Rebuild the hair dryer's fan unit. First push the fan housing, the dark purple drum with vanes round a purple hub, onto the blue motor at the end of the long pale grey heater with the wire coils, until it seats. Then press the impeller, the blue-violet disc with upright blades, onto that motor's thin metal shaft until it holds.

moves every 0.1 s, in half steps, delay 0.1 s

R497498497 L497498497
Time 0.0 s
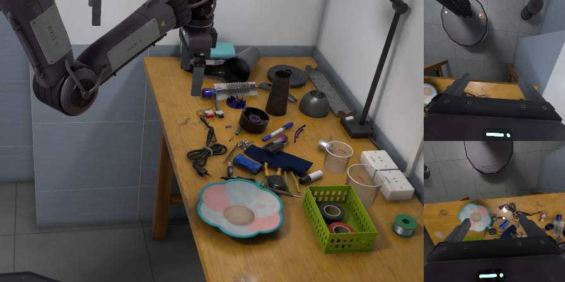C533 R509672567500600500477500597110e452645502 L445671640500600500478500597110e397551667

R498502499 L497502497
R500510497e502510504 L500510497e500516500
R500522497e503524503 L500522497e500528500
R497532497e503536503 L498532496e500536500
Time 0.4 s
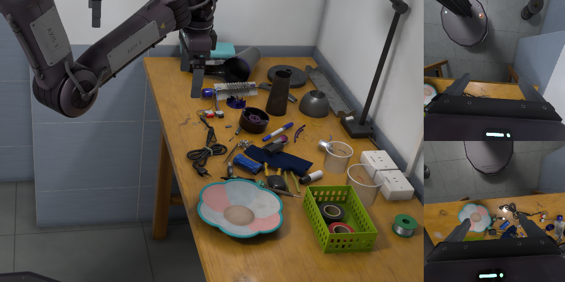C533 R509675567500600500478500597110e452647502 L445674640500600500478500597110e397554668

R498542499e500540503 L497540497e499546502
R500550497e499542502 L498550499e499556504
R498548496e499540502 L498548499e502554504
R497542497e502540501 L498542499e502546501
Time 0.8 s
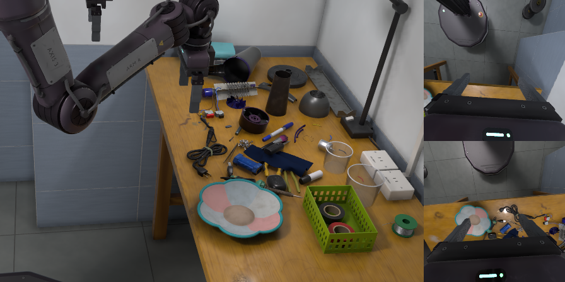C533 R509685567500600500477500597110e451657502 L445684640500600500478500597110e397565668

R497538497e503540503 L498538499e500542500
R498540496e503540503 L498538496e500544500
R500540497e500540503 L498538496e500544500
R498540499e502540504 L497540497e499544502
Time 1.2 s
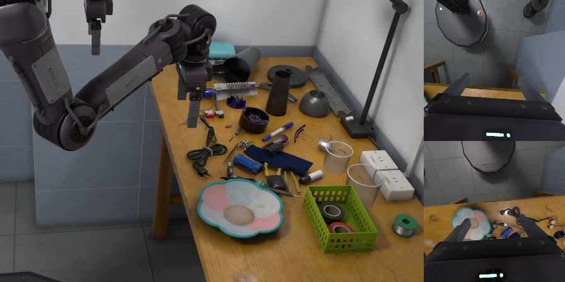C533 R509695567500600500477500597110e451666502 L445693640500600500478500597110e397574668

R498540499e500540503 L498540499e499544502
R497540497e502540501 L498540499e500544500
R497538497e502540501 L498538499e500542500
R500536497e503540503 L497536497e500542500
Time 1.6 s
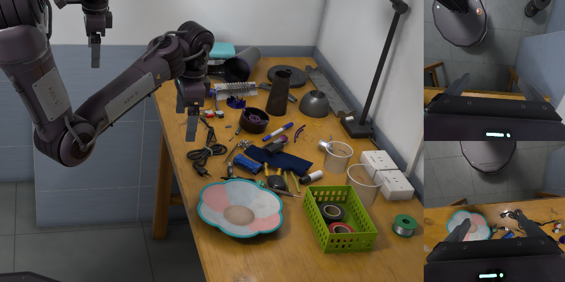C533 R508704567500600500477500597110e451675502 L445703640500600500478500597110e397583668

R500538497e503540503 L498536499e500542500
R498540499e502540501 L498540499e500544500
R498540499e500540503 L498540499e502546501
R500538497e500540503 L498538496e500542500
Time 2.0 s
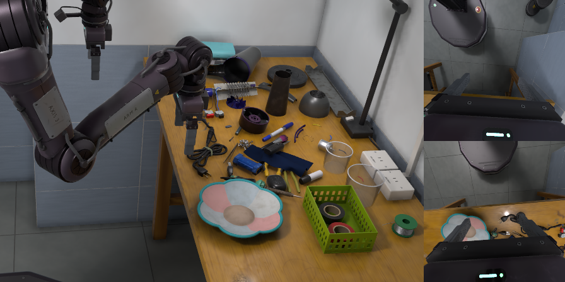C533 R509713567500600500477500597110e452684502 L445712640500600500478500597110e397592668

R498532496e503540503 L498530496e500534497
R497520497e506532502 L498520499e500522497
R498508499 L498508499
hold
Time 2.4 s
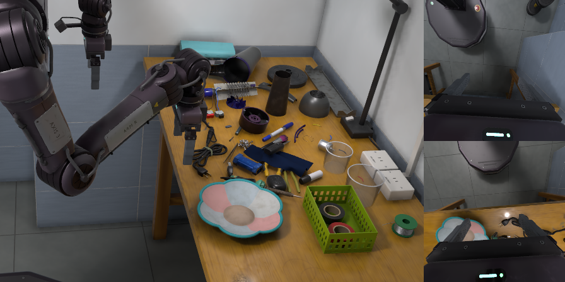C533 R508718567500600500478500597110e452691502 L445717640500600500478500597110e397597667

hold
hold
hold
L500500500
L506500505501502498500
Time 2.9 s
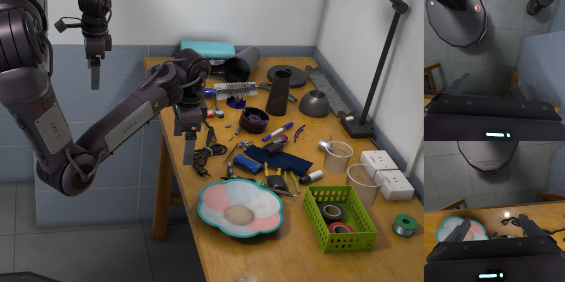C533 R509718567500600500478500597110e452690502 L445717640500600500478500597110e397597668

L513500513502506494500e492510501
L521502525504508493500e487514503
L530502535505510491500e486518504
L538504545505514488500e487524503
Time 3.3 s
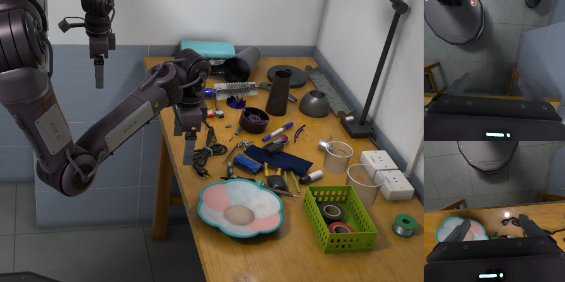C533 R508718567500600500478500597110e452690502 L450717646505600502483499599110e394599668

L545504553506516487500e483528504
L547504562509520486500e483534504
L551504568511524486500e488538505
L552506572513526487500e495542506
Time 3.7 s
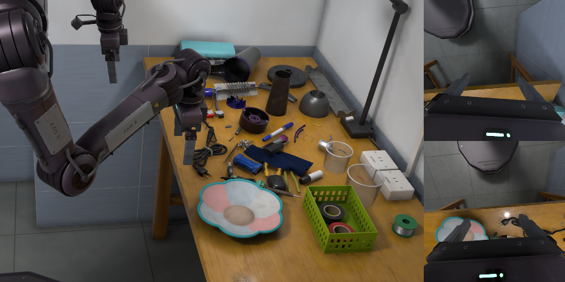C533 R508718567500600500478500597110e452691502 L460719659515599506498494600110e391606669

L556506577516528487500e495544506
L556506580517532488500e498550506
L556504583520534491500e503548505
L498498499500500500500e500502500
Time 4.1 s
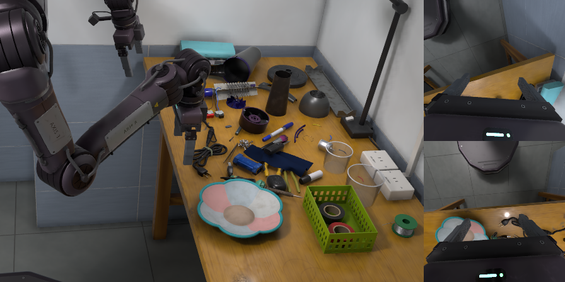C533 R508718567500600500477500597110e452691502 L473720678526596513521481596110e391615670

hold
L483494476
hold
L498500499
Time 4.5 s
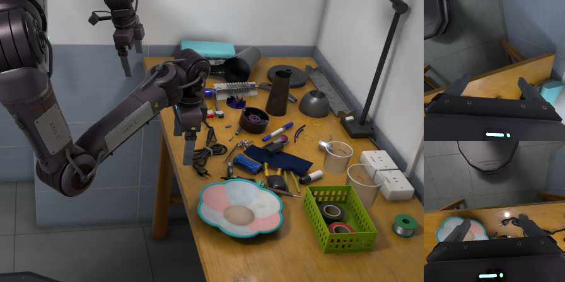C533 R508718567500600500478500597110e452690502 L470720673523597511515485598110e390613670

hold
R500498500
R504496501501498496500
R511496509503492490500
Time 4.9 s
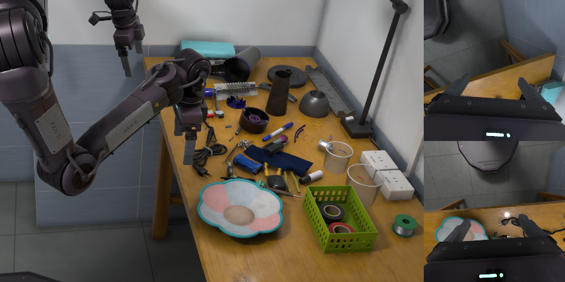C533 R509718568501600500477500597110e452690502 L470720673523597511515485598110e390613670

R518498520507484485500
R526500532507474479500
R529502540505462475500
R531502547504454470500
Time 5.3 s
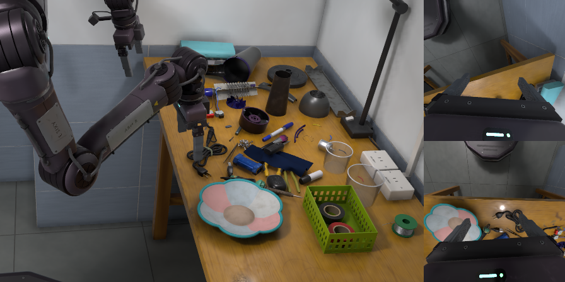C533 R515718575515599506458501591110e454690502 L470720673523597511515485598110e390613670

R535500555502446466500
R537496559499440460500
R536496566498434455500e528490497
R535494570495430449500e526490500
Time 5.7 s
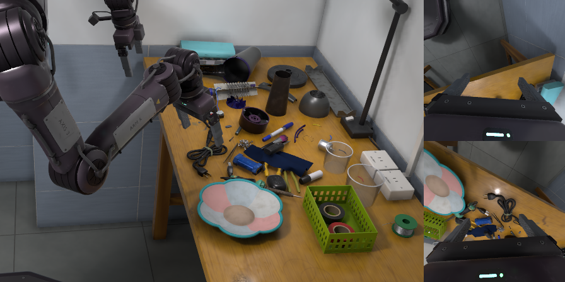C533 R523718589538591518425519563110e459688501 L470720673523597511515485598110e390613670

R532488571487426443500e527488499
R528486573484424438500e528488497
R523484573482422434500e527488496
R515482572476422428500e528486494
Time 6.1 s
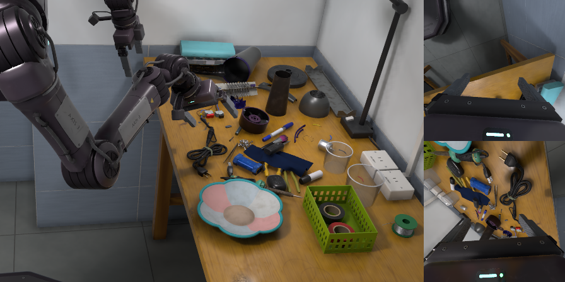C533 R529715605560571538421560512110e465686500 L470720673523597511515485598110e390613670

R508480569474424424500e529484496
R498480563472428420500e528484494
R490482556471432419500e528484494
R482484547471436416500e528484494
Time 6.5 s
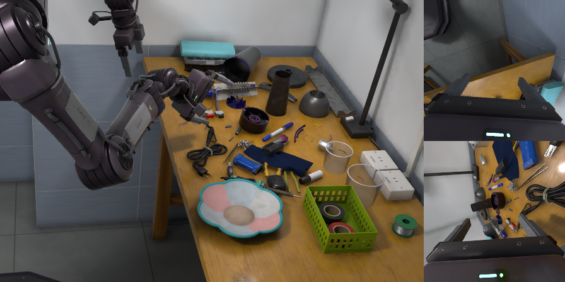C533 R529712620566543561476590463110e472682499 L470720673523597511515485598110e390613670

R475488539472438415500e526484493
R470492530473444416500e524484493
R467496522477450418500e524484496
R463498516480454424500e521484497
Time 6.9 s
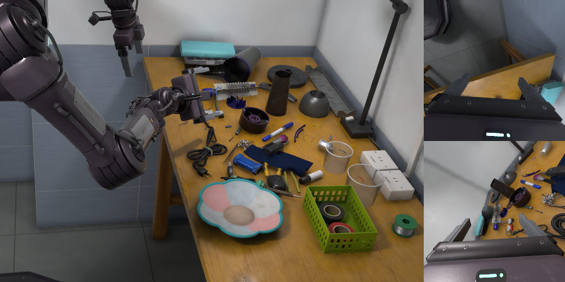C533 R523710627554518582550572451110e477679497 L470720673523597511515485598110e390613670

R462502508482458428500e519484495
R464504499485464433500e518484497
R467506493490468440500e515486497
R471506491492472450500e514490499
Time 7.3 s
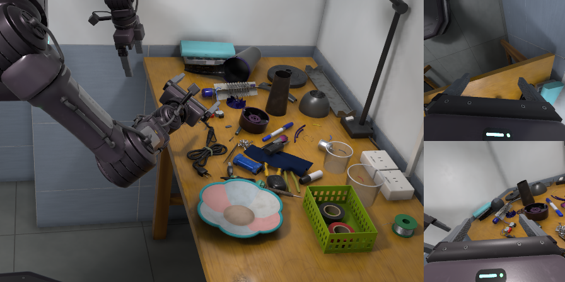C533 R516711628534505594589530466110e481675495 L470720673523597511515485598110e390613670

R475506490494478456500e511492499
R479506491497482466500e507492501
R484504492498486475500e505494504
R489500494498492483500
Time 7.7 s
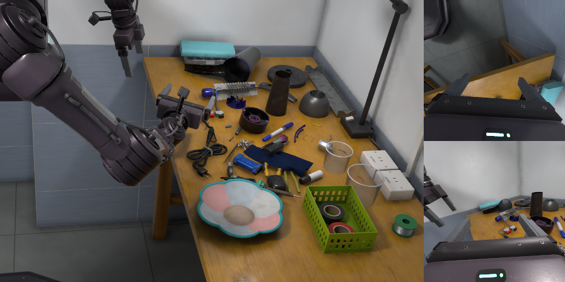C533 R511713627521500598598503479110e483674494 L470720673523597511515485598110e390613670

hold
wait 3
R497498497
hold
R498496496
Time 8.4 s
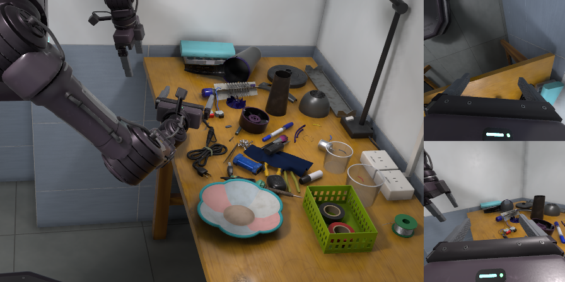C533 R511713626520500598598500480110e484673494 L470720673523597511515485598110e390613670

R498496496
hold
hold
R498500499500500500460 L501492493500512500460
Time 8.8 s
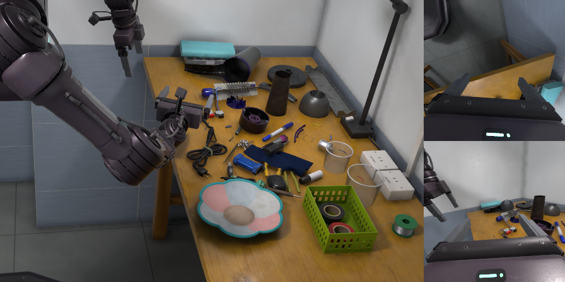C533 R511713626520500598598500480110e484673494 L470720673523597511515485598110e390613670

R498498499500500500460 L503484490500526503460
R497498497500500500460 L510478488502538504460
R498498496500500500460 L516478484501548506500
R500498497500500500472 L518480484502554507500
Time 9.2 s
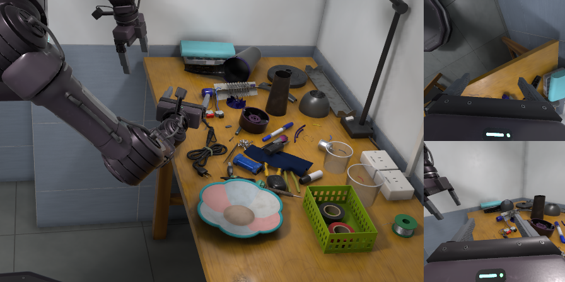C533 R510713626520500598598500480075e484673494 L472716670522597505542486590103e391613670

L524482486502554507460
L529484490502554507466
L532488490505556507500
L535492492506556505500
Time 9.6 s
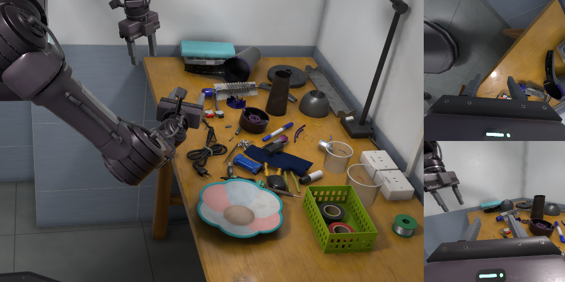C533 R511713626520500598598500480062e484673494 L479713668518598498576487564054e395624671

L538496495506554505500
L543500499508554506500
L547504500508556506500e572548492
L550508499509556505500e573522493
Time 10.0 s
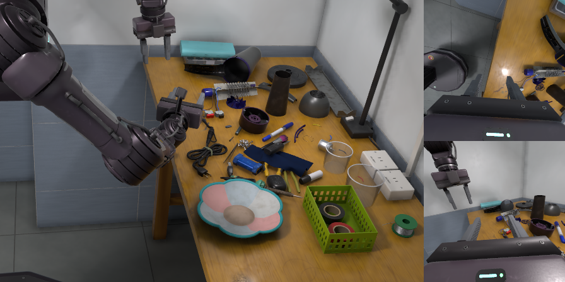C533 R511713626520500598598500480062e484673494 L488714668512599496596489527054e407637670

L551508504512554505500e572508492
R497498497 L553512505513554503500e573500490
L556514507513554500500e569492489
L559518510513554500500e567492485
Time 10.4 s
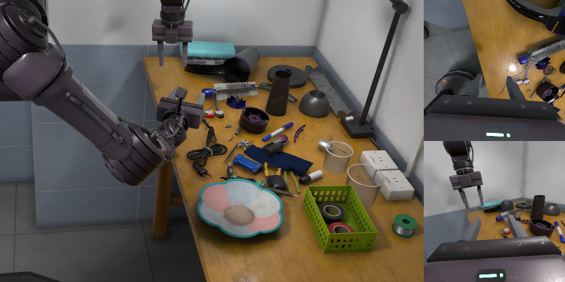C533 R511713626520500598598500480062e484673494 L501717670509600500598491484054e422637668

L558518511514554499500e564496483
L558520511515554497500
L556522510517554496500
L554522510516554493500
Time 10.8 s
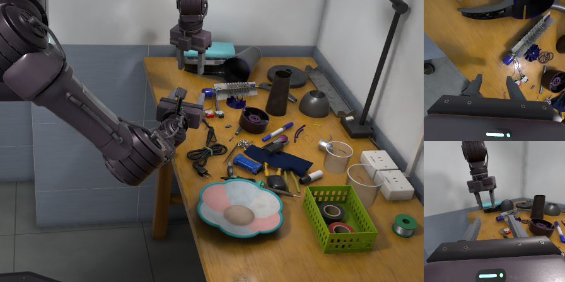C533 R510713626520500598598500480062e484673494 L514722673511599507583494445054e434637664

L549520509516552493500
L540518507515548491500
L532516505515544489500
L520510504512538489500
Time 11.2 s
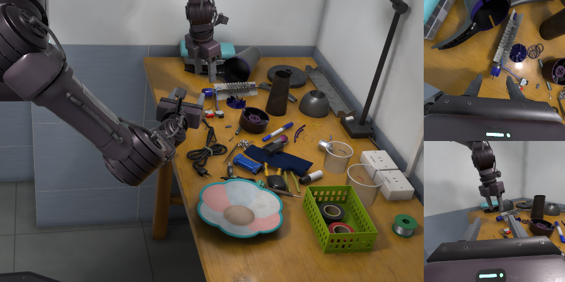C533 R511713626520500598598500480062e484673494 L524727675521597512557498418054e438638662

L512506502510530490500
L506502499508522494500
L503500497504514495500
hold
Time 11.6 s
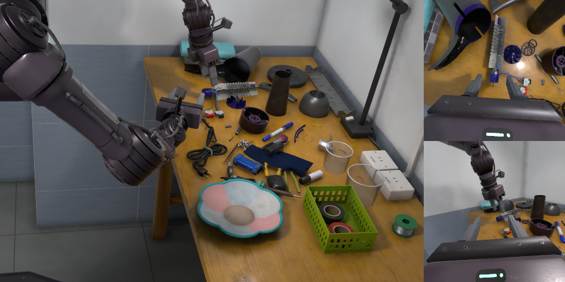C533 R510713626520500598598500480062e484673494 L526728676528595513541500409054e435638663

hold
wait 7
L495496496
hold
L498496496
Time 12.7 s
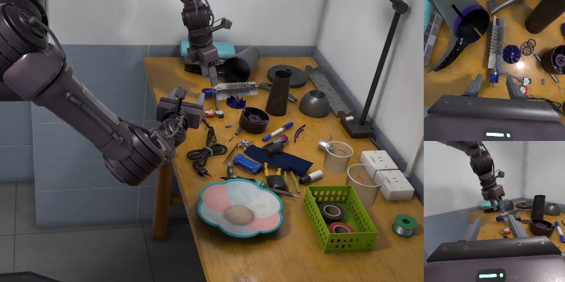C533 R510713626520500598598500480062e484673494 L526728676529595513541500409054e434638664

hold
hold
L498520499501502498500
L498542499
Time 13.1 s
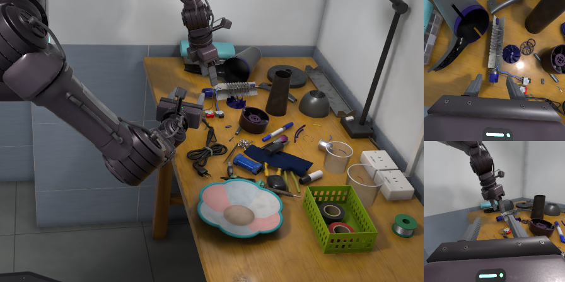C533 R510713626520500598598500480062e484673494 L526728676529595513541500409054e435639663

L497554497
L500552497
L498542499
L498526499500502500500
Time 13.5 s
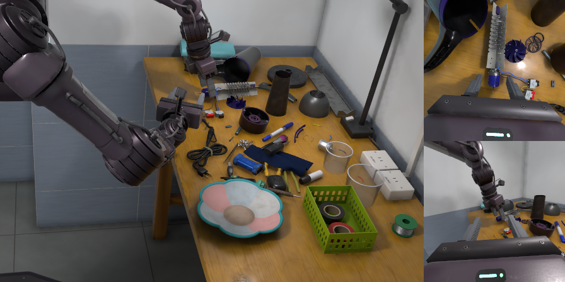C533 R510713626520500598598500480062e484673494 L526740676529595513540500408054e437643661

L497512497
hold
hold
hold
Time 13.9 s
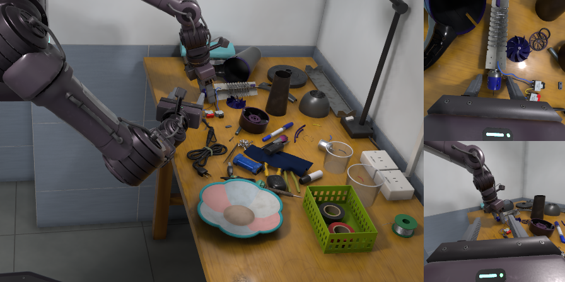C533 R510713626520500598598500480062e484673494 L526743676529595513540500408054e438644660

L498498499500500500460
L498498499500500500460
L498498499501500498460
hold
L498498499500500500460
hold
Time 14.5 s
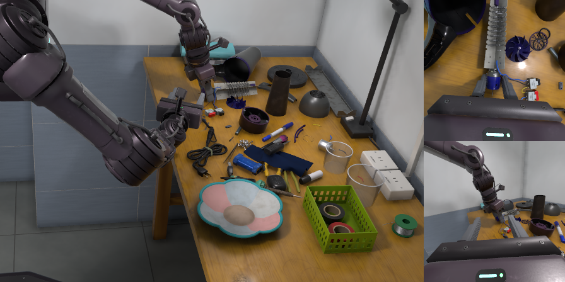C533 R510713626520500598598500480062e484673494 L526743676530595513540500408027e438644660

hold
hold
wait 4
L493478486
L486456473502498501500
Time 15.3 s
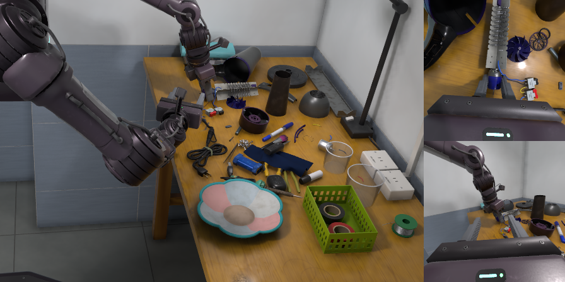C533 R510713626520500598598500480062e484673494 L526743675529595513540500408027e437644661

L482440465499492504500
L481436461495486509500
L481440463490478515500
L484450469489474520500
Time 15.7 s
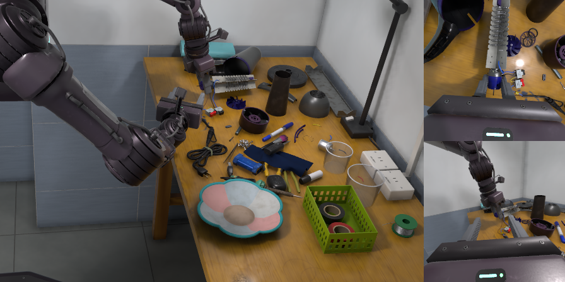C533 R510713626520500598598500480062e484673494 L522730668524596513547500411027e436639663

L486460473489472520500
L486464476488470518500
L485466474485470519500e542482480
L486466476484470516500e544476482
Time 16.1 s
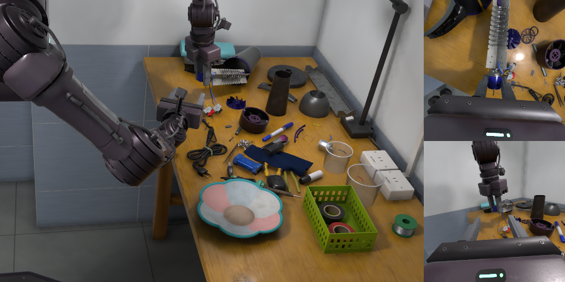C533 R511713626520500598598500480062e484673494 L519722663507600506565500424027e443636660

L489470478486470514500e538472482
L489472478486470514500e535468482
L489472478484470513500e534468484
L491474480483470512500e527468483
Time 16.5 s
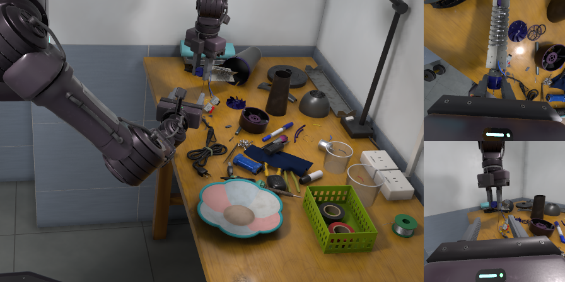C533 R510713626520500598598500480062e484673494 L517716658496600495581500441027e449630657

L491476480481470510500e526470485
L491476482482470509500e522476489
L492476481482470509500e517482488
L494478479481470508500e515486491
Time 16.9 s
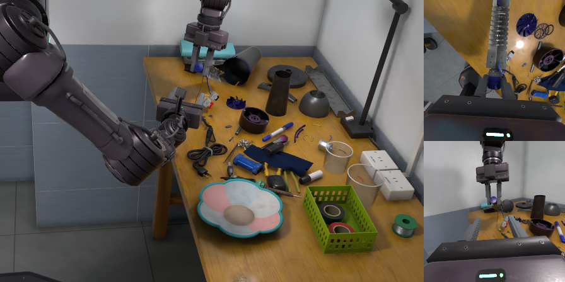C533 R510713626520500598598500480062e484673494 L516711655491597479592500461027e452624656

L494480482481470505500e501488498
L494480482482470503500e496488507
L494480482482470503500e491490508
L497480482480470502500e485490509
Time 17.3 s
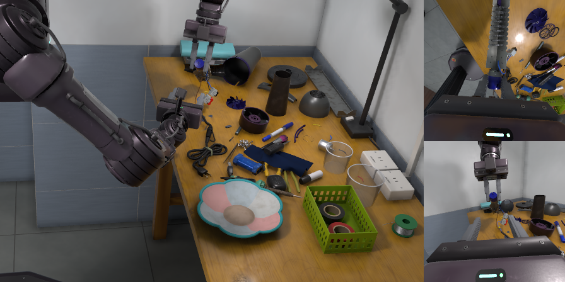C533 R511713626520500598598500480062e484673494 L515707651494593463599500484027e450621657

L497482482480468502500e479492516
L498480483482468500500e471496520
L497482485481470498500e462506523
L497484485481468498500
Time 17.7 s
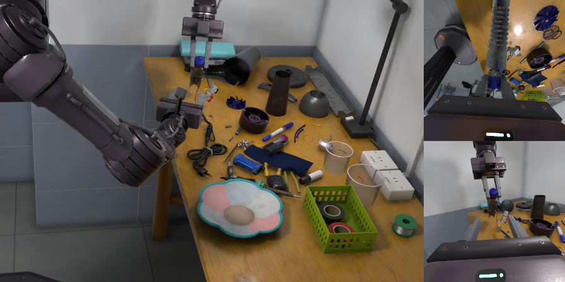C533 R511713626520500598598500480062e484673494 L516704648504586449600500508027e442620663

L497486485483468496500
L500484484484468494500
L501484486482468493500
L503486487482468493500
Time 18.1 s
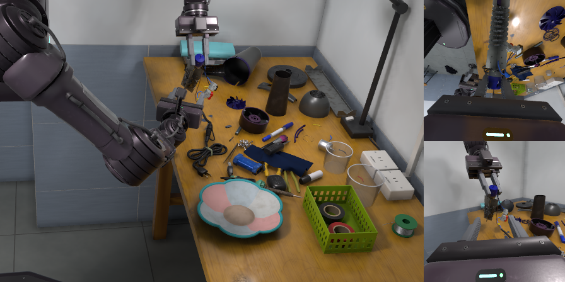C533 R510713626520500598598500480062e484673494 L516701645520578441595500532027e428624668

L502488488484468492500
L500488490485468490500
L500486490485468490500
L500488490485468490500
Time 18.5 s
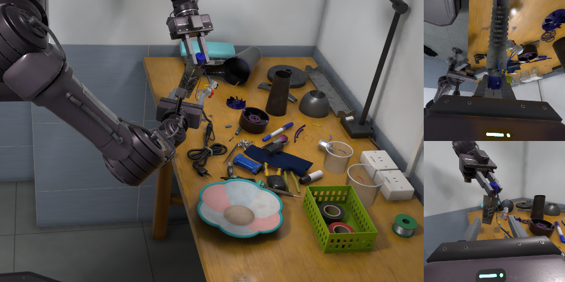C533 R510713626520500598598500480062e484673494 L517699643540568439584500554027e414627671

L502490491488468490500
L502490491489468488500
L502492491487466487500
L502494491489466485500
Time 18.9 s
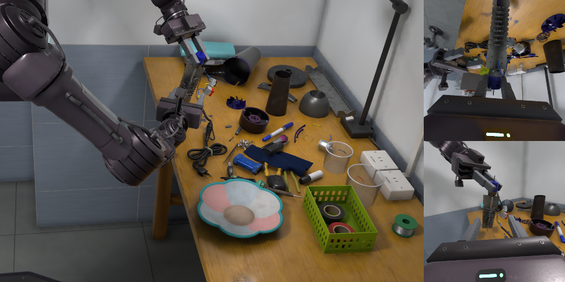C533 R510713626520500598598500480062e484673494 L517697641560558445568500573027e402626671

L501494493490468487500
L498494493491468485500
L499498492493468484500
L499500492493466484500
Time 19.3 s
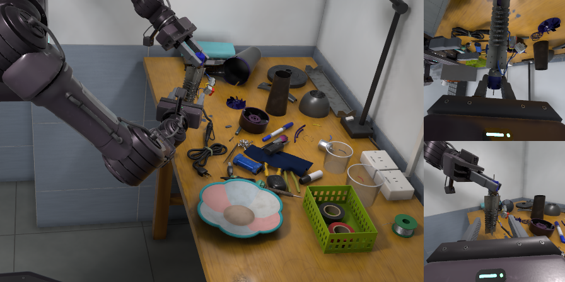C533 R510713626520500598598500480062e484673494 L518697640578547459547500588027e396625671

L499502494494468485500
L498506493495472488500
L496508492496476489500
L495512491499482492500
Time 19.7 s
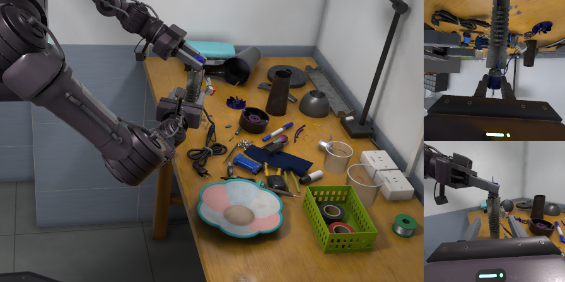C533 R510713626520500598598500480062e484673494 L518698639590537476526500597027e397627671

L495514488499490494500
L495516488
L495510491
L498502496
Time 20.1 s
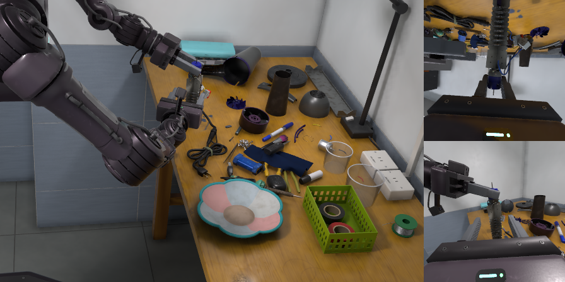C533 R510713626520500598598500480062e484673494 L517702637592534482519500598027e398629671

hold
hold
hold
hold
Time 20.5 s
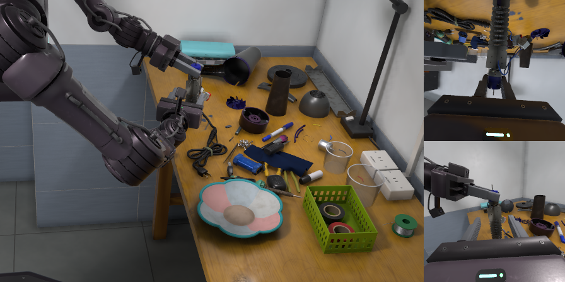C533 R510713626520500598598500480062e484673494 L517702637592534482519500598027e398629671

hold
hold
hold
hold
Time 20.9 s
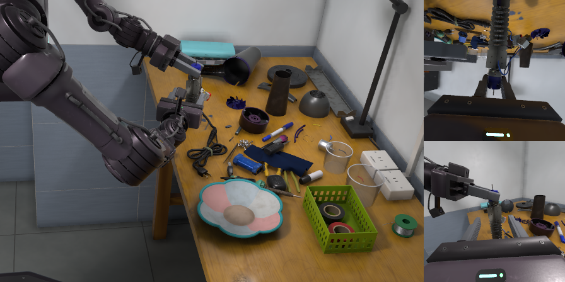C533 R510713626520500598598500480062e484673494 L517702637592534482519500598027e398629671

hold
hold
hold
hold
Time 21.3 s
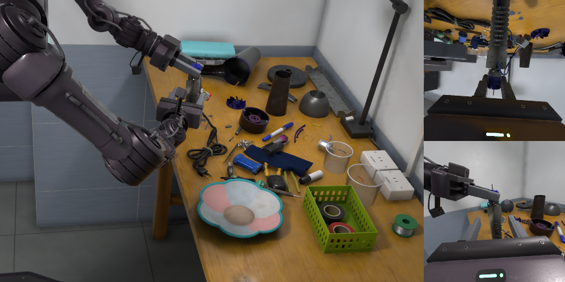C533 R510713626520500598598500480062e484673494 L517702637592534482519500598027e398629671

hold
hold
hold
hold
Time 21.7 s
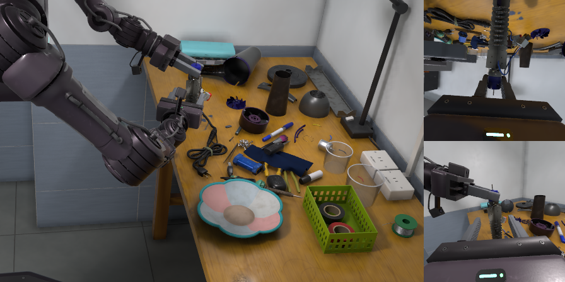C533 R510713626520500598598500480062e484673494 L517702637592534482519500598027e398629671

hold
hold
hold
hold
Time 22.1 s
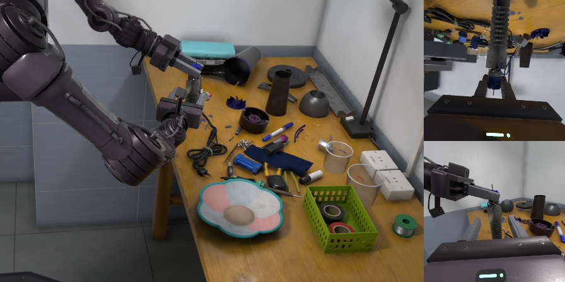C533 R510713626520500598598500480062e484673494 L517702637592534482519500598027e398629671

R501498514
R506498534
R507498545 L498500499497500500500
R507498548
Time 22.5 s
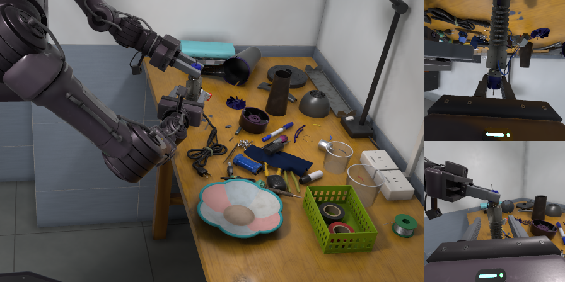C533 R512713631520500598598500480062e482674501 L517702637592534482519500598027e398629671

R507498545 L498500496497502500500
R507498539
R506498528 L498498496
R503498518 L498500496497500500500
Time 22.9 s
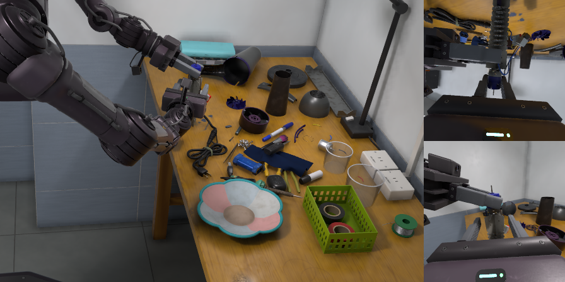C533 R513713641520500598598500480062e479673512 L517703637592535481520502598027e399629671

hold
R498496499
hold
hold
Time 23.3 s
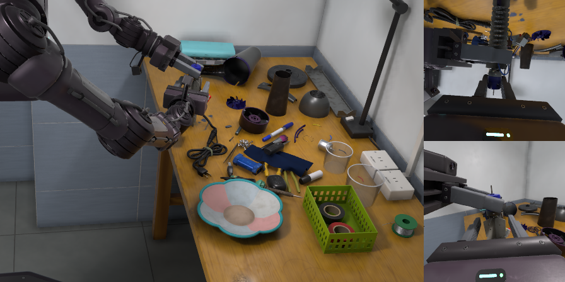C533 R514713643520500598598500480062e478673513 L517703637592534481520502598027e399629671

R498498499501500498460
R498498499501500498460
R497498497500500500460
hold
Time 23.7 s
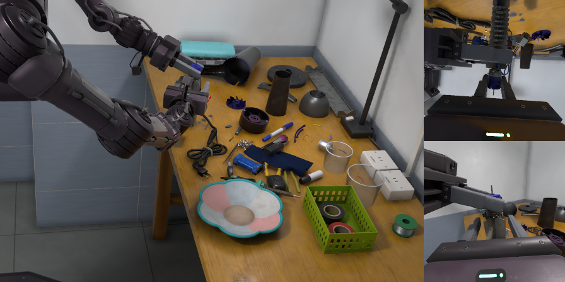C533 R514713643520500598598500480055e478673514 L517703637592534481520502598027e399629671

R500496497500500500460
R497496497502500501490
R497496497502500501490
R496496499500500500490
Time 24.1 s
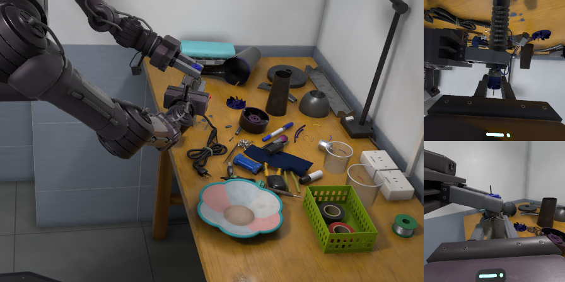C533 R514713643520500598598500480037e478673513 L517703637592535481520502598027e399629671

hold
R497496497
hold
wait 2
L498498499500500500500
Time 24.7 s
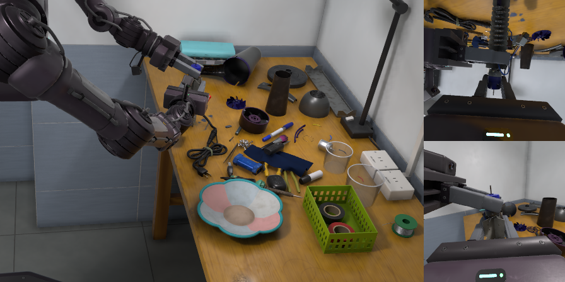C533 R514713643520500598598500480036e478673513 L517703637592535480520502598027e398629671

hold
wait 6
L497498497500500500527
hold
hold
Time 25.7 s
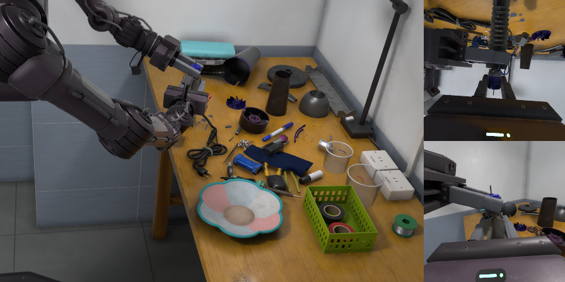C533 R514713643520500598598500480036e478673513 L516703637592535481520502598027e398629671

hold
hold
L500498497
hold
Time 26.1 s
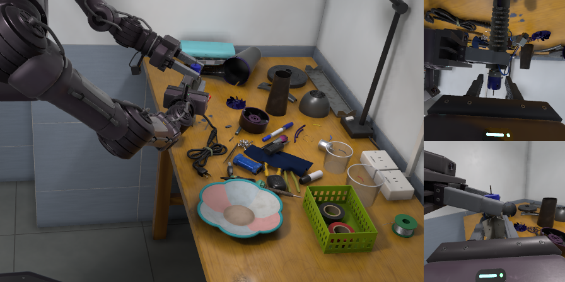C533 R514713643520500598598500480036e478673513 L516703637592535480520503598054e398629671

hold
L497492497
L489478494
L484464492500502503500
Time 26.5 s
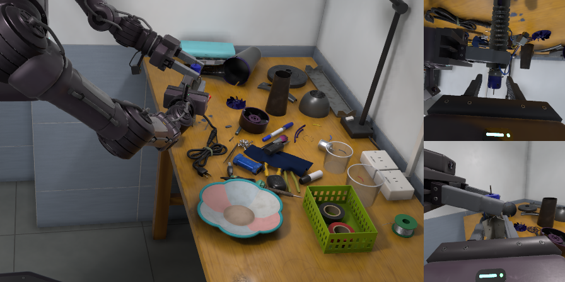C533 R514713643520500598598500480036e478673513 L516701637592535480520503598054e397628671

L495466488501516514500
L510480488505530525500
L518494491511536530500
L520504491515540533540
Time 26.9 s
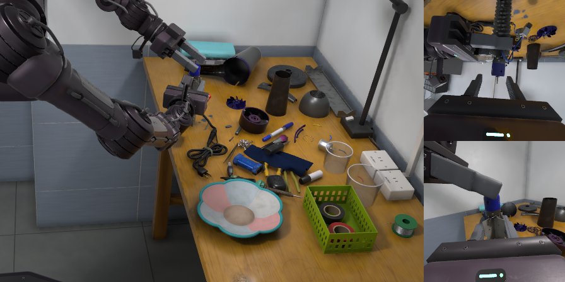C533 R514713643520500598598500480036e478673513 L517696635580550466537503593054e396624671

L521510494517542532540
L521512494520542532540
L519514495523542532540
L521516497524542530540
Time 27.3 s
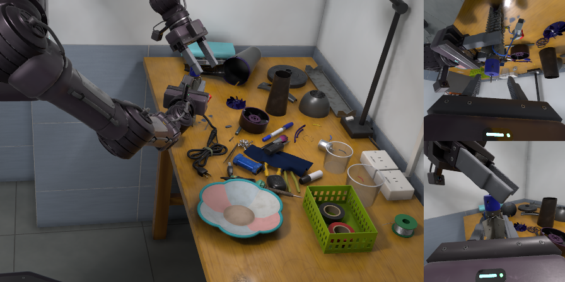C533 R514713643520500598598500480036e478673513 L522699635552571454564503577074e412629671

L521518497527542527500
L521518499529542524500e625486465
L523518501532542521500
R497496497 L523518503532542518500
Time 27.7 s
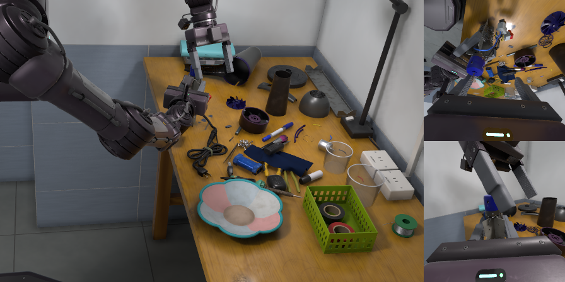C533 R514713643520500598598500480036e478673513 L528703635523588458585503553094e438627664

L523520503534542515500
L526520506535544514500e609468419
Re495498509 L528520507536544509500e598460412
L531516510537542505500e581470414
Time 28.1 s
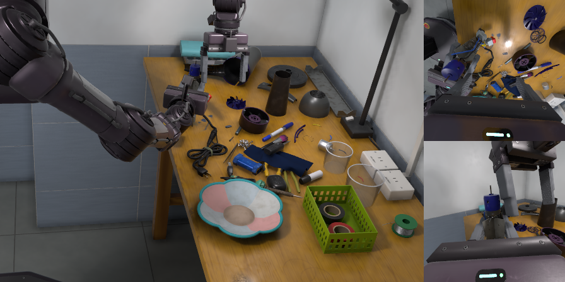C533 R514713643520500598598500480036e479673513 L534708637502597478597503523100e460620649

L531518510537542502500e570488415
L531520510536542501500
L535518508537542496500
L533520507536542494500
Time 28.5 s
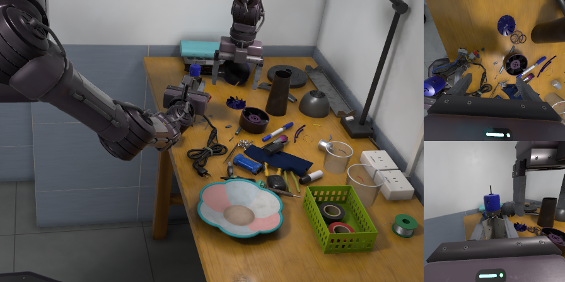C533 R514713643520500598598500480036e478673513 L543712639499600505600501490100e472619633

L533520507535542492500
L535520508535544490500
L535520505533544485500
Re496500507 L536520504530542483500e499516502
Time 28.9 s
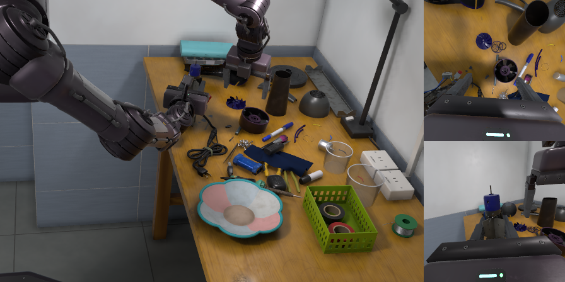C533 R514713643520500598598500480036e478673513 L551717641512595529591501458100e474619628

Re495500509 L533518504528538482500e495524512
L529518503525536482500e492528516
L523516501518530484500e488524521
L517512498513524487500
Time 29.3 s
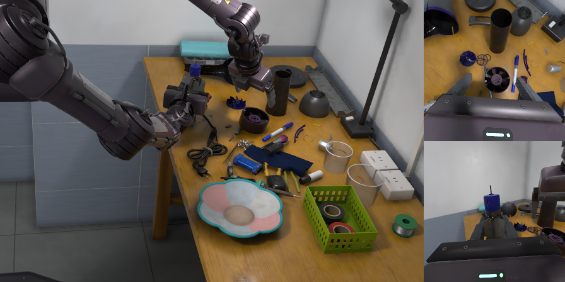C533 R514713643520500598598500480036e478673513 L558721642533586539576500435100e472624632

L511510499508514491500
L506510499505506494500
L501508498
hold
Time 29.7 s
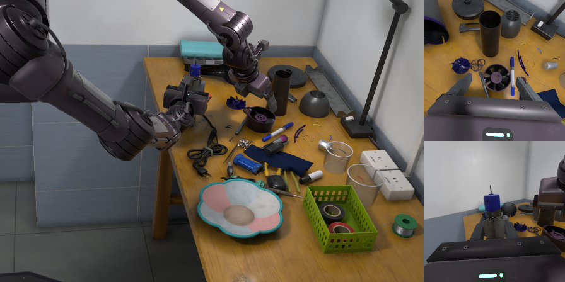C533 R514713643520500598598500480036e478673513 L560724643540582541572500430100e472625632

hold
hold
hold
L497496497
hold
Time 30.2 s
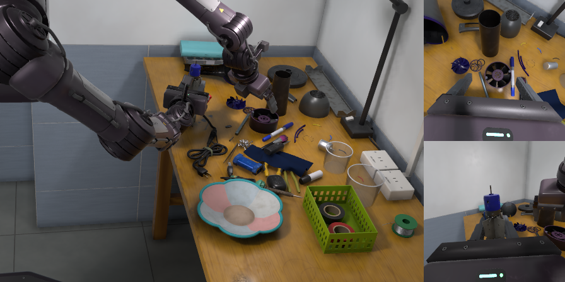C533 R514713643520500598598500480036e478673513 L560724643540582541572500430100e472625632

hold
L498500499
L509510502500502500500
L521522507
L526534509
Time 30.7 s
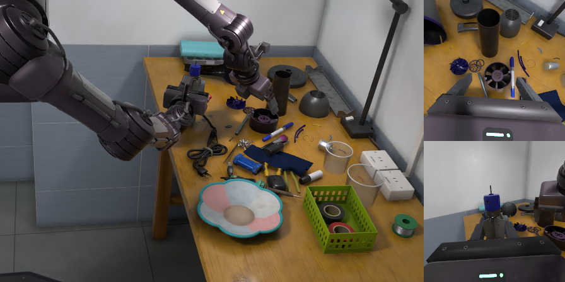C533 R514713643520500598598500480036e478673513 L563727644540582540571500430100e473628630

L523542506e508562450
L516540503e504564451
L505538504501500498500e501558454
L500528500
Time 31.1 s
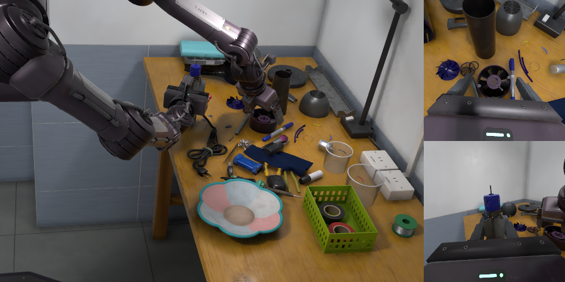C533 R514713643520500598598500480036e478673513 L567736645540582540571500430100e474640621

L497518497
hold
L494500498
hold
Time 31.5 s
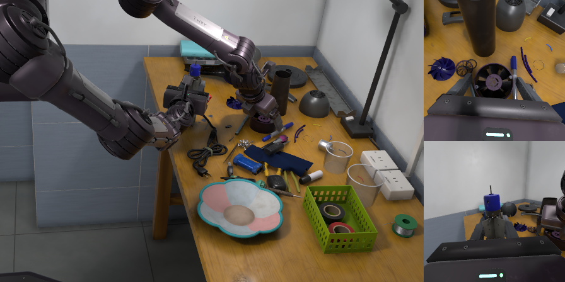C533 R514713643520500598598500480036e478673513 L568739645540582540571500430100e474644618

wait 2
L494494498
L494494498500500500460
L494494498500500500460
L494496498500500500460
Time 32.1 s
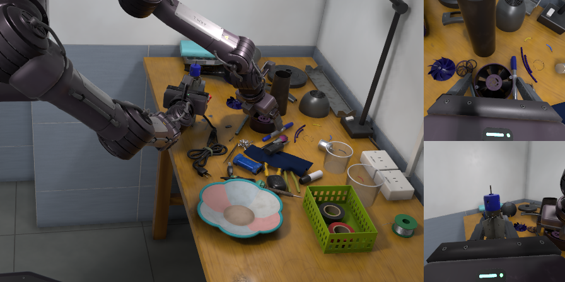C533 R514713643520500598598500480036e478673513 L568739645540582540571500430100e474643618

L494496498
hold
L494496498501500498460
L494496498501500498490
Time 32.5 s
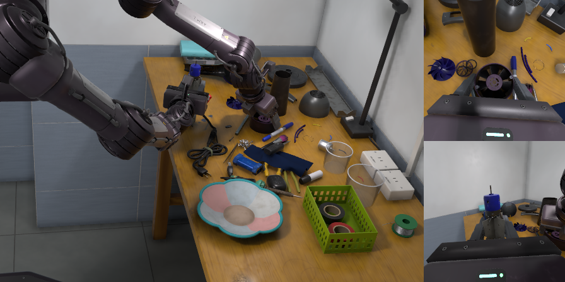C533 R514713643520500598598500480036e478673513 L568739645541582540571499430081e474643618

L494496498500500500490
L494496498500500500490
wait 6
L493494499
hold
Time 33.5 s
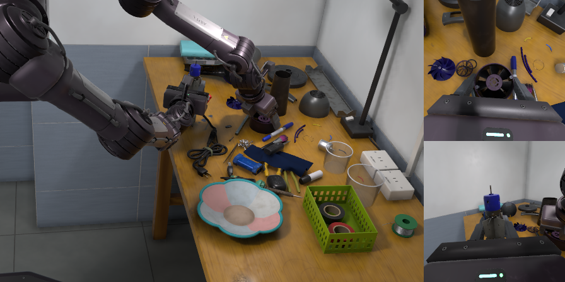C533 R514713643520500598598500480036e478673513 L567739645541582540571499430081e474643619

hold
hold
L494474495
L491446492
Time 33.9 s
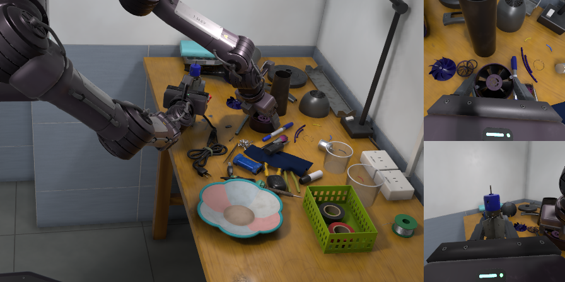C533 R514713643520500598598500480036e478673513 L567739645540582540571500429081e474641621

L484418492500502500500
L472406490
L462400489502506501500
L453402487502512501500
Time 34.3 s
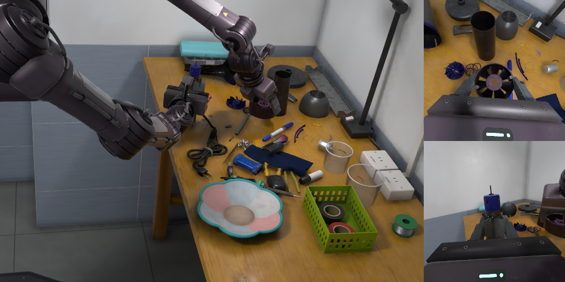C533 R514713643520500598598500480036e478673513 L563721644542582540570499428081e470625636

L442406489499514502500e457432565
L434412489499516502500e446436562
L425422490502520501500e436448562
L420428491502522501500e428456560
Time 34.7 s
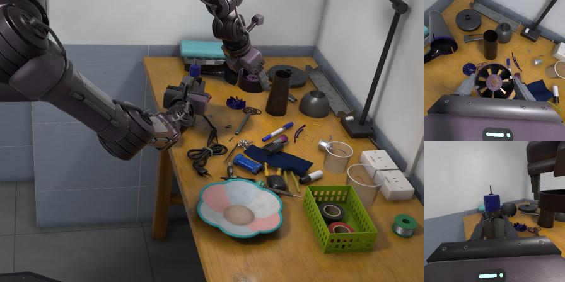C533 R514713643520500598598500480036e478673513 L550701641546582535561500421081e457610651

L414436491500522500500e419466558
L410444490499524502500
L408456492500524503500
L411468492502524501500
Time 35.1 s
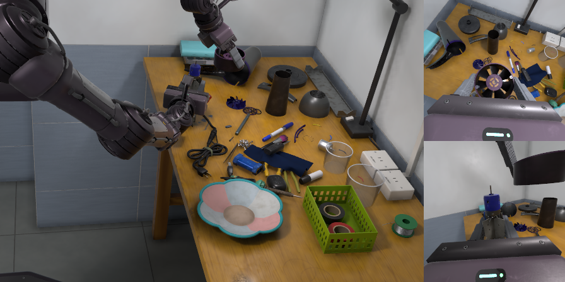C533 R514713643520500598598500480036e478673513 L531688640551582526546500411081e436605664

L424484492500522500500
L438498493500518500500
L460510495500512503500
L480516496
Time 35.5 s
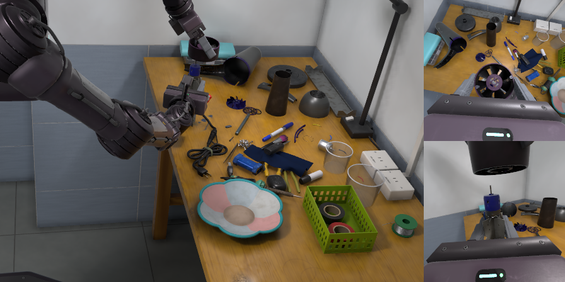C533 R514713643520500598598500480036e478673513 L516686639554582519532500405081e421609669

L491512498
L497502497
hold
hold
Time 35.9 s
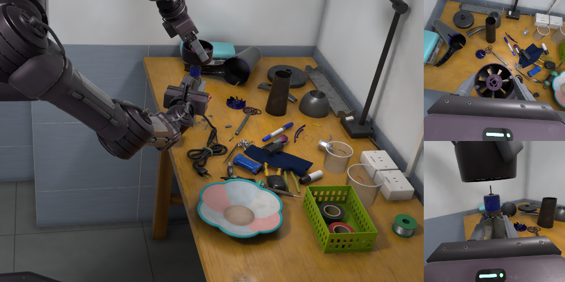C533 R514713643520500598598500480036e478673513 L515688639554582518531501405081e420609670

hold
hold
hold
hold
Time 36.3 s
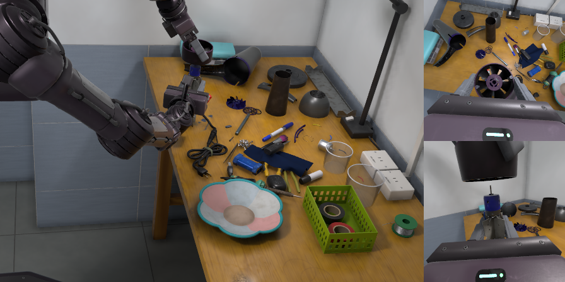C533 R514713643520500598598500480036e478673513 L515688639554582518531500405081e420609670

hold
L500500497
hold
L500498497
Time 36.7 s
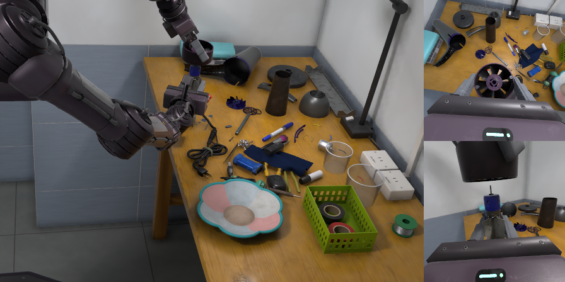C533 R514713643520500598598500480036e478673513 L515688639554582518531500405081e420609669

L500498497
hold
L498500499
L497508500
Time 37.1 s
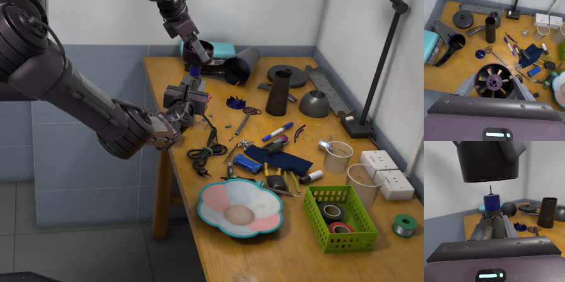C533 R514713643520500598598500480036e478673513 L515688639554582518531500405081e421609669

L497516500498500499500
L497518500
L496516499498500499500
L497510497
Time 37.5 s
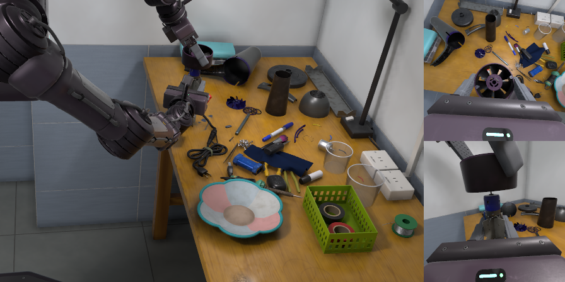C533 R514713643520500598598500480036e478673513 L515692639554582517531499405081e420611670

hold
hold
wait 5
L497500497
L497502497
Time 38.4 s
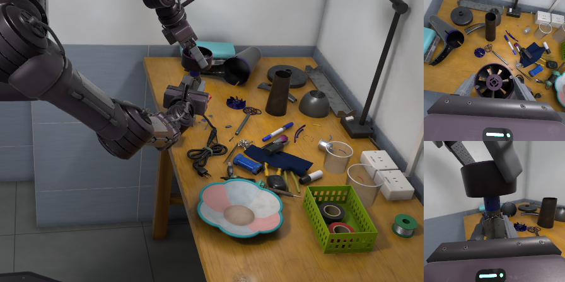C533 R514713643520500598598500480036e478673513 L515693639554582517531499405081e420611670

L497504497
hold
L498502496
L498502496
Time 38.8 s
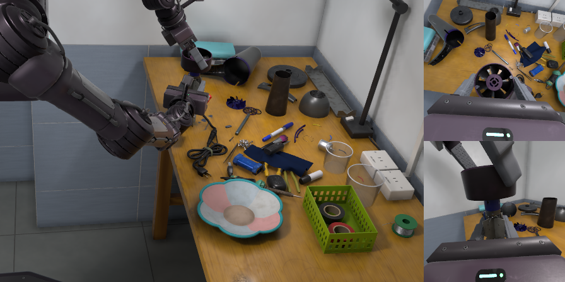C533 R514713643520500598598500480036e478673513 L515694639554582517531499405081e420612670

L497504497
L498506499
L498506499
L498506496
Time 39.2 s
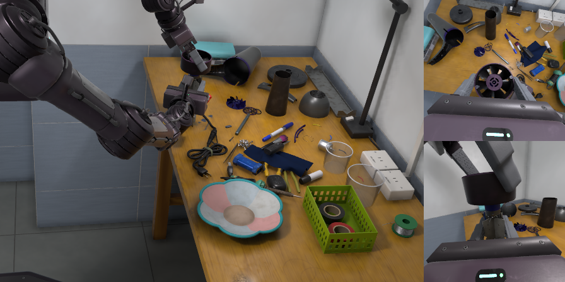C533 R514713643520500598598500480036e478673513 L515696639554582517531499405081e420612670

L498508496
L498508496
L497508497
L497508497
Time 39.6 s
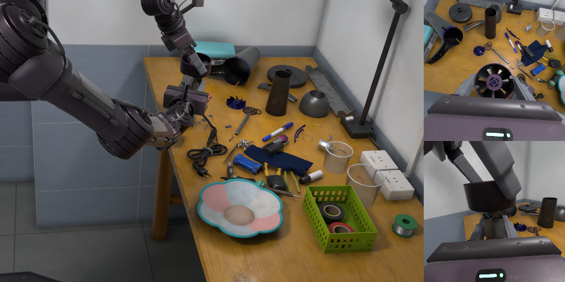C533 R514713643520500598598500480036e478673513 L515698639554582517531499405081e421613670

L498508499
L500504497
hold
hold
L498508499
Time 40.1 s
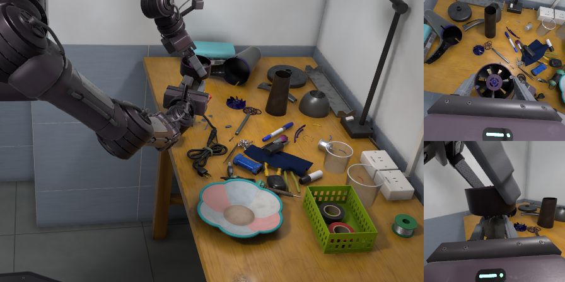C533 R514713643520500598598500480036e478673513 L515699639554582517531499405081e421613670

L498514499
L500520500
L502524501
L502528501
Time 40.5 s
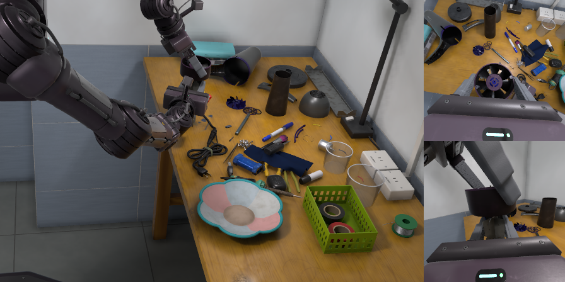C533 R514713643520499598598500480036e477673514 L515700638555582517531499405081e422613670

L500530503
hold
hold
hold
hold
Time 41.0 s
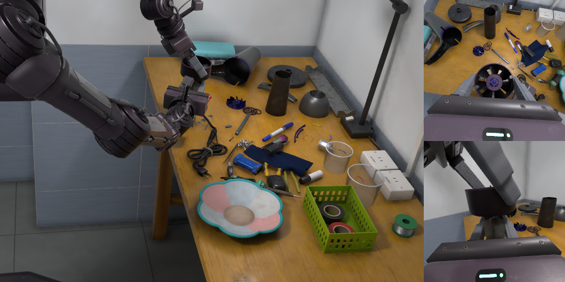C533 R514713643520499598598501480036e477673515 L515700639556581517531499405081e422614670

hold
L499522502
L496514502
L496506502
L496500499
L494494498
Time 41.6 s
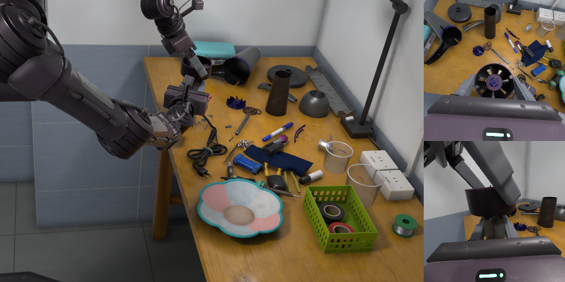C533 R514713643520500598598501480036e478673513 L515700639555582516531498405081e421614670

L495490496
R498498496
R499500494500500497500
hold
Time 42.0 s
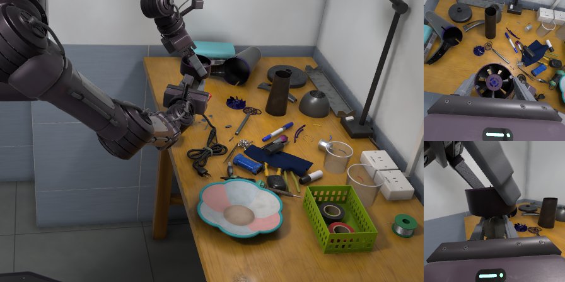C533 R514713643520500598598501480036e478673513 L515699639555582517531499405081e421614670

hold
L497496497
hold
hold
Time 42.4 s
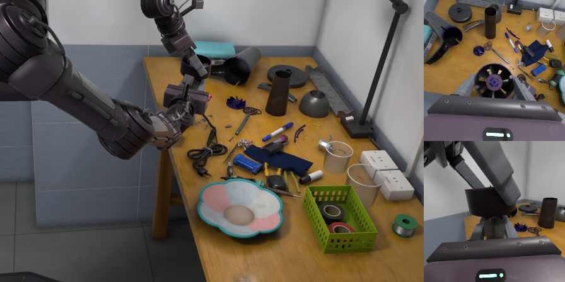C533 R514713643520500598598501480036e478673513 L515699639555582517531499405081e421614670

hold
L500498497
hold
R497502497 L497496497
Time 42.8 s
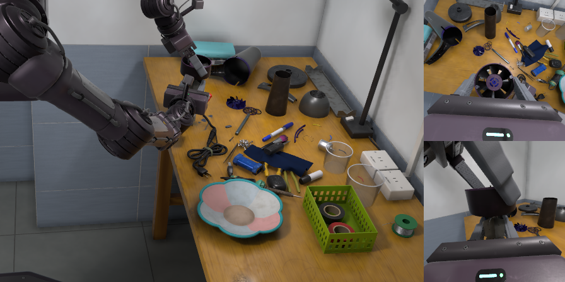C533 R514713643520500598598501480036e478673513 L515699639555582517531499405081e421614670

hold
L497496497500500500519
hold
hold
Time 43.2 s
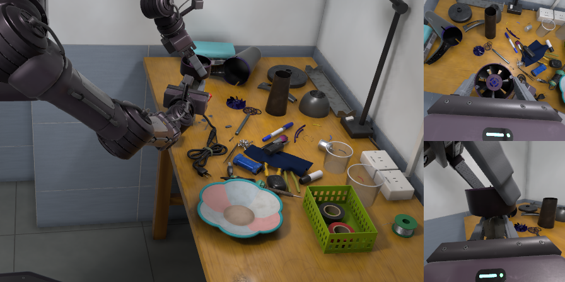C533 R514713643520500598598501480036e478673513 L515699639555582517531499405081e421614670

hold
hold
hold
L498496499
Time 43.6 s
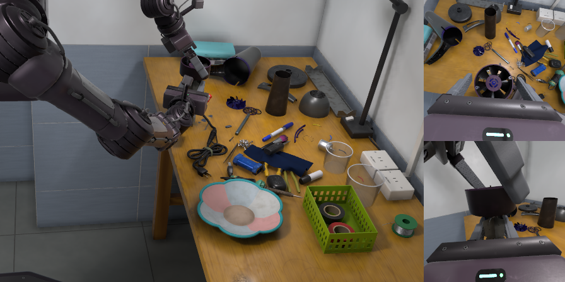C533 R514713643520500598598500480036e478673513 L515699639555582517531499405100e421614670

L500478503
L507458511
L523456535500504500500
L540466559500510500460
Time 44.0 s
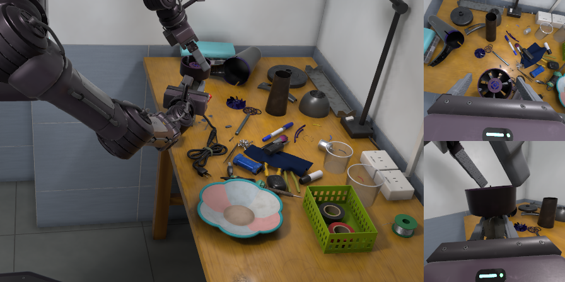C533 R514713643520500598598500480036e478673514 L518692643555582516530499404100e419612670

L547494572502514501460
L550518575502518501460
L545542568500520500500
L538558560501518498460
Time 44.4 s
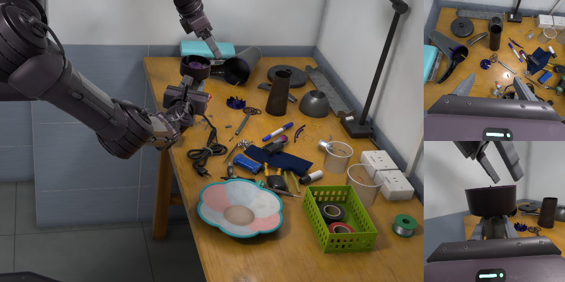C533 R514713643520500598598500480036e478673513 L528695659556583509517499401072e420614670

L530574551501516498460
L525582542501514498460
L517584530501510498460
L509580518501506498472
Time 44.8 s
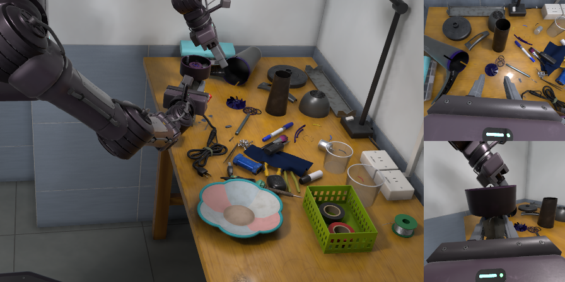C533 R514713643520500598598500480036e478673513 L535713669557582503507500400028e428619668

L504570508500504500500
L500556503500502500500
L498538499
L497524497
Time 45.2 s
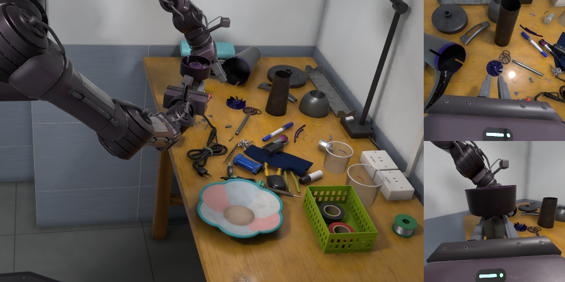C533 R514713643520500598598500480036e478673513 L535726671557582502505500400014e433625666

L498510499
L497502497
hold
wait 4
L514502499
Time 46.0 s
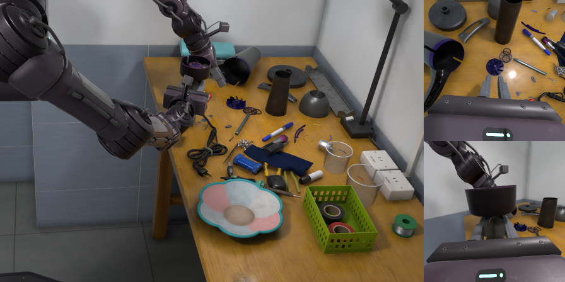C533 R514713643520500598598500480036e478673513 L535728671557582502505500400014e434625666

L531508497
L539514496
L540518499
L535522498501500498500
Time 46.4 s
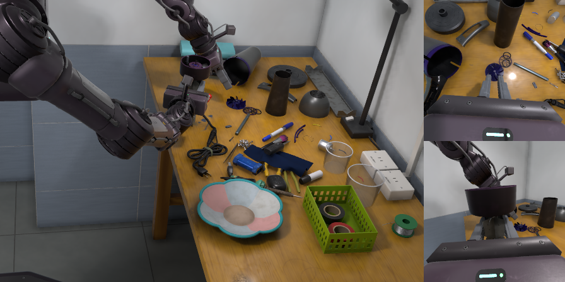C533 R514713643520500598598500480036e478673513 L542731671557582502505500400014e442629662

L531528497
L521530497
L513530497
L504524498
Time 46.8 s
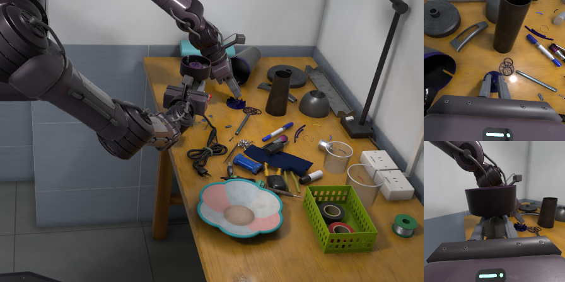C533 R514713643520500598598500480036e478673513 L549737671557582502505500400014e449635656

L500514500
L498504499
hold
hold
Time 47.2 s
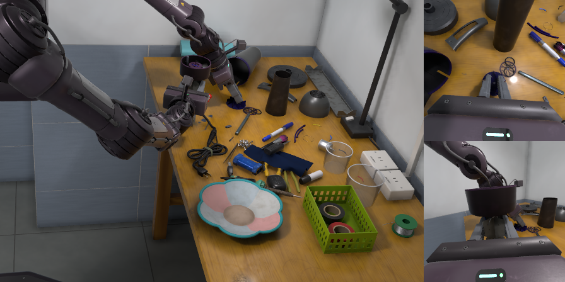C533 R514713643520500598598500480036e478673513 L550740671557582502505500400014e450637655

L497502497502500501485
hold
hold
hold
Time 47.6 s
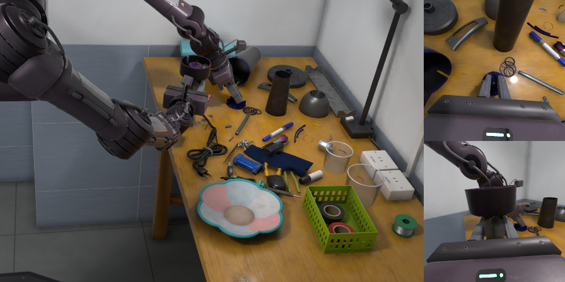C533 R514713643520500598598500480036e478673513 L550740671557582503505500400014e450637655

hold
hold
hold
hold
L498480499
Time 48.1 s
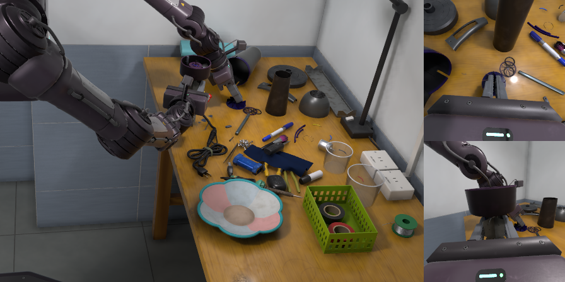C533 R514713643520500598598500480036e478673514 L550740671557582503505500400005e450637655

L500454497
L496422492
L487404481500496500500
L478400474500488500500
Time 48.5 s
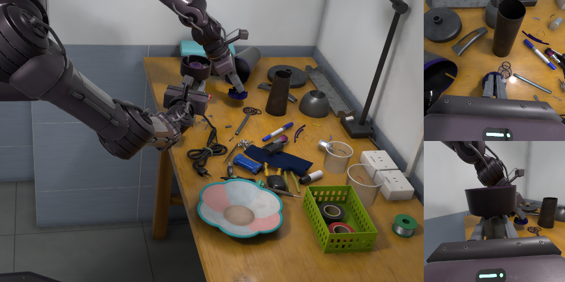C533 R514713643520500598598500480036e478673513 L549726670557582504506500400005e445627661

R498496496 L469404469500482500500e460448527
L461408463500480500500e458454520
L453414456500476500500e459466518
L447420451500472500500e466472513
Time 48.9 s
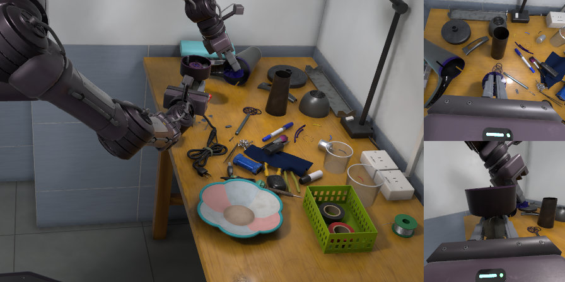C533 R514713643520500598598500480036e478673513 L541706662556582513521500402005e434617666

L441426449499470502500
L436432445499468502500
L432440444500468500500
L434452445502468501500
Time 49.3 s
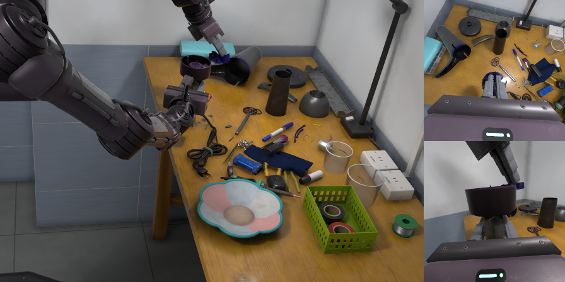C533 R514713643520500598598500480037e478673513 L528691651553581525543500410005e428613668

L435466447500468503500
L437492448496472507500
L460494467497478503500e533484485
L478500482499488502500
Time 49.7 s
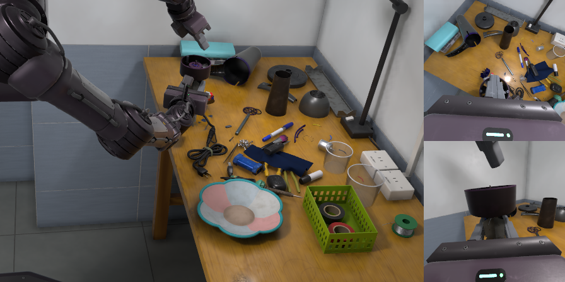C533 R514713643520500598598500480036e478673513 L516686642546582535561500420000e432609666

hold
hold
L497498497500500500500
hold
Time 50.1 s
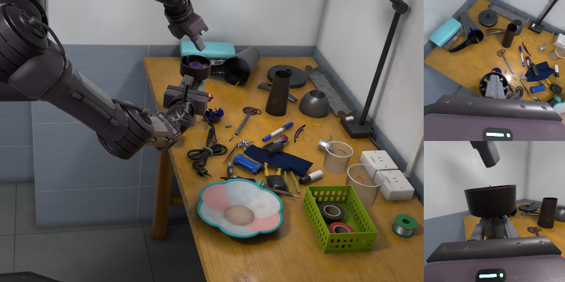C533 R514713643520500598598500480036e478673513 L515686641545582535562500422000e433609666

hold
hold
hold
hold
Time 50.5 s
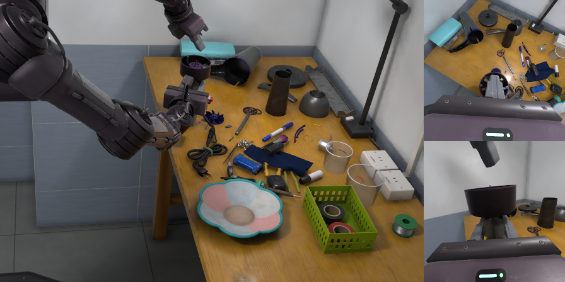C533 R514713643520500598598500480036e478673513 L515686641545582535562500422000e433609666

hold
hold
hold
hold
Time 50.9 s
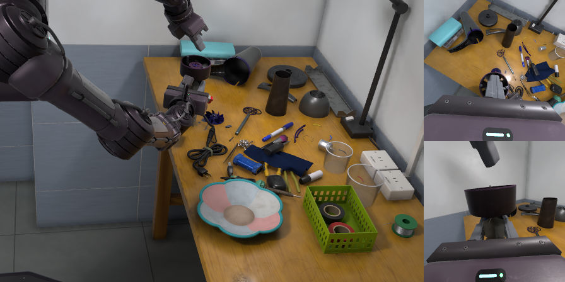C533 R514713643520500598598500480036e478673513 L515686641545582535562500422000e433609666

R497494497 L505476497500500500515
R493490496 L514458496500502500500e505478494
R482490490 L522458505501512498500e493482499
R473492486 L527468514501524498500
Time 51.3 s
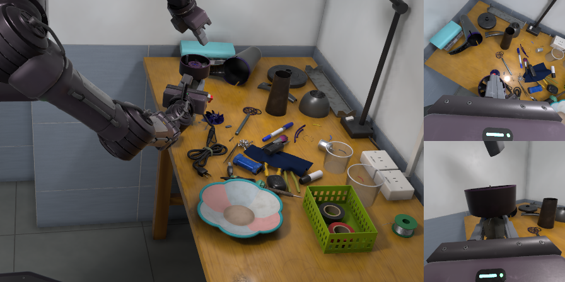C533 R512712643520500598598500480036e479673511 L519680642547582534559500419000e432606665

R469496485 L522484518500536500500
R467498486 L516500516500542500500
R478500489 L513512513500544500500
R488502493 L511516512500546500500
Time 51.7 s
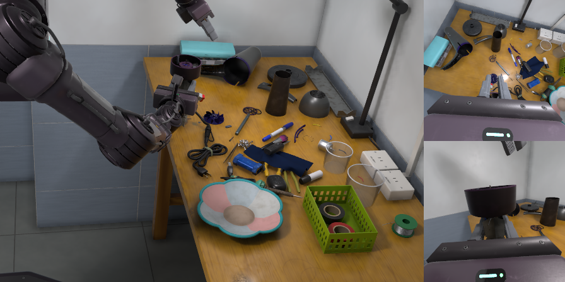C533 R506712640520500598598500480036e479674507 L523680646554582518533500405015e422610669

L510518510501548498500
R497502497 L508520509501548498500
L507522511500546500500
L505524509500546500500
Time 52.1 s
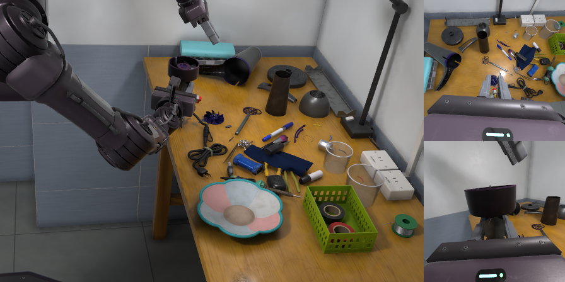C533 R506713640520500598598500480036e479675507 L525685649557582498497500400015e415614671

L504528511500546500500
L504530511500546500500
L502530510501548498500e525496495
L502532510501546498500
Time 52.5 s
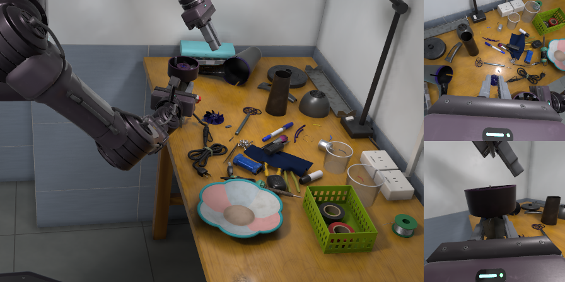C533 R506713640520500598598500480036e479675507 L527692651553582478462500407015e416615671

L502534510500546500500
L500540510500546500500
L500544510500546500500
L498548509500546500500
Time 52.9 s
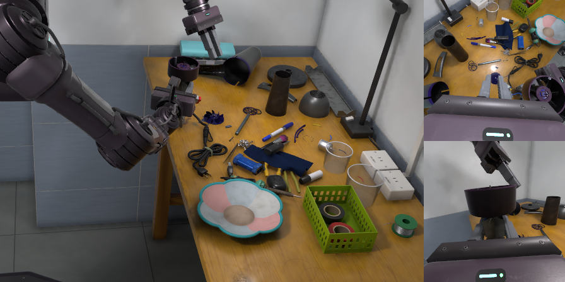C533 R506713640520500598598500480036e479675507 L527701654542582461433499426015e426615669

L498552509501546498500
R498496496 L497558510501544498500
L496564507500542500500
L496566507502536501500
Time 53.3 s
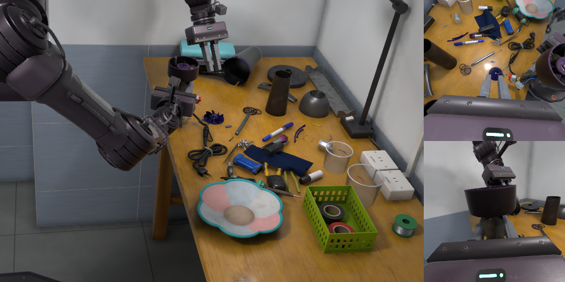C533 R506713640520500598598500480036e479675507 L527714657527582449412499453015e442619662

L496560505503526500500
L497552500501514498500
L496538499500506500500
L496524499
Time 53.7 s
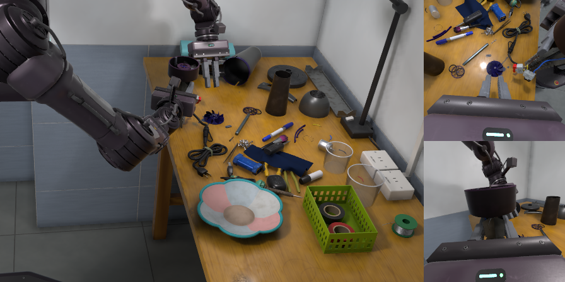C533 R506713640520500598598500480036e479675507 L527726658519582446406499466015e451628656

L497510497
hold
hold
hold
hold
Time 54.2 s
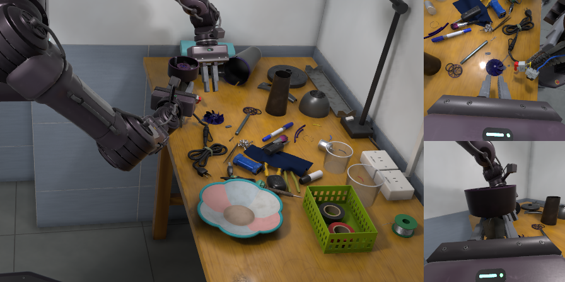C533 R506713640520500598598500480036e479675507 L527728658519582446406499466015e452629655

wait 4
L497496497
hold
L497496497
hold
hold
L505502478
L510510459
L512520451501500498500
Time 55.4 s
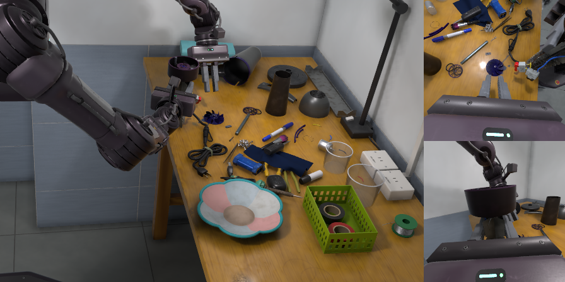C533 R506713640520500598598500480036e479675507 L528729655519582446406500466015e452630655

L511526452
L507534460
L506540471
L501534483
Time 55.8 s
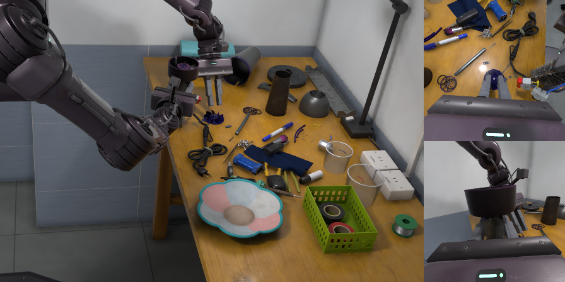C533 R506713640520500598598500480036e479675507 L531736646520582446406500466015e455635652

L498522493
L497508497
hold
hold
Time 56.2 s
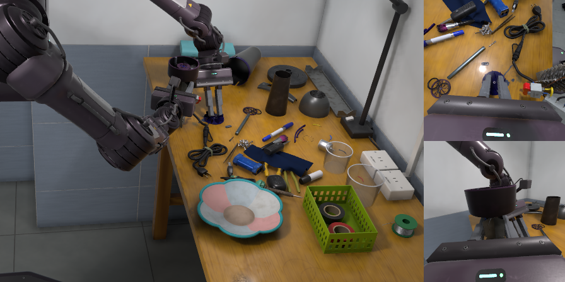C533 R506713640520500598598500480036e479675507 L531740645520582446406500466015e455637650

L497500497500500500500
L497500497500500500485
hold
hold
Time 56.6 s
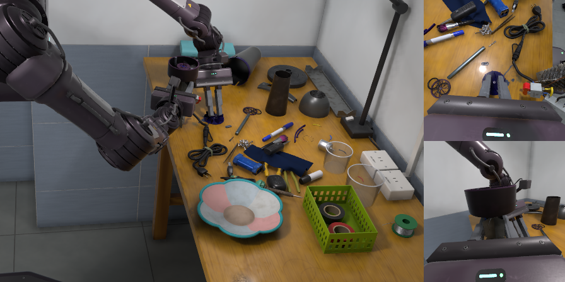C533 R506713640520500598598500480036e479675507 L531740645520582446406501466015e455637650

hold
hold
hold
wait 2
L497478500
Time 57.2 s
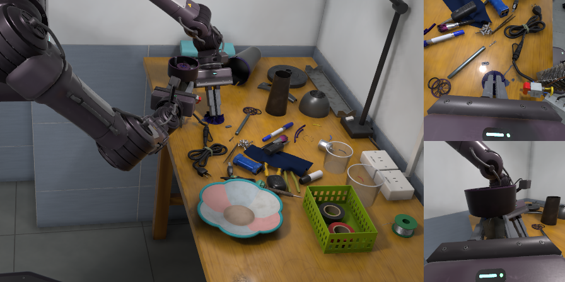C533 R506713640520500598598500480036e479675507 L531740645520582446406501466005e455637651

L499452502
L497422503500496500500
L492406501500490500500
L486398499500478500500
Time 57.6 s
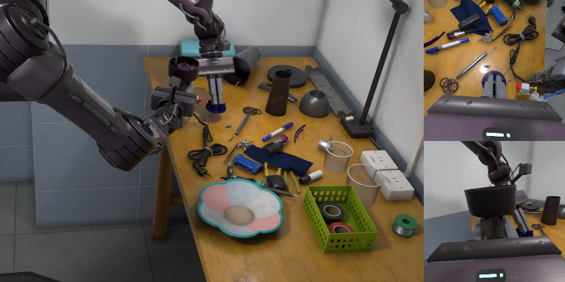C533 R506713640520500598598500480036e479675507 L531726646522582447408501462005e450626657

L482400493500470500500
L480406489500466500500
L480414486500466500500
L480424486500466500500
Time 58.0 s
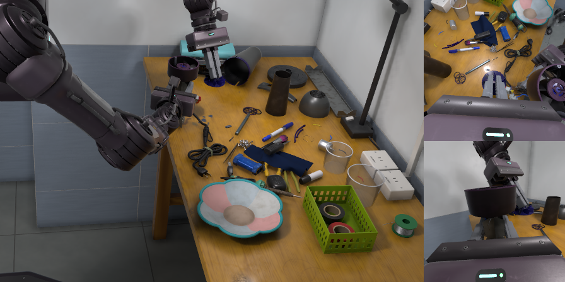C533 R506713640520500598598500480036e479675507 L527705645535582455420501440005e432616667

L480430486499464502500
L477436487499464502500
L477440487500464500500
L477444487500464500500
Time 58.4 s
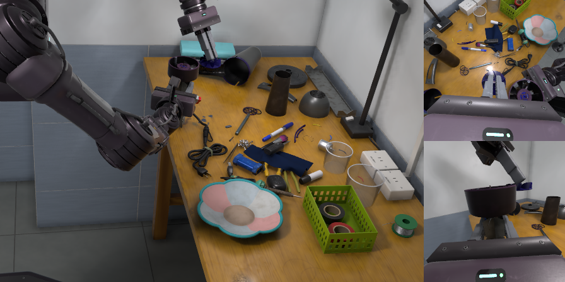C533 R506713640520500598598500480036e479675507 L523691643546582466440501420005e417614671

L477446487500466500500
L476452485500466500500
L476456485500464500500
L475462487500464500500
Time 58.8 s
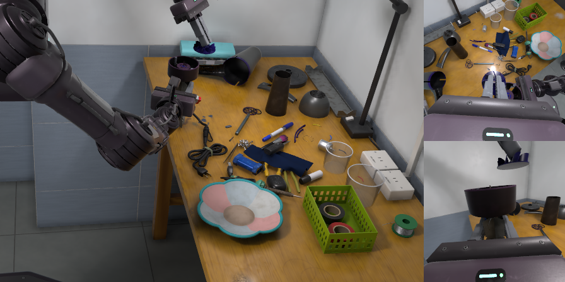C533 R506713640520500598598500480036e479675507 L518681640554582480464501407005e408615671

L475466487500464500500
L476472485500464500500
L476478485500464500500
L475490487500464500500
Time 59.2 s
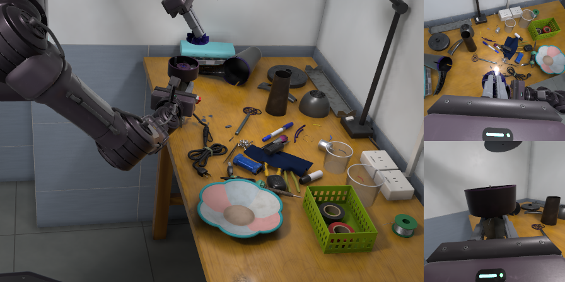C533 R506713640520500598598500480036e479675507 L512675637557582495491501400005e405615671

L476500488500466500500
L476518488500468500500
L479534488500470500500
L484546492502480501500
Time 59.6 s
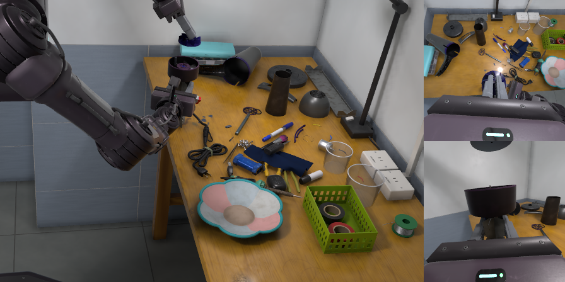C533 R506713640520500598598500480036e479675507 L508679635557582510516501401005e408615671

L489548494
L494540495
L497526497
L497512497
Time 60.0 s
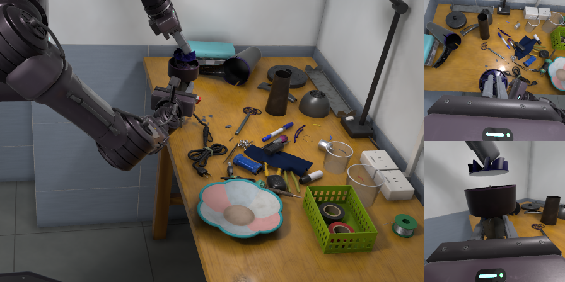C533 R506713640520500598598500480036e479675507 L507687635556582512519501402005e409616671

hold
hold
hold
hold
hold
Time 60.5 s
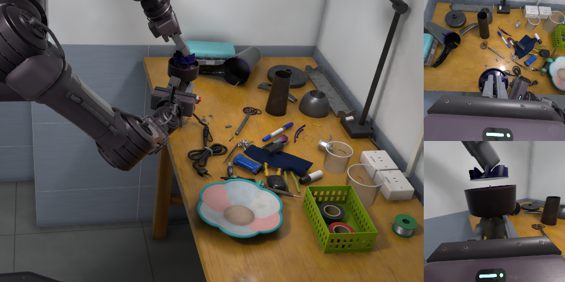C533 R506713640520500598598500480036e479675507 L506688635556582512519501402005e409616671

hold
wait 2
L500500497
hold
hold
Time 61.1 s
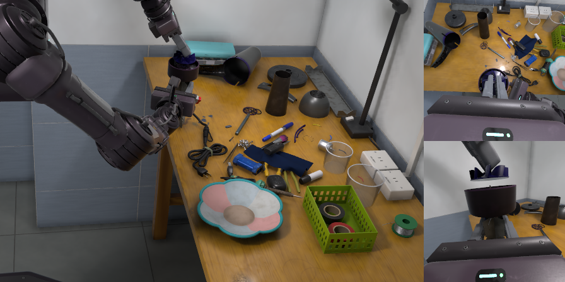C533 R506713640520500598598500480036e479675507 L507688635556582512519501402005e409616671

hold
L498500496
L498502499
L498502499
L497502497
L497502497
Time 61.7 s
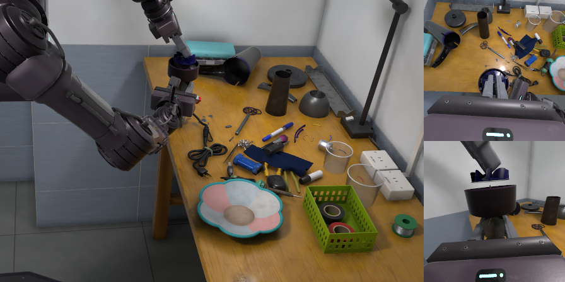C533 R506713640520500598598500480036e479675507 L507689635556582512519501402005e409617671

hold
hold
L500498497
hold
hold
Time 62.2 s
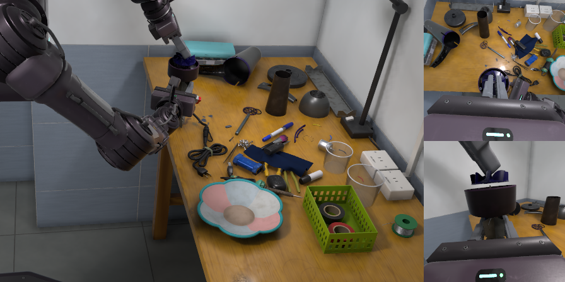C533 R506713640520500598598500480036e479675507 L507690635556582512519501402005e409617671

hold
L497498497
L497500497
L497502497
hold
L498500496
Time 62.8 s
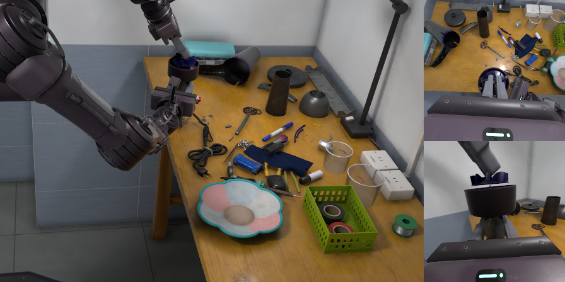C533 R506713640520500598598500480036e479675507 L506690635556582512519501402005e409617671

L498502496
hold
L498502499
L498506499
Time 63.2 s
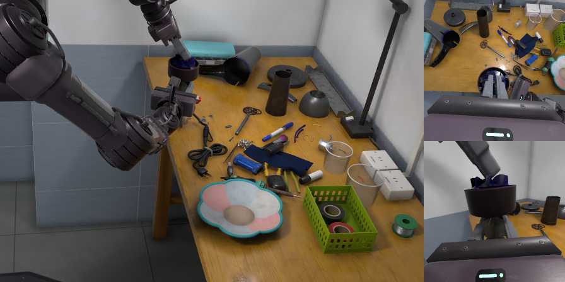C533 R506713640520500598598500480036e479675507 L506691635556582512519501402005e409617671

L497508497
L498506496
L500506497
L498506499
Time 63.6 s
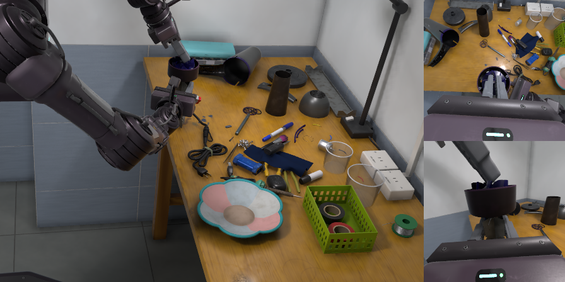C533 R506713640520500598598500480036e479675507 L506693635556582512519501402005e410617671

L497502497
hold
hold
L498508499
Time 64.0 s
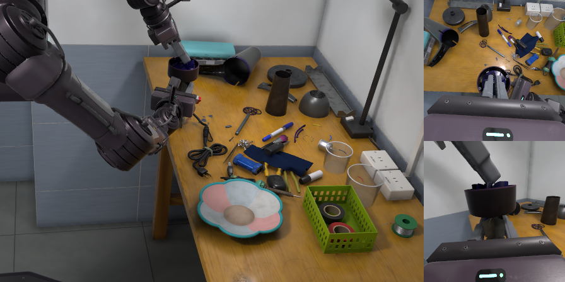C533 R506713640520500598598500480036e479675507 L507693635557582512519501402005e409618672

L498514499
L498520499
L500526500e516496500
L499528502
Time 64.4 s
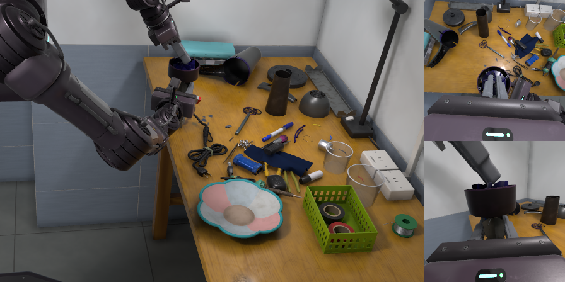C533 R506713640520499598598501480036e478675507 L507693634558581512519501402005e410617671

L499532502
hold
hold
hold
hold
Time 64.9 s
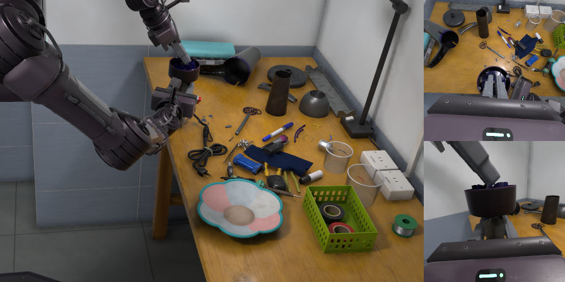C533 R506713640520499598598501480036e478675508 L507693634558580512519501402005e410617671

hold
L497522503
L496514502
L497506500
L496498499
L497494497
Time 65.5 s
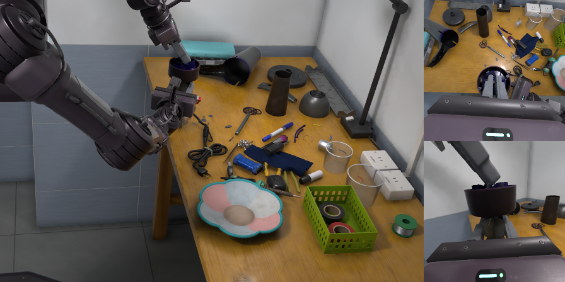C533 R506714640520500598598501480036e479675507 L507693635557582511519501402005e410617671

L498490496
hold
L498494496
hold
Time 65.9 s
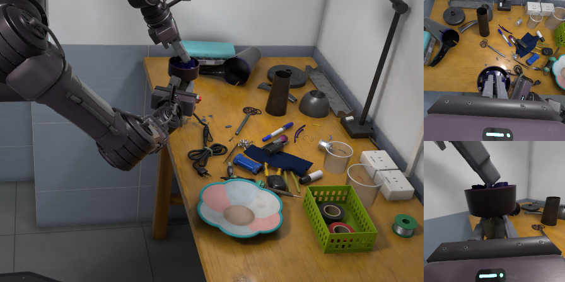C533 R506713640520500598598500480036e479675507 L507693635556582512519501402005e410617671

hold
hold
L497498497
hold
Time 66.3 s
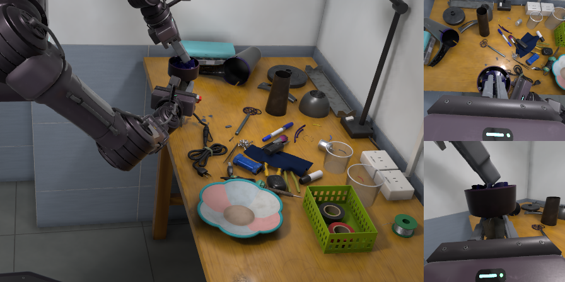C533 R506713640520500598598500480036e479675507 L506693635556582512519501402005e410617671

hold
hold
L500496497500500500510
hold
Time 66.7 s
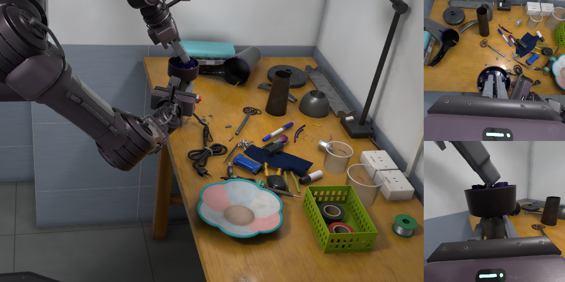C533 R506713640520500598598500480036e479675507 L506693635556582512519501402005e410617671

hold
hold
hold
hold
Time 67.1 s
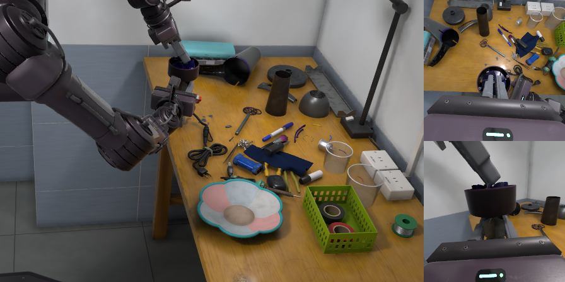C533 R506713640520500598598500480036e479675507 L506693635556582512519501402005e410617671

hold
hold
hold
L497492497
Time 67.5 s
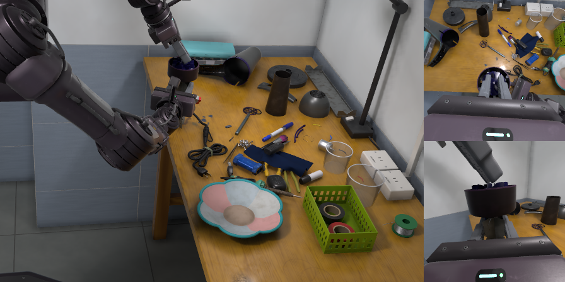C533 R506713640520500598598500480036e479675507 L507693635556582512519501402015e410617671

L497480497500500500540
L497480497500492503540
L496490499498482509540
L496496499494472516540
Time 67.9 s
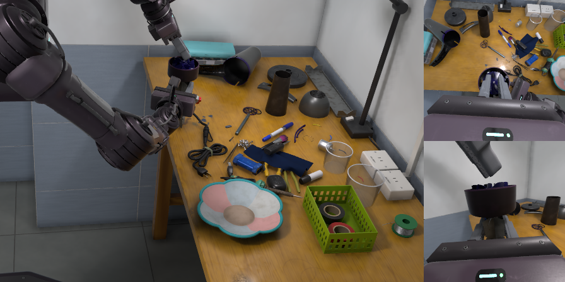C533 R506713640520500598598500480036e479675507 L506690635554583514523501403015e413615671

L494498501492460522540
L492498501491452524540
L490498500488450524540e573464475
L488500498484450523540e560452472
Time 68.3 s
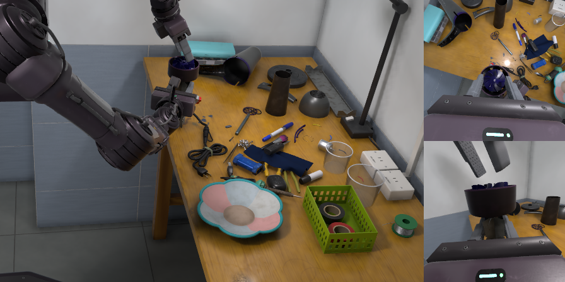C533 R506713640520500598598500480036e479675507 L505690636534592521551500414063e429609667

L488498498482450522500e550458471
L490498497482450519500e539466475
L491500495479450516500e525476482
L492500494477450515500e516480487
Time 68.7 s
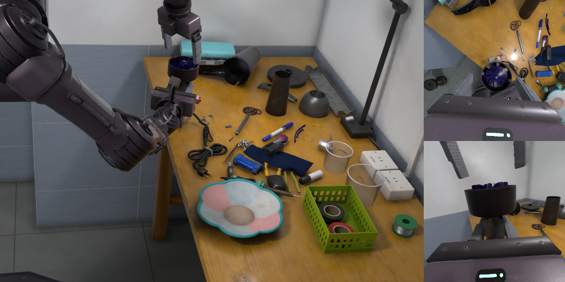C533 R506713640520500598598500480036e479675507 L503690636512598517580500440096e437601662

L492498494476450514500e511494493
L494498492475452511500e500508503
L494500492474452507500e494518508
L496500492472450506500
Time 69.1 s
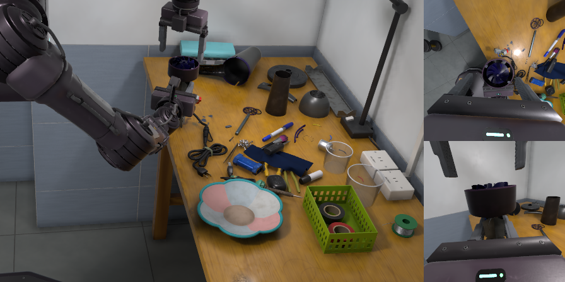C533 R506713640520500598598500480036e479675507 L502690634500600500597500474096e436601663

L499498492472450503500
L499500492473452501500
L501498493473452498500
L504498493474450494500
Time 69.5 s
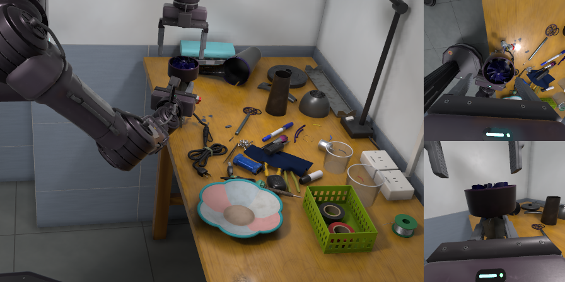C533 R506713640520500598598500480036e479675507 L502690633502598478599501512096e429607667

L504498493474450491500
L502498494475452490500
L504498495476452488500
L507498495477450484500
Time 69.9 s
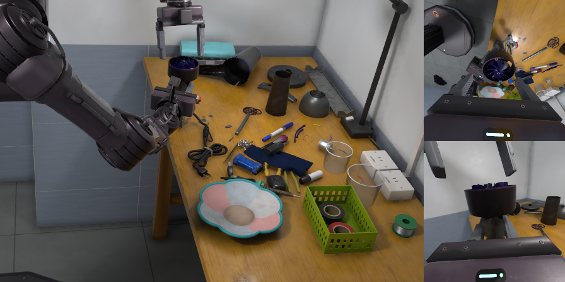C533 R506713640520500598598500480036e479675507 L503690632520591464588500548096e415614671

L508498496478450482500
L506498499480450481500
L507496501481450479500
L507496501485452477500
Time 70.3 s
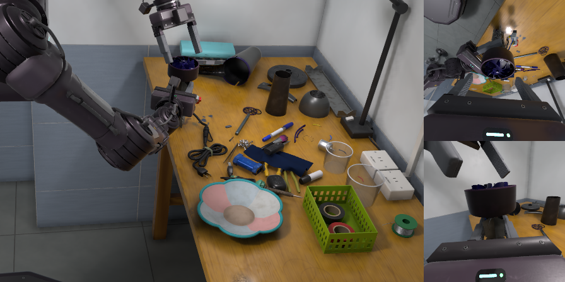C533 R506713640520500598598500480036e479675507 L505690633546580462563500578096e398620671

L506496502489456478500
L506496502490462481500
L503498503493468484500
L502500501496476486500
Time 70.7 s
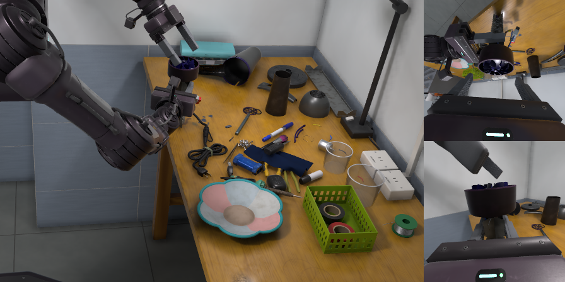C533 R506713640520500598598500480036e479675507 L507690633568569474535501594096e388622669

L500498500498484490504
L498498499499490494500
hold
L498498499500500500500
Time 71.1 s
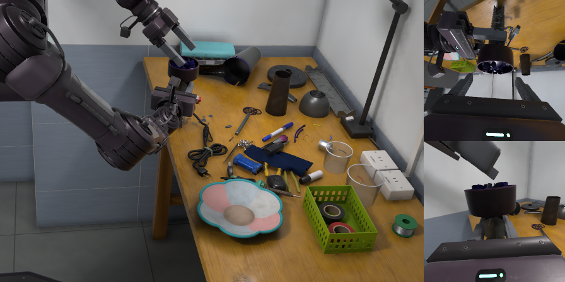C533 R506713640520500598598500480036e479675507 L507690634575564482524500597096e386622669

L498498499
hold
hold
L498508496
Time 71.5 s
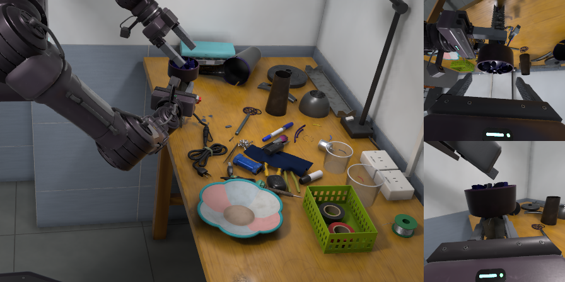C533 R506713640520500598598500480036e479675507 L507690634575564481524500597100e386622669

L498520496
L500530497
L498532499
L498526499
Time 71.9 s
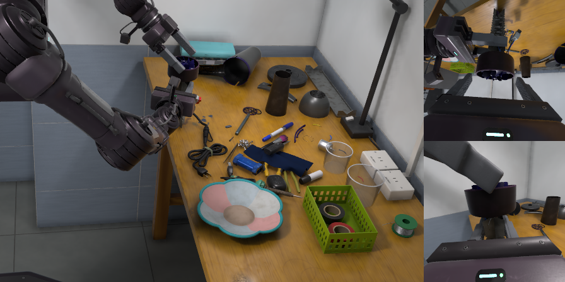C533 R506713640520500598598500480036e479675507 L508696634575564481524500597100e389622670

L497518497500500500460
L497510497500500500460
L497502497500500500460
hold
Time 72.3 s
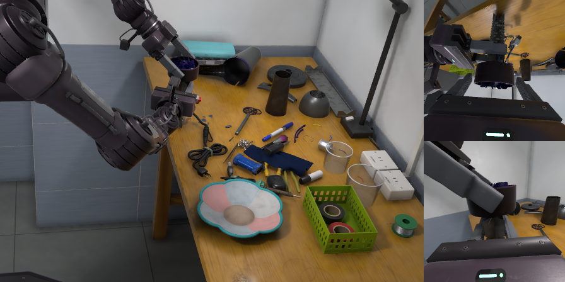C533 R506713640520500598598500480036e479675507 L507699634575564481524501597100e390622670

hold
L500498497501500498460
L500498497501500498460
L498498499500500500490
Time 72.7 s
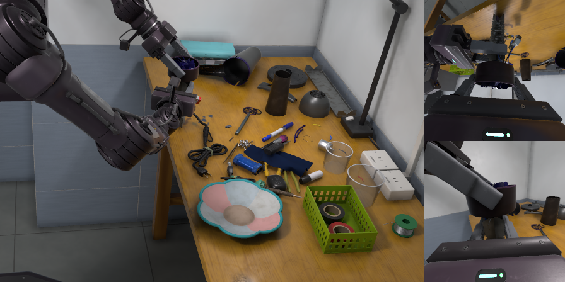C533 R506713640520500598598500480036e479675507 L507699634575564481524500597080e390622670

L498498499500500500490
L500498497501500498490
L500498497
hold
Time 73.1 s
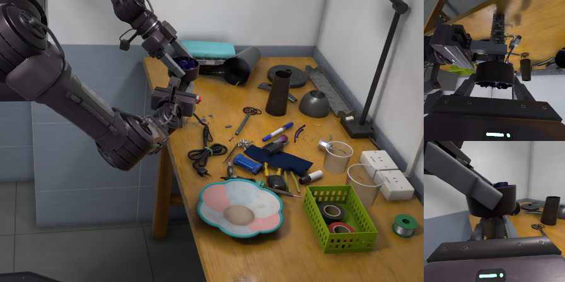C533 R506713640520500598598500480036e479675507 L507699634575564481524500597080e390622670

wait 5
R498498499500500500525
hold
hold
L500498497500500500500
hold
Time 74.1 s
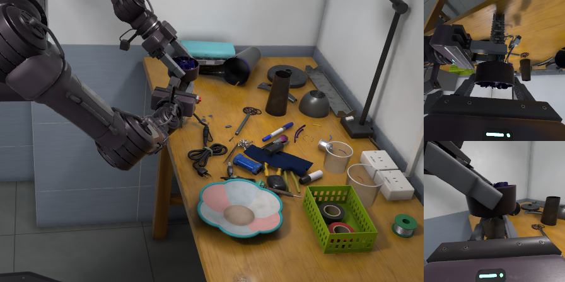C533 R506713640520500598598500480036e479675507 L508699634575564481524500597080e390622670

hold
hold
hold
R498498496 L497496497
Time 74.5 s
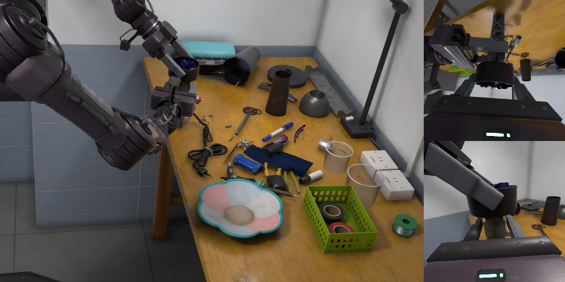C533 R506713640520500598598500480061e479675507 L508699634575564481524500597080e391622670

hold
R499498492
R499498470
R497498451 L497496497500502500500
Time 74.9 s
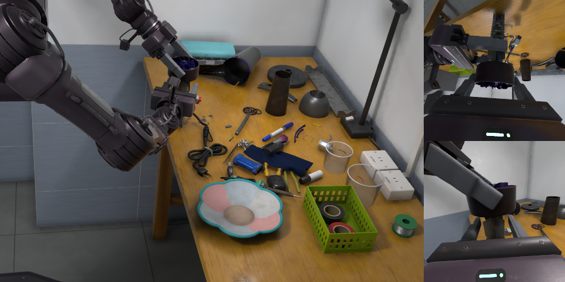C533 R506713638520500598598500480061e480675504 L507699634575564481524501597080e390622670

R496498448 L493492496502508504500
R496498458 L488488498504514508500
R495498478 L487492500505522512500
L489498504507530516500
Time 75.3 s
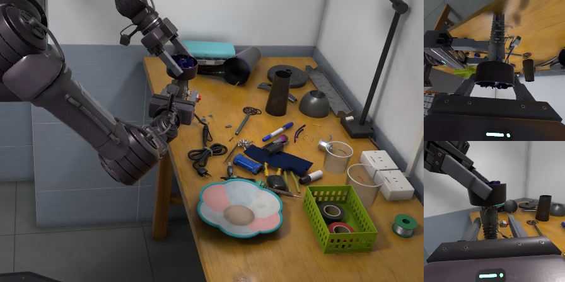C533 R505713629520500598598500480061e482675496 L506698634568569475534500594080e390622670

L493498502509532518500
L494498501509532518500
L494498498510532516500
L493498499513532516500
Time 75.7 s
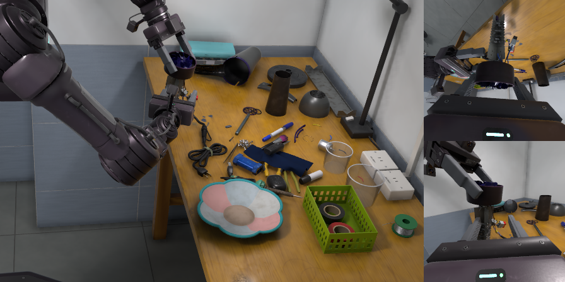C533 R505713629520500598598500480061e482675496 L505698635551579465557500582080e398621671

L493500502513532516500e554484503
L497500503514532514500
L497502503515532513500
L496502505515532513500
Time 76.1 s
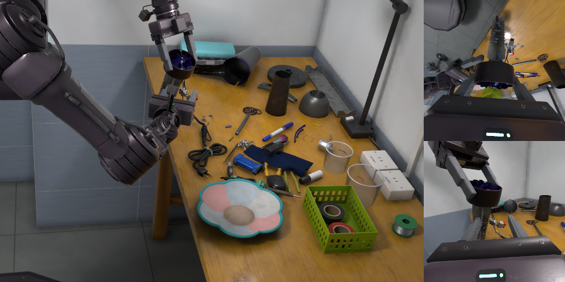C533 R505713629520500598598500480061e481675496 L504699636532587463575500566080e409618672

L498500506515532510500e555478493
L496500505515532510500
L498500506518530510500
L498502506518532510500
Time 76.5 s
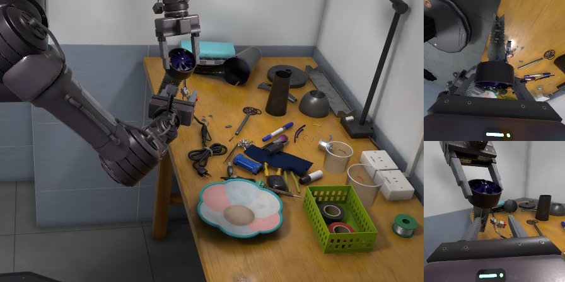C533 R505713629520500598598500480061e482675496 L504700638516593468589500546080e421614670

L499504507519532508500
L499504507519532505500
L499502507519532505500
L501502508520532504500
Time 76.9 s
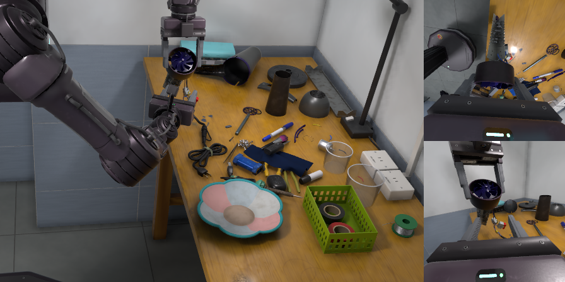C533 R505713629520500598598500480061e482675496 L504701640504598479598500522080e430610667

L504504508519532502500
L504504508520532501500
L504504508520532501500
L505504507520532498500
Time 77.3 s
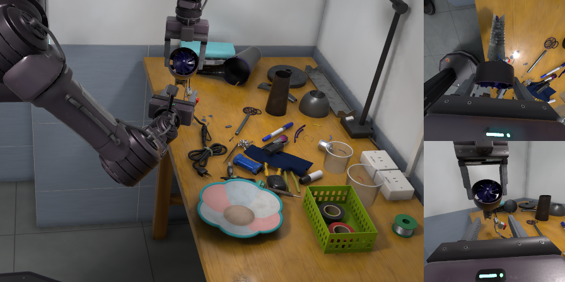C533 R505713629520500598598500480061e482675496 L505702642500600493600500497080e437608664

L506506508520530498500
L506508508520530498500e526488485
L508508506519532495500e521488487
L509506508519532492500
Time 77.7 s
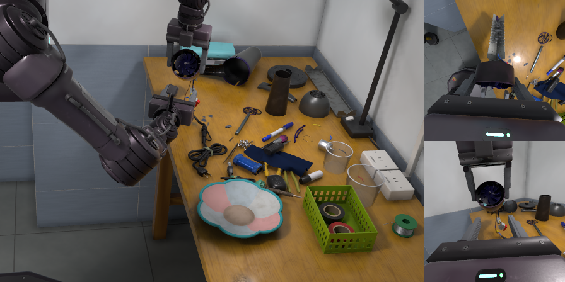C533 R505713629520500598598500480061e482675496 L507705644502600508596500473080e441606661

L511508506519532492500
L511510506519532492500e507510498
L512512505518532491500e504518501
L515514504516532490500e498524506
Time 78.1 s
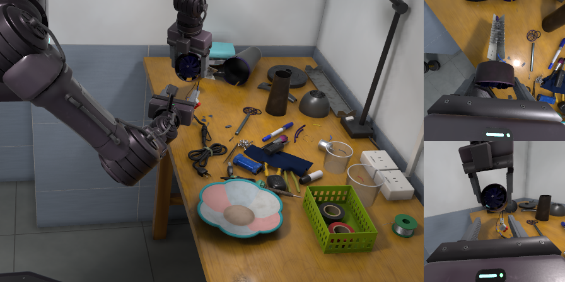C533 R505713629520500598598500480061e482675496 L510708646511597520587500450080e442607661

L515516504515532489500e494524508
L516520503515530489500e496518505
L520532501515530489500e500526503
L526546503513530487500e496538505
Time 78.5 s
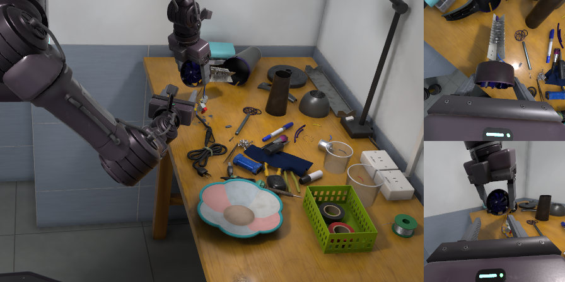C533 R505713629520500598598500480061e482675496 L514713647524593526572501430080e441612662

L531556510511530486500
L536558516509530486500e497540503
L536548522507530488500e493538505
L533538530507528488500
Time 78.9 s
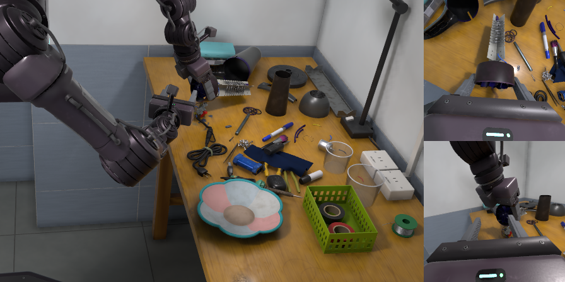C533 R505713629520500598598500480061e482675496 L522726651538589525554500416080e440621663

L535528536506522489500
L532524542504516493500e497528500
L527518543e498530499
L518516544e507518495
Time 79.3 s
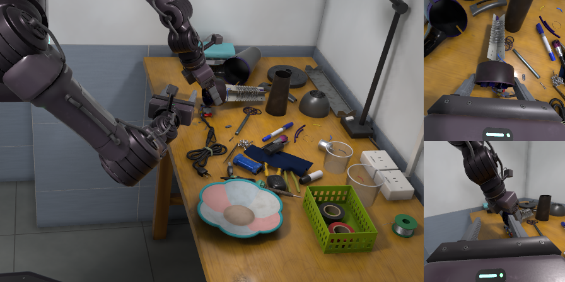C533 R505713629520500598598500480061e482675496 L529732660546586522543500410080e439626664

L518510535501500498500
L510510529
L502512523
L499514520
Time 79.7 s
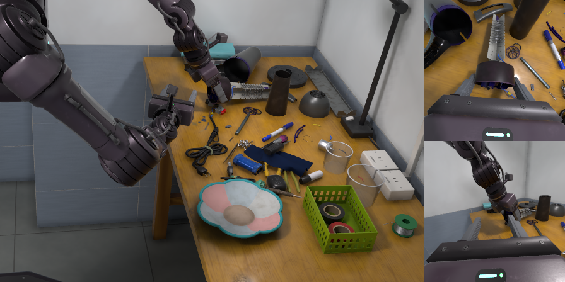C533 R505713629520500598598500480061e482675496 L532733666547586522542500409080e441627663

L497514513
L496514507502500501500
hold
hold
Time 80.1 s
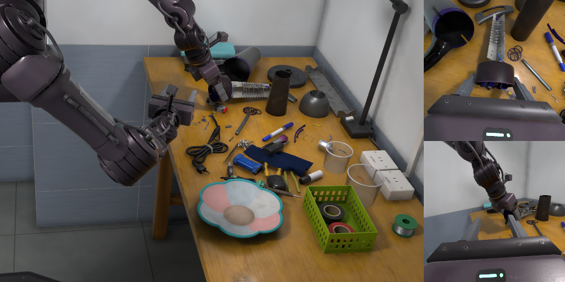C533 R505713629520500598598500480061e482675496 L533733668547586521542499409080e441627663

hold
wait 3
R501500498500500500540 L485484496
R500500500500500500540 L479458485502498504500
R498496499500500500540 L477442471
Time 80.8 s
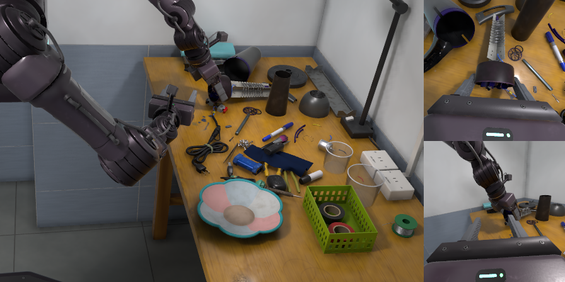C533 R506714630520500598598500480061e482675496 L531732668546586522542501409080e438625664

R497494495500500500540 L468444458
R497496495500500500540 L463452454
R497498497500500500528 L463458454
L463462457
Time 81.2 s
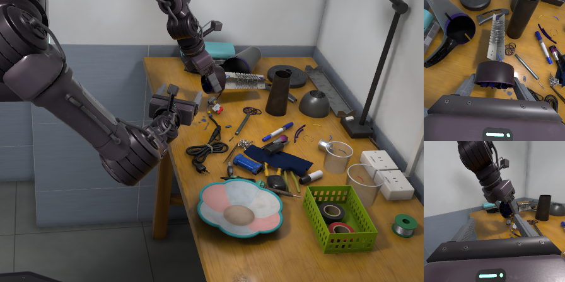C533 R505713629520500598598500480101e482675496 L524721659545586522543501410080e431621667

L463464459
L468470466
R498498496 L476478475e493488502
L487488487
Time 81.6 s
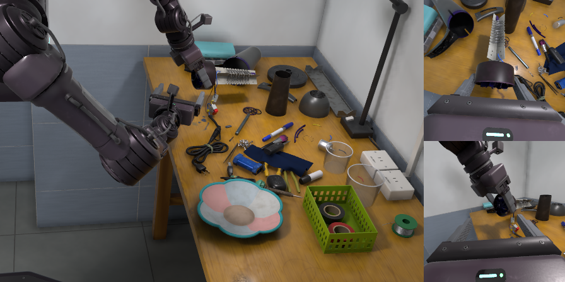C533 R505713630520500598598500480101e482675496 L517714652545586522543501410080e426619669

hold
hold
hold
hold
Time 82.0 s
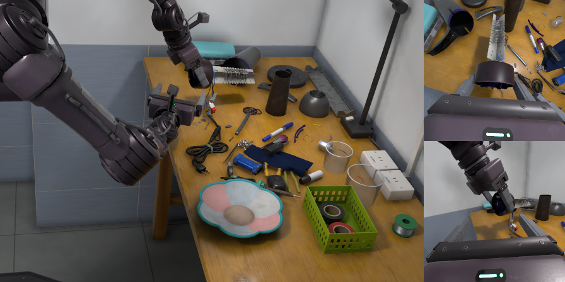C533 R506713629520500598598500480110e482675496 L517714651545586522543501410080e426618669

hold
hold
hold
hold
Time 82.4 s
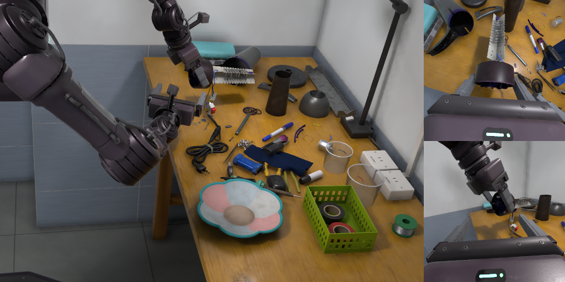C533 R505713629520500598598500480110e482675496 L517714651545586522543501410080e426618669

hold
R498498496
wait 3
L486510501
L473522504500502497500
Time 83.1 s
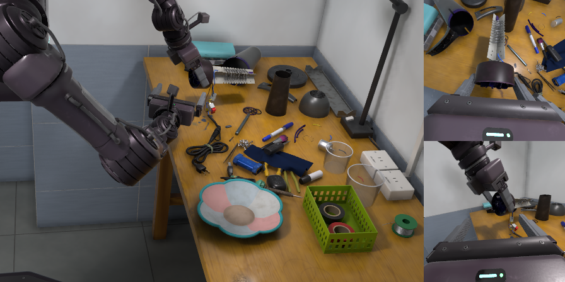C533 R506713629520500598598500480110e482675496 L516715651545586522543501410080e426619669

L472532508
L479538516500500497500
L491540521
L499540523
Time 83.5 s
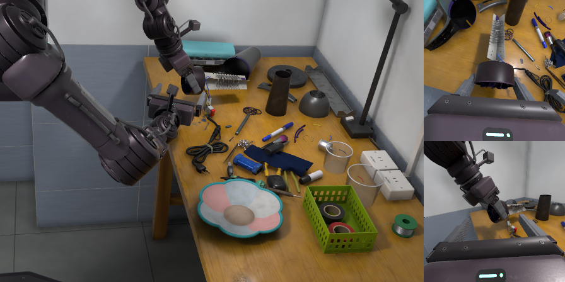C533 R505713629520500598598500480110e482675496 L511723655547586522542500409080e422622670

L507536526
L511532530
L516524534e515518494
L519520537e515520494
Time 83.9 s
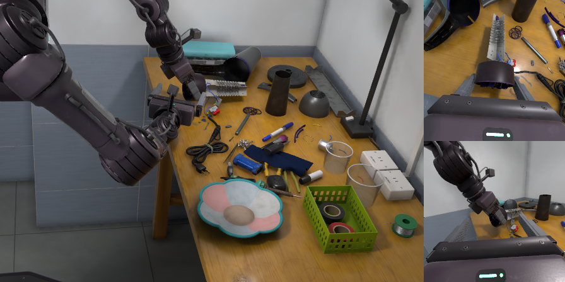C533 R505713629520500598598500480110e482675496 L514731662546586521542500409080e425625669

L525516536
L527512533
L522508526
L515504520
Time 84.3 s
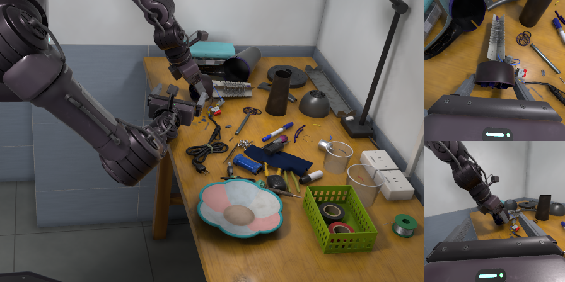C533 R506714629520500598598500480110e482675496 L520735669547586521542500409080e429627668

R497496497 L507500511
L500498500501500498500
L498496496
hold
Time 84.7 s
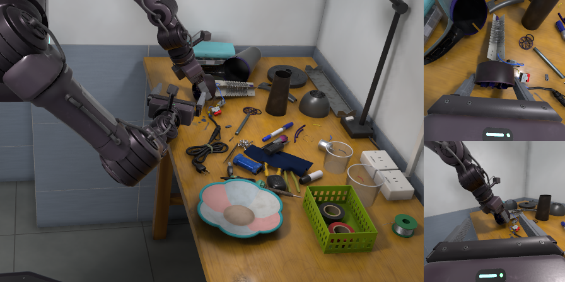C533 R505713629520500598598500480110e482675495 L521735671547586522542500409080e430628667

L498496499
hold
hold
L497490510500506500500
L496482520500514500500
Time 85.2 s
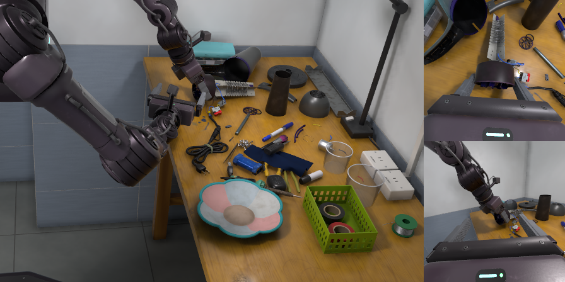C533 R505713629520500598598500480110e482675495 L521735672547586521540500409080e429627668

L495484525501516498500
L495488525501516498500
L497494526500516500500
L498498524500516500500
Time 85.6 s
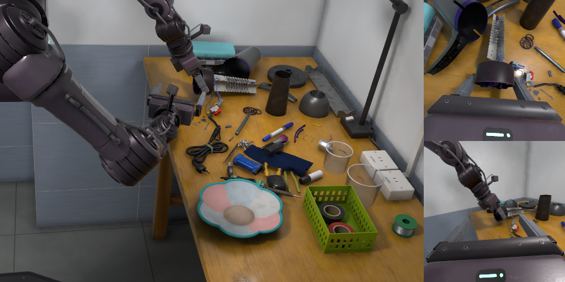C533 R505713629520500598598500480110e482675495 L520733678549586514528500404080e426626669

L496506517501512498500
L497512510501508498500
L496508505501506498500
hold
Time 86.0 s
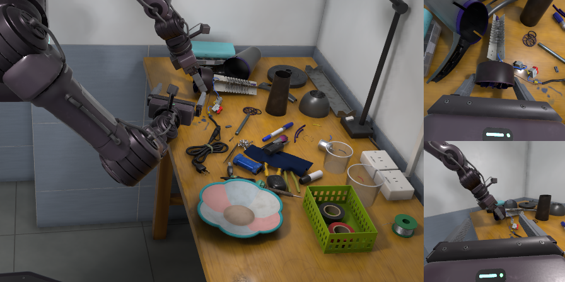C533 R505713629520500598598500480110e482675495 L520735681550586511521500402080e426627669

hold
hold
hold
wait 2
L498482483500498500500
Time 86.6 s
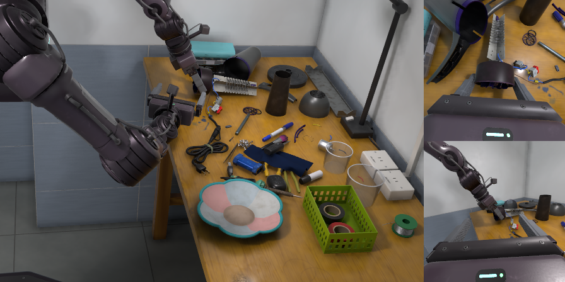C533 R505713629520500598598500480110e482675495 L520735681550586511521500402080e426627669

L498468467500496500500
L499458457500494500500
L497456453500494500500
L498456452
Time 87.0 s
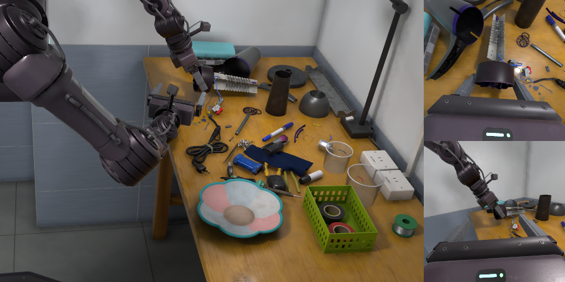C533 R505713629520500598598500480110e482675495 L520729674549586512524500403080e423624670

L496460448
L495462447501504498500e501484498
L496464445501508498500e501484498
L495468447500512500500
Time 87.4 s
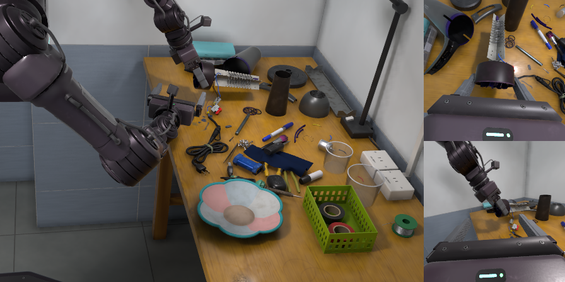C533 R505713629520500598598500480110e482675496 L519721663550586512523501403080e421621670

L495472449500514500500
L499480463498516499500
L502490476500520500500
L504494483500522500500
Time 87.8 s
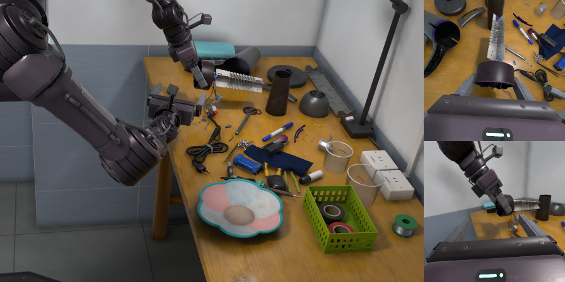C533 R505713629520500598598500480110e482675496 L519716654551586506512500401080e420620670

L503496484501522498500
L501496486500520497500
L501496486498520499500
L500496487500516500500
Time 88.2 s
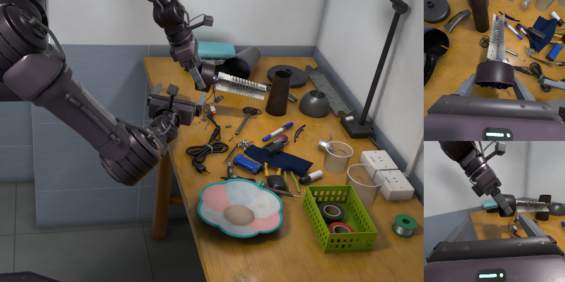C533 R505713629520500598598500480110e482675496 L520716651551586498495500400080e420620670

L500496490501510498500
hold
L500496497500502500500
L498496499
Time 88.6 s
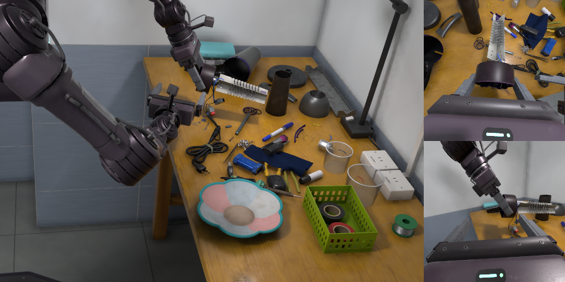C533 R505713629520500598598500480110e482675496 L520716650551586494489500401080e420620670

hold
hold
hold
hold
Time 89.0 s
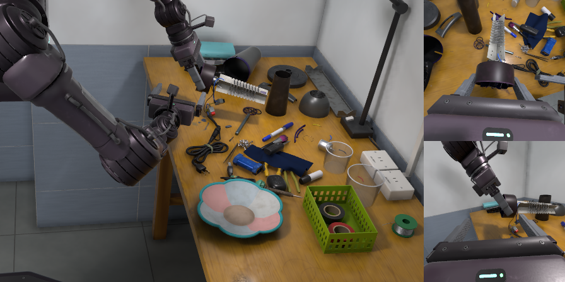C533 R505713629520500598598500480110e482675496 L520716650550586494488500401080e420620670

hold
hold
hold
hold
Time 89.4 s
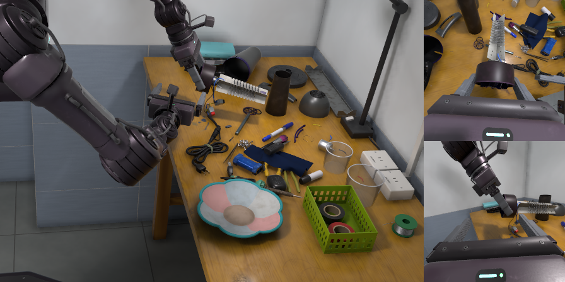C533 R505713629520500598598500480110e482675496 L520716650550586494488500401080e420620670

hold
L494500498500494497500
L490502502500486497500
L488504505500482500500
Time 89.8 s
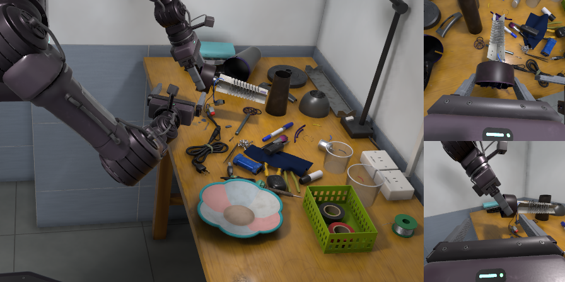C533 R505713629520500598598500480110e482675496 L520716650551586496492500400080e419620670

L487504503500482500500
L487504500500482500500
L487504503501480498500
L489504504500480497500
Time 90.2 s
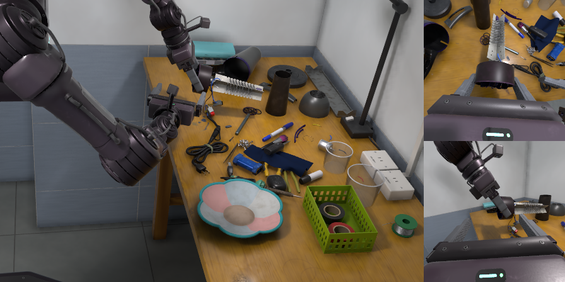C533 R505713629520500598598500480110e482675496 L517718651551586503506500400080e419621671

L487504503498482499500
L488506505500482500500
L488510508501482498500
L491516508501482498500
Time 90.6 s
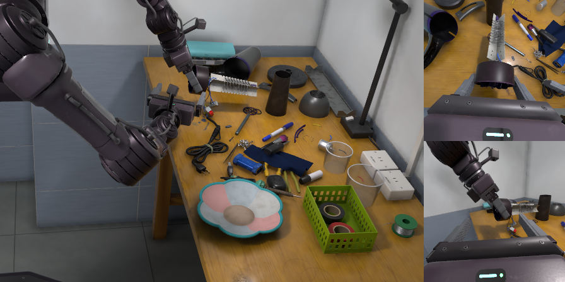C533 R505713629520500598598500480110e482675496 L515720653550586510521500402080e419622671

L491522511500480500500
L493524512500480500500
L493524515500482500500
L498528519500482500500e525506495
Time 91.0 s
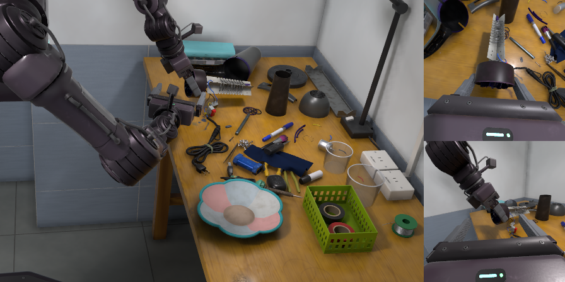C533 R505713629520500598598500480110e482675496 L513725656548586518535500406080e421624670

L506530528501484498500e530508491
L513530534501490498500
L516528537500494500500
L519518531
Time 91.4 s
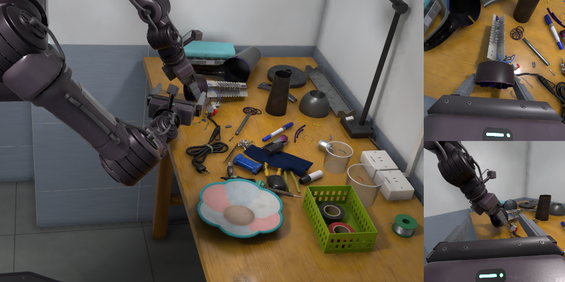C533 R505713629520500598598500480110e482675496 L515733663546586523544500410080e427626668

L513512521501498498500
L508504509
hold
hold
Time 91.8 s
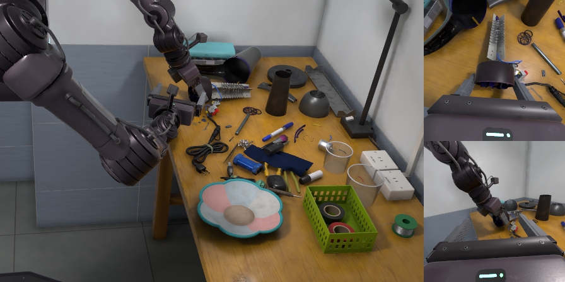C533 R505713629520500598598500480110e482675496 L518736667546586523546500411080e429627668

hold
hold
hold
hold
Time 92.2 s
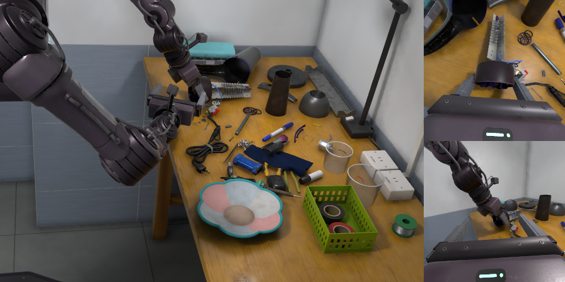C533 R505713629520500598598500480110e482675496 L518736667546586523546500411080e429627668

L485486493501502498500
L472476487
L463474485500504500500
L467476486
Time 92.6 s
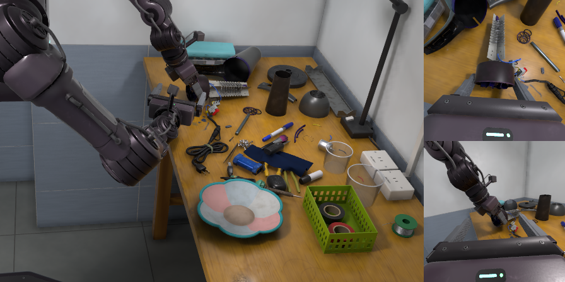C533 R505713629520500598598500480110e482675496 L514733665546586523545500410080e423625669

L489492501500504500500
L513508516
L528516520
L533514520
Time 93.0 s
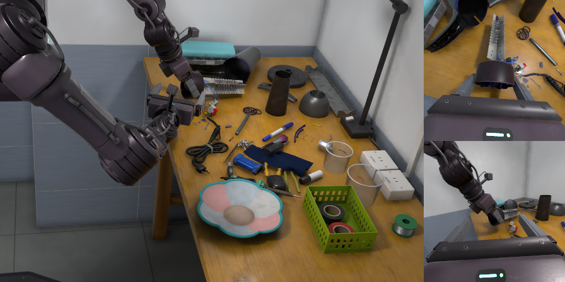C533 R505713629520500598598500480110e482675496 L514733667546586521542500409080e424626669

L529510516
L520504511
L507500504
hold
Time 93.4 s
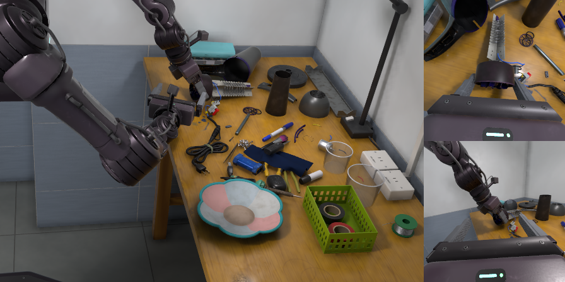C533 R505713629520500598598500480110e482675496 L519735671546586521542500409080e429627668

hold
hold
hold
hold
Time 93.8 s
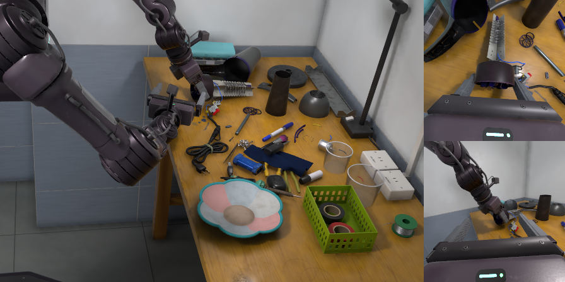C533 R505713629520500598598500480110e482675496 L519735670546586521542500409080e429627668

hold
L507496501
L515498504503500500500
L515498504
L512498502501500498514e522498492
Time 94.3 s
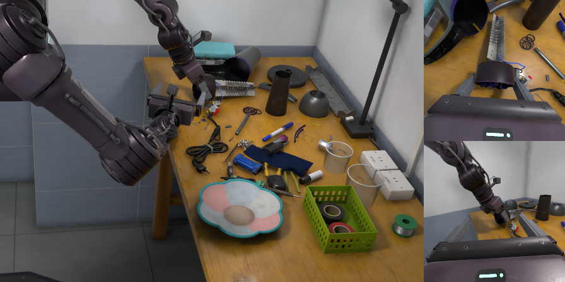C533 R505713629520500598598500480110e482675496 L522736671546586522542501409080e431628667

Le511498496
hold
hold
L498494496
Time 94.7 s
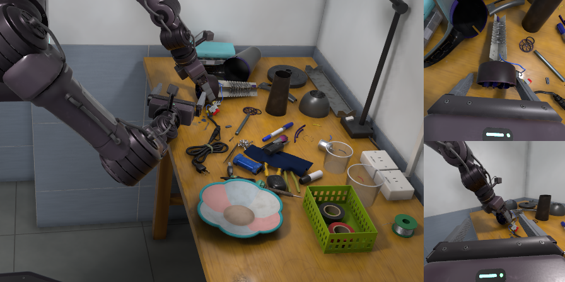C533 R505713629520500598598500480110e482675496 L523735672547585522542500409094e432627667

L500474497
L501448496
L506426492500504503500
L513418485498512506500
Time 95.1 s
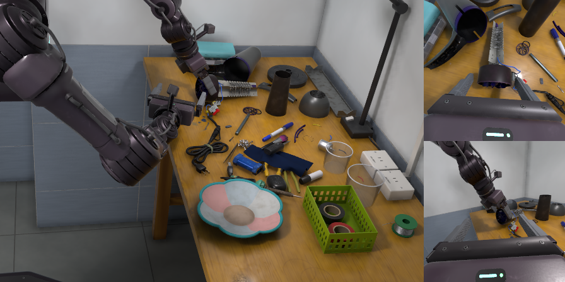C533 R505713629520500598598500480110e482675496 L524726671546586522541501409094e429624668

L517434480495530512500
L516462477495546519460
L515482479497552523460e545476483
L514492480499554523460
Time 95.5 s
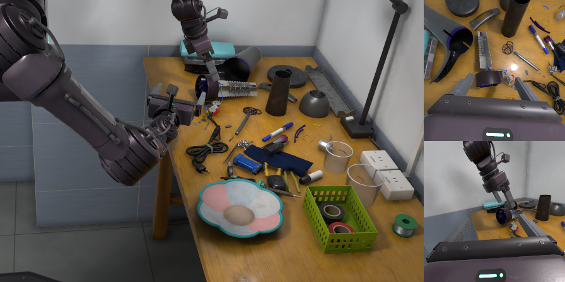C533 R505713629520500598598500480110e482675496 L527716667539592505512501401094e433618667

L511496480499554523500
L507502482502554523460
L506506484505554522467
L507510485508552522500e575512453
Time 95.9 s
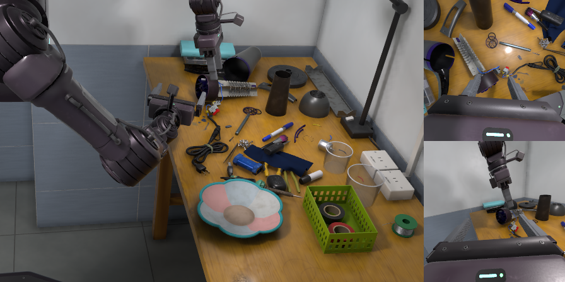C533 R505713629520500598598500480110e482675495 L530717664522597494470500405054e446616660

L509512486510552519500e570520449
L506516487512552520500e572522440
Re498500506 L503518490513552519500e567526438
L505516491514548514500e552532440
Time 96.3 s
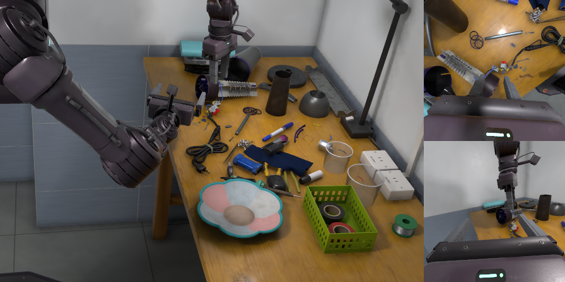C533 R505714629520501598598500480110e482676495 L532721661505600496435500424042e460620649

L501516493512540510500e544530450
L498518493511532509500e534526456
L498512496508522506500e525520464
L498508496506514502500e516518477
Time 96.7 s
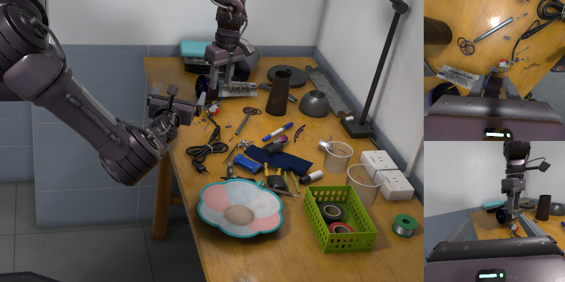C533 R505713629520500598598500480110e482675496 L533725660498600503418500443042e467624641

L495504496504508501500e510512488
L494500498
L497496497500500500500
hold
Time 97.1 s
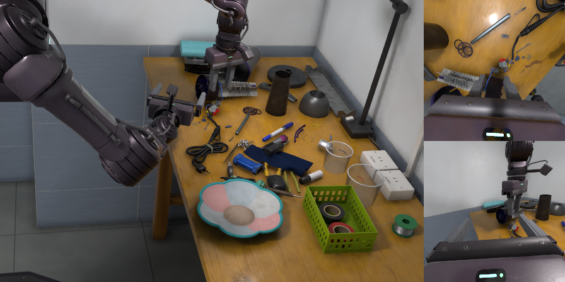C533 R505713629520500598598500480110e482675496 L533725660497600505416501446042e467625640

L495498496
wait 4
L494498498
hold
hold
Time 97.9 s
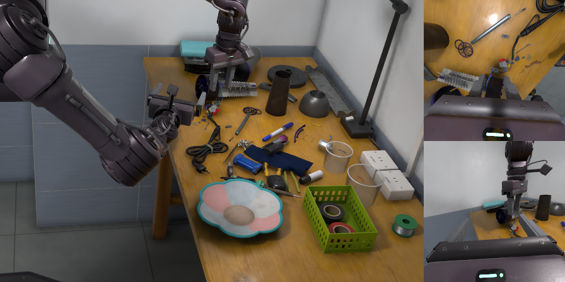C533 R505713629520500598598500480110e482675496 L532726660497600505416500445042e467625640

L495496496
hold
hold
L494514498502502501500
L493528499
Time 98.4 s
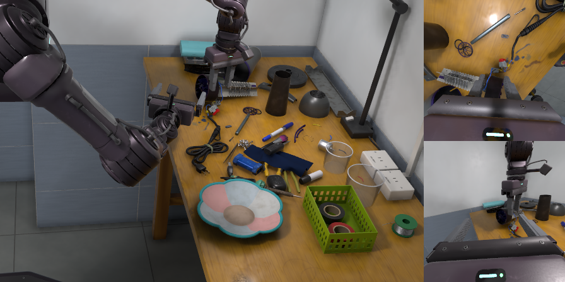C533 R505713629520500598598500480110e482675496 L532726660497600505416501446042e467626640

L493536499502504501500
L494536501502504501500
L494536501502504501500
L494534498503504500500
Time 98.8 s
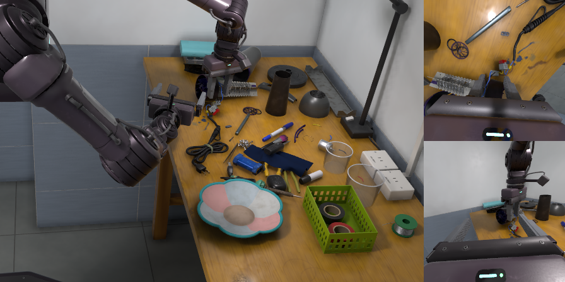C533 R505713629520500598598500480110e482675496 L532734661496600506415500448042e469632635

L493530499503504500500
L493522499502502501500
hold
L495500496
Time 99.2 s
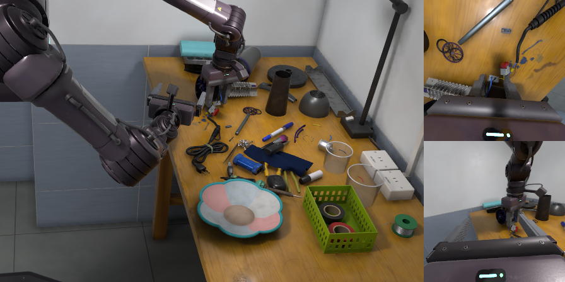C533 R505713629520500598598500480110e482675496 L531741661495600507413499450042e470637632

hold
L494498495501500498497
L494496498
L494496498500500500500
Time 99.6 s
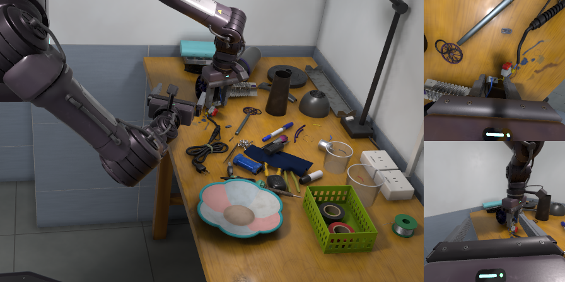C533 R505713629520500598598500480110e482675496 L531741661496600508414500450042e470637632

L494496498500500500496
hold
L495496496500500500497
hold
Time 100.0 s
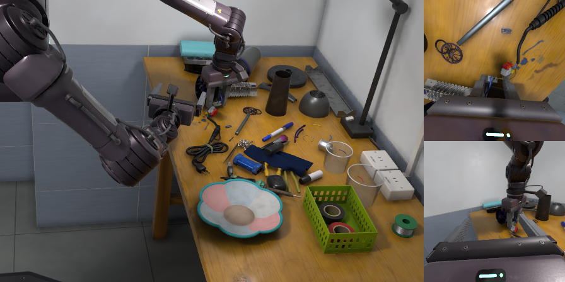C533 R505713629520500598598500480110e482675496 L531741661496600507413500450035e470637632

L494496498500500500497
hold
L495496496500500500497
hold
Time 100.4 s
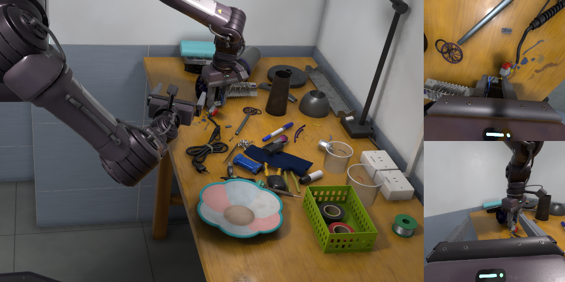C533 R505713629520500598598500480110e482675496 L532741662495600507413500450029e470637632

L494498495500500500497
hold
L494496498501500498497
L494496498
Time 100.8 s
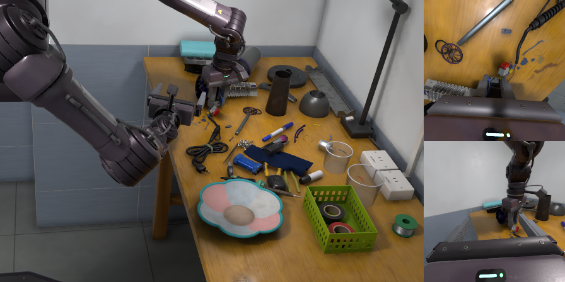C533 R505713629520500598598500480110e482675496 L532741661495600507413500450024e470637632

L493496496500500500497
hold
hold
L498496496498500499500
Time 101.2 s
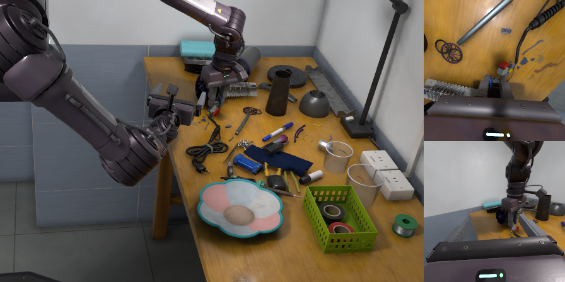C533 R505713629520500598598500480110e482675496 L531741661496600507413500450022e470637632

L507496495493500496500
L511494493488500493500
L512494492485500490500
L511494493483500489500
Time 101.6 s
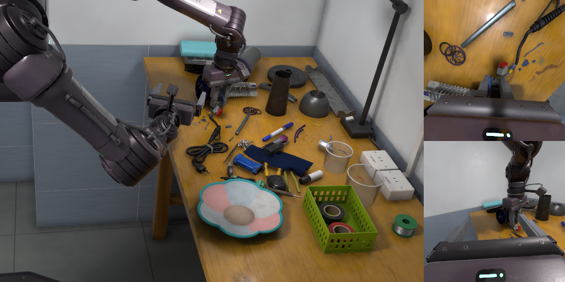C533 R505713629520500598598500480110e482675496 L534740661499600501413500450022e470639632

L510496490483500489500
L509496489482500490500
L507498488479500488500
L507500485479500488500
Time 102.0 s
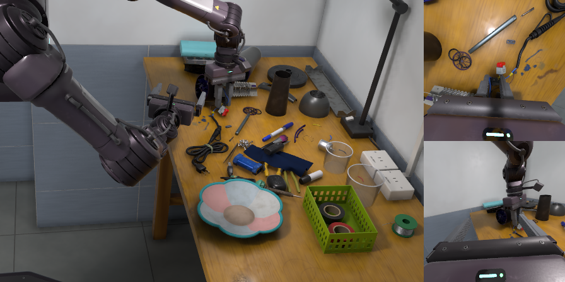C533 R505713629520500598598500480110e482675496 L537740660507599487413500450022e468641633

L504502485479500488500
L504504485482500490500
L502504488486500491500
L499504489492500494500
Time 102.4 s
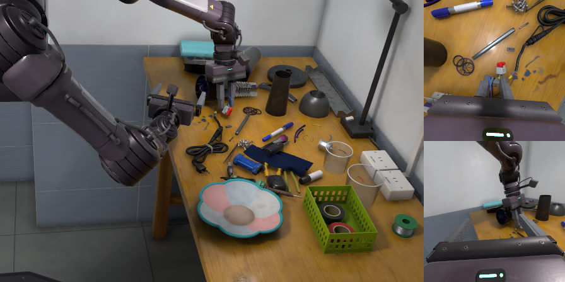C533 R505713629520500598598500480110e482675496 L540740658515595473413499450023e467643634

hold
hold
hold
hold
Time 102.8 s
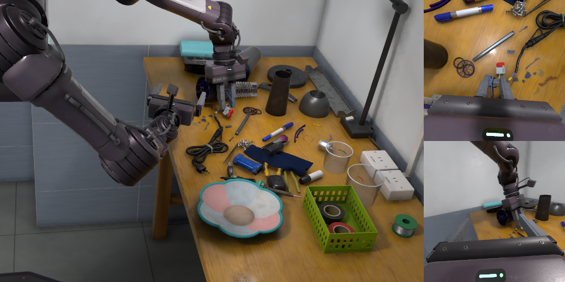C533 R505713629520500598598500480110e482675496 L540740658517594471413500450022e466644635

hold
L494500495500500500500
hold
hold
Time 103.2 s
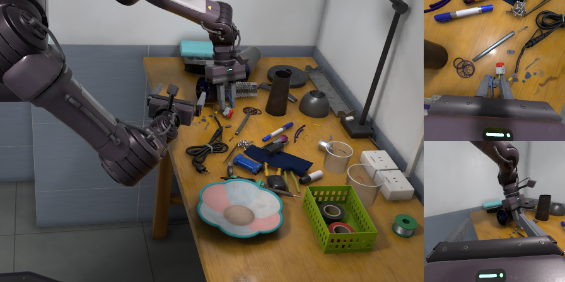C533 R505713629520500598598500480110e482675496 L540740658517594471413500450022e466644635

L495502493507500504500
L494506495514500509500
L494508495518500510500
L494510495521500512500
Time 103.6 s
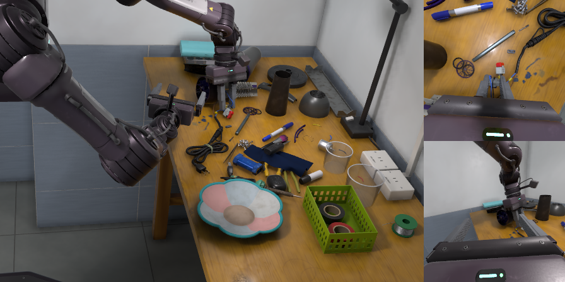C533 R505713629520500598598500480110e482675496 L540741657513596477413500450022e468644632

L491510495521500512500
L491508495520500511500e511502478
L490508497516500508500e508504481
L491508495512500507500
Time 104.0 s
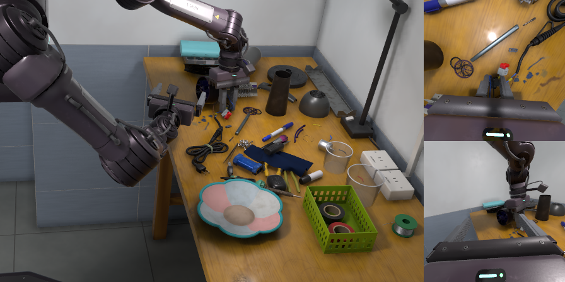C533 R505713629520500598598500480110e482675496 L540742657505599491413500450022e471644627

hold
L492506494504500501500
hold
hold
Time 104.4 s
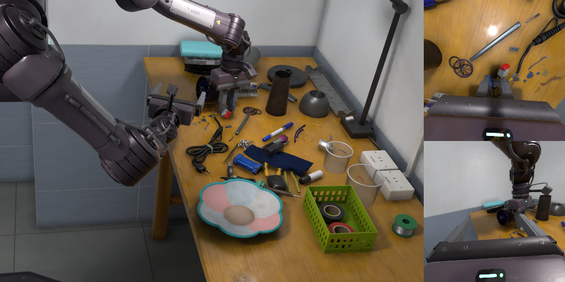C533 R505713629520500598598500480110e482675496 L540742657503600495413500450022e471645625

hold
L491504495
hold
hold
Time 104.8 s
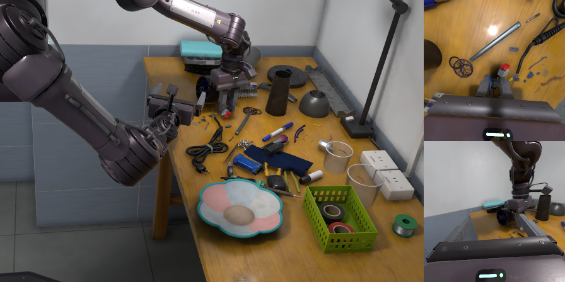C533 R505713629520500598598500480110e482675496 L540742658503600495413500450022e471644625

hold
L483506496500502500500
L471504494502506501500
L464504494502510501500e490480534
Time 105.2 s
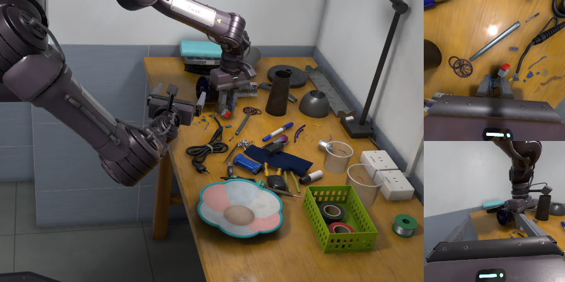C533 R505713629520500598598500480110e482675496 L539742657503600495413500451022e471642628

L464502494502512501500e486484535
L467502493502510501500e488486534
L475502492502508501514
L482502493
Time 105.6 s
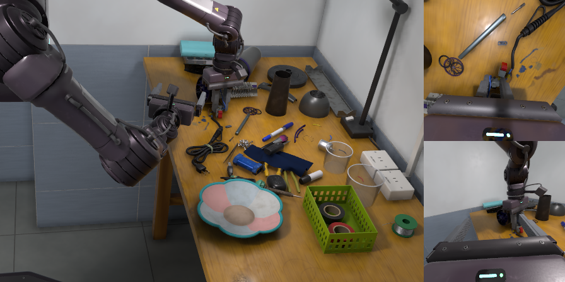C533 R505713629520500598598500480110e482675496 L534742657503600495409500458022e467637637

hold
hold
hold
L493500496
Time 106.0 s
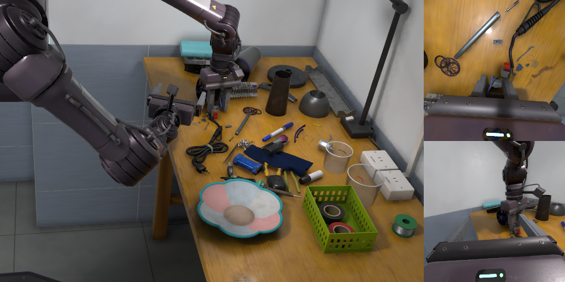C533 R505713629520500598598500480110e482675496 L533742656502600495409500459036e467636638

L493498496
L494484498
L493468499502502501500
L493456496500504500500
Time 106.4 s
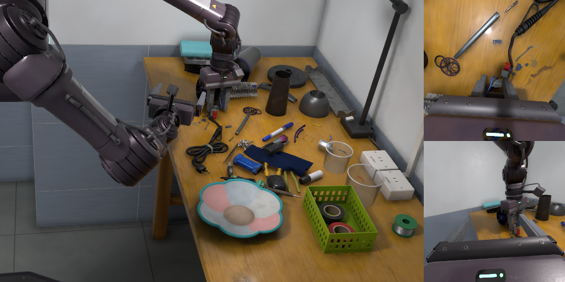C533 R505713629520500598598500480110e482675496 L533740657502600495409500459036e466634640

L494452492500506500500
L492466481500510500500
L491484470500514500500
L493494471500512500500
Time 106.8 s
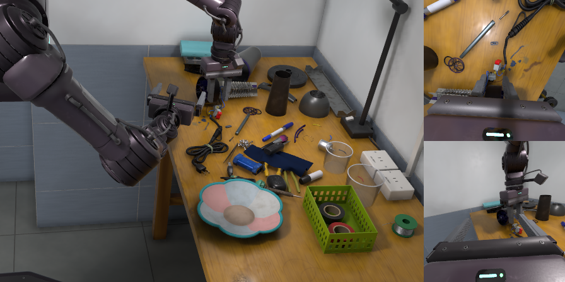C533 R505713629520500598598500480110e482675496 L532733654502600495406500465036e464627644

L495496481500508500500
L496498489
L497498495500502500500
hold
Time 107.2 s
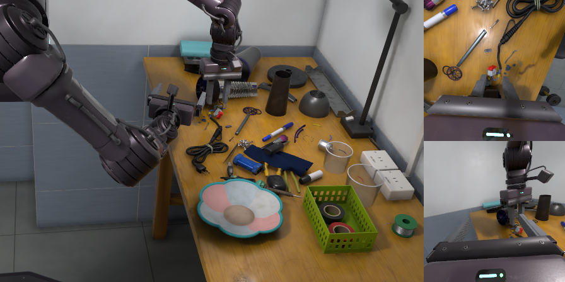C533 R505713629520500598598500480110e482675496 L531732651501600495405500470036e464627644

hold
hold
hold
hold
L501502498503492500497
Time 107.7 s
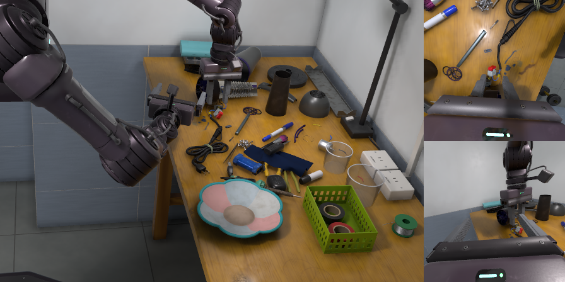C533 R505713629520500598598500480110e482675496 L531732651501600495404500470036e464627644

L504508498504486501496
L503514497
L500514497
L497510497503500500497
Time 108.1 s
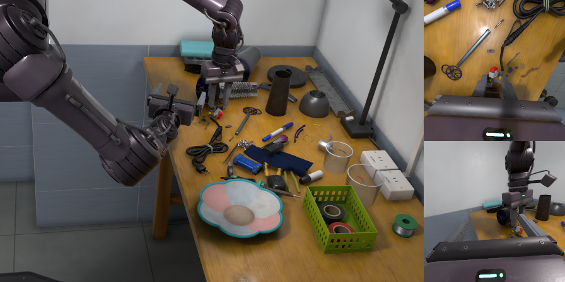C533 R505713629520500598598500480110e482675496 L532735651501600497406500465032e465629642

hold
L500504497500500500497
L501508498
L504508501500500500497
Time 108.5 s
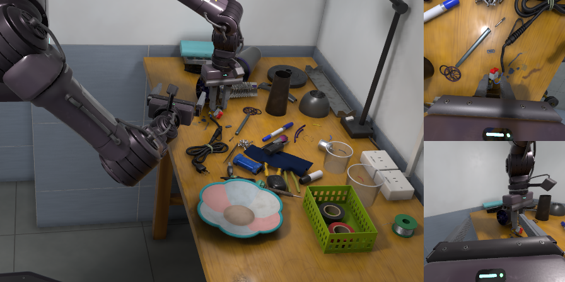C533 R505713629520500598598500480110e482675496 L533737651501600497406500465026e466631640

L506504502
L509504502500500500497
L510504503
L509506502500500500497
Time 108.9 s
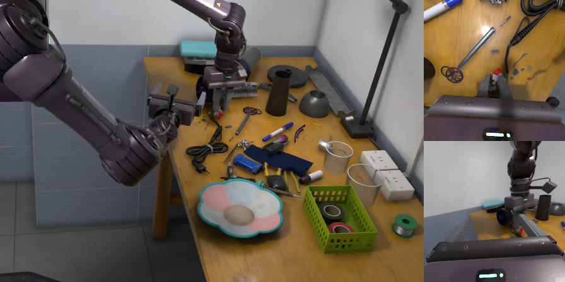C533 R505713629520500598598500480110e482675496 L536739652501600497406500465020e469634635

L506506499
L501506498501500498497
L498506499
L497502497500500500497
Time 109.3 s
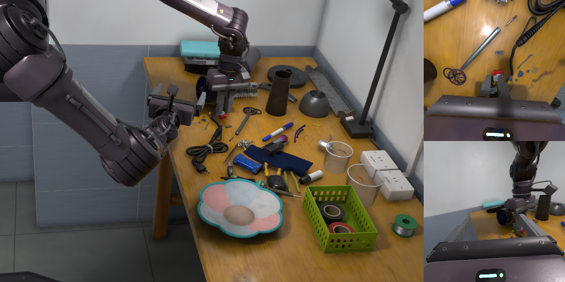C533 R505713629520500598598500480110e482675496 L537741653501600497406500465014e471638630

L495498496
L494484495500500500497
L492466494
L491448495501498498497
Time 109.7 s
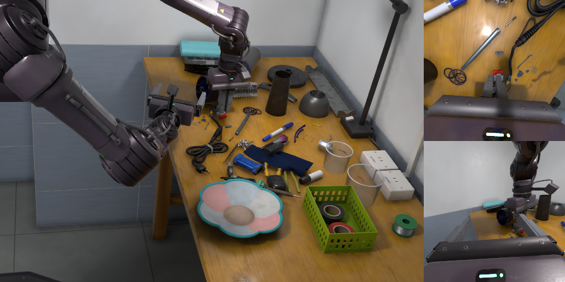C533 R505713629520500598598500480110e482675496 L537738652501600497406500465006e470635633

L488440493500500500540
L487442494500500500540
L488450495500500500540
L491462495500500500540
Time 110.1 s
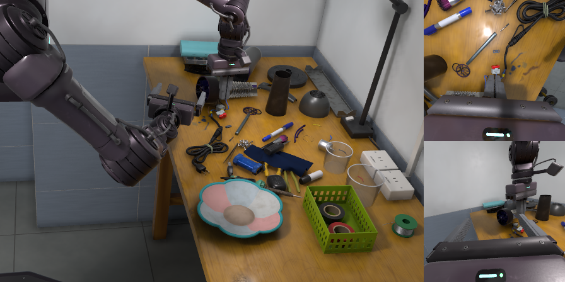C533 R505713629520500598598500480110e482675496 L535726652501600497407500464016e466625641

L493474496500500500533
L493486496
hold
hold
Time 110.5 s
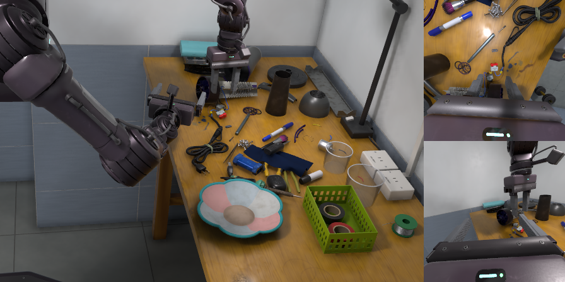C533 R505713629520500598598500480110e482675496 L535723651501600497407500464049e465622643

hold
hold
hold
hold
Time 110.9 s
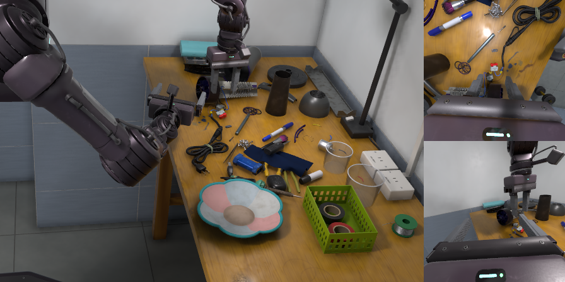C533 R505713629520500598598500480110e482675496 L535723651501600497407500464049e465622643

hold
hold
hold
hold
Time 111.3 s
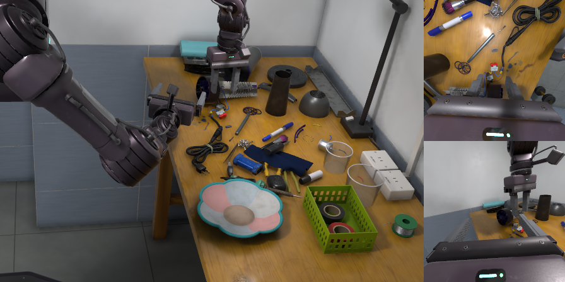C533 R505713629520500598598500480110e482675496 L535723651501600497407500464049e465622643

done
